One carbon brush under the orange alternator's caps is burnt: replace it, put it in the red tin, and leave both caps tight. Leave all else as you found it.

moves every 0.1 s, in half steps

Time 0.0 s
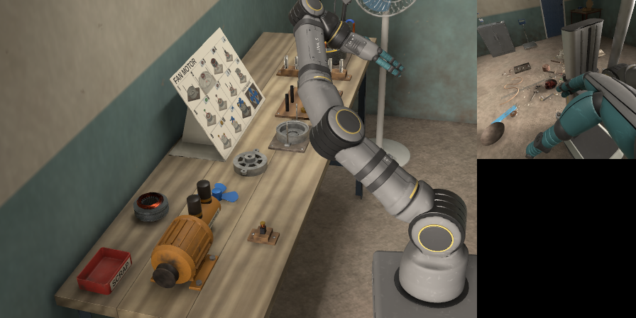C532 R573655590564564543548511413081t513490603i518589604m503590605e537663524

hold
B503497496
B509488485
B518476469
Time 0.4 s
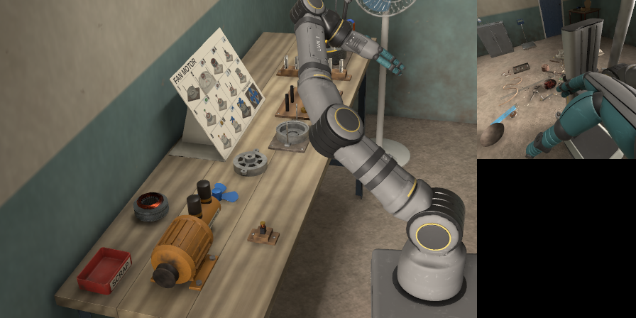C532 R574655591564564543547511412081t513490603i518589604m503590605e536663527

B527464454
R497502508 B534455443
B537449436
B538447434
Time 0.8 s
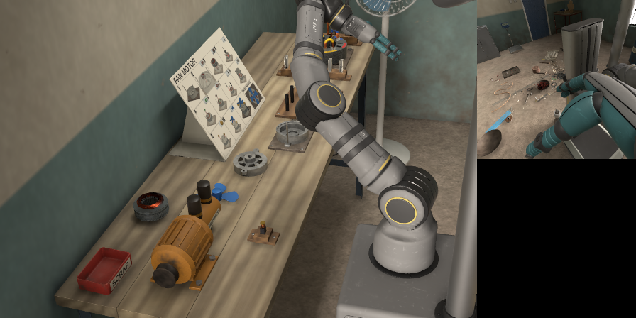C532 R579655616570564531532511406081t513490603i518589604m503590605e532663554

B536450437
B532456445
B525466456
B517477470
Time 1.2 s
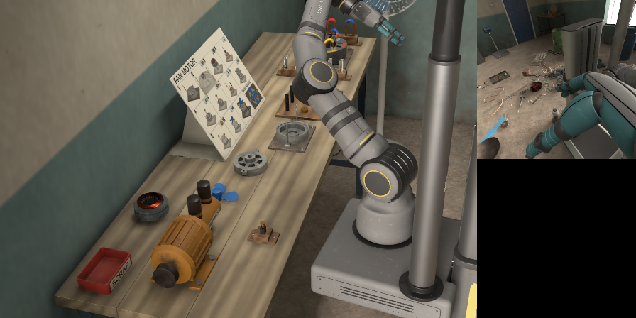C532 R587656635574564521519511402081t513490603i518589604m503590605e532663583

hold
hold
hold
hold
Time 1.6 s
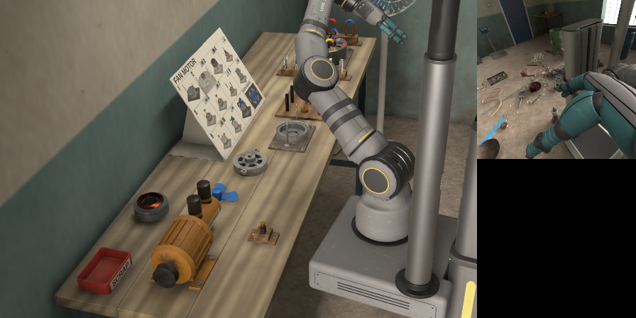C532 R589655637574564520516511402081t513490603i518589604m503590605e533663587

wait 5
Ri501500500m501500500
Ri502500500
Rm502500500
hold
hold
hold
hold
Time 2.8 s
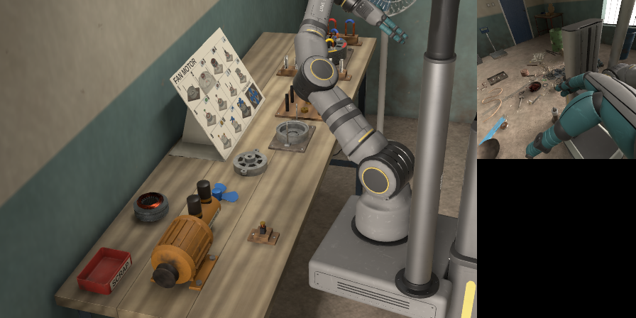C532 R589655637574564520516511402081t513490603i520589604m505590605e533663587

R476508497501490492500t500502501i500495501m500497500
R451520492500480482500t500508501i500489501m500492500
R413534482499462472500t500512501i500486501m500488500
R387544470499448464500t500511501m500488500
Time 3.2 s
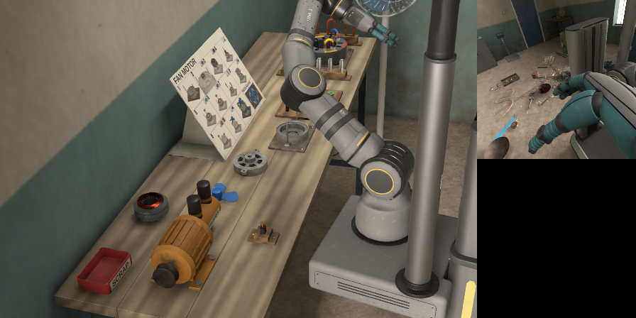C532 R581658636577557529529509405068t513497604i520576606m505580605e525665581

R371550460496434464500t500509500i500496500m500495500
R365552452493426467500t500505499i500498500m500495500
R363552451488422474500t500502500i500496500m500495500
R365552450482422479500t500497499i500499500m500498500
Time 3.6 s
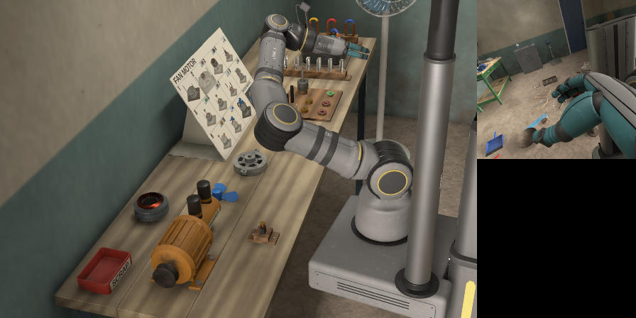C532 R560666631569546556564497423056t513504605i520572606m505573605e509673554

R366552448479424484500t500501500m500499500
R368552447474428488500t501517499i500494500m500493499
R370550446471432491500t500499500i500501500m500501500
R368548444466438495500t500498499m500502500
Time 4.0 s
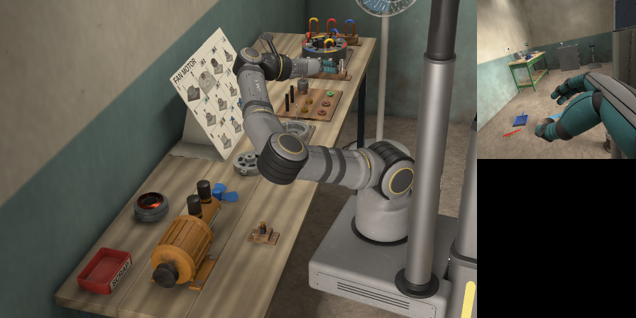C532 R541673624550549571586484451045t513512605i520569606m505570605e510678529

R368546441464442494500
R370544437461448497500
R373542435459452498500t500499500
R373540432457456499500
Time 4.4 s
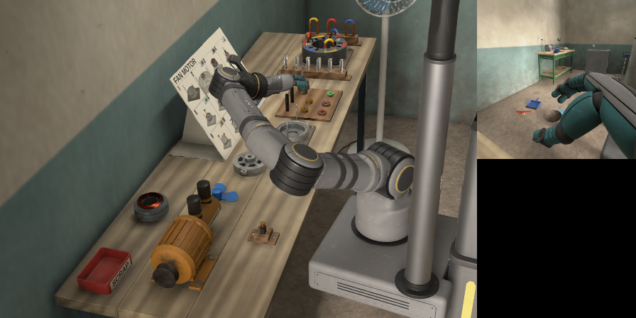C532 R517682613527565571596475486055t513505604i520573606m505573605e516677516

R375540431456458501500
R376542429454462502500
R378546428453464503500
R381550428451468505500
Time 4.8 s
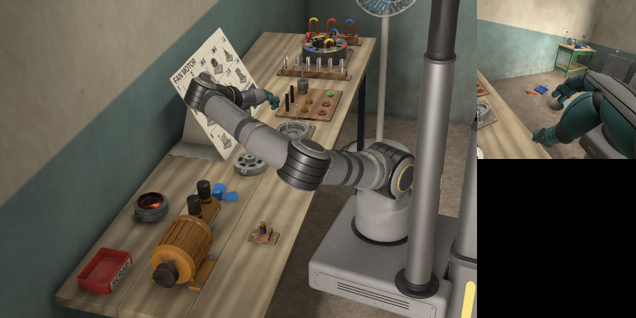C532 R497689602513580558596476512056t513505604i520573606m505573605e520673514

R385556430450470506500
R388564433447472509500
R392572435442474512500
R396580439439478515500
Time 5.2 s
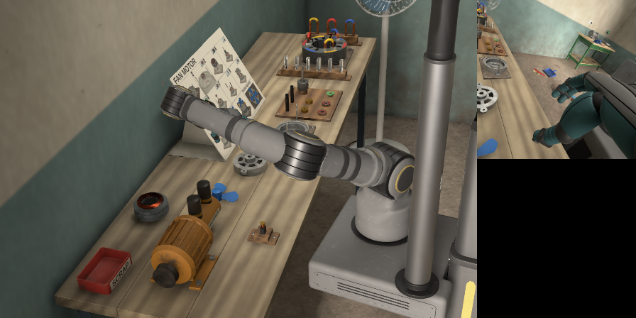C532 R479700590502594534594486532056t513505605i520573606m505573605e518671519

R401582445436484518500
R410580453436488520500
R428566465446492520500
R448548476457496518500
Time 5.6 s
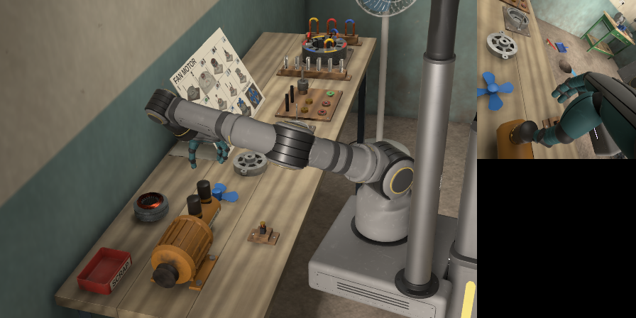C532 R464712582491600503592507540056t513505605i520573606m505573605e514670528

R471528488
R486512496487500506500
hold
R500500503
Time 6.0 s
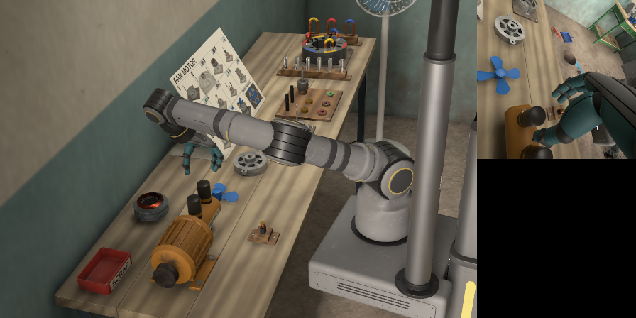C532 R462714580487599495591514539056t513505605i520573606m505573605e513670532

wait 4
R503500503
hold
hold
hold
R501506502500510500500t500503500i500499500m500497500
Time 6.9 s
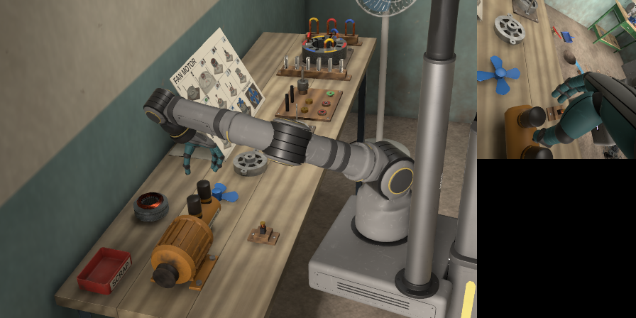C532 R462715580487599495591514539055t513505605i520573606m505573605e513670532

R501514502500522500500t500505500i500496500m500495500
R500526500499538498500t500505500m500495500
R500532500497548500500t500505500i500496500m500495500
R500536500498548501500t500504500i500496500m500495500
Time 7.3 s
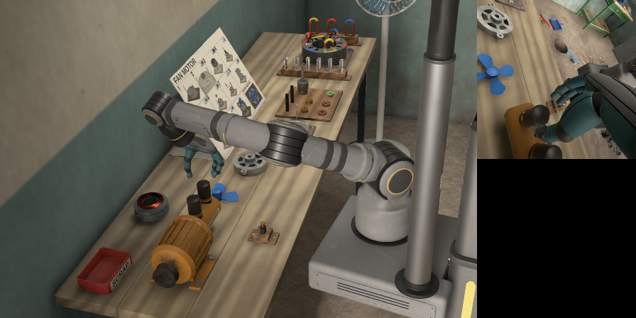C532 R462719580487599497597514521045t513511605i520569606m505567605e511673534

R500534500500544500500t500504500i500496500m500495500
R502532499500530500500t500504500i500495500m500495500
R500532500500520500500t500504500i500495500m500495500
R501528502t500504500i500494500m500495500
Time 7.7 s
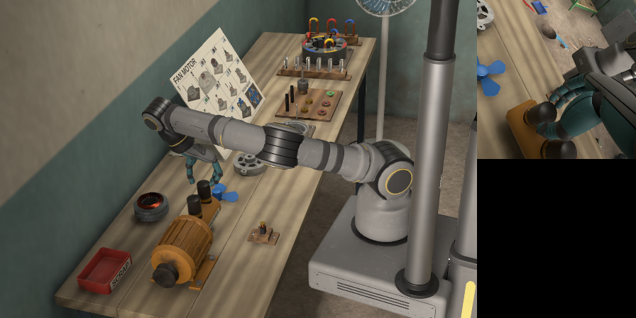C532 R462724580486599499599514504034t513515605i520563606m505561605e509675536

R501526502t500504500i500494500m500495500
R501518502500496500500t500504500i500494500m500501500
R498510501500492500500t500504500i500499500m500501500
R498504501500486500500t500504499i500497499m500497499
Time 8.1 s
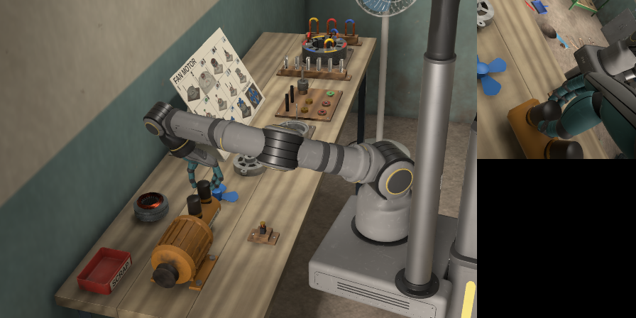C532 R462726580486599499599514505030t513518605i520560606m505561605e509676536

R500502503500482500500t501513497i499492498m500492498
R500502503500474500500t501521493i499487496m500488496
R500500503500466500500t501523493i498486496m500488496
R500500503500456500500m499488496
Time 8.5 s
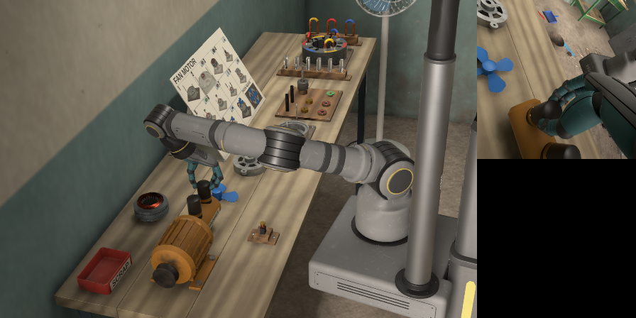C532 R462727580487599497597513519026t515520604i520559605m505559605e510675534

R500500503498448501500
R500500503498438501500e519486460
R498500504500432500500t497523492i500486496
R498500504500420500500
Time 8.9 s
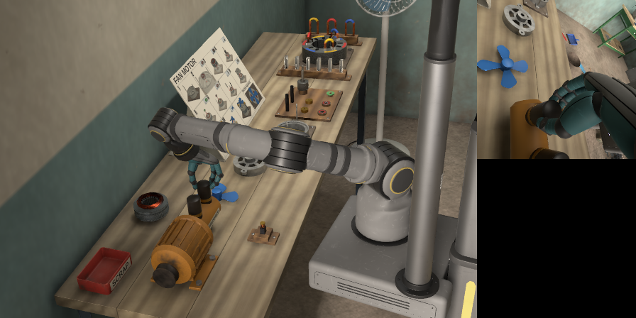C532 R462727580488599493586514548026t517520604i520559605m504558605e512673528

R498500504501406502500t495523493m501490497
R497500505500384503500
R498500504501362502500
R498500504500348500500
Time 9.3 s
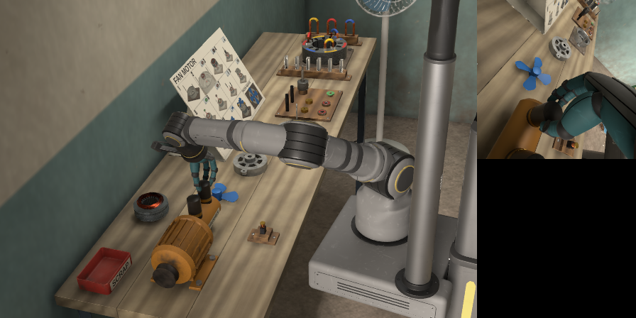C532 R462726580494599487542514590026t511519604i521557605m505558605e520666521

R497500503500340500500t502524492i498489497
R497500503500340500500
R498500501500338500500
R498502501500338500500
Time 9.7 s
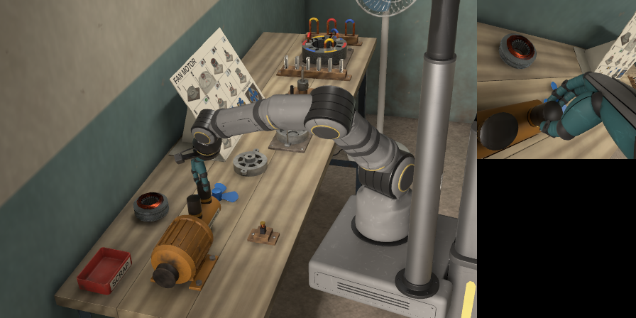C532 R462727580507599487459515590026t511519604i521557605m505558605e534651525

R498502501498338501500t504524492m500489496
R498500501500344503500
R498498501500348503500
R500498500500348503500
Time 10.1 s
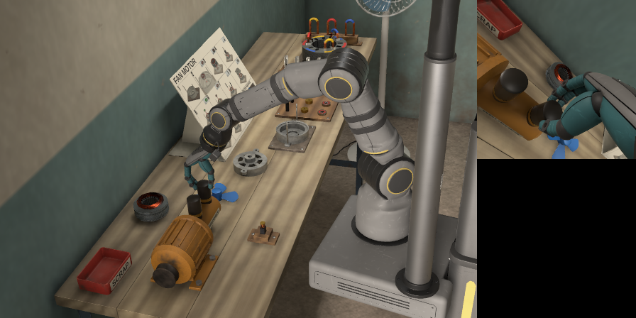C532 R462727580515599496406515529026t513519604i521557605m505558605e543641545

R498498501498344501500e475512566
R498498501498340501500
R498500501497338503500
R500500500497338503500
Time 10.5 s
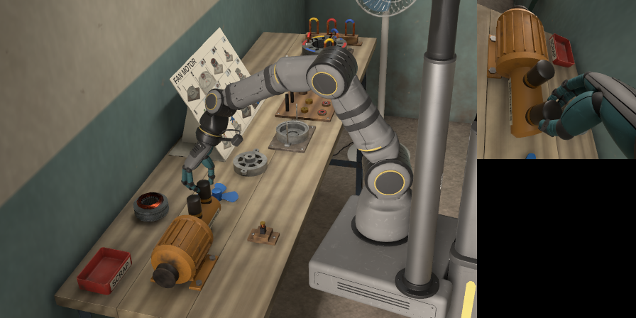C532 R461726580513599509416515448026t513519604i521558605m505558605e538644554

R500500500496338501500
R501500502497338500500
R501500502496338498500
R503500503497338497500e428572527
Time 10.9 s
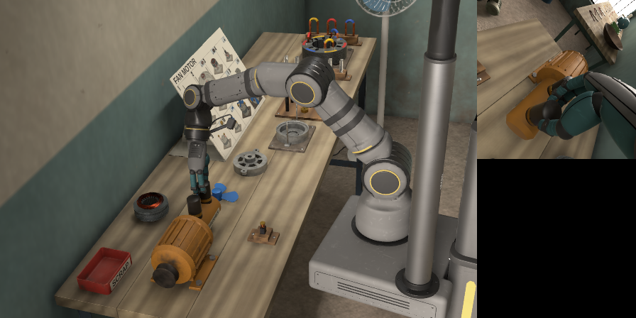C532 R461726580503599515475515404026t514519604i521558605m506558605e528652562

R503500503499342498500
R503500503499378498500
R500500503499426498500i497487496
R500500503
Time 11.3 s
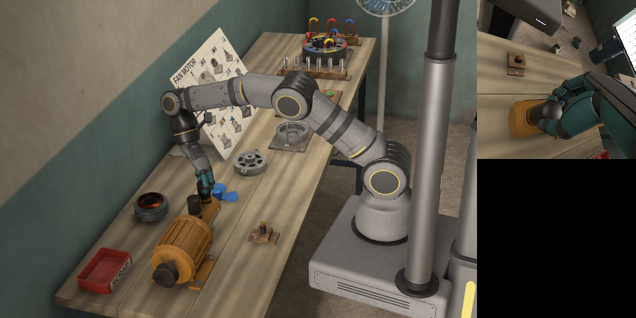C532 R462726580493599512544514412026t514520604i521558605m505558605e520660564

hold
hold
hold
R498500501500500500500
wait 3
R498500501500504500500t500517496i498491498m500492498
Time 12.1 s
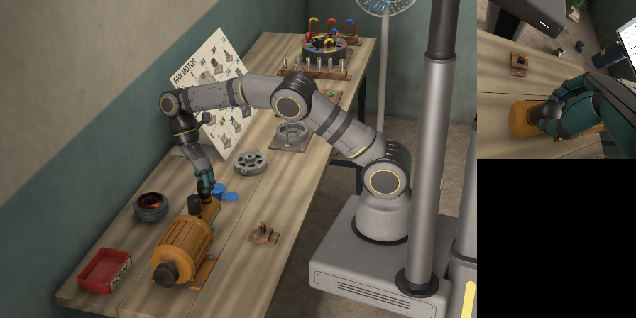C532 R462726580493599512549514414026t514519604i520558605m505558605e519661564

R498500501499506498500t500505499i500497499m500498499
R498498504499514498500t500499500i500501500m500501500
R498496504499528498500t500499500i500501500m500501500
R498492504500556500500t500499500i500502500m500502500
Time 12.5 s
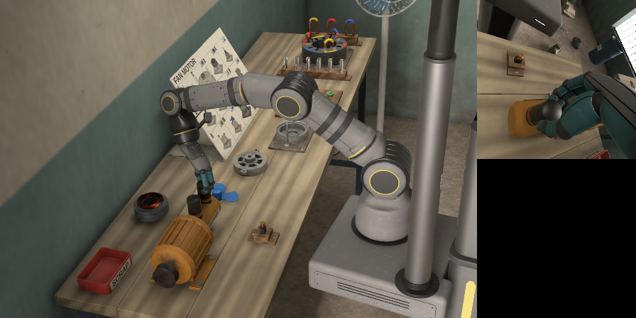C532 R461726580494599512542514410030t515517605i521560605m506560605e519661564

R498488504502586499500t500498500i500502500m500502500
R498488504500616500500t499494500i499506500m500506500
R498490504500638500500t499495500i499506500m500505500
R498494504500652500500t499497500i499503500m500503500
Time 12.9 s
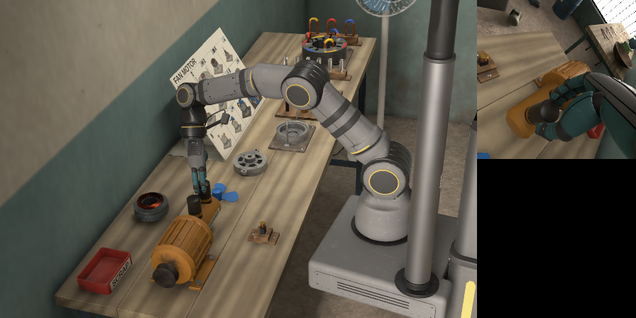C532 R461725580502599514483515403041t514513605i520566605m506566605e525654563

R500496503500658500500t499499500
R500498503498660501500t499500500i500499500e573442450
R501498504498662501500
R501498504498662501500
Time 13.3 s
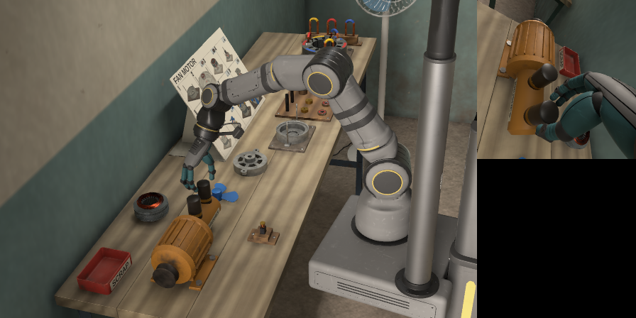C532 R462725580513599508415515450041t513513605i520566605m506566605e536645556

R502498506498660501500
R501498504498654501500
R500498503501648502500
R498498501501646502500
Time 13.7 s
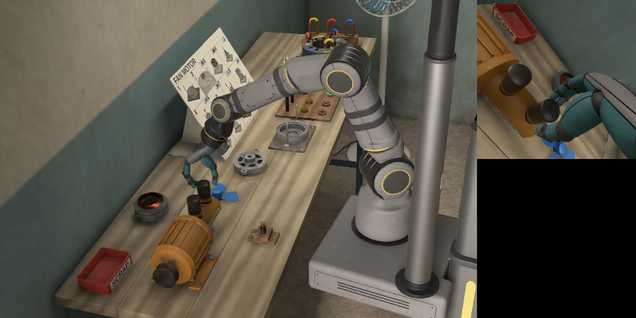C532 R462725580515599496403516520041t513513605i520566605m506566605e544640549

R497498503501648502500e478518403
R498498504503652500500
R498494504506656500500
R500492503506660500500
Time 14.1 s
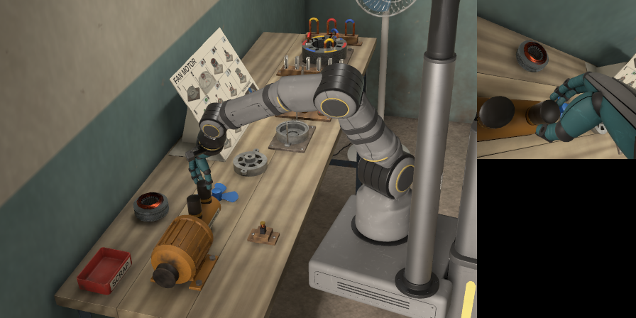C532 R462725580507599486456516588041t513513605i520566605m506566605e539644534

R500494500506662500500
R500498500503662500500
R502502499502660499500
R502504499502660499500
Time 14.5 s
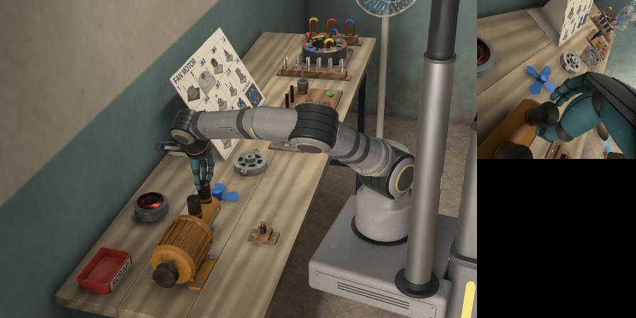C532 R462724580494599487540515591041t513513605i520566605m506566605e526658523

R502508499500660497500
R502510499499660498500
R504512499499660498500
R504510499499630498500
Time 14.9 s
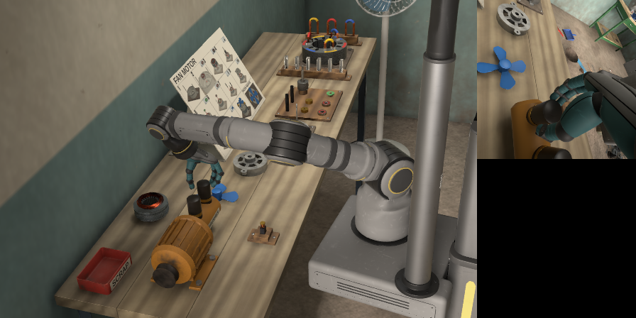C532 R461726580486599496595514529041t513513605i520566605m506566605e513670531

R503506500499584498500
hold
hold
hold
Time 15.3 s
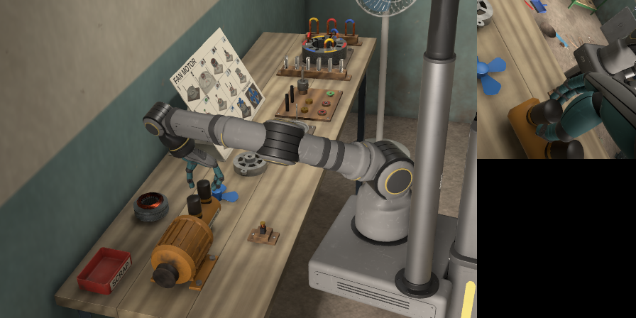C532 R462726580486599500599514503041t513513605i520566605m506566605e510674537

hold
R501498502500498500500t500503500i500497500m500497500
R501498502500496500500t500505500i500495500m500495500
R501498502500490500500i500495500m500495500
R503498503500484500500t500505500i500495500m500495500
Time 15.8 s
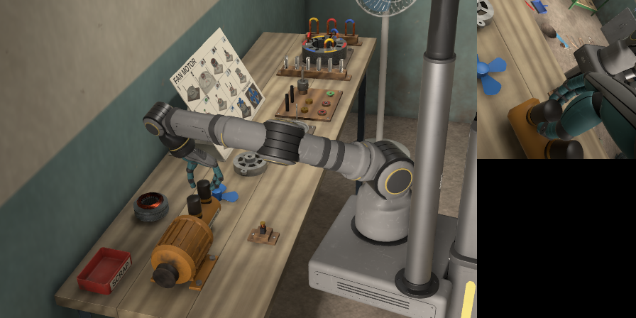C532 R462726580486599500599514504034t513516605i520562605m506562605e510673537

R503500503500468500500t500504500i500495500m500495500e506496479
R500500503498446501500t500504500i500499500m500499500
R500500503500412500500t500504499i500498499m500498499
R498498504500382500500t500509498i499495499m500496498
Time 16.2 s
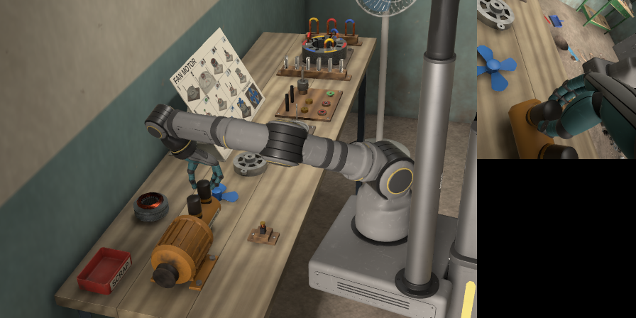C532 R462726580486599496595514528030t513518605i520561606m506560605e512672533

R500498506500362500500t500513497i499492499m500493498
R500498506500352500500e571436442
R498498504500348500500t501513497i499492498m500493498
R498498504501348502500
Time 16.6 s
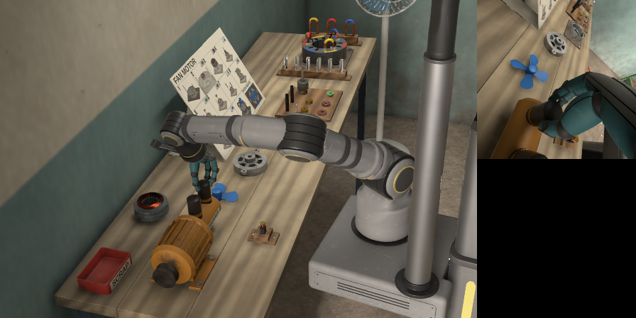C532 R462726580493599487549515586028t512519604i520559606m506559605e522663524

R498498504501348502500
R497500503501348502500
R497500503500348500500
R496500501500348500500
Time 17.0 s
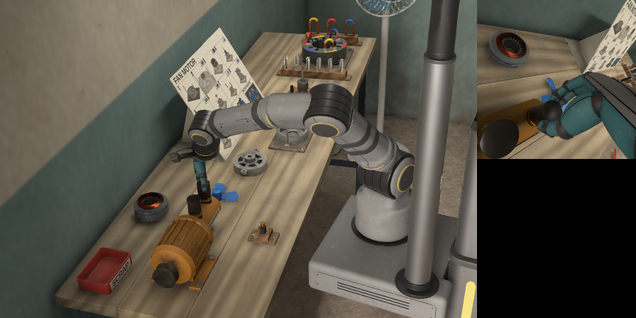C532 R462726580503599486480515597027t513519605i520559605m506558605e535649528

R497500500500350500500
R497498500500352503500
R497498500500356503500
R497496500500358503500
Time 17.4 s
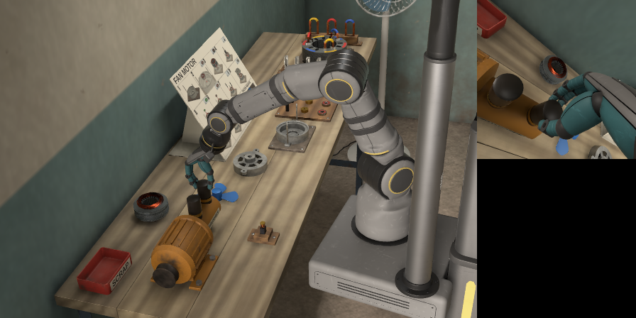C532 R462726580514599493412515544027t514519604i520559605m506559605e543641545

R497498500500358503500
R497498500498354501500
R497498500497350503500
R499498498496348501500e438538550
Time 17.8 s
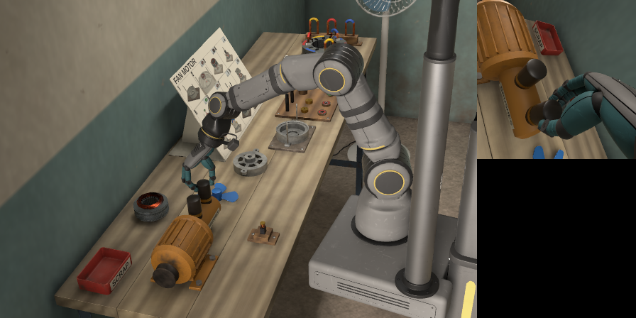C532 R462726580515599506406516470027t514519604i520559605m506559605e541642555

R500498500496346501500
R500498500496346501500
R502498499496346501500
R503498500497348500500
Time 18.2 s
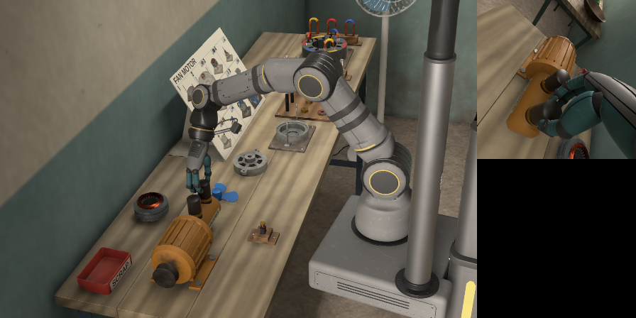C532 R461726580506599514458515410027t514519604i520559605m506558605e531650562

R503498500497348500500
R504498502499350498500e435566513
R503498503497380497500
R501498502497424497500
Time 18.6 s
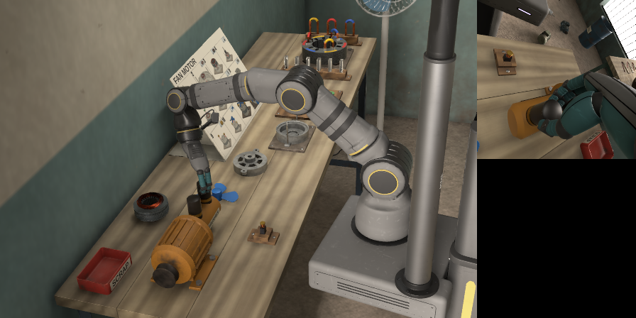C532 R462726580494599513535515407027t514519604i520560605m506559605e521659565

R500498503499466498500t498513497
hold
hold
hold
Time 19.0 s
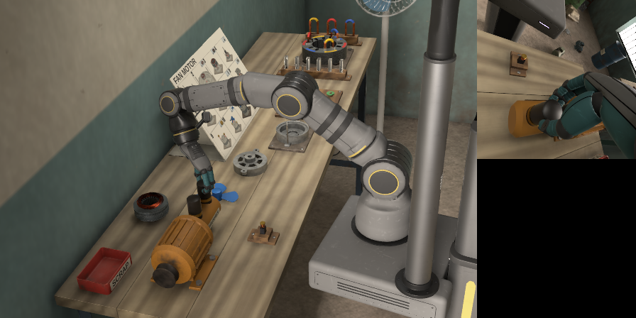C532 R462726580493599512549514414027t513519604i520560605m506559605e520661565

R500500503499504498500t499508498i500495499m500496499
R500498503499506498500t500502500i500499500m500499500
R500496503499514498500t500499500i500501500m500501500
R498494501500526500500t500498500i500501500m500501500
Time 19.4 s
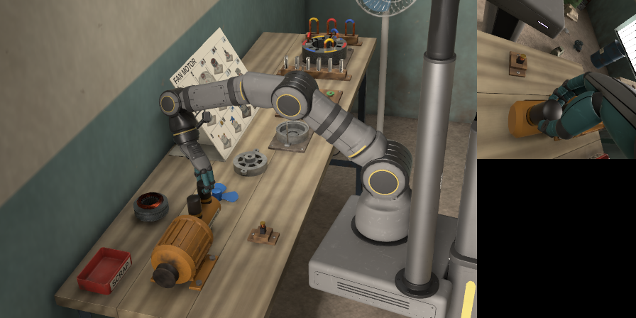C532 R461726580493599512547514413030t514518605i520561605m506560605e520661565

R498492501500554500500t500498500i500502500m500502500
R497490503500584500500t500497500i499502500m500502500
R498488504500616500500t500496500i499504500m500504500
R498490504500638500500
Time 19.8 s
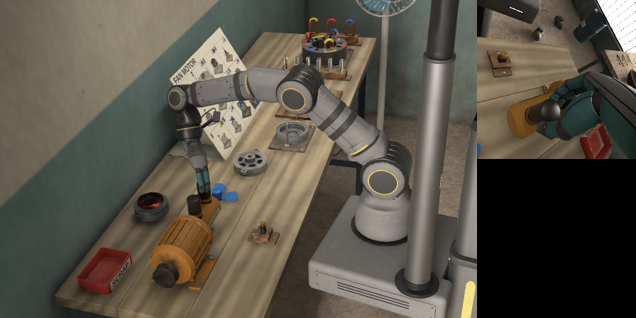C532 R461725580498599514512514402035t513515605i520564605m506563606e524657565

R501492504500652500500i500502500
R500496503499658498500
R501498504497662500500t499499500
R501498504498662501500
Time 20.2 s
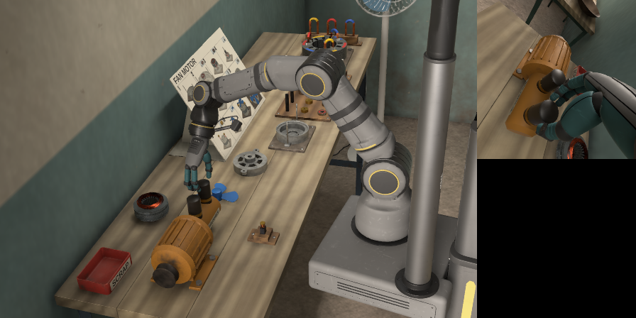C532 R461724580510599511436515425039t513513605i519566605m506565606e535647560

R501498504500662500500e567456443
R501498504500658500500
R500498503501652502500
R500498503500644503500
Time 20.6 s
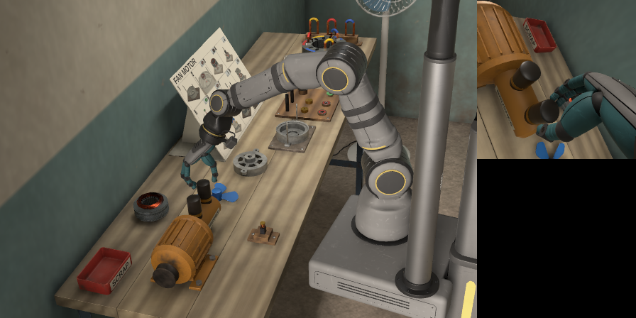C532 R462724581516599500401516500040t512513605i519566605m506565606e544641552

R498498501500640503500
R498498501501640502500
R498498501503646500500e462528406
R498496504504652499500
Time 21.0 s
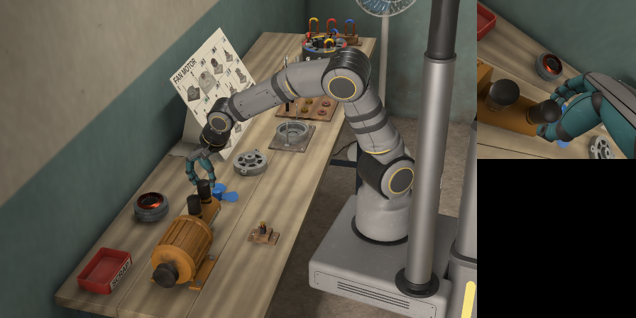C532 R462724580512599489422516560040t512513605i519566605m506565606e543641542

R500496503506658500500
R500494503504660499500
R500496500504662499500
R500500500502662499500
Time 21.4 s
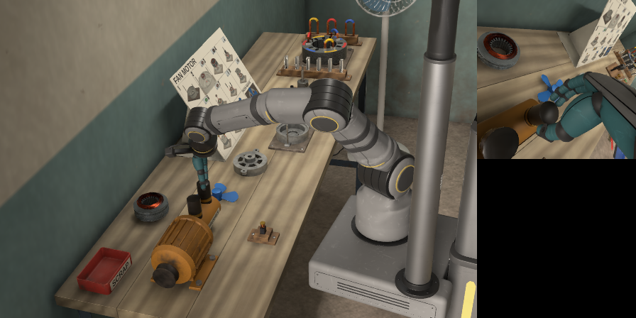C532 R462724580501599485493515599040t512513605i519566605m506565606e531651528

R502504499502662499500
R502508499502660499500
R503510497500660497500
R503512497499660498500
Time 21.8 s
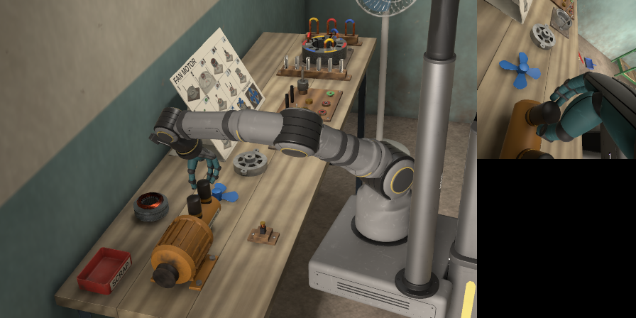C532 R461725580488599492578514560040t512513605i519566605m506565606e517665530

R504510499499638498500
R503506500499592498500
hold
hold
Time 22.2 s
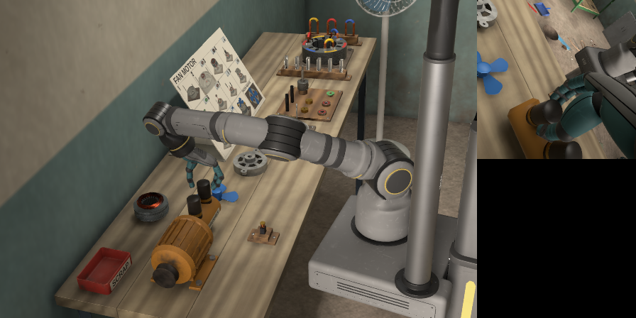C532 R462726580486599499599514505040t512513605i519566605m506565606e511672538

R501500502
R503500503500502500500
hold
hold
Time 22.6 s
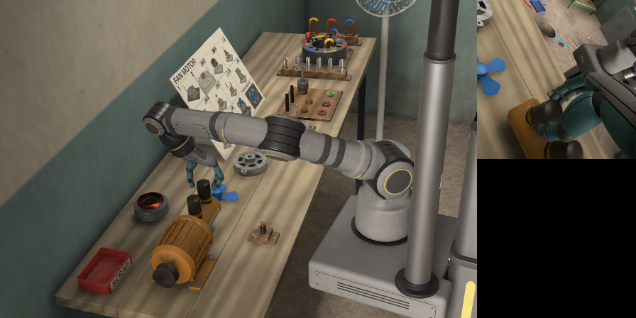C532 R462726580486599499599514503040t512513605i519566605m506565606e511672539

R500498503500498500500t500503500i501498500m499497500
R498498501498494501500t500505500i501495500m499494500
R498498501498490501500t500505500i500495500
R501498502498484501500t500505500i500494500m500494500
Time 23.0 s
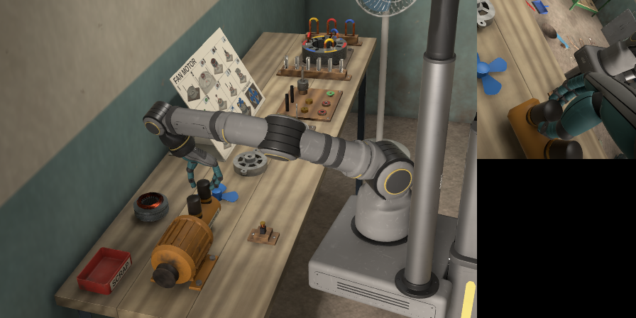C532 R462726580486599499599514505032t513517605i520562606m505561606e511672539

R501498502500468500500t500504500i500499500m500499500
R500500503500446500500t500504500e514488467
R500500503501412502500t500503499i499497499m500497499
R501500504501384502500t500508498i499493499m500494498
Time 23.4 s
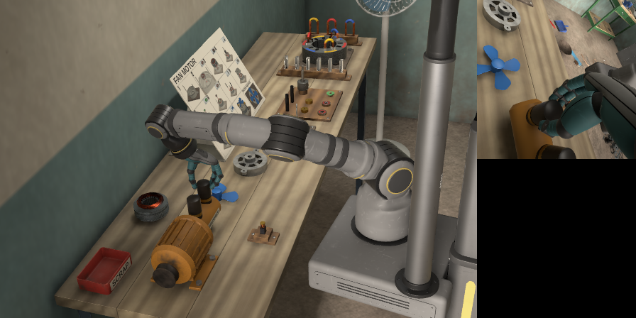C532 R462726580487599495595514529029t513519605i520561606m505561606e512670535

R501498504501362502500t501512497i499491498m500491497
R500498506502352499500t501513497
R498498504502348499500
R498498504502348499500i499494499
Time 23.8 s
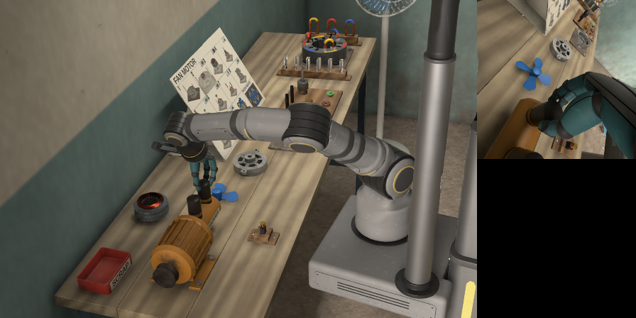C532 R462726580494599487540514590027t513519604i520559605m505559605e523660526

R498498504500348500500
R497498503500348500500
R497498503500346500500
R496498501500348503500
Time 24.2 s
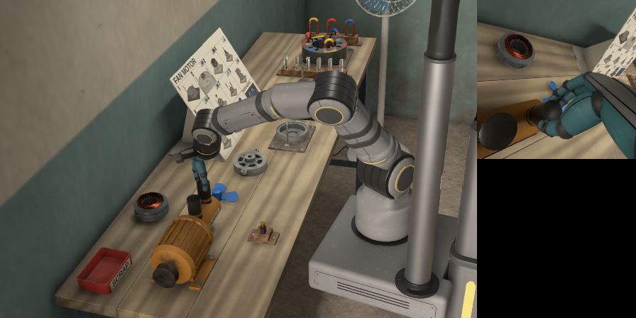C532 R462726580507599487461515591027t514519604i520559605m505558605e536647532

R496500501500354503500
R497498500500360503500t499513497
R497498500500366503500
R498496501501368502500
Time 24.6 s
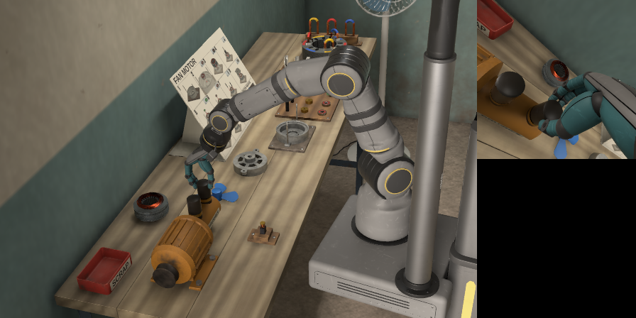C532 R462726580514599494409515539027t513519604i520559605m505559605e544641546

R498498501500366503500
R498498501498358501500
R497498500497352503500
R497498500496348501500e441536551
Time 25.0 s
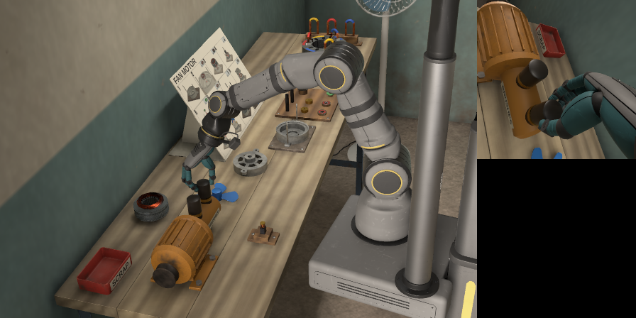C532 R462726580514599506407515466027t513520604i520560605m505559605e542642555

R497498500496348501500
R500498500497348500500
R500498500497348500500t498513496m500494498
R500498500497348500500
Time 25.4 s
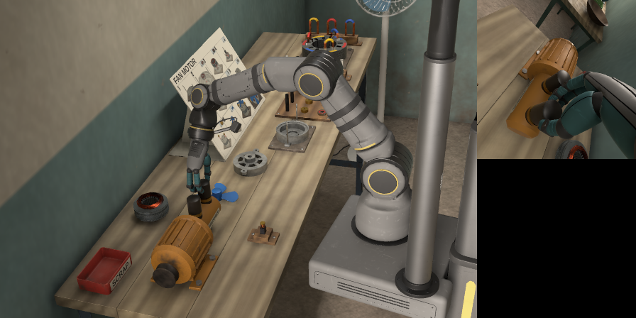C532 R462726580505599514462515409027t514519604i520560605m505559605e532649563

R501498502497348500500
R501498502497348500500
R501498502499368498500
R501498502499412498500
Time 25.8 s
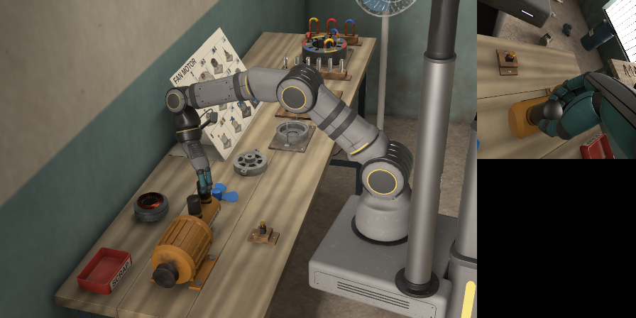C532 R462726580495599514530515406027t513520604i520560605m505559605e523658567

R500498503499454498500
Rt497512497
R498498501
hold
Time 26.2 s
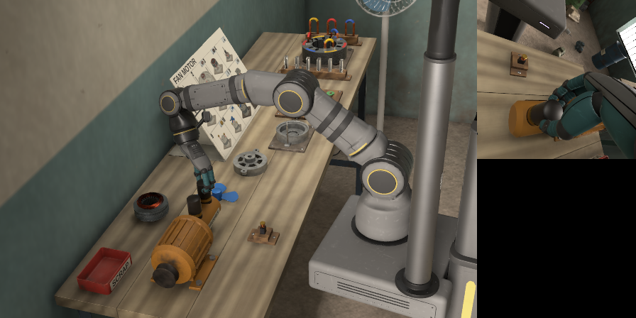C532 R462726580493599512549514414027t512520604i520560605m505559605e521661567

R500500500500500500500
hold
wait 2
R500500500500500500500
hold
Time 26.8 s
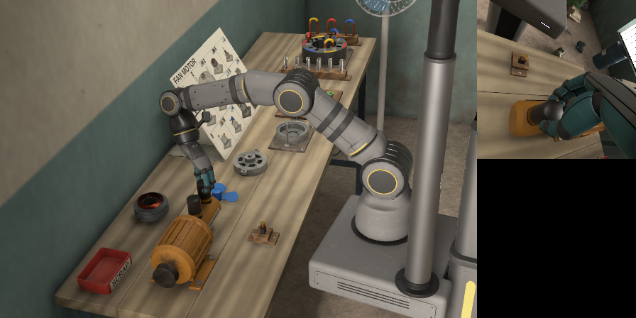C532 R462726580492599513550515414027t512520604i520560605m505559605e521660567

hold
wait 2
R498498501499504498500t500506499i500496499m500497499
R498498501499508498500t500501500i500500501m500499500
R497494503499518498500t500499500i500501500m500501500
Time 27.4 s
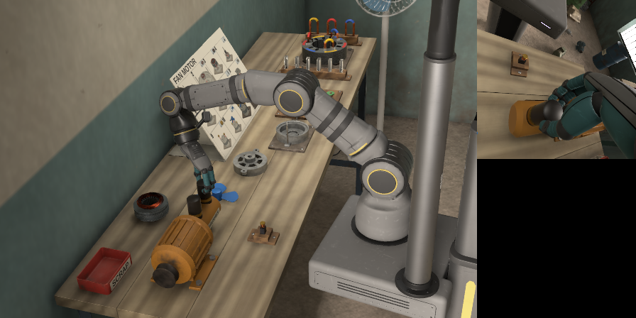C532 R462726580492599513549515414028t512519604i521560606m505559605e521660567

R497492503499530498500t500499500i499502500m500502500
R497490503499556498500t500498500i499502500m500502500
R497488503499584498500t500497500i500502500m500503500
R500490503500612500500t500496500i500504500m500504500
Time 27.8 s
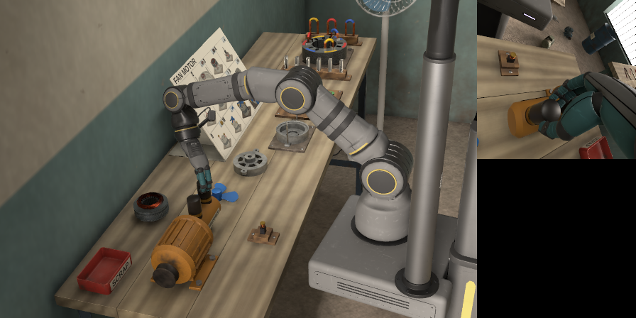C532 R461725580495599513533514407032t512517604i520563606m505562605e523658567

R500490503500634500500t500496500i500503499
R500494503498646501500
R498496504498650501500m501501500
R500498503498652501500
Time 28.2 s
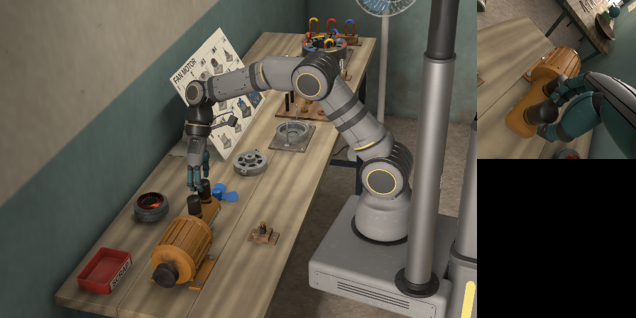C532 R461724580506599513456514412040t512513604i520566605m505565605e533649564

R501498504500652500500
R501498504500652500500
R501498504498650501500
R501498504498646501500
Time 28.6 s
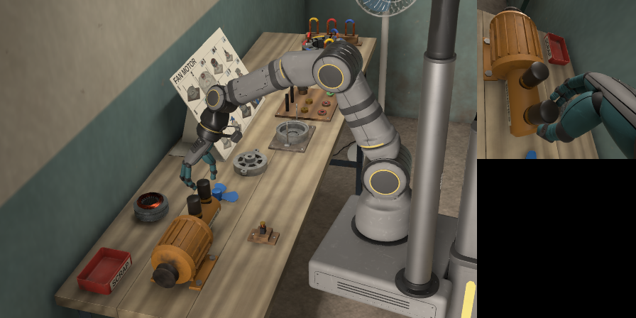C532 R462724581515599504405515472040t512513604i520566605m506566605e543642556

R500498503500640503500
R498498501500634503500e513492444
R498498501501632502500
R498498501501634502500
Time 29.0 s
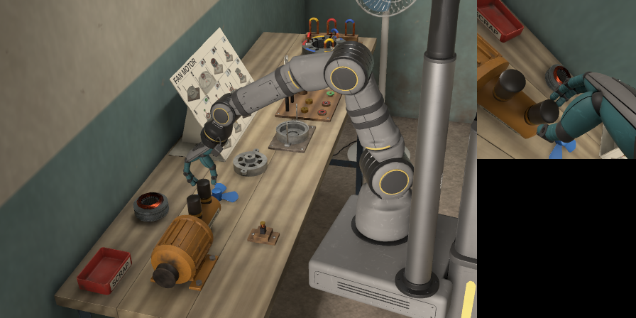C532 R462724580513599493411515543040t512513604i520566605m506566605e546640548

R500498503503642500500
R500498503503648500500
R500496503503652500500
R500496503503654500500
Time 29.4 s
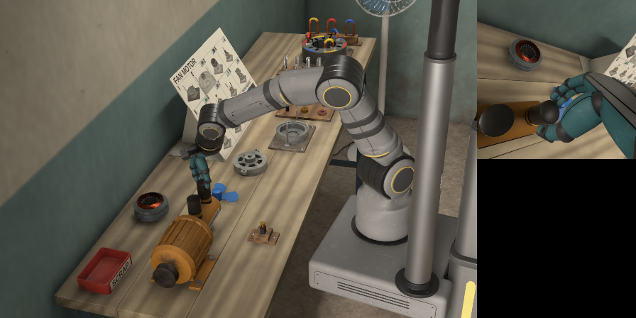C532 R462724580505599486466515593040t512513604i520566605m506566605e539644538

R501498502503654500500
R503502500502652499500
R502508499502652499500
R502510499499652498500
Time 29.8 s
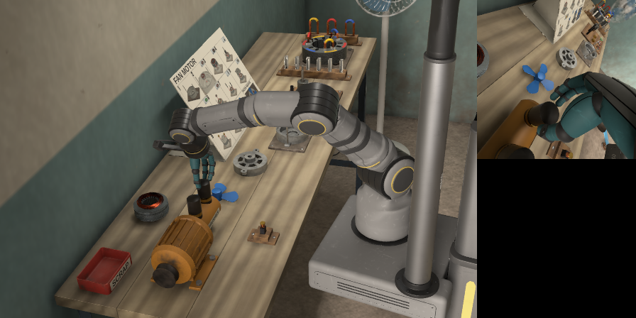C532 R462724580494599487536514592040t512513604i520566605m506566605e525654532

R502512499499652498500
R504510499499630498500
R503508500499586498500
R503504500
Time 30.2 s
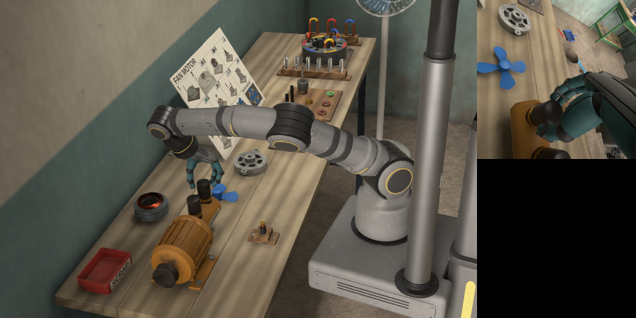C532 R462725580487599494591514540040t512513604i520566605m506566605e515665537

hold
R501498502500504500500
R501498502
hold
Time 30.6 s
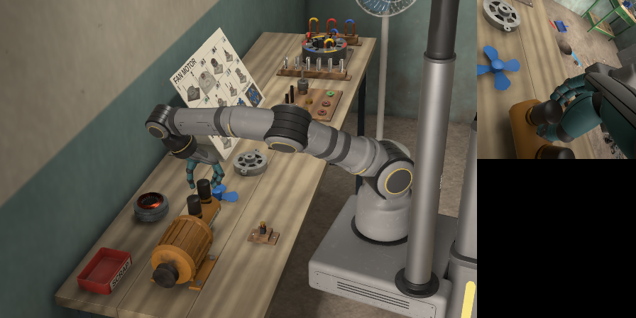C532 R462726580487599496595514529040t512513604i520566605m506566605e514666538

Rt501502500i500498500m500497499
R501500502500498500500t501505500i500495500m500495499
R501500502500496500500m500495500
R500500503500492500500t500504500i500496500m500496500
R500498503500484500500t500504500i500496500m500496500
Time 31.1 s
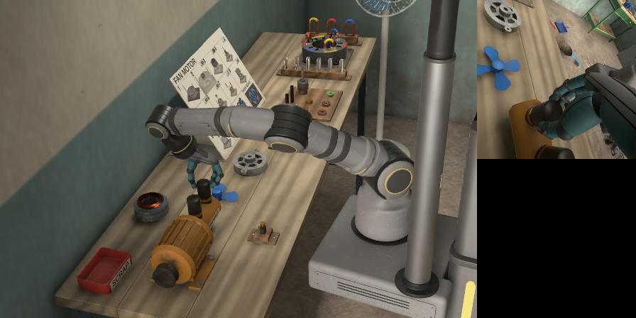C532 R462726580487599496594514530031t513517604i520561605m506561605e514666538

R500498503500468500500t500499500i500496500m499500500
R500498503500450500500t500501500i499500500e519482473
R500500503500416500500t500506499i500498500m500497499
R498500504500384500500t501511498i499496499m500494498
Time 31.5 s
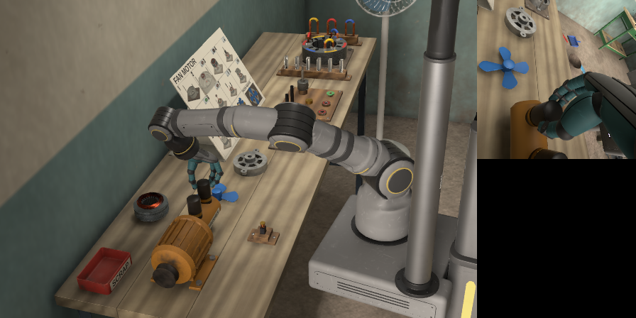C532 R462726580488599493585514551030t513518604i520561605m505560605e516663535

R498498504500358500500t500509498m500495499
R498498504500348500500i500495499m500495499
R498498504500344500500t500510498i500495499m500495499
R498498504500342500500t500512498i500494499m500494499
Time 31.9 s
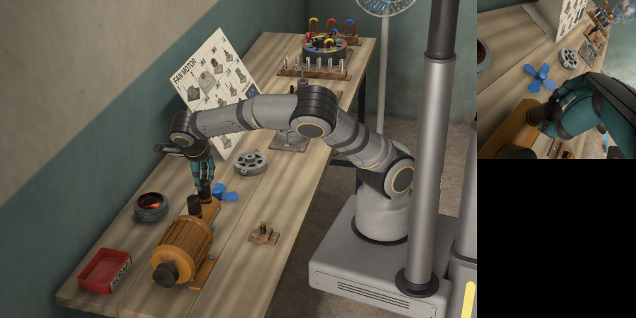C532 R462726580497599486525514596028t513519604i520559605m505559605e528652531

R497498503501342502500t501514497
R497498503501342502500
R498498501500348503500m500495498
R498498501500354503500t500513497
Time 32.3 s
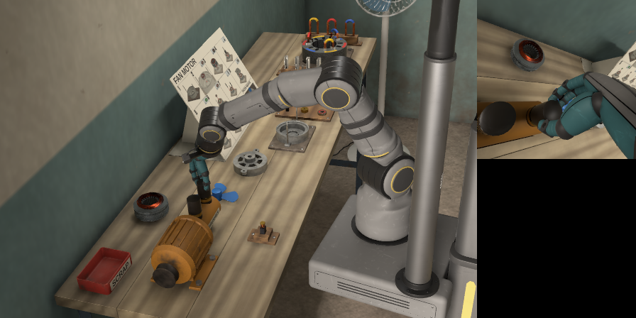C532 R462726580508599488444515582027t514519604i520559605m505558605e541642541

R498498501501362502500
R497498503501366502500
R497498503500366500500
R497498503498360501500
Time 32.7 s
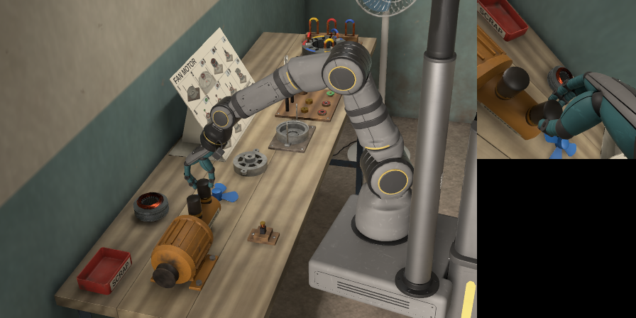C532 R462726580515599498404515523027t514520604i521560605m505559605e545640551

R497498500497352500500
R497498500496346501500
R497498500496344501500t498512497
R498498501494342502500e432552553
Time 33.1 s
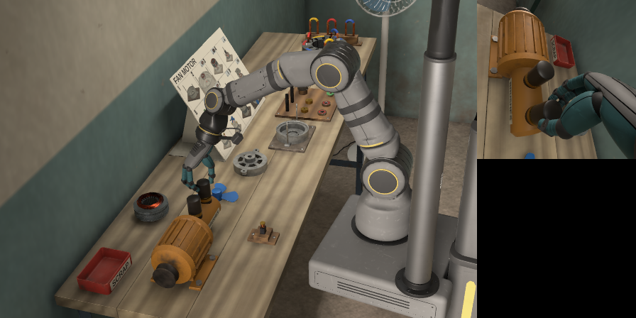C532 R462726580513599509417516447027t514520604i521560605m505559605e540644560

R500498500496342501500
R500498500496342501500
R502498499497342500500
R504500502497342497500
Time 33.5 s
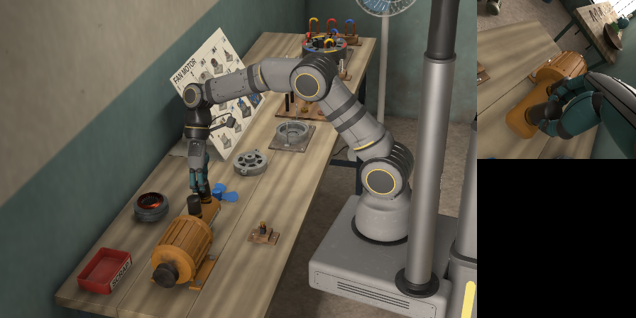C532 R461725580503599515475515404027t513520604i521560605m505559605e529653567

R504500502497356497500
R503500503497400497500
R500500503499446498500
hold
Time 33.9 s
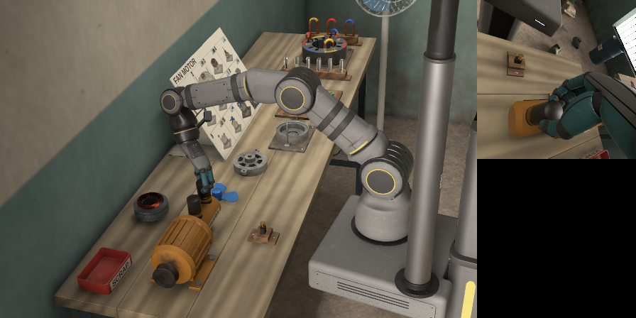C532 R461725580493599513544514412027t513520604i521560605m505559605e522661569

Rt500511498m501494498
hold
Rt499508498i499495499m500495498
R501492502t500509498i498494499
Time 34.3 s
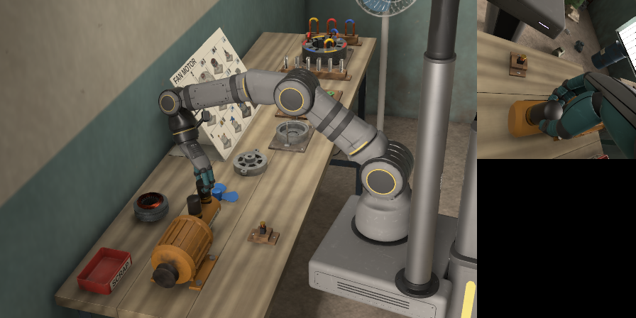C532 R461725580493599512549514414027t513520604i521560605m506559605e521661569

R501482502t500511497m500494498
R500464500
R500448500t500508498i499495499m500495499
R500440494
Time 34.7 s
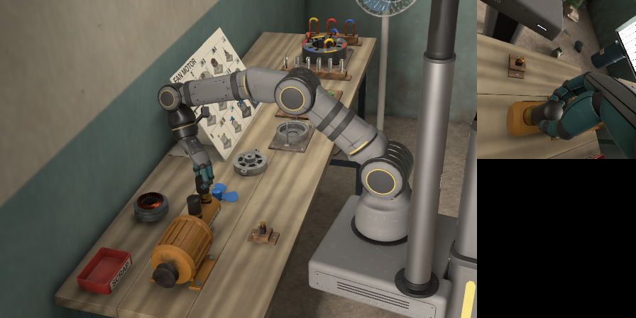C532 R461721580493599512548514414028t512519604i520560605m505559605e522660569

R499440490
R501454489
hold
hold
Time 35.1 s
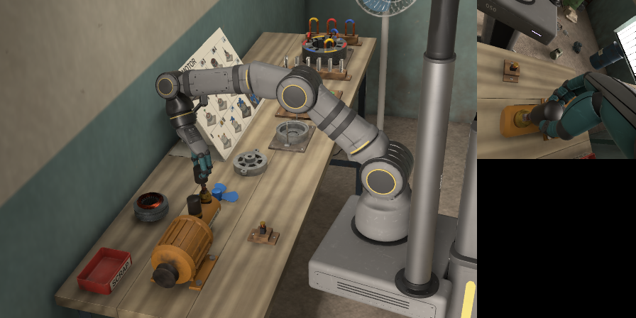C532 R461714578493599512548514414028t512519604i520560605m505559605e523659568

R500496500
hold
hold
R521498503500510500500
R544498505498524501500
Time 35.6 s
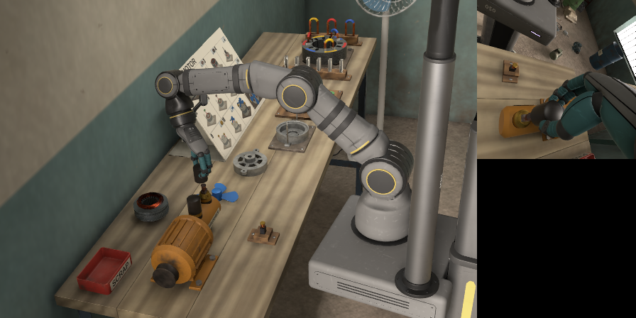C532 R461713578493599512548514413028t512519604i520560605m505559605e523658568

R573504511498542501500
R592516519497556500500
R590546534497564500500t501510498
R579574546496568501500t502511498i499494499m500494498
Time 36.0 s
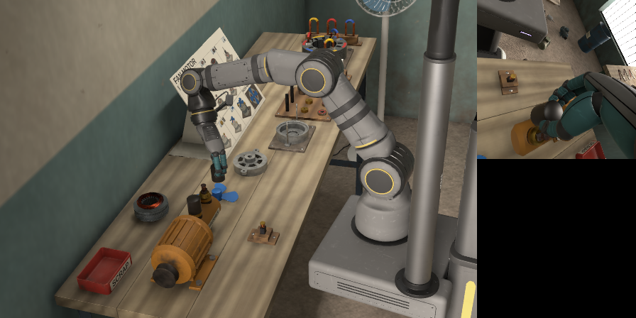C532 R474715580496599513524513404028t512519604i520560605m505559605e535648566

R565598558497570503500t502513498
R556608563498568501500e519494516
R550610562498566501500i499493498e507504520
R545610556497560500500t500512497
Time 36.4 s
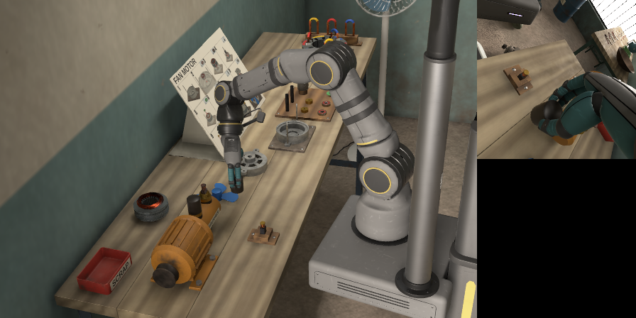C532 R483731589499599512487512401027t514520605i520560605m505559605e540646568

R534606542498544501500
R521598527500528500500
R512582514
R505564506
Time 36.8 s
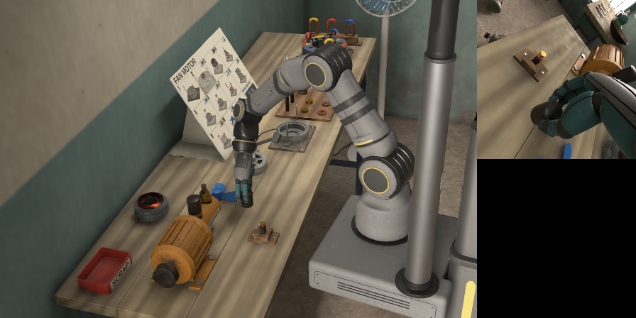C532 R488747595502599511468511406027t513520604i520559605m505559605e537649573

R501544502
R500530500t500508498i500496499m500496498
hold
Rm500496499
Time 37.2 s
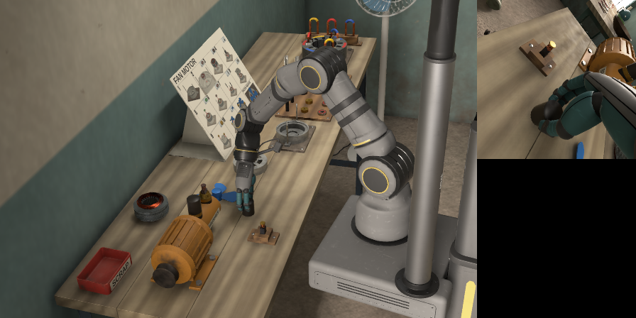C532 R488753595502599511467511406028t513519604i520560605m505559605e535652575

hold
hold
hold
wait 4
Rt500504500i499498500m500498500
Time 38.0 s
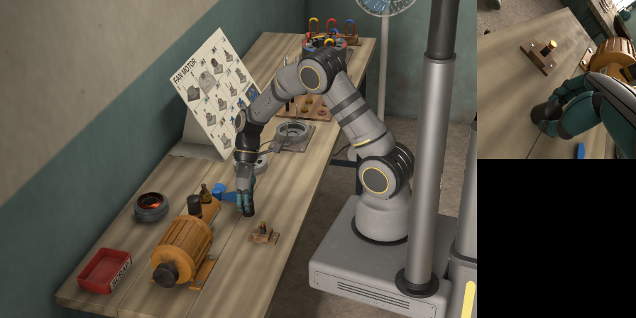C532 R488754595502599512468511406028t513519604i520560605m505559605e535652575

R497500500500498500500t500499500i500499500m500499500
Ri500501500m500501500
R500496500t500499500i500502500m500502500
R500484500500500500500t500499500i500503500m500503500
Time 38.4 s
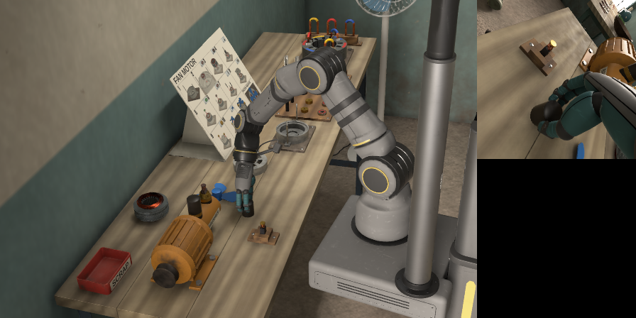C532 R488754595502599512468511406031t513517604i520561605m505561605e535652575

R501470502500502500500t500497500i500503500m500503500
R500454500t500492500i500508500m500508500
R500444500t500489500i500510500m500511500
R500448500
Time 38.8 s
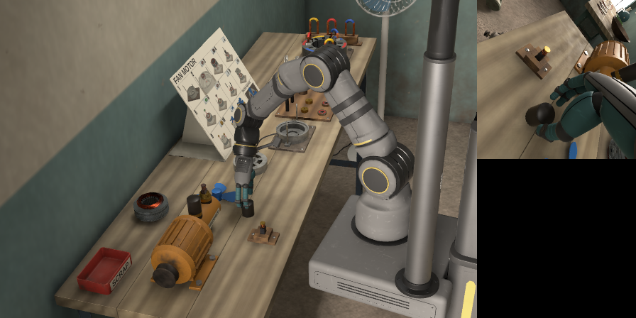C532 R488748594502599512468512406045t513511605i520569605m505568606e537649573

R501456502
hold
R501486502
hold
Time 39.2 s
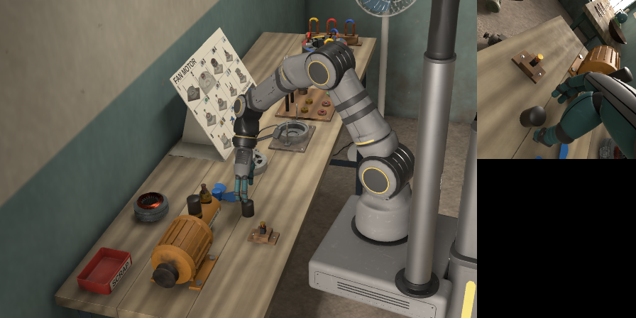C532 R488743594502599512467512406055t513506604i520573605m505573605e539648572

hold
hold
hold
Rt500498500i499503500m500495499
Rt500493501i497508501m499481492
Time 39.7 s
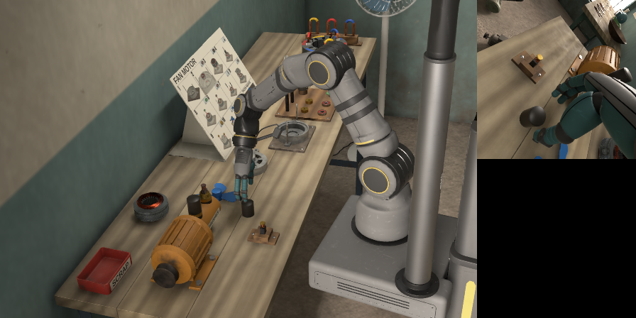C532 R488742595502599512467512406055t513505605i520574605m505570605e540647572

Rt500488500i495513500m499469476
Rt500487498i494512498m500470466
Rt500490498i497507498m499483469
Rm500494483
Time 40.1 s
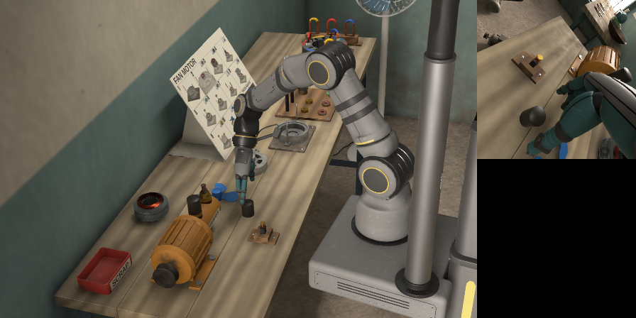C532 R488742595502599512467512406058t513491604i515586605m504537569e540647572

Ri498503499
Rm501499495
R497496500498500501500t500503501i498497500
R490482495499500508500t500508501i499490501m501500497
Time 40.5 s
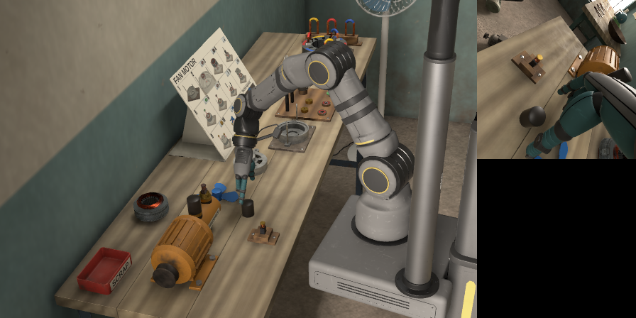C532 R488742594502599511467511406058t513490604i513585605m505536563e540647572

R480462488500500518500t500511501i500488501
R469434479502498530500t500512500i500488500
R457414471503496540500t500512500i500489500
R446404465502496546500t500512500i500489500
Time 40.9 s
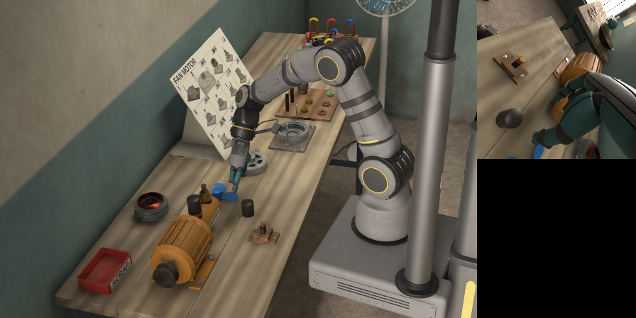C532 R483734592489599512467508406038t513503604i513571605m505537562e544644568

R437406460502496546500t500504500i500499500
R424428454500498540500t500506500i500496500m500500499
R417456450500498531500t500501500m499500500
R417488452501498523500t500504500i500495500
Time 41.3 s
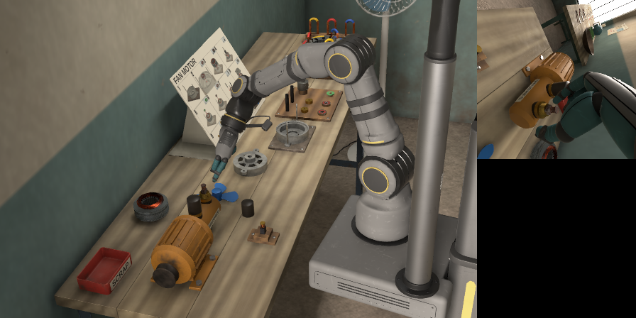C532 R470721584466593513468501405027t513511604i513565606m505537562e549641564

R428514459501498517500t500504500
R450530472t500504500
R473536487i500496500m501500500
R490528495500500503500t501507499i501491498m501500498
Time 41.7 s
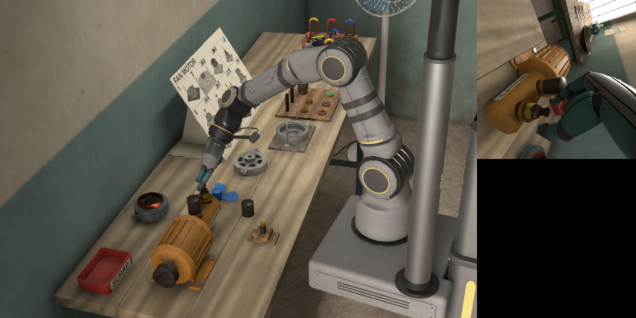C532 R462725580461591514468500405022t513515604i513561606m505537562e545643565

Rt500501500i500499500m501500500
R500506500i500503500m500500501
hold
Rt500499500
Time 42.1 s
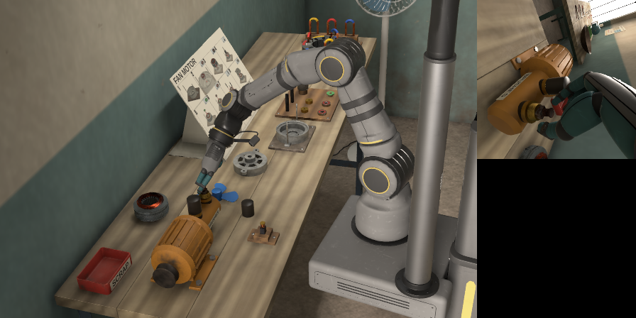C532 R462727580460591514468500405021t513516604i513562605m505536563e544643565

hold
R501502502t500505500i500495500
R501508502i500495500
R503514500t500505500i500495500
R503516500t500504500i500495500
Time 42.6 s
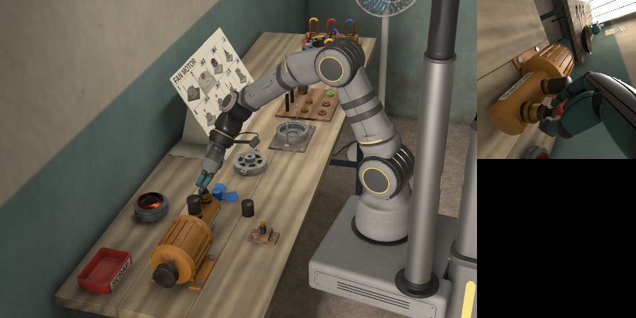C532 R462728580460591514468500405014t513521604i513557605m505536563e544643566

R503514500t500504500i500495500
Rt500504500i500495500
R500504500t500504500i500495500
Rt499504500i500495500
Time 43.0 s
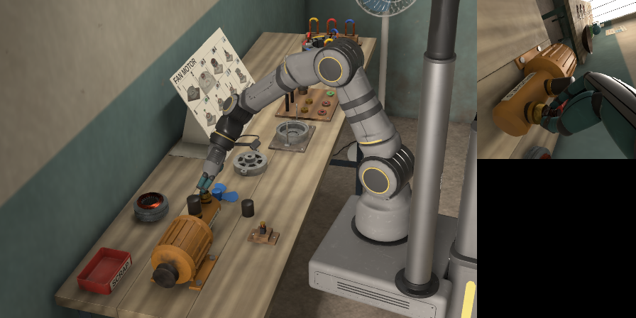C532 R462730580460591514468500405007t513525605i513552606m505536563e543644566

Rt499504500i500495500
Rt500503499i500496499
Rt501509497i501491496m500500498
Rt502515495i503485494m500500497
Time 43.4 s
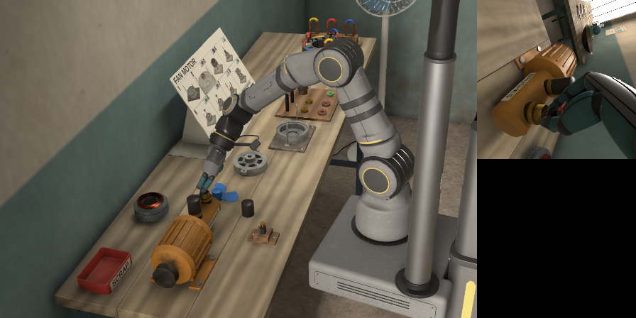C532 R462730580460591514468500405005t513526604i513550605m505537562e543644566

R501492502t502516495i503485494
R501480502t502516494i503485494m500500497
R501466502t502516495m500500497
R501456502
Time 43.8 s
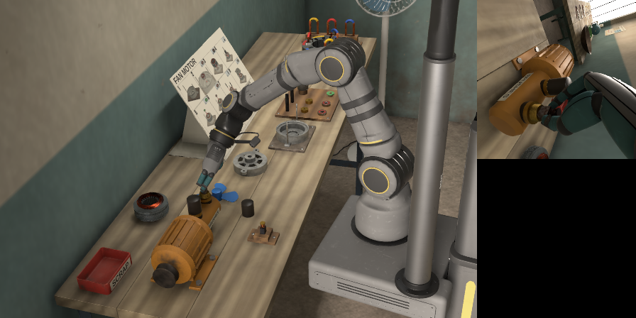C532 R462727580460591513468500405004t513527604i515550605m505537558e544643565

R501442502m500500497
R498424501
R485422492500508500500
R461440473500522500500m500500498
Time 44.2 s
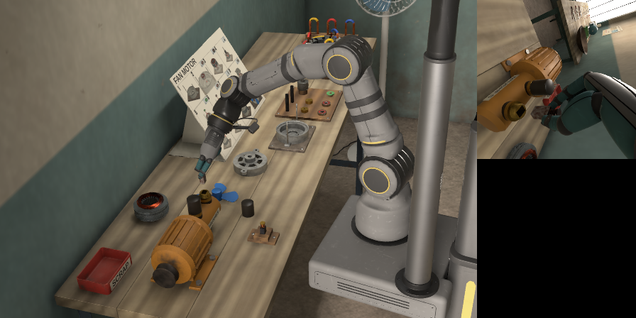C532 R461716579460591514467500406004t513527604i515550605m505537555e548641563

R430474452500538500500
R406508436500550500500
R391532425498558501500m500501498
R383544421498564501500
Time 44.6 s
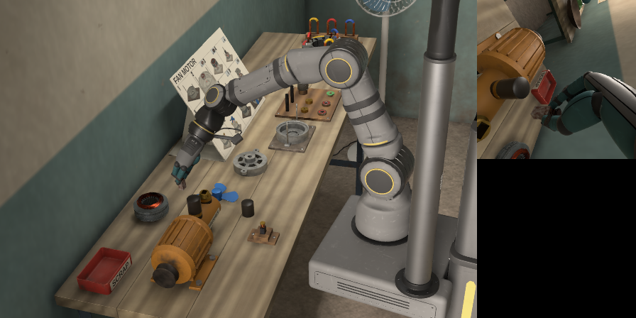C532 R447716570466591524443501417004t513527604i515550605m505537553e545641560

R380550418498566501500
R380552418500566500500e412540433
R379552417501566502500
R379552417501566502500
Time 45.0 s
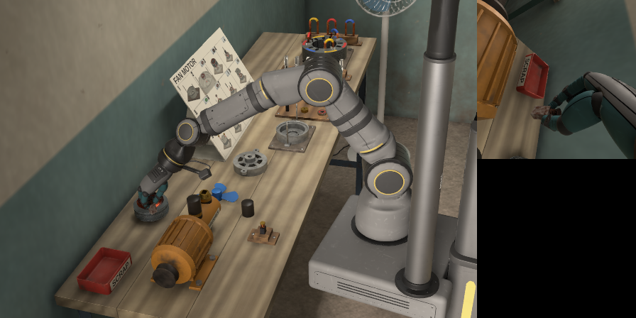C532 R429725559478591534418501443004t513527604i515550605m505538553e532647552

R377550418503566503500t503515495
R377546418503566503500
R383544421504562505500
R397546425504554505500
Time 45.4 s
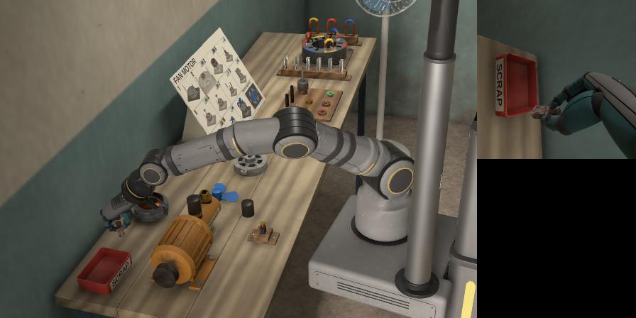C532 R410732547491591540403501474005t514527604i515550605m505538553e516665531

R416552435504544505500
R444558453503530503500
R469556473501518502500
R488540489
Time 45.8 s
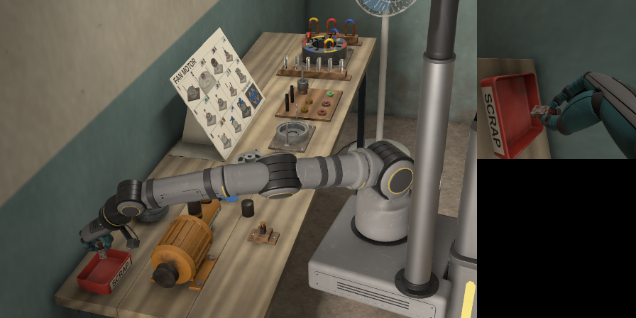C532 R401741540497591542400500491005t514527604i515550605m505538553e507688528

hold
R500508500
hold
hold
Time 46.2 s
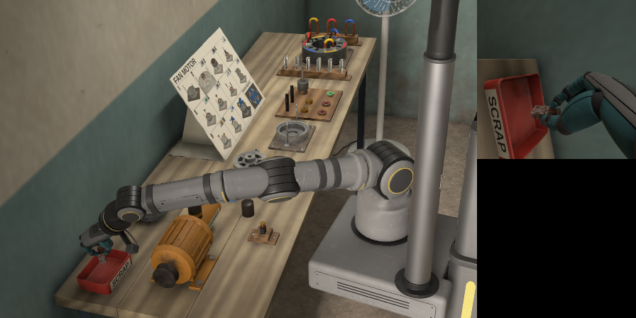C532 R401743540497591542400500492005t514527604i515550605m505538553e507690528

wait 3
R501498504
Rt503516494
hold
hold
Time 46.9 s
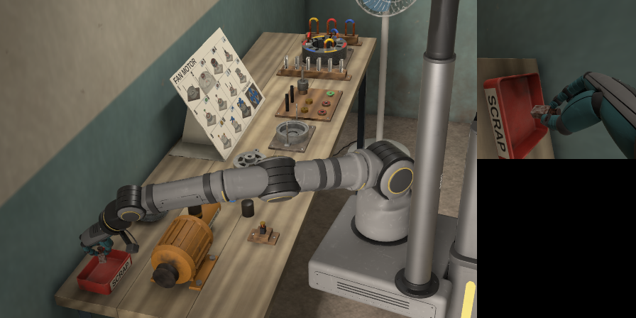C532 R401743540497591542400500492004t515527604i515550605m505538553e507690528

R501500502
R501518502
R501540502
R501554502
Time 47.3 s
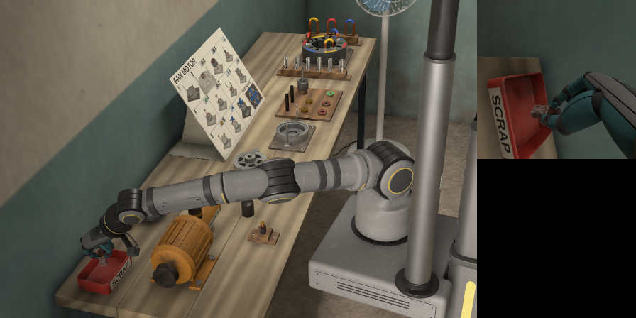C532 R401746540497591542400500492004t515527604i515550605m505538553e507691528

R501552502
R501542502
R501528502
hold
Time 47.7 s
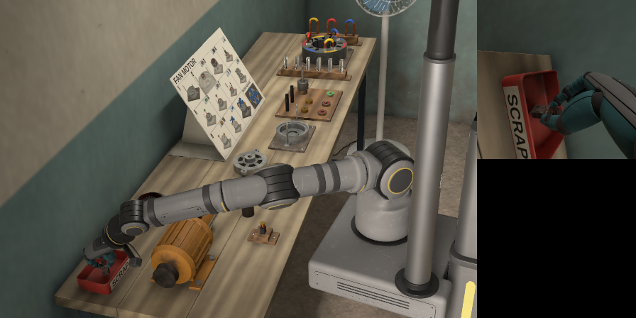C532 R401753540497591542400500492004t515527604i515550605m505538553e506695528

hold
hold
hold
R501500502500498500500t501508498i500492497
Rt500501500i500499500
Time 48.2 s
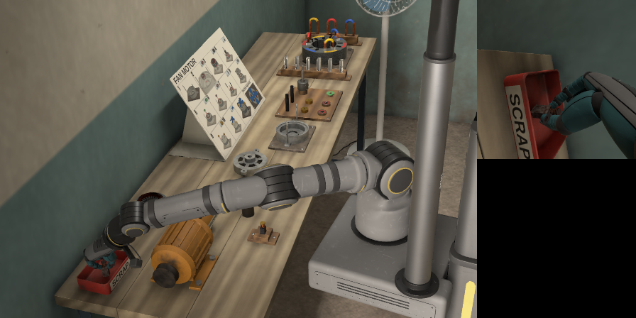C532 R401753540497591542400500491005t515527604i514550605m505538553e506695528

Rt500499500i500501500
Rt500499500i501501500
Rt500498500i500502500
R500494503t500497500i500502500
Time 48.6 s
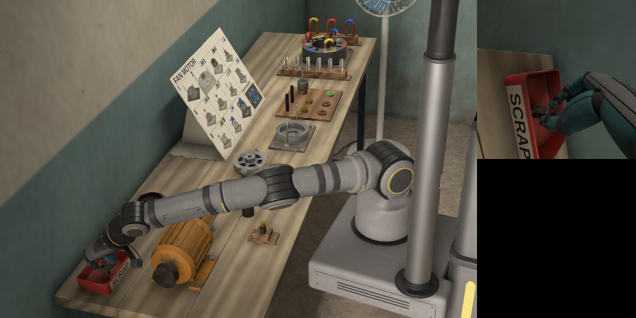C532 R401753540496591542400500491008t515524604i515553606m505538553e506695528

R500472503t499491500i499509500m500499504
R504448505i499509500m500500505
R525424510498494501500t499494500m500500505
R552412518500484500500t499498500i499503500m500500505
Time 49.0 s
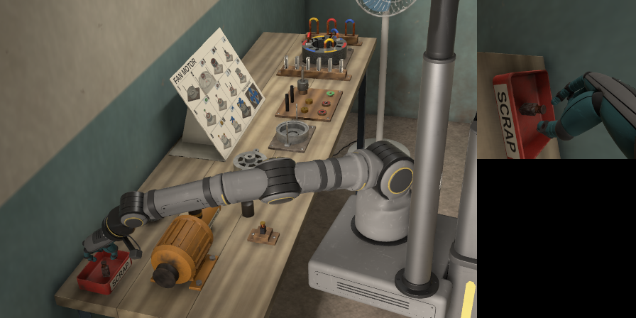C532 R402746541495591542401500490020t514517604i514562606m505537558e507691527

R586414527497472500500t499499500m500500504
R614424534499464498500m500499504e586322511
R630436539497458497500e597326549
R637442541499456496500e603344583
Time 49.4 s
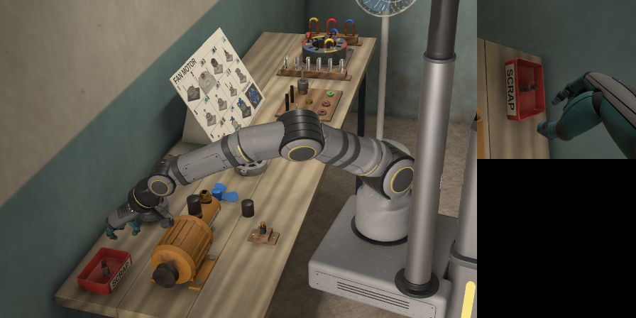C532 R419734546488591539404499471021t513516604i513562606m505536562e519664526

R639442542499454496500e609364609
R639440542500454497500e616388617
R639438542499452498500e623410608
R638438545499454498500
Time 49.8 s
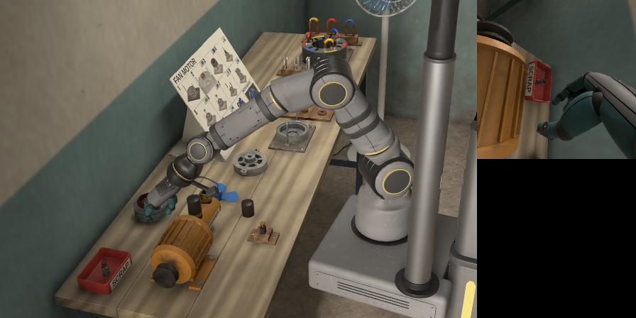C532 R437726550480591535413500451021t513516604i513562606m505536562e537644543

R637458546499454498500
R637486546499454496500
R634522546499454496500
R631548546497454497500
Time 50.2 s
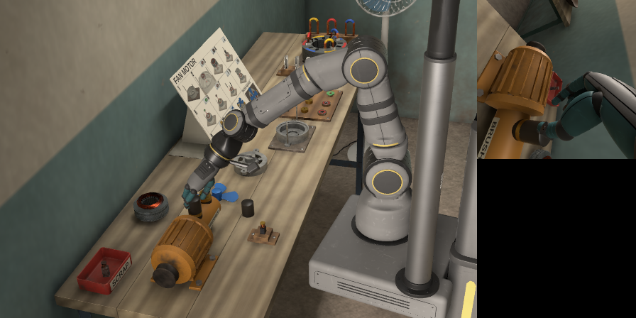C532 R461723557473592529430501429021t513516604i513562606m505536562e554637551

R630564544496454498500
R627568544496456498500
R627570544496456498500
R627572544496456498500
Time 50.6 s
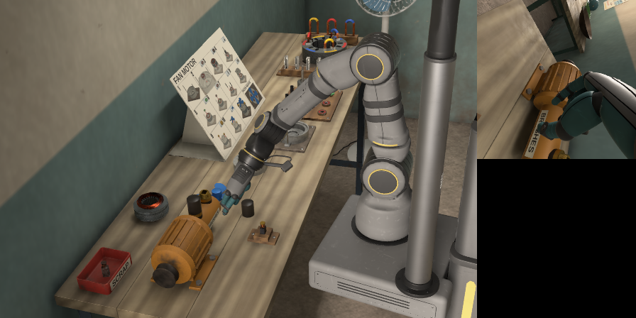C532 R481733563467592520449501414021t513516604i513562606m505536562e560636552

R614574542496460498500
R595576534497468497500
R566568525499478498500
R539552514e476512539
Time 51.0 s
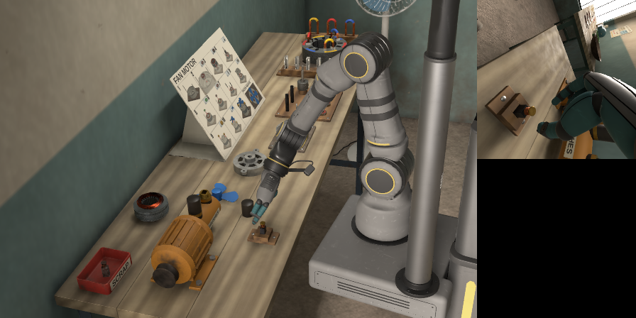C532 R496744568464592513465500406021t513516604i513562606m505536562e556637556

R519540507500494497500e492510549
R508530503e511510559
R501518502e516510552
R497508503498500501500
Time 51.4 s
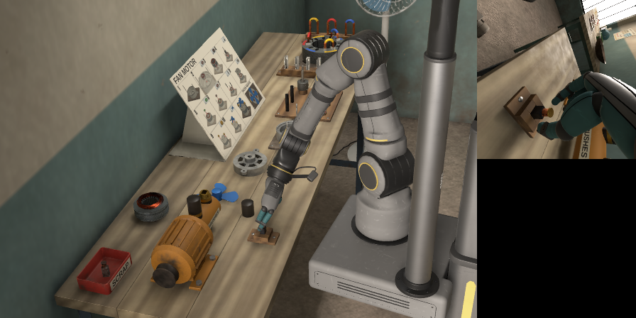C532 R498749568466593513466501406021t513516604i513562606m505536562e556639564

hold
hold
hold
R500498500
R500502500t500504500i500495500
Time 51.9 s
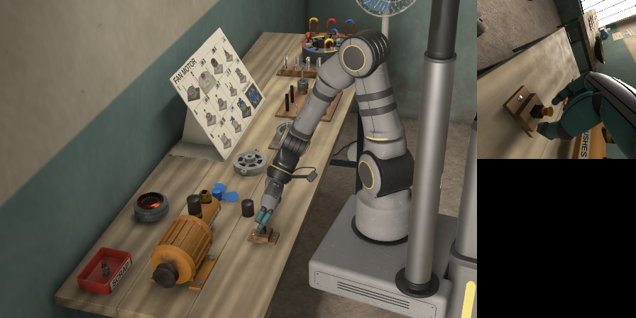C532 R497749568465593512466500406021t513516604i513562606m505536562e557639566

R503508500t500505500i500494500e506506519
R503514500500498500500i500494500e511510535
R503518500t500504500i500493500e514514544
R502516499500496500500t499504500i500494500e510514539
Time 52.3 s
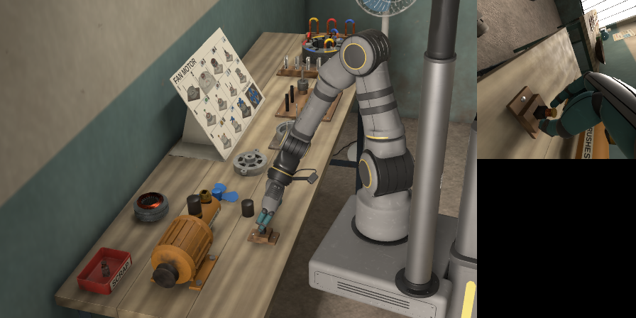C532 R498751568465593512467500406012t513521604i513555606m505536562e558640570

R500512500t499504500i500493500e506510526
Rt499504500i500493500e503504513
Rt500504500i501493500
Rt501501500i501496499
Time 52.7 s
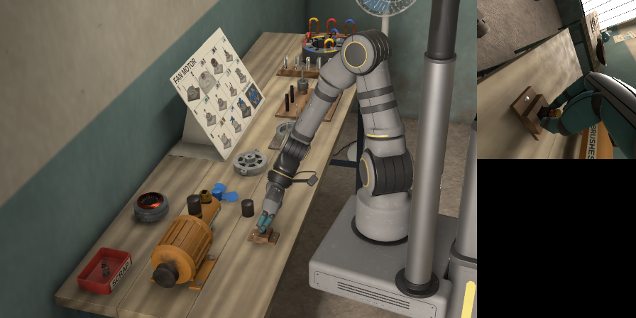C532 R498752568464593512468500405006t512524605i513550607m505536562e559642573

Rt501507498i502490496m500500499
Rt502513496i503484493m500500497
Rt501517494i503481491
R500496503i503482492m500500497
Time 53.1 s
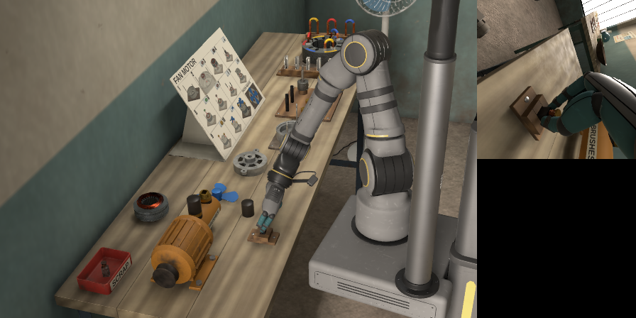C532 R498752568464593512468500405005t513525604i514548606m505536560e559642573

R500484503t501515495m500500497
R500470503
R498454501t502515495m500500497
R488442505
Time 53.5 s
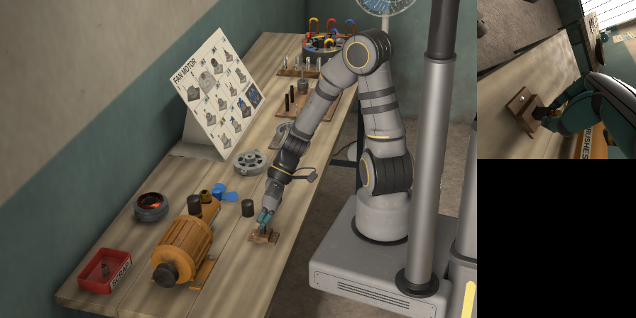C532 R498749568464593512468500405005t513525604i513548606m506536557e560640569

R467428510
R442416518t502516495i503483493m500500498
R421408525
R414404529
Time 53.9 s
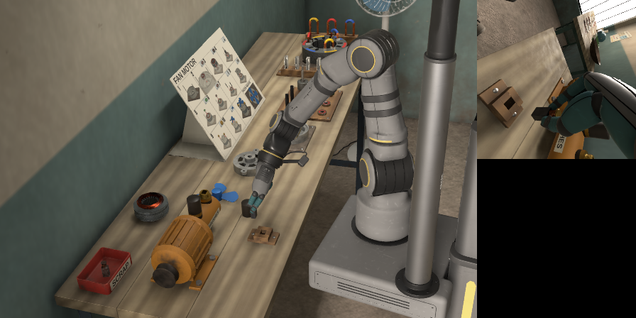C532 R491737570465593512468500405005t513525604i513548606m506536554e560638561

R410404530m500501499
R410412530
R408430531
R410454530
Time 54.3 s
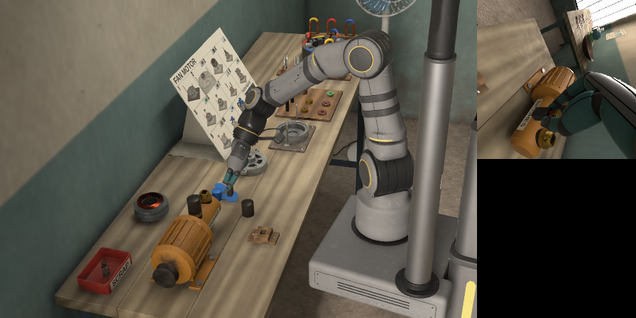C532 R477723575465593512468500405005t513525604i513548606m506537554e558639563

R413476530
R421494528
R442510521
R462520514
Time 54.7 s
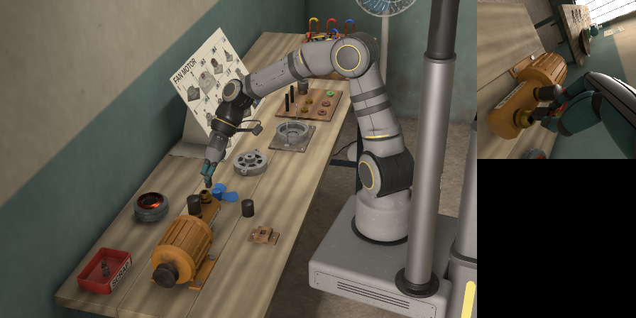C532 R464720579465593512468500405005t513525604i513548606m506537553e552643573

hold
hold
hold
hold
hold
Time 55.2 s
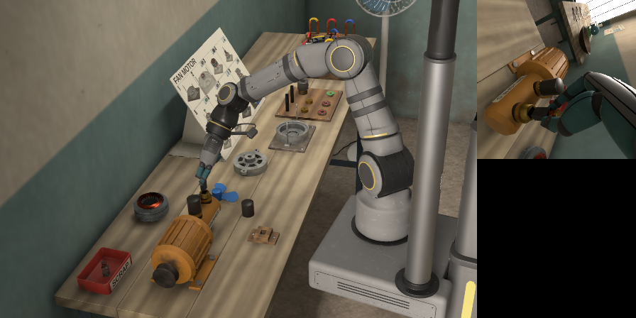C532 R462723580465593512468500405005t513525604i513548606m506537553e550645575

R500502500502500499500
R502504499503502497500
R502506499
R501508502
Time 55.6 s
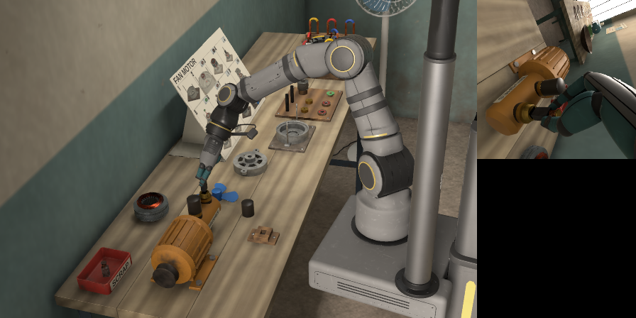C532 R462723580466593513467501406005t513525604i513548606m506537553e550645575

R501510502
R500512500
R500514500
R500514500499500498500
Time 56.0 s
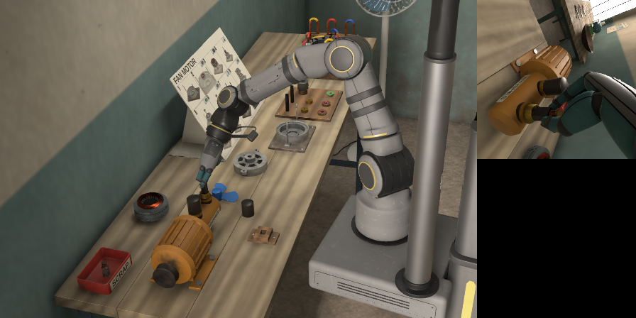C532 R462725580466593513467501406005t512525604i513548606m506537553e550645575

R500516500
R498498501500500500500
R500496503500500500500
hold
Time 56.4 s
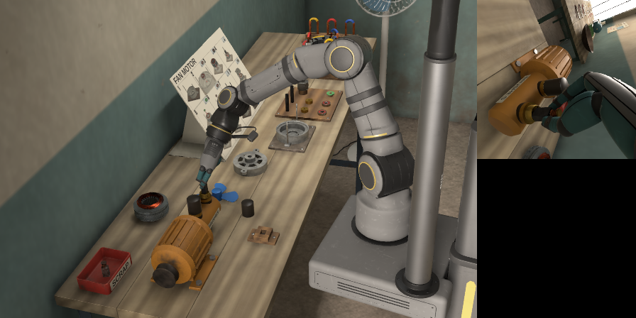C532 R462725580466593514467502406005t512526604i513548606m506537554e550645575

hold
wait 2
R498496501
R497494500
R497494497
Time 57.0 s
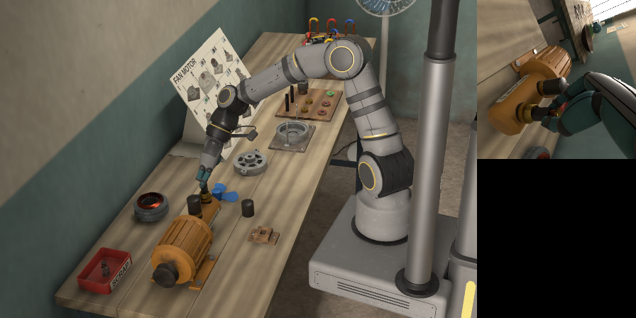C532 R462724580466593513467501406005t512525604i513548606m506537554e550645575

R497494497
hold
hold
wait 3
R500500500
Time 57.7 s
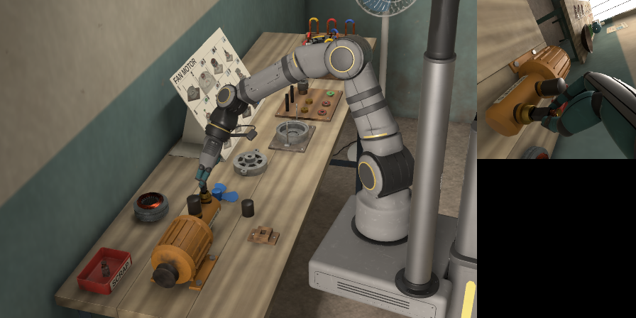C532 R462724579466593513467501406005t512525604i513548606m506537554e550645575

Rt504515495m500500499
R499500498
hold
hold
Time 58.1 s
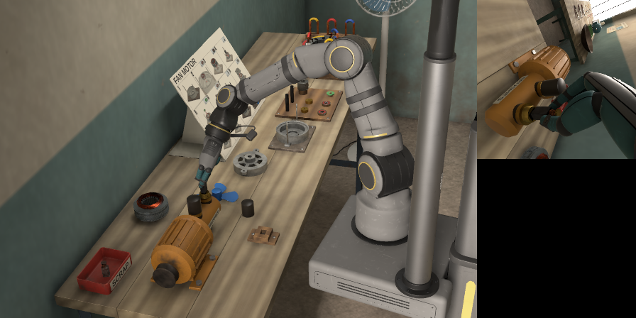C532 R462724579466593513467501406005t515525604i513548606m506537553e550645575

hold
R501500502499498498500
R500502503500492500500t500515495
R501502504498484501500
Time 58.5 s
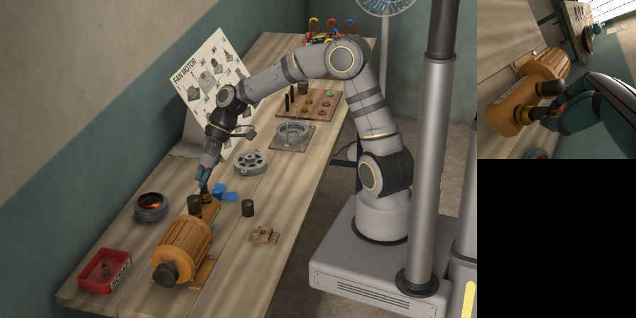C532 R462724579466593512469501405005t515525604i513548606m506537553e550645575

R498504504
hold
R500506503500496500500
R500508500
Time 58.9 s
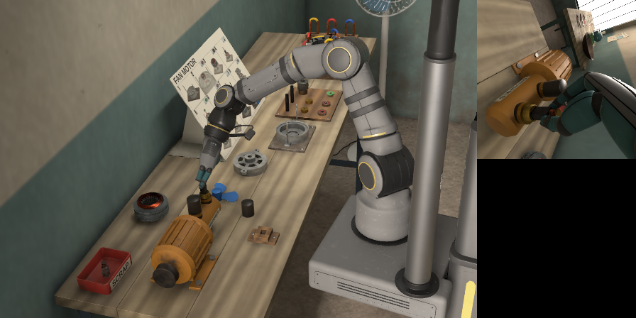C532 R462725579465593510474501403005t514525604i513548606m506537553e549646577

R501512502
R500514500
R500514500
R500514500
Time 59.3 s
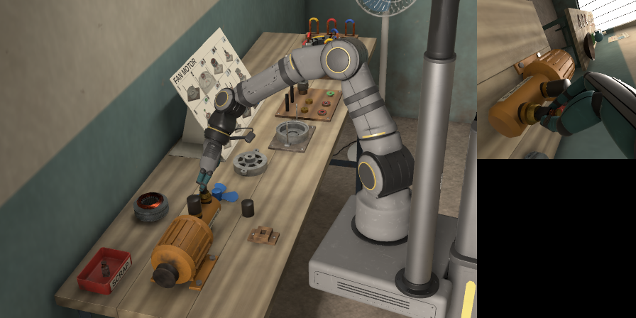C532 R462727579465593510474501403005t514525604i513548606m506537553e548647578

R500514500
R500514500
R500512500
R500510500
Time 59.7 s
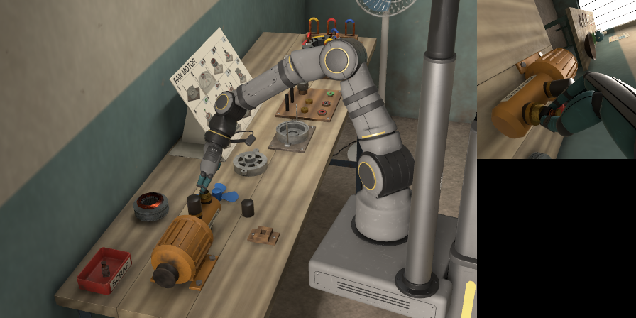C532 R462729579465593510474501403005t514525604i513548606m506537553e548647579

hold
hold
hold
Rt500512497i502487495
R498500501500498500500t500504499i501496499
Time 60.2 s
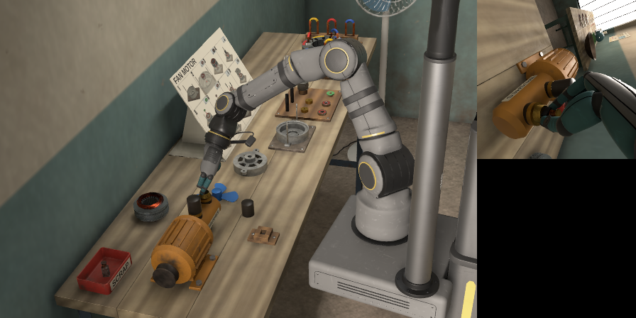C532 R462730579465593510474501403005t514525604i513548606m506537553e548648579

Rt500499500i500501500
R500498503t500499500
R501480502t500498500i500502500
R500458500500502500500t500498500i500502500
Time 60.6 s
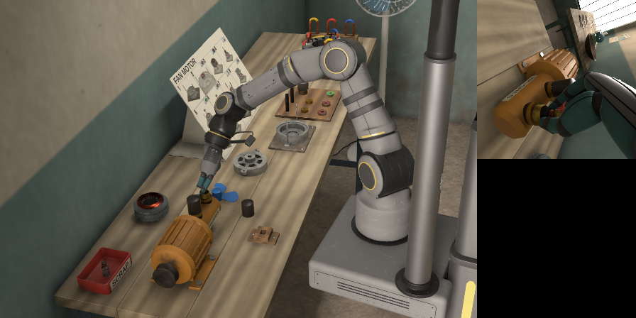C532 R462729579465593510475501403009t514523604i513550606m506537553e548648579

R500444500t500495500i500507500m500500501
R500446500t499492500i499512499m500500502
R500462503t499494500i499510499m500499506
Rt499498500m500500505
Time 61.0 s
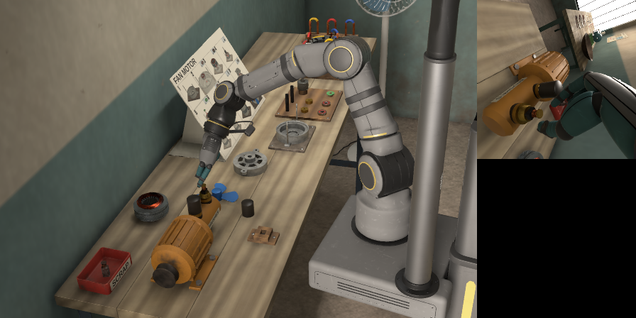C532 R462721579465593510474501403020t513516604i513560605m506537555e549645576

Ri500502500m500500505
R500498500m500500505
Rt500501500
hold
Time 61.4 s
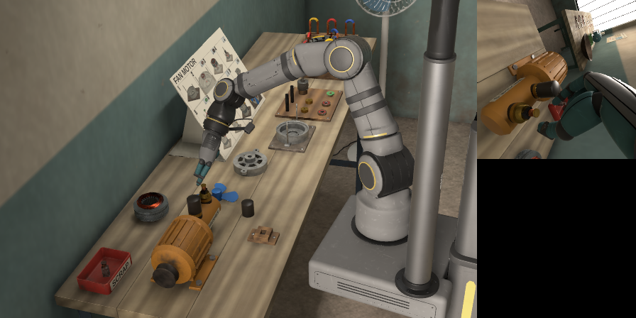C532 R462720579465593510474501403020t513516604i513562605m506537562e550645576

Rt500499500i500501500
Rt500494501i501508502m499501510
Rt500484501i503517501m498510527
Rt500477499i506522499m499535539
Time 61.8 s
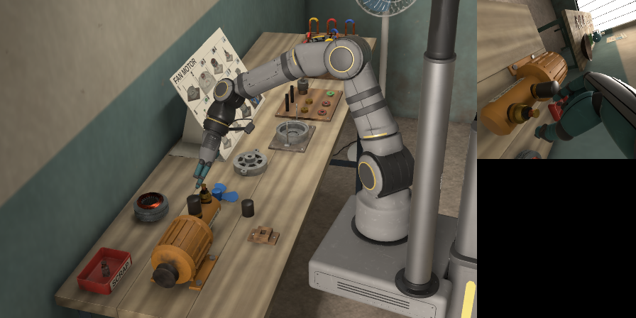C532 R462720579465593510474501403038t513507606i514574607m504540581e550645576

Rt500479498i505517498m500546532
Ri505511498m502542516
Rm502524503
Rm501511499
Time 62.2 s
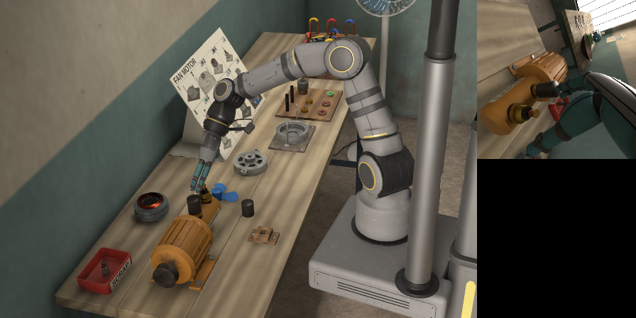C532 R462720579465593510474501403081t513490603i520589605m506587606e550645576

Ri500501500
R513498502500500497500t500509501i500495501m500494500
R537498503501502492500t500511501i500489501m500488500
R567506511500504482500t500513501i500489500m500488500
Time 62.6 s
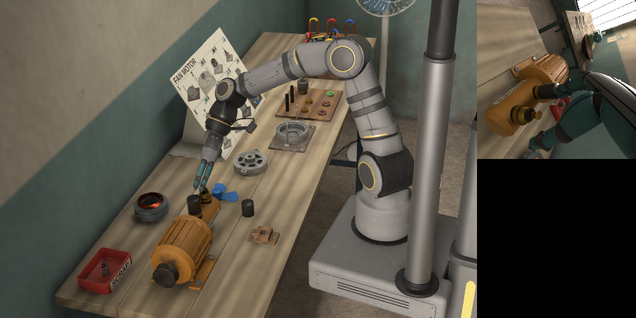C532 R464720579467594510474501403069t513499605i520580607m506581605e550644575

R595518522501508470500t500505500i500493499m500495500
R602542539502510462500t500505500i500499499m500495500
R590566560502510456500t500501500m500499500
R572588572502510456500t500506500i500498500m500497500
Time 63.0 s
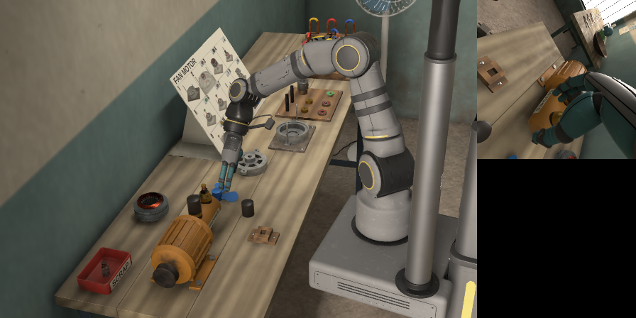C532 R480727585486598512470507405060t513504605i520576605m506576605e553642572

R556602575501510457500t500501500
R542600561503508466500t500504500m500497500
R527586538502506477500t500499500m500499500
R514560520
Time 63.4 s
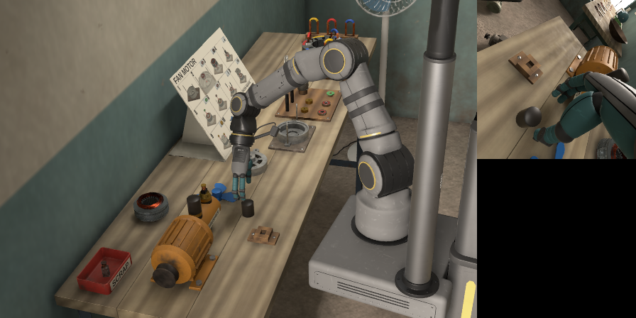C532 R487742594504599512468513406055t513506605i520574605m505573605e548649582

R505534506
hold
hold
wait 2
R500510500t500504500i500495500m500495500
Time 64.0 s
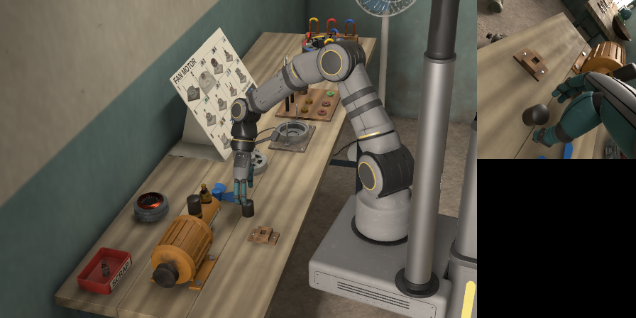C532 R488745595505599513468514406056t513505605i520574605m505573605e547650583

R499520498
R499528498i500495500m500495500
R499530498t500504500i500495500m500495500
R500530500t500504500i500495500m500495500
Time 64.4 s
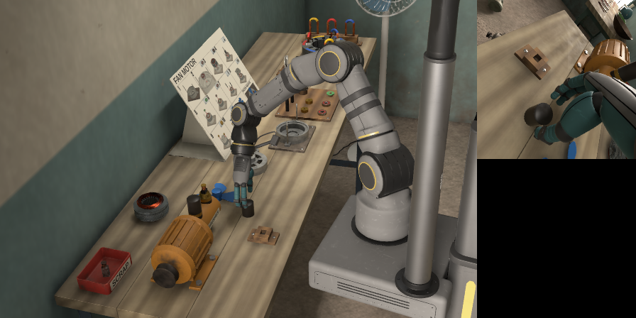C532 R487748594505599513467514406047t513509605i520569605m505568605e546652585

R500528500t500504500i500495500m500495500
R500526500t500504500i500495500m500495500
R500522500t500504500i500495500m500495500
Rt500504500i500495500m500495500
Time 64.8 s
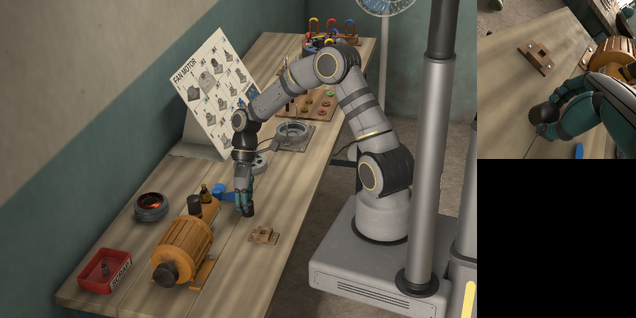C532 R487753594505599513468514406035t513514605i520562605m505561605e545654587

R500508500t500505500i500495500m500495500
Rt500505500i500495500m500495500
Rt499500500i500499500m500495500
Rt500504499i500498499m500499499
R500496500t501511498i499496499m500497498
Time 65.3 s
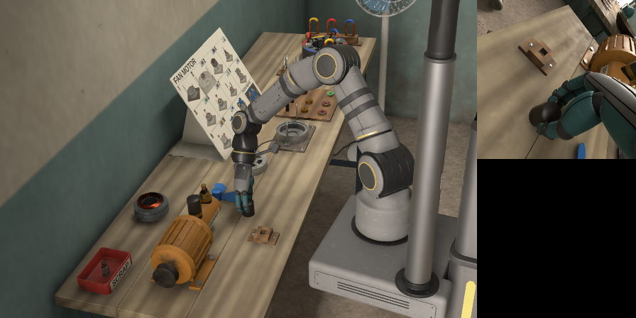C532 R487754594505599513468514406029t513515605i520558605m505556606e545654587

R498476501t501517497i499494499m500496498
R500450500500498500500t501515497i499494499m500494498
R495416494500490500500t501514497i499492498m500493498
R486392483500480500500i499491498
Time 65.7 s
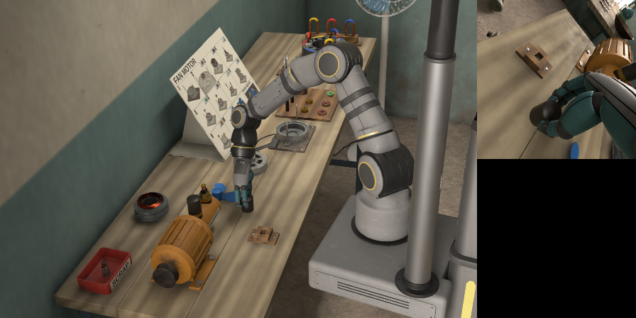C532 R487748594504599513469514406027t513518605i520558606m506557605e546652585

R474378467500462500500
R464374452500448500500
R458374441500436500500
R451378439500432500500
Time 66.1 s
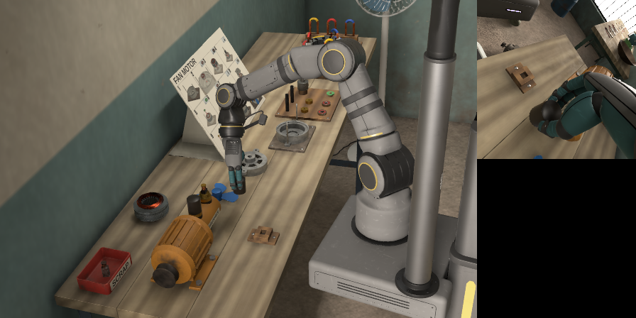C532 R482729588501599514491514401027t513518605i520558606m506557605e546648578

R438398445499430498500
R421424457499432498500
R409458473499440498500
R406486486500448500500
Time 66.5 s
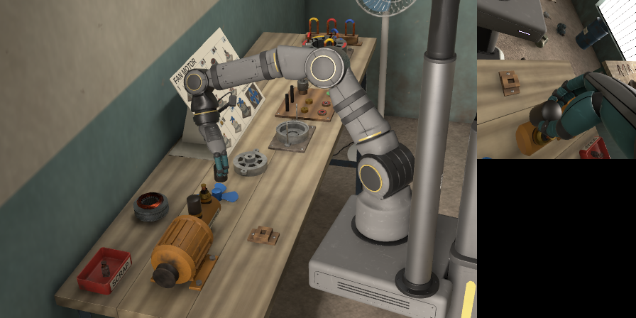C532 R471715581496599513528513405027t513518605i520558606m506557605e537653578

R428510493500458500500
R455524496500466500500
R479522500500478500500
hold
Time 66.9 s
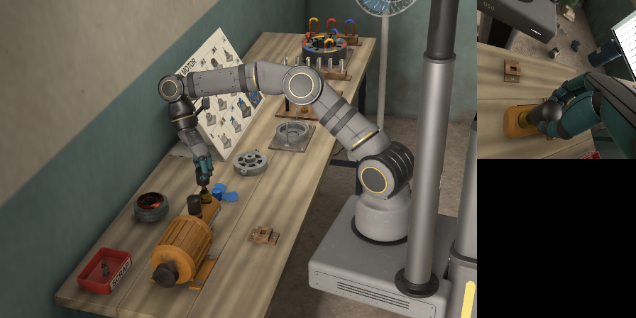C532 R462717580494599512547513413027t513518605i520558606m506557605e525663579

hold
hold
R501498502501500502500
hold
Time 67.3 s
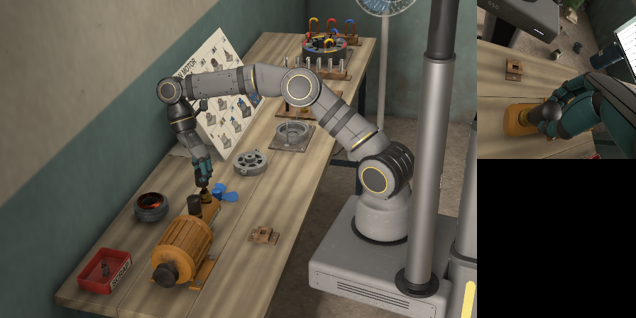C532 R461718580494599512549514414027t513518605i520558606m506557605e525663579

hold
hold
R500502500
R500504500499500498500
R500508500497500497500
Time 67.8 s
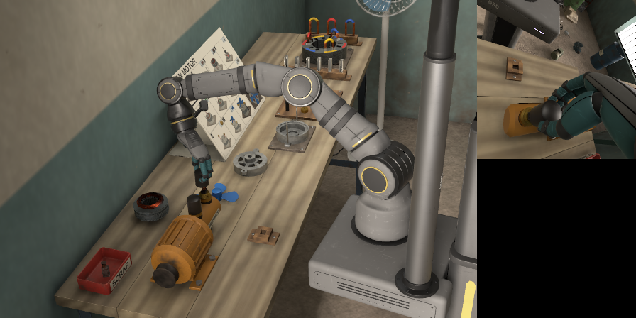C532 R461718580494599512549514414027t513518605i520558606m506557605e525663579

R501510502
R501512502497500497500
R502514499
R502516499499500496500
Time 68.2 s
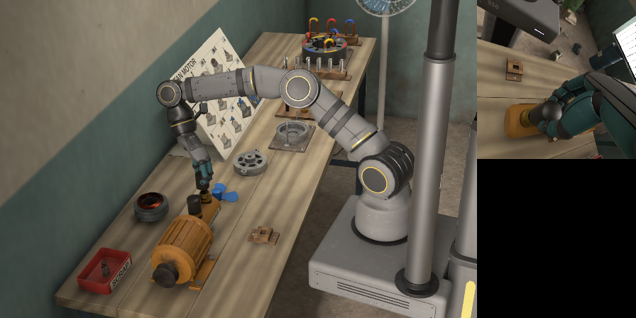C532 R461720580495599511549512413027t513518605i520558606m506557605e524664579

R502516499
R500516500499500496500
R501514502499500498500t502514497m499493498
R501514502
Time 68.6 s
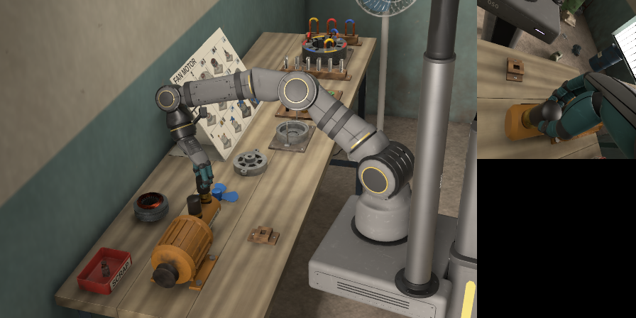C532 R461723579497599510549510413027t513518605i520558606m505557605e523666579

R501514502
R500514500
R500514500
R500514500
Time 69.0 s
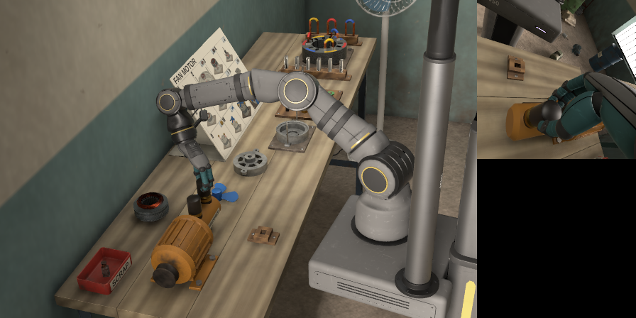C532 R461725579497599510549510413027t514518605i520558606m505556605e523666580

hold
R501506502
hold
hold
R500500500
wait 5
R498500501500518500500
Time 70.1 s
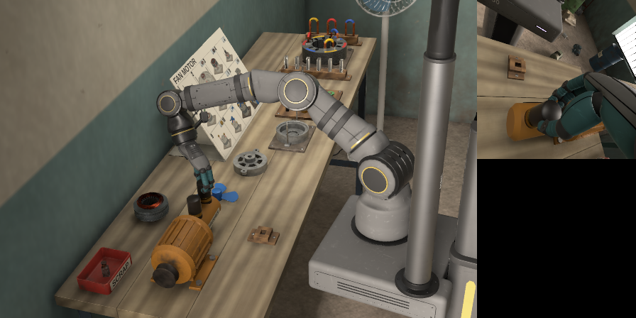C532 R462726579497599510549510413027t514518605i520558606m505556605e523666580

R498500501500542500500
R497500500501582502500t500514497
R496500501501616502500
R496500501501640502500
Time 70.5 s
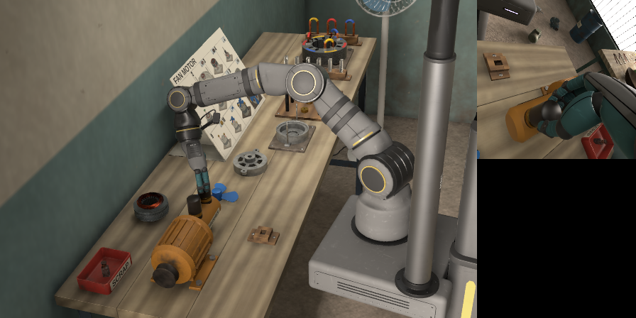C532 R461726579501599512508511401027t514517605i520557605m505556605e528662581

R494500502501652502500
R494500502503654500500
R495500504503656500500
R497500505504656499500
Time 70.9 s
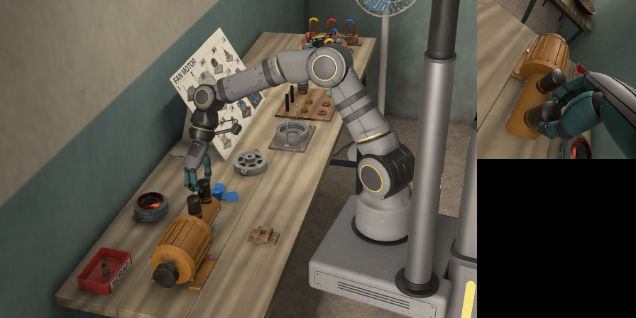C532 R461726580509599509441513420027t513516605i520556605m505555605e540649576

R497500505504654499500
R498500507503650500500
R498500507503646500500
R501500507501640502500
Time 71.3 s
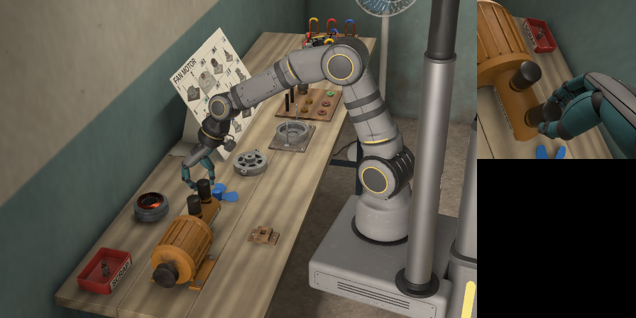C532 R461726580515599500401515499027t512517605i520556605m505556605e546642563

R500500506501634502500
R501500504501632502500
R504500505502636499500t503516496i499494498m500495498
R504500505502644499500
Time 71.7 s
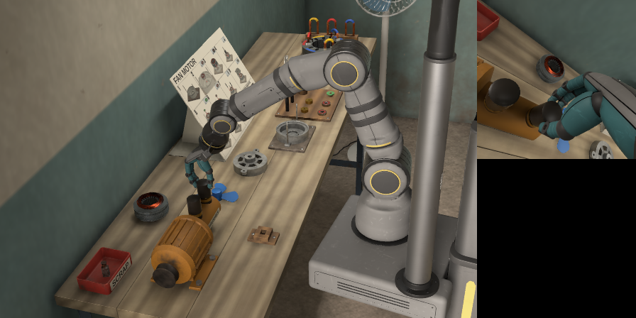C532 R461726581511599489425516565027t511518604i520557605m505557605e546640554

R504500505504650499500
R504500505504654499500
R504500502504654499500
R504500502503656497500
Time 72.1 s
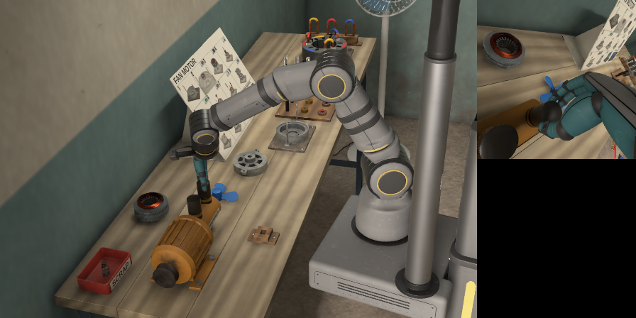C532 R462726581499599485497515599027t512517604i520557605m505556605e538643549

R504500499503656497500
R503500497502656496500
R505500496500654497500
R503500495500654497500
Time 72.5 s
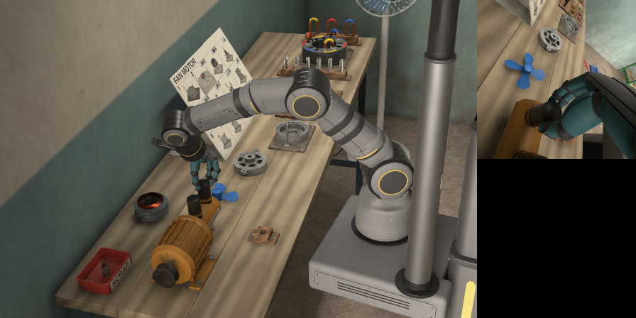C532 R462726580489599490572515568027t512517604i520557605m505556605e525652548

R502500493500654497500
R500498494500636497500
R500498497499594498500
R499498498499550498500
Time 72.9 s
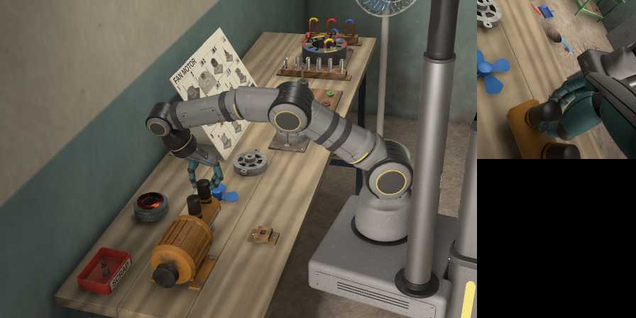C532 R462726580486599499599514507027t512518604i520557605m505556605e517661551

hold
R500500500
hold
Rt502512498
R501500502500498500500t501505499i500497499m500498499
R498500501500496500500t500499500i500501500m500501500
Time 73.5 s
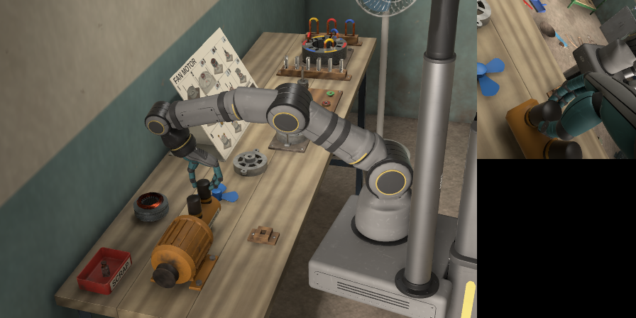C532 R462726580486599500599514503027t513517604i520558605m505556605e516662552

R498498501500488500500t500499500
R497496503500478500500t500499500i500502500m500502500
R497492503500452500500t500498500i500502500m500502500
R497488503500422500500t500496500i500504500m500505500
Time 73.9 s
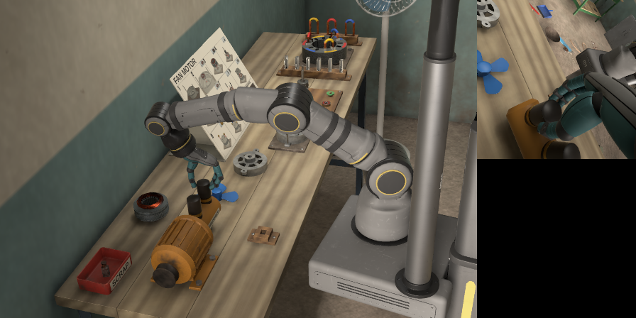C532 R462726580486599499599514510031t513516604i520560605m505559605e516662552

R497488503500390500500t500497500i500505500m500508500
R497490503500366500500m500508500
R498494504500350500500m500504500
R500496503500342500500m501500500
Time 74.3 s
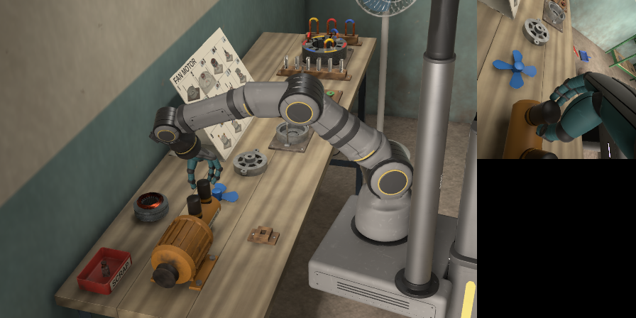C532 R461724580490599490571514569041t513513604i520565605m505567605e523654548

R500496503500340500500m500498500
R500498500500338500500
R498498501500338500500
R498500501500340500500
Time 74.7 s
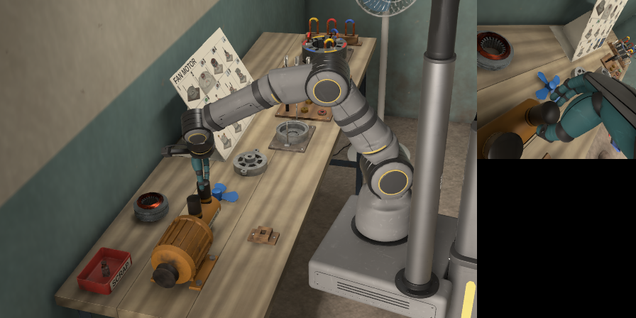C532 R462724580502599485492515599041t513513604i520566605m505566605e537644548

R498498501501344502500
R498498501500352503500
R498498501500358503500
R497498503501364502500
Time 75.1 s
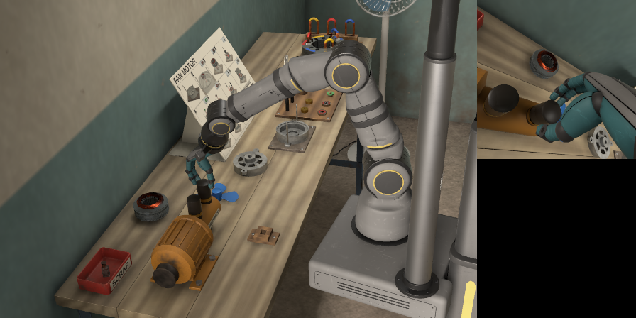C532 R462724580512599490423515561040t513513604i520566605m505566605e547640552

R497498503501368502500
R497498503500366503500
R496498501498360501500e484518571
R496498501497352503500
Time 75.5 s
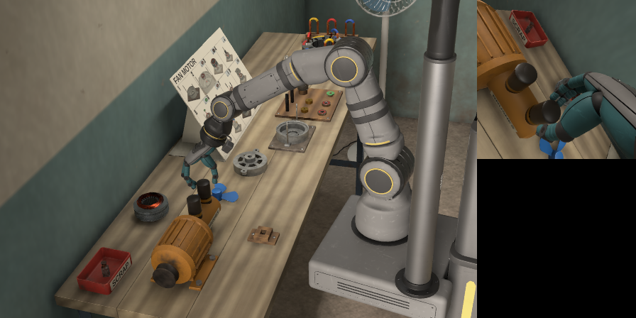C532 R462724580515599501401515496040t513513604i520566605m505566605e547641560

R496498498497344503500
R497498500497340503500
R499498498498338501500
R502502499498338501500
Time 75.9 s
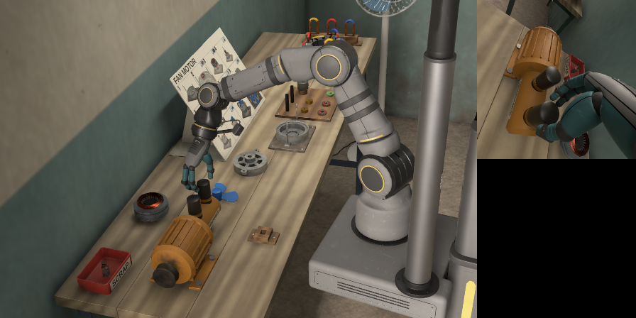C532 R461724580509599511438515423040t513513604i520566605m505566605e541647573

R503506500497340500500
R503510500499340498500
R503512500499344498500
R504510499500378500500
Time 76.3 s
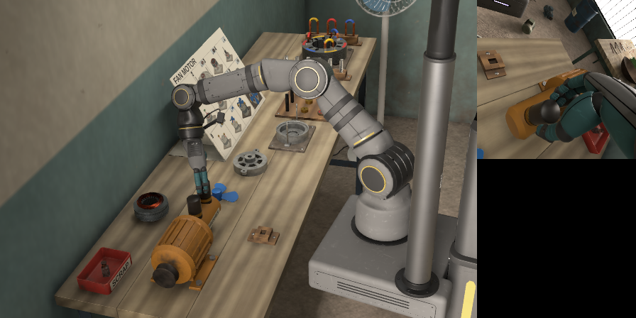C532 R461725580497599514519514403040t513513604i520566605m505566605e529660579

R503506500500426500500
hold
hold
hold
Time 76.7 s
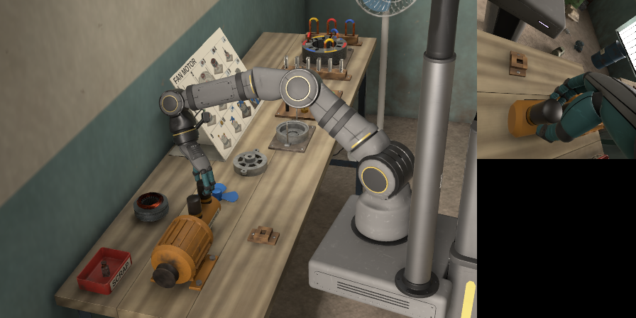C532 R461726580493599512549514414040t513513604i520566605m505566605e524664579

hold
R501498502500502500500t500505500i500496500m500495500
R501498502500504500500i500495500
R501500502500510500500t500505500m500495500
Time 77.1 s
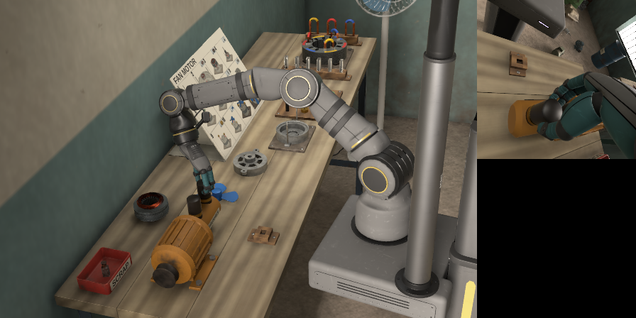C532 R461726580493599512548514413033t513516604i520562605m505561605e525664579

R500500500500518500500t500504500i500495500m500495500
R500500500500534500500t500504500i500495500m500495500
R500500500500554500500t500499500i499500500m500499500
R498500501500586500500t501505499i499499500m500498499
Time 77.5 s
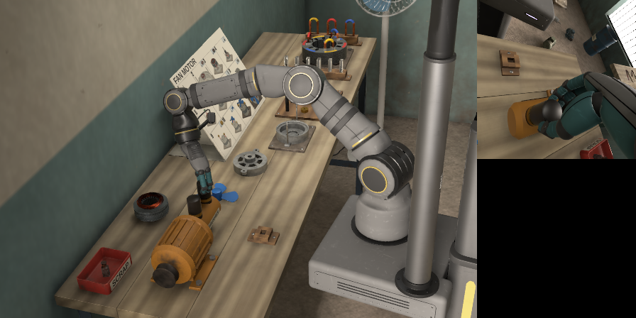C532 R461726580496599514530514406030t512517605i520560605m505559606e526662579

R497500503500616500500t501511498i499496499m500496498
R497498503500638500500t502514497i500494499m500494498
R498498504500648500500
R500498503498652501500t502514497i499493499m500493498
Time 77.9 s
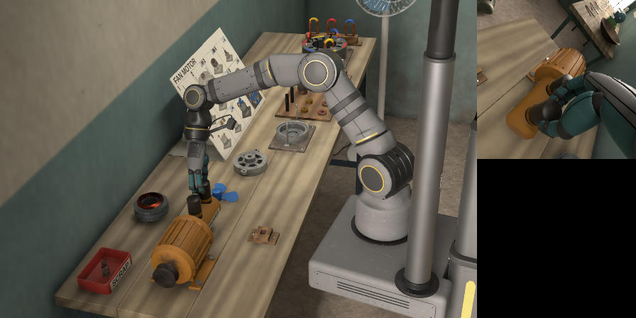C532 R461726580506599514461515409027t512519604i520559605m505558605e535653578

R500498503498652501500
R500498503498652501500
R500498503500652500500m500494498
R501498502500646500500
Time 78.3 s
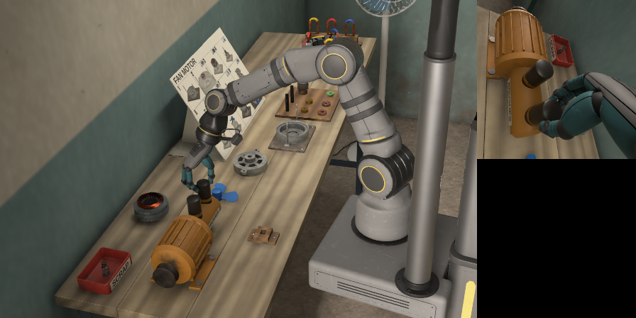C532 R461726580514599505407515467027t512519604i520559606m505558605e544644568

R501498502501640502500
R501498502501634502500
R501498502501630502500
R502498499501630502500e491498440
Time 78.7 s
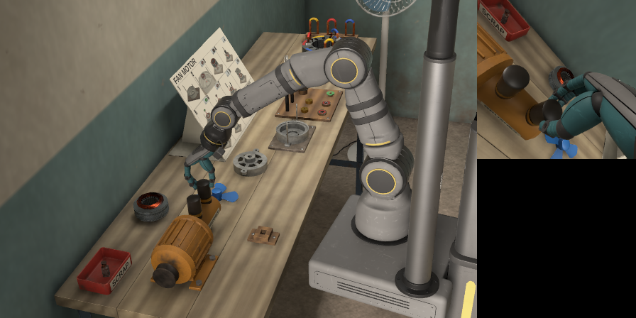C532 R462726581514599494409515538027t512519604i520559606m505558605e547640557

R502500499501636502500
R502498499503644500500
R500498500503650500500
R500498500504652499500
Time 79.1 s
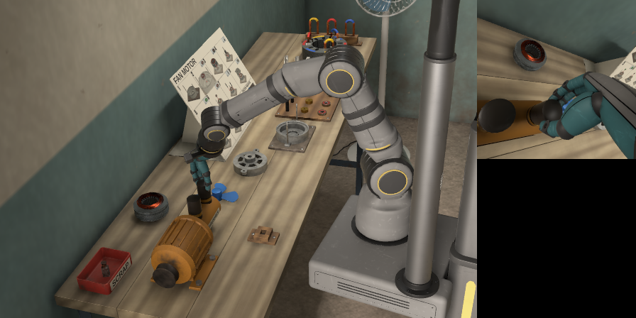C532 R462726580505599485460516590027t511519604i520559606m505558605e543641549

R502498499504652499500
R502498499503652497500
R500498497503652497500
R500500497500652497500
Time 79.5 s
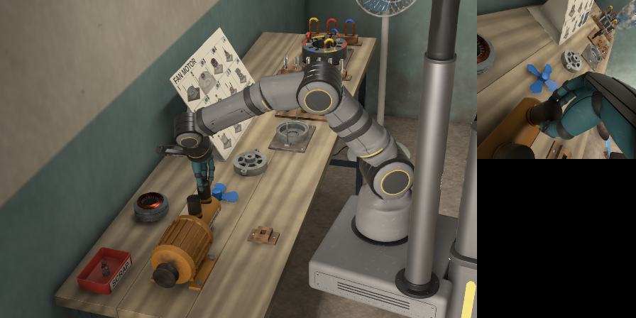C532 R462726580494599487539515591027t511519604i520559606m505558605e531648545

R500500497500652497500t505514497i500493498
R500500497500652497500
R497498497500652497500
R497498497500634497500
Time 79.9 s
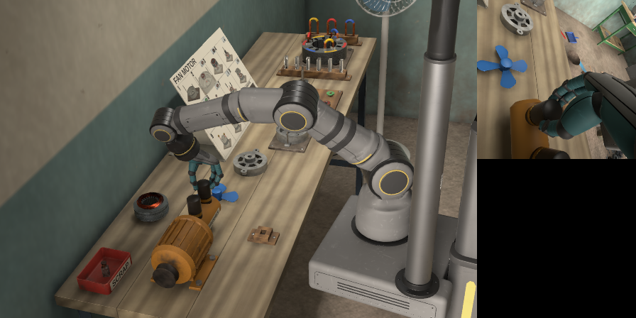C532 R462726580487599494589515542027t512519604i520559605m505558605e519658547

R497498500500592497500
R498498501499548498500
hold
hold
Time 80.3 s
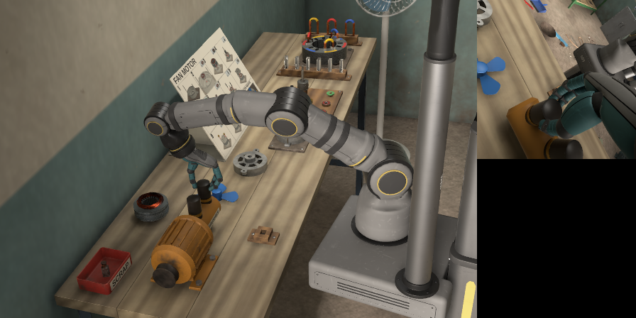C532 R462726579486599499599514503027t513520604i521560605m505559605e515663550

hold
R500500503500500500500
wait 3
Rt503512497
R500498503500496500500t501506499i499497499m500497499
R500498503500492497500t500499500i500501500m500501500
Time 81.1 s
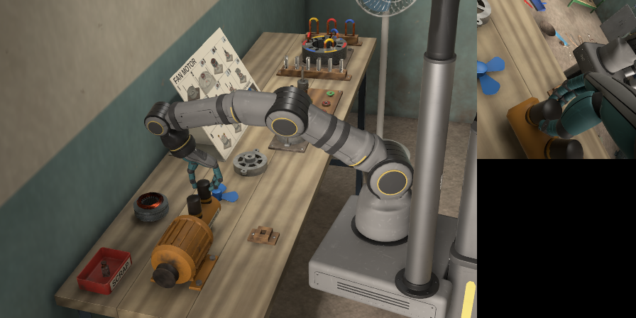C532 R462726580485599500599515503028t513519605i520560605m505559605e515663550

R500496503500484497500
R500494503500472497500t500498500i500501500m500501500
R500490503500446500500t500498500i500502500m500502500
R500488503500416500500t500497500i500503500m500503500
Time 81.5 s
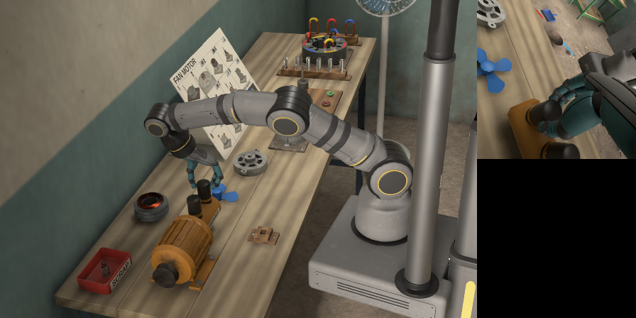C532 R462726580487599497597514520033t513517605i520563605m505561605e516662549

R500488503500384500500t500495500i500505500m500506500
R500490503500360500500t500496500i500503500m500504500
R500494503500346500500
R500496503500342500500
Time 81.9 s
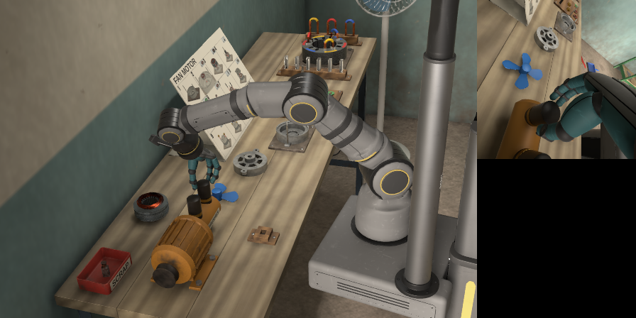C532 R462724580492599489559514579040t512513605i520566605m505566605e524653545

R498498501500340500500
R498498501500340500500
R498498501500338500500
R498500501500340500500
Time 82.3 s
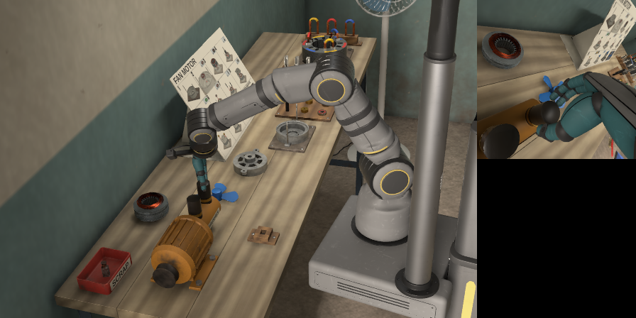C532 R462724580502599485488515598041t512513605i520566605m505566605e537644546

R498500501501348502500
R497498500501356502500
R498498501500364503500
R497496503500370503500
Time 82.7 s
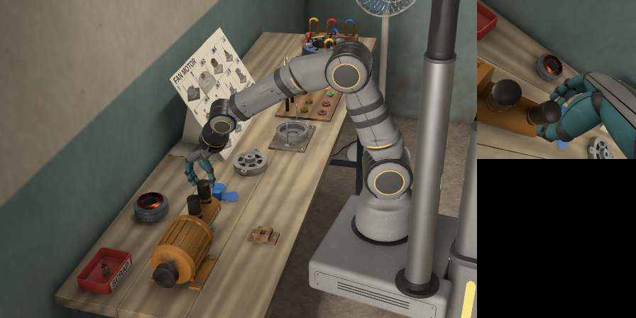C532 R462725580512599491421515560041t512513605i520566605m505566605e546640552

R498498504500372503500
R497498503500368503500
R496498501498362501500
R496498498498352501500
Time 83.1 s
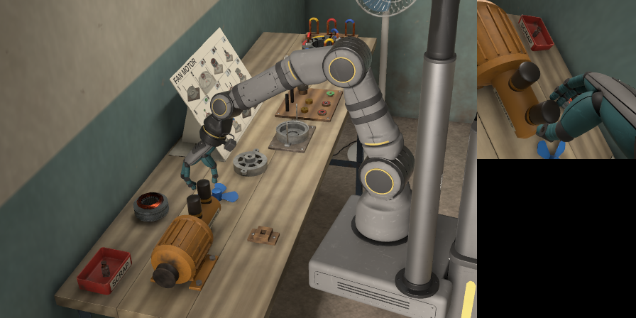C532 R462725580515599503402515486041t512513605i520566605m505566605e547641559

R496498498498346501500
R499498498497340503500
R500500500497338503500
R502504499498338501500
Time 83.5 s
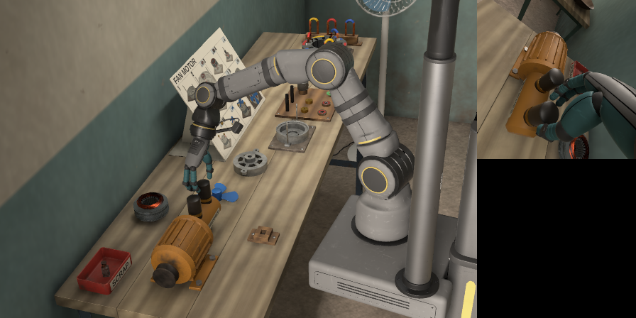C532 R461724580508599512447514417041t512513605i520566605m505566605e539647570

R503508500498338501500
R503510500500340500500
R503510500499344498500
R503508500499380498500
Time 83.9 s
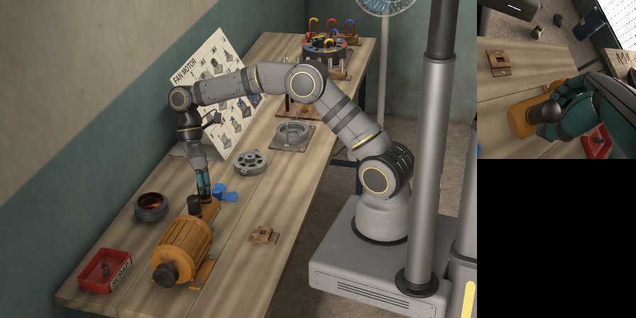C532 R461726580496599514528514405041t512513605i520566605m505566605e528658576

R503506500499426498500
hold
hold
hold
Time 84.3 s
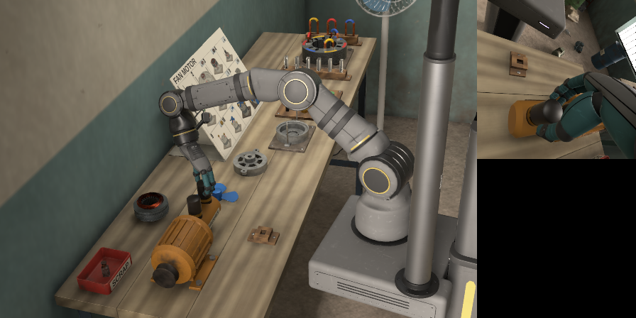C532 R461727580493599512549513414041t512513605i520566605m505566605e523663576

hold
R500498500500502500500t500506500i500495500m500495500
R500498500500506500500
R501498502500510500500t500506500i500495500m500495500
R501498502500518500500t500505500i500495500m500495500
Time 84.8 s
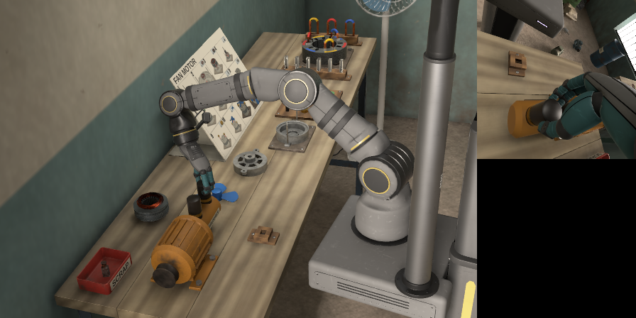C532 R461726580494599512546514412031t512518605i520561605m505561605e524663576

R501498502500532500500t500499500i500495500m500495500
R500500500500554500500t501501500i499499500m500499500
R498500501501586502500t502507499i499498499m500498499
R497500503500618500500t502513497i499496499m500496498
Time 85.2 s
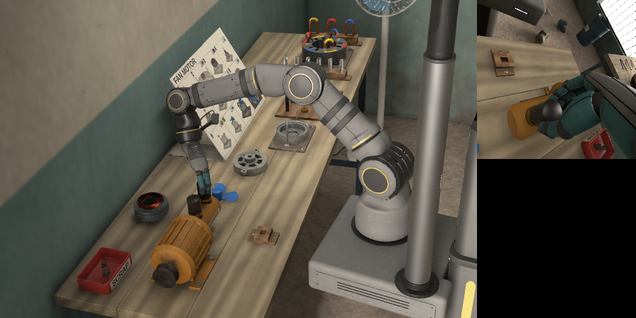C532 R461726580498599514517514403029t512518605i520560605m505559605e527660577

R497498503500638500500t502516496i499494498m500494497
R498498504500648500500m500494498
R500498503500652500500i499493499
R500498503500652500500
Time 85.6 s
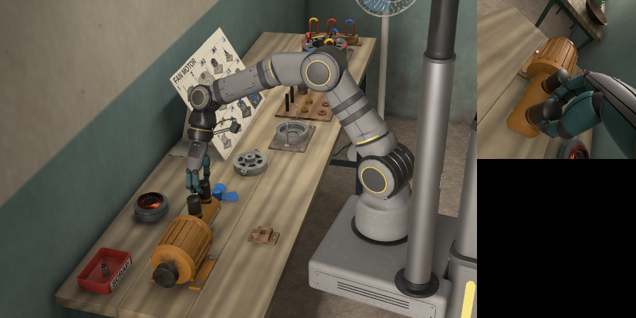C532 R461727580509599512443515419027t512519604i520560605m506558605e537650573

R500498503498652501500
R500498503500652503500
R501498502501646502500
R501498502501640502500
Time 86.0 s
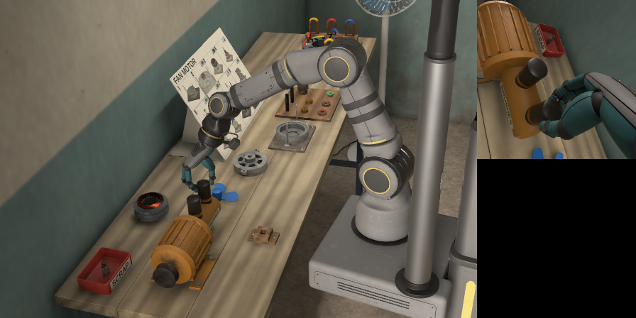C532 R462727581515599502402515486027t511519604i520559605m506559605e545642562

R501498502501634502500
R501498502500630503500
R500498500501630502500
R500498500501636502500
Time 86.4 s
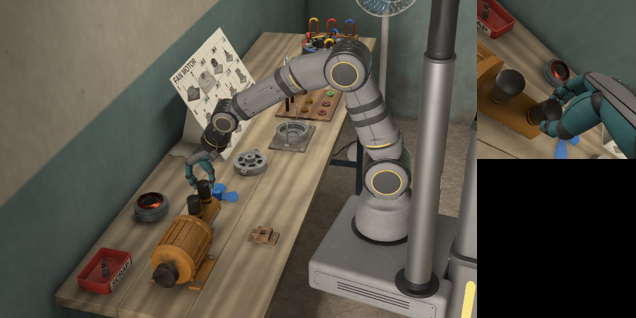C532 R462727581513599493412515545027t511520604i520560606m505559605e546640553

R500498500503644500500
R500498500503650500500
R500498500504652499500
R500498500504654499500t505514497i499492498
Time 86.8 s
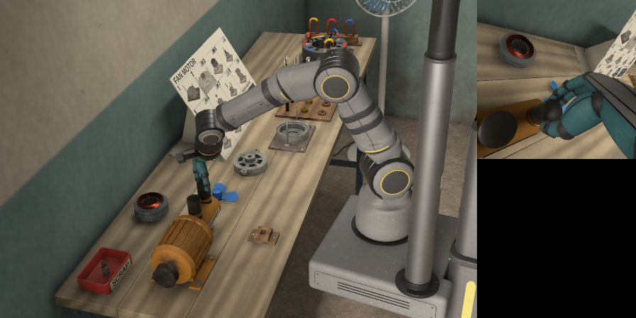C532 R462727580503599485479515597027t511520604i520559606m505559605e540643547

R500498500503654497500
R502498499502654499500
R500498497502652499500
R500498497502652499500
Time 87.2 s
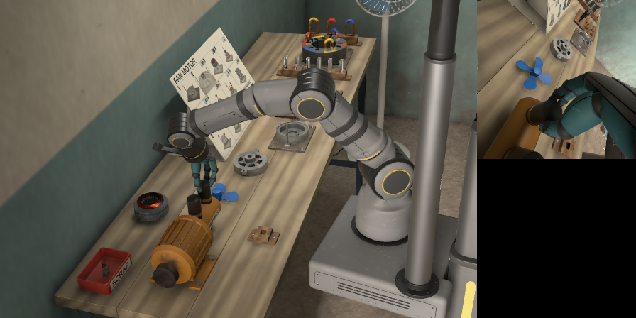C532 R462727580491599489557514581027t511519604i520559605m505558605e527651544

R499498498500652497500
R499500498499652498500
R499498498499634498500
R499498498499592498500
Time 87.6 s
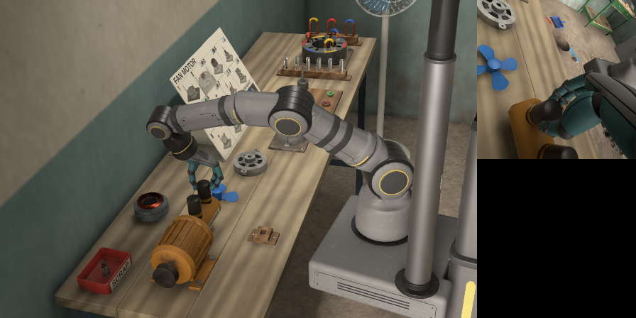C532 R462727580486599498598514517027t512520604i520559605m505559605e517661547

R498498501
hold
hold
hold
R500498503500498500500t503512498i499493499
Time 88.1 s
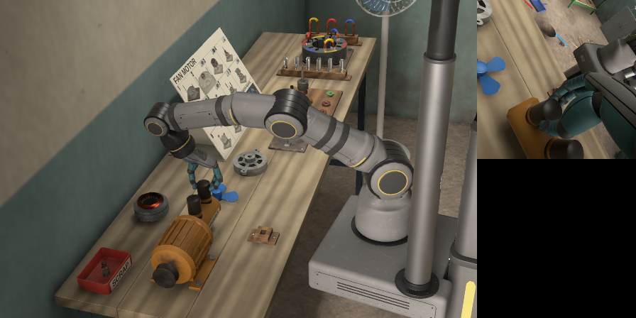C532 R462727580486599499599514503027t512520604i520560605m505559605e515664549

R500498503500494500500t501505499i500497499m500498499
R500496503500486500500t500499500i500501500m500501500
R500494503500474500500t500499500i500501500m500501500
R500490503500446500500t500498500i500502500m500501500
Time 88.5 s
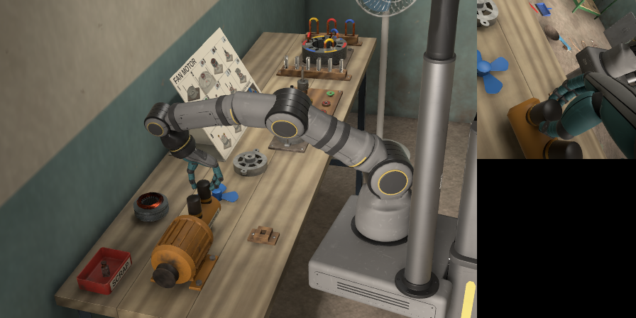C532 R462727580486599499599514508030t512518605i520561605m505560605e515663549

R500488503500416500500t500498500i500502500m500502500
R500488503500384500500t500495500i500504500m500504500
R500490503502362499500t501495500i500504500m500505500
R500494503502348499500t501497500i500502500
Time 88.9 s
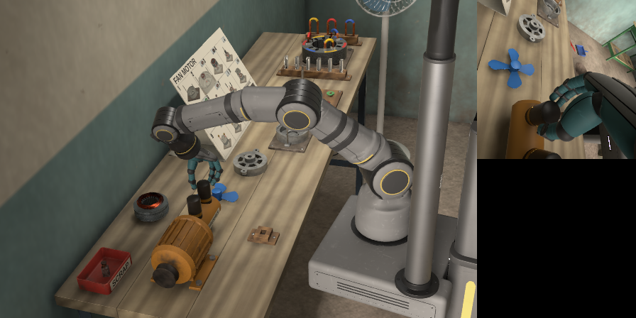C532 R462725580489599491575514564039t512514605i521565605m505565605e521657545

R498496501502342499500m500501500
R498498501500340500500
R498498501500340500500
R498500501500340500500
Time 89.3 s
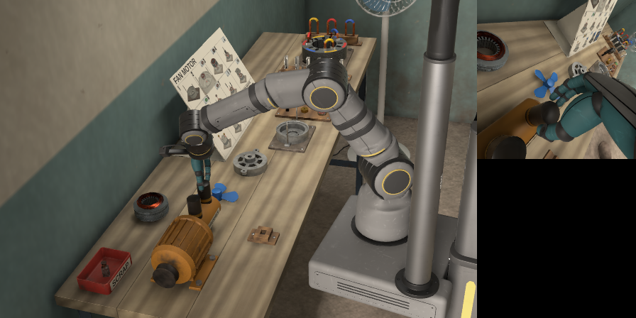C532 R462725580500599486500514599040t512513605i521566605m505565605e534646544

R498500501500342500500
R498500501500348500500
R498498501501354502500
R498496501501362502500
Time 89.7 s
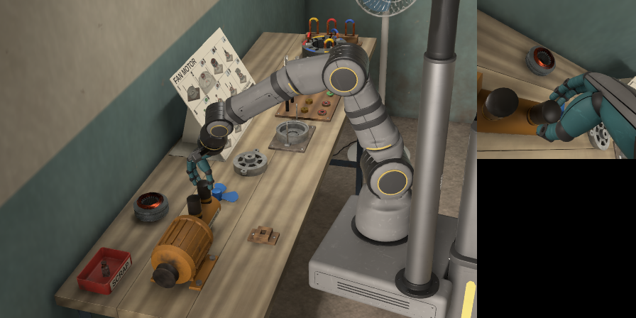C532 R462725580511599490428515567040t512513605i521566605m505565605e545640550

R497496503500366503500
R497498503500368503500
R495500504498366501500
R496500501498360501500
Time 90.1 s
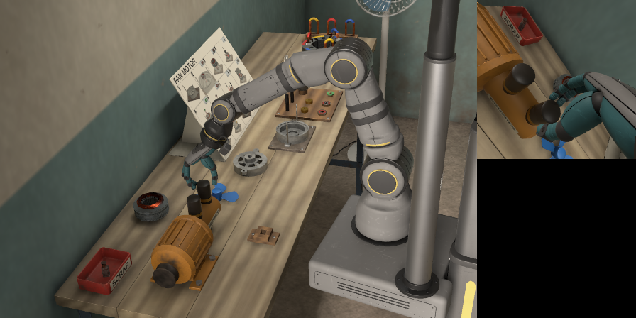C532 R462725580515599500401515504040t512513605i521566605m505565605e547640556

R496502501498352501500
R496506498497346503500
R497508497497342503500
R500510497497348503500
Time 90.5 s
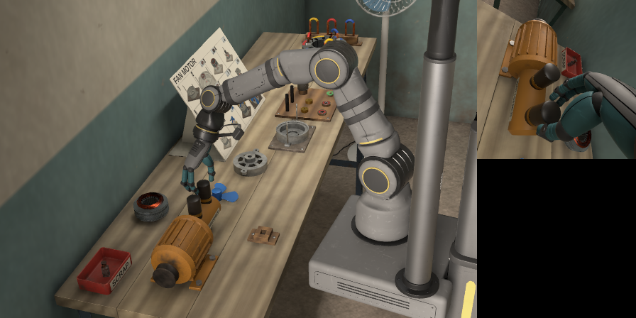C532 R461726580511599510430515430040t512513605i521566605m505565605e541645567

R502506499498388501500
R501504502498434501500
hold
hold
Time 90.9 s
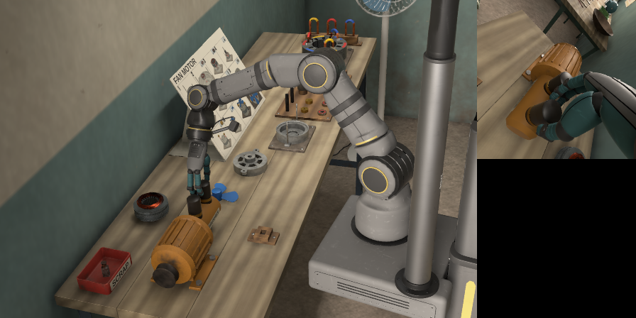C532 R461727580505599513461514409040t512513605i521566605m505565605e535651573

hold
hold
R500500500500502500500t500506500i499495500m500495500
R500500500500506500500
R500500500500510500500i500495500m500495500
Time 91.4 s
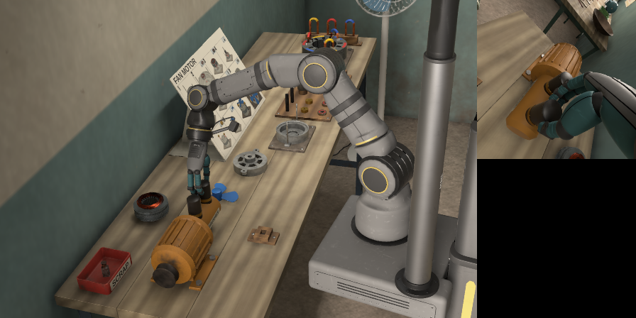C532 R461727580505599513461514409032t512517605i520561605m505561605e535651573

R500500500500516500500t501500500i500494500m500495500
R498498501500532500500t500499500m500495500
R498498501500554500500i500499500m500495500
R500498503500584500500t501506499i500498499m500499499
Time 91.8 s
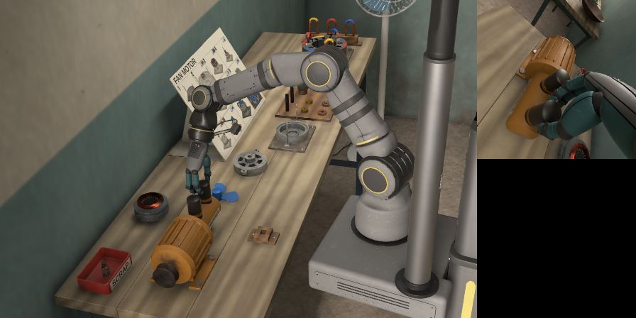C532 R461727580508599512445514418030t512516605i520559606m505558606e537649571

R501500504500610500500t501512498i499496499m500498499
R501500504500628500500t502515497i499494499m500496498
R501500504500636500500t502511498i499495499
R501498504500638500500t502511498i499494499
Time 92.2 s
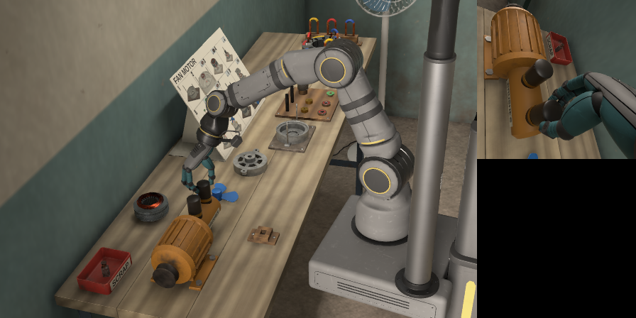C532 R461727580514599504406515470028t512518604i520559606m506558605e543643564

R501498504501636502500t503513497i499493498m499494498
R503498503501632502500t503514497
R501498502501628502500i499492498
R501498502501628502500t502513497
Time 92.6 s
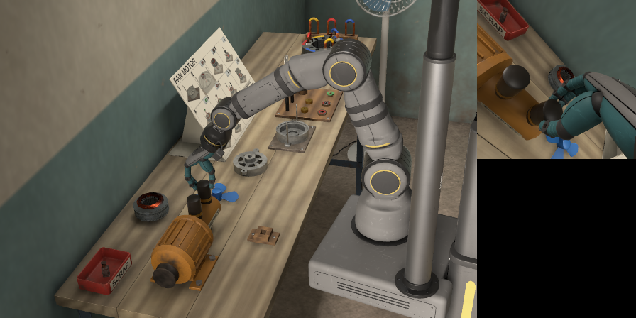C532 R462727580514599494409515539027t512519604i520559605m505558605e546640554

R501500502501632502500
R501498502503636500500
R501498502503640500500
R503498500503642500500
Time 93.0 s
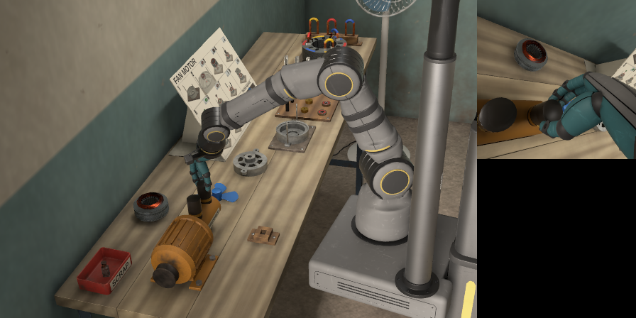C532 R462727580506599486458515590027t511519604i520559605m505558605e542642548

R503498500503642500500
R502498499503616497500
R500498500503574497500
R499498498
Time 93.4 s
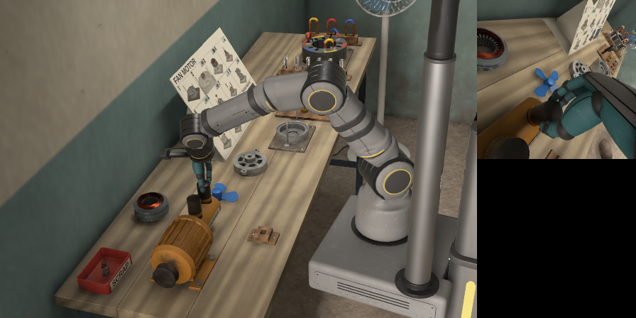C532 R462727580498599486515514598027t511519604i520559605m505558605e533647543

hold
hold
hold
R500498500500516500500t504515496i499490498m500492497
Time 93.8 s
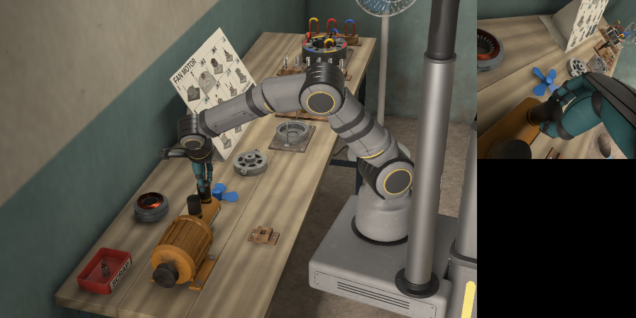C532 R462727580497599487518513597027t511519604i520559605m505558605e532647543

R500498500500532500500t504523493i499487496m500488495
R500498500499548498500t504524492i498486496
R499498498499552498500t504525492i498485496m500487495
R499498498499554498500
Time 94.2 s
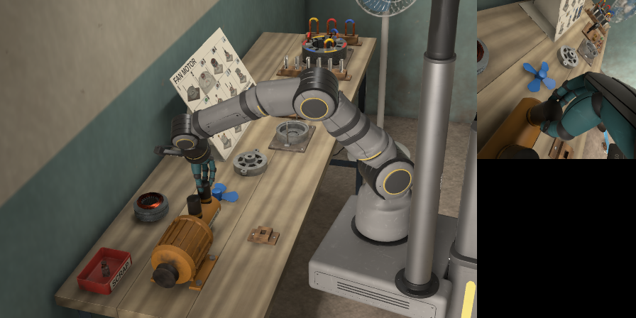C532 R462727580494599488540514591026t510520604i520558605m505558605e529650542

R499498498500554500500
R499498498500554500500
R499498498499554498500
R499498498499550498500t509525492
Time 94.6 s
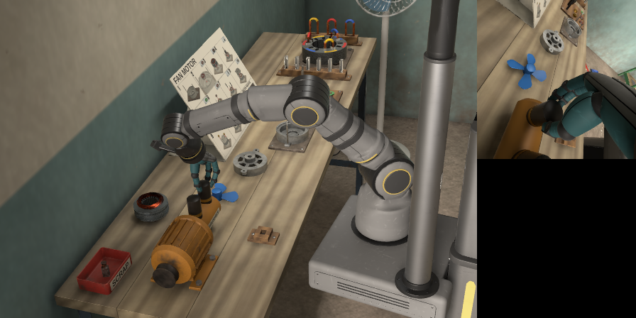C532 R462727580491599490562514578026t508520604i521558605m505558605e524653542

R499498498499544498500
R499498498499538498500
R499498498500536500500
R499498498498536501500
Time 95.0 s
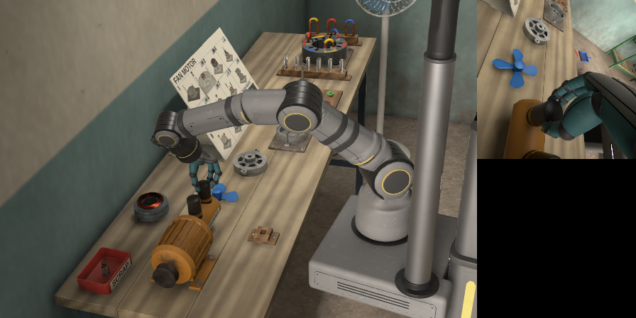C532 R462727580489599492579513560026t508520604i521558605m505559605e521657543

R499498498498536501500t511525492
R499500498497536500500
R500500497499534498500
R500500497499528498500t512525492m499485495
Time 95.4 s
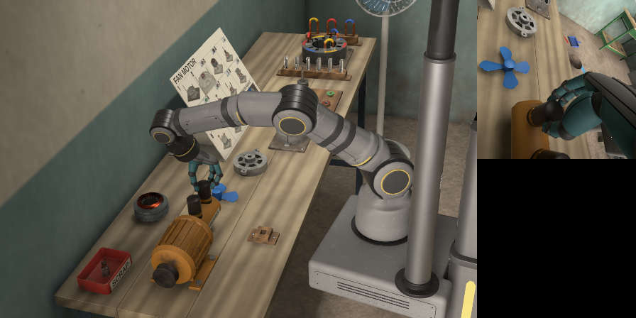C532 R462727580487599495588514545025t508520604i521557605m505559605e518659544

R500498497499522498500
R500498497497518500500t514525491i496486495
R500498497497514500500
R500500497497514500500
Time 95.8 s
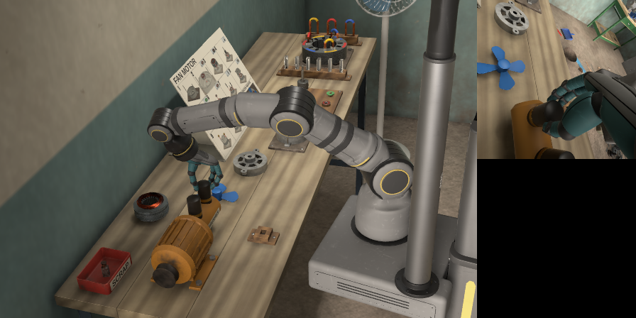C532 R462727580487599496592514537025t507521604i521557605m505559605e517661545

R500498500500496500500t516525491m500485494
hold
hold
hold
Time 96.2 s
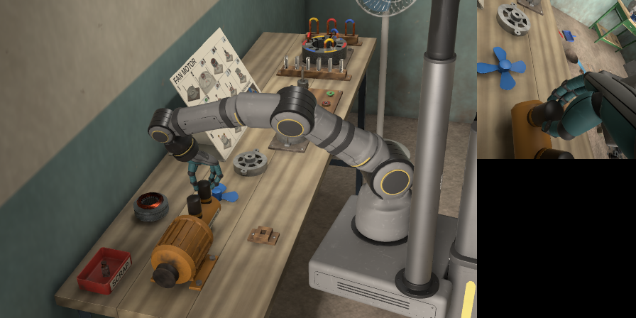C532 R462727580487599496591513539025t509520604i521557605m505559605e517660545

hold
Rt509514497i498492498m499491497
R500498500497500500500t501501500i500499500m500499500
R502494499t500499500i500501500m500501500
R502484499496502498500t500499500i500502500m500501500
R503466497t500498500i499502500m500502500
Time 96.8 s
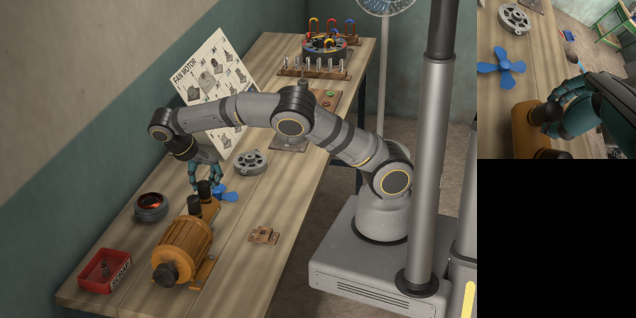C532 R462726580487599495591514540029t508518604i522560606m505561606e518660545

R504448499498500501500t500498500i499502500m500502500
R513428497505492506500t502492500i499507500m500507500
R523414493513482512500t503488500i499513500m500512500
R545404488524468522500t503485500i499516500m500516500
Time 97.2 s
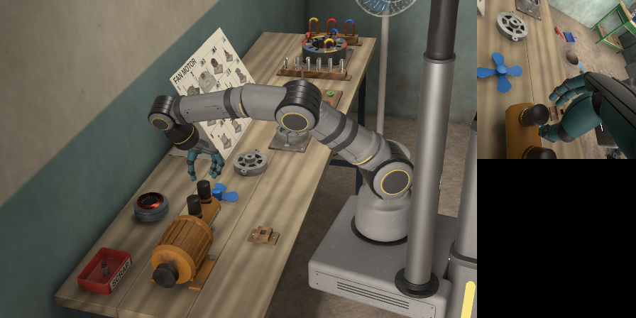C532 R463717580485599496589515542043t510512604i521567606m505568606e522656544

R559404483532458531500t502483500i499517499m500517499
R568412481534452534500t502486500i500513499m500513499
R565424481534454531500
R551442486526462525500i500503500
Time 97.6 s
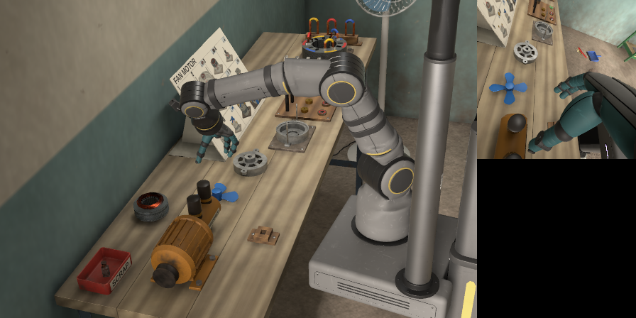C532 R472702577468595508574519564079t512494604i520585605m505585605e545641542

R536458490520472517500
R520476496512482511500
R510488499
hold
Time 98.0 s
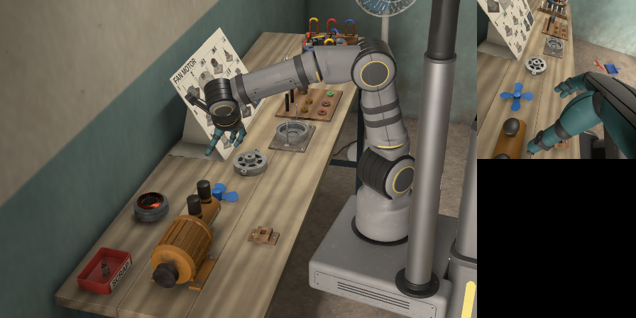C532 R476697575460591512563518575080t513493604i520586605m505586605e557637547

hold
hold
hold
hold
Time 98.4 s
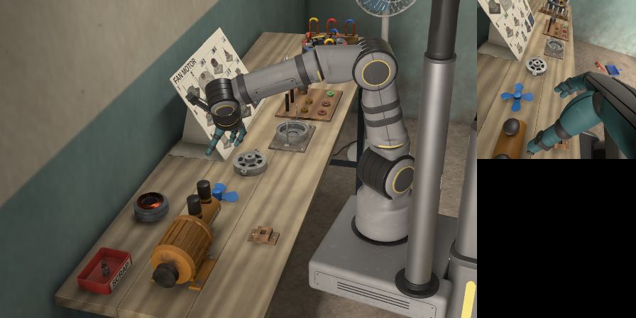C532 R476697575459591512563518575080t513493604i520586605m505586605e558637547

hold
hold
hold
hold
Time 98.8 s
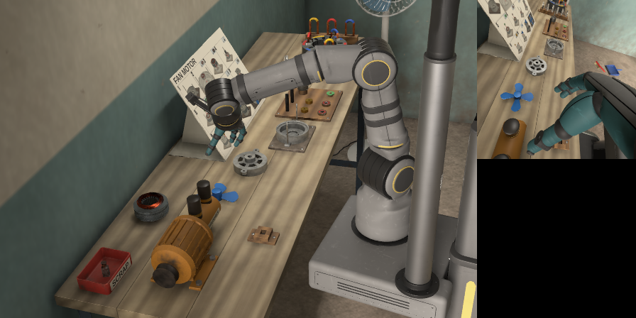C532 R476697575460591512563518575080t513493604i520586605m505586605e558637547

done
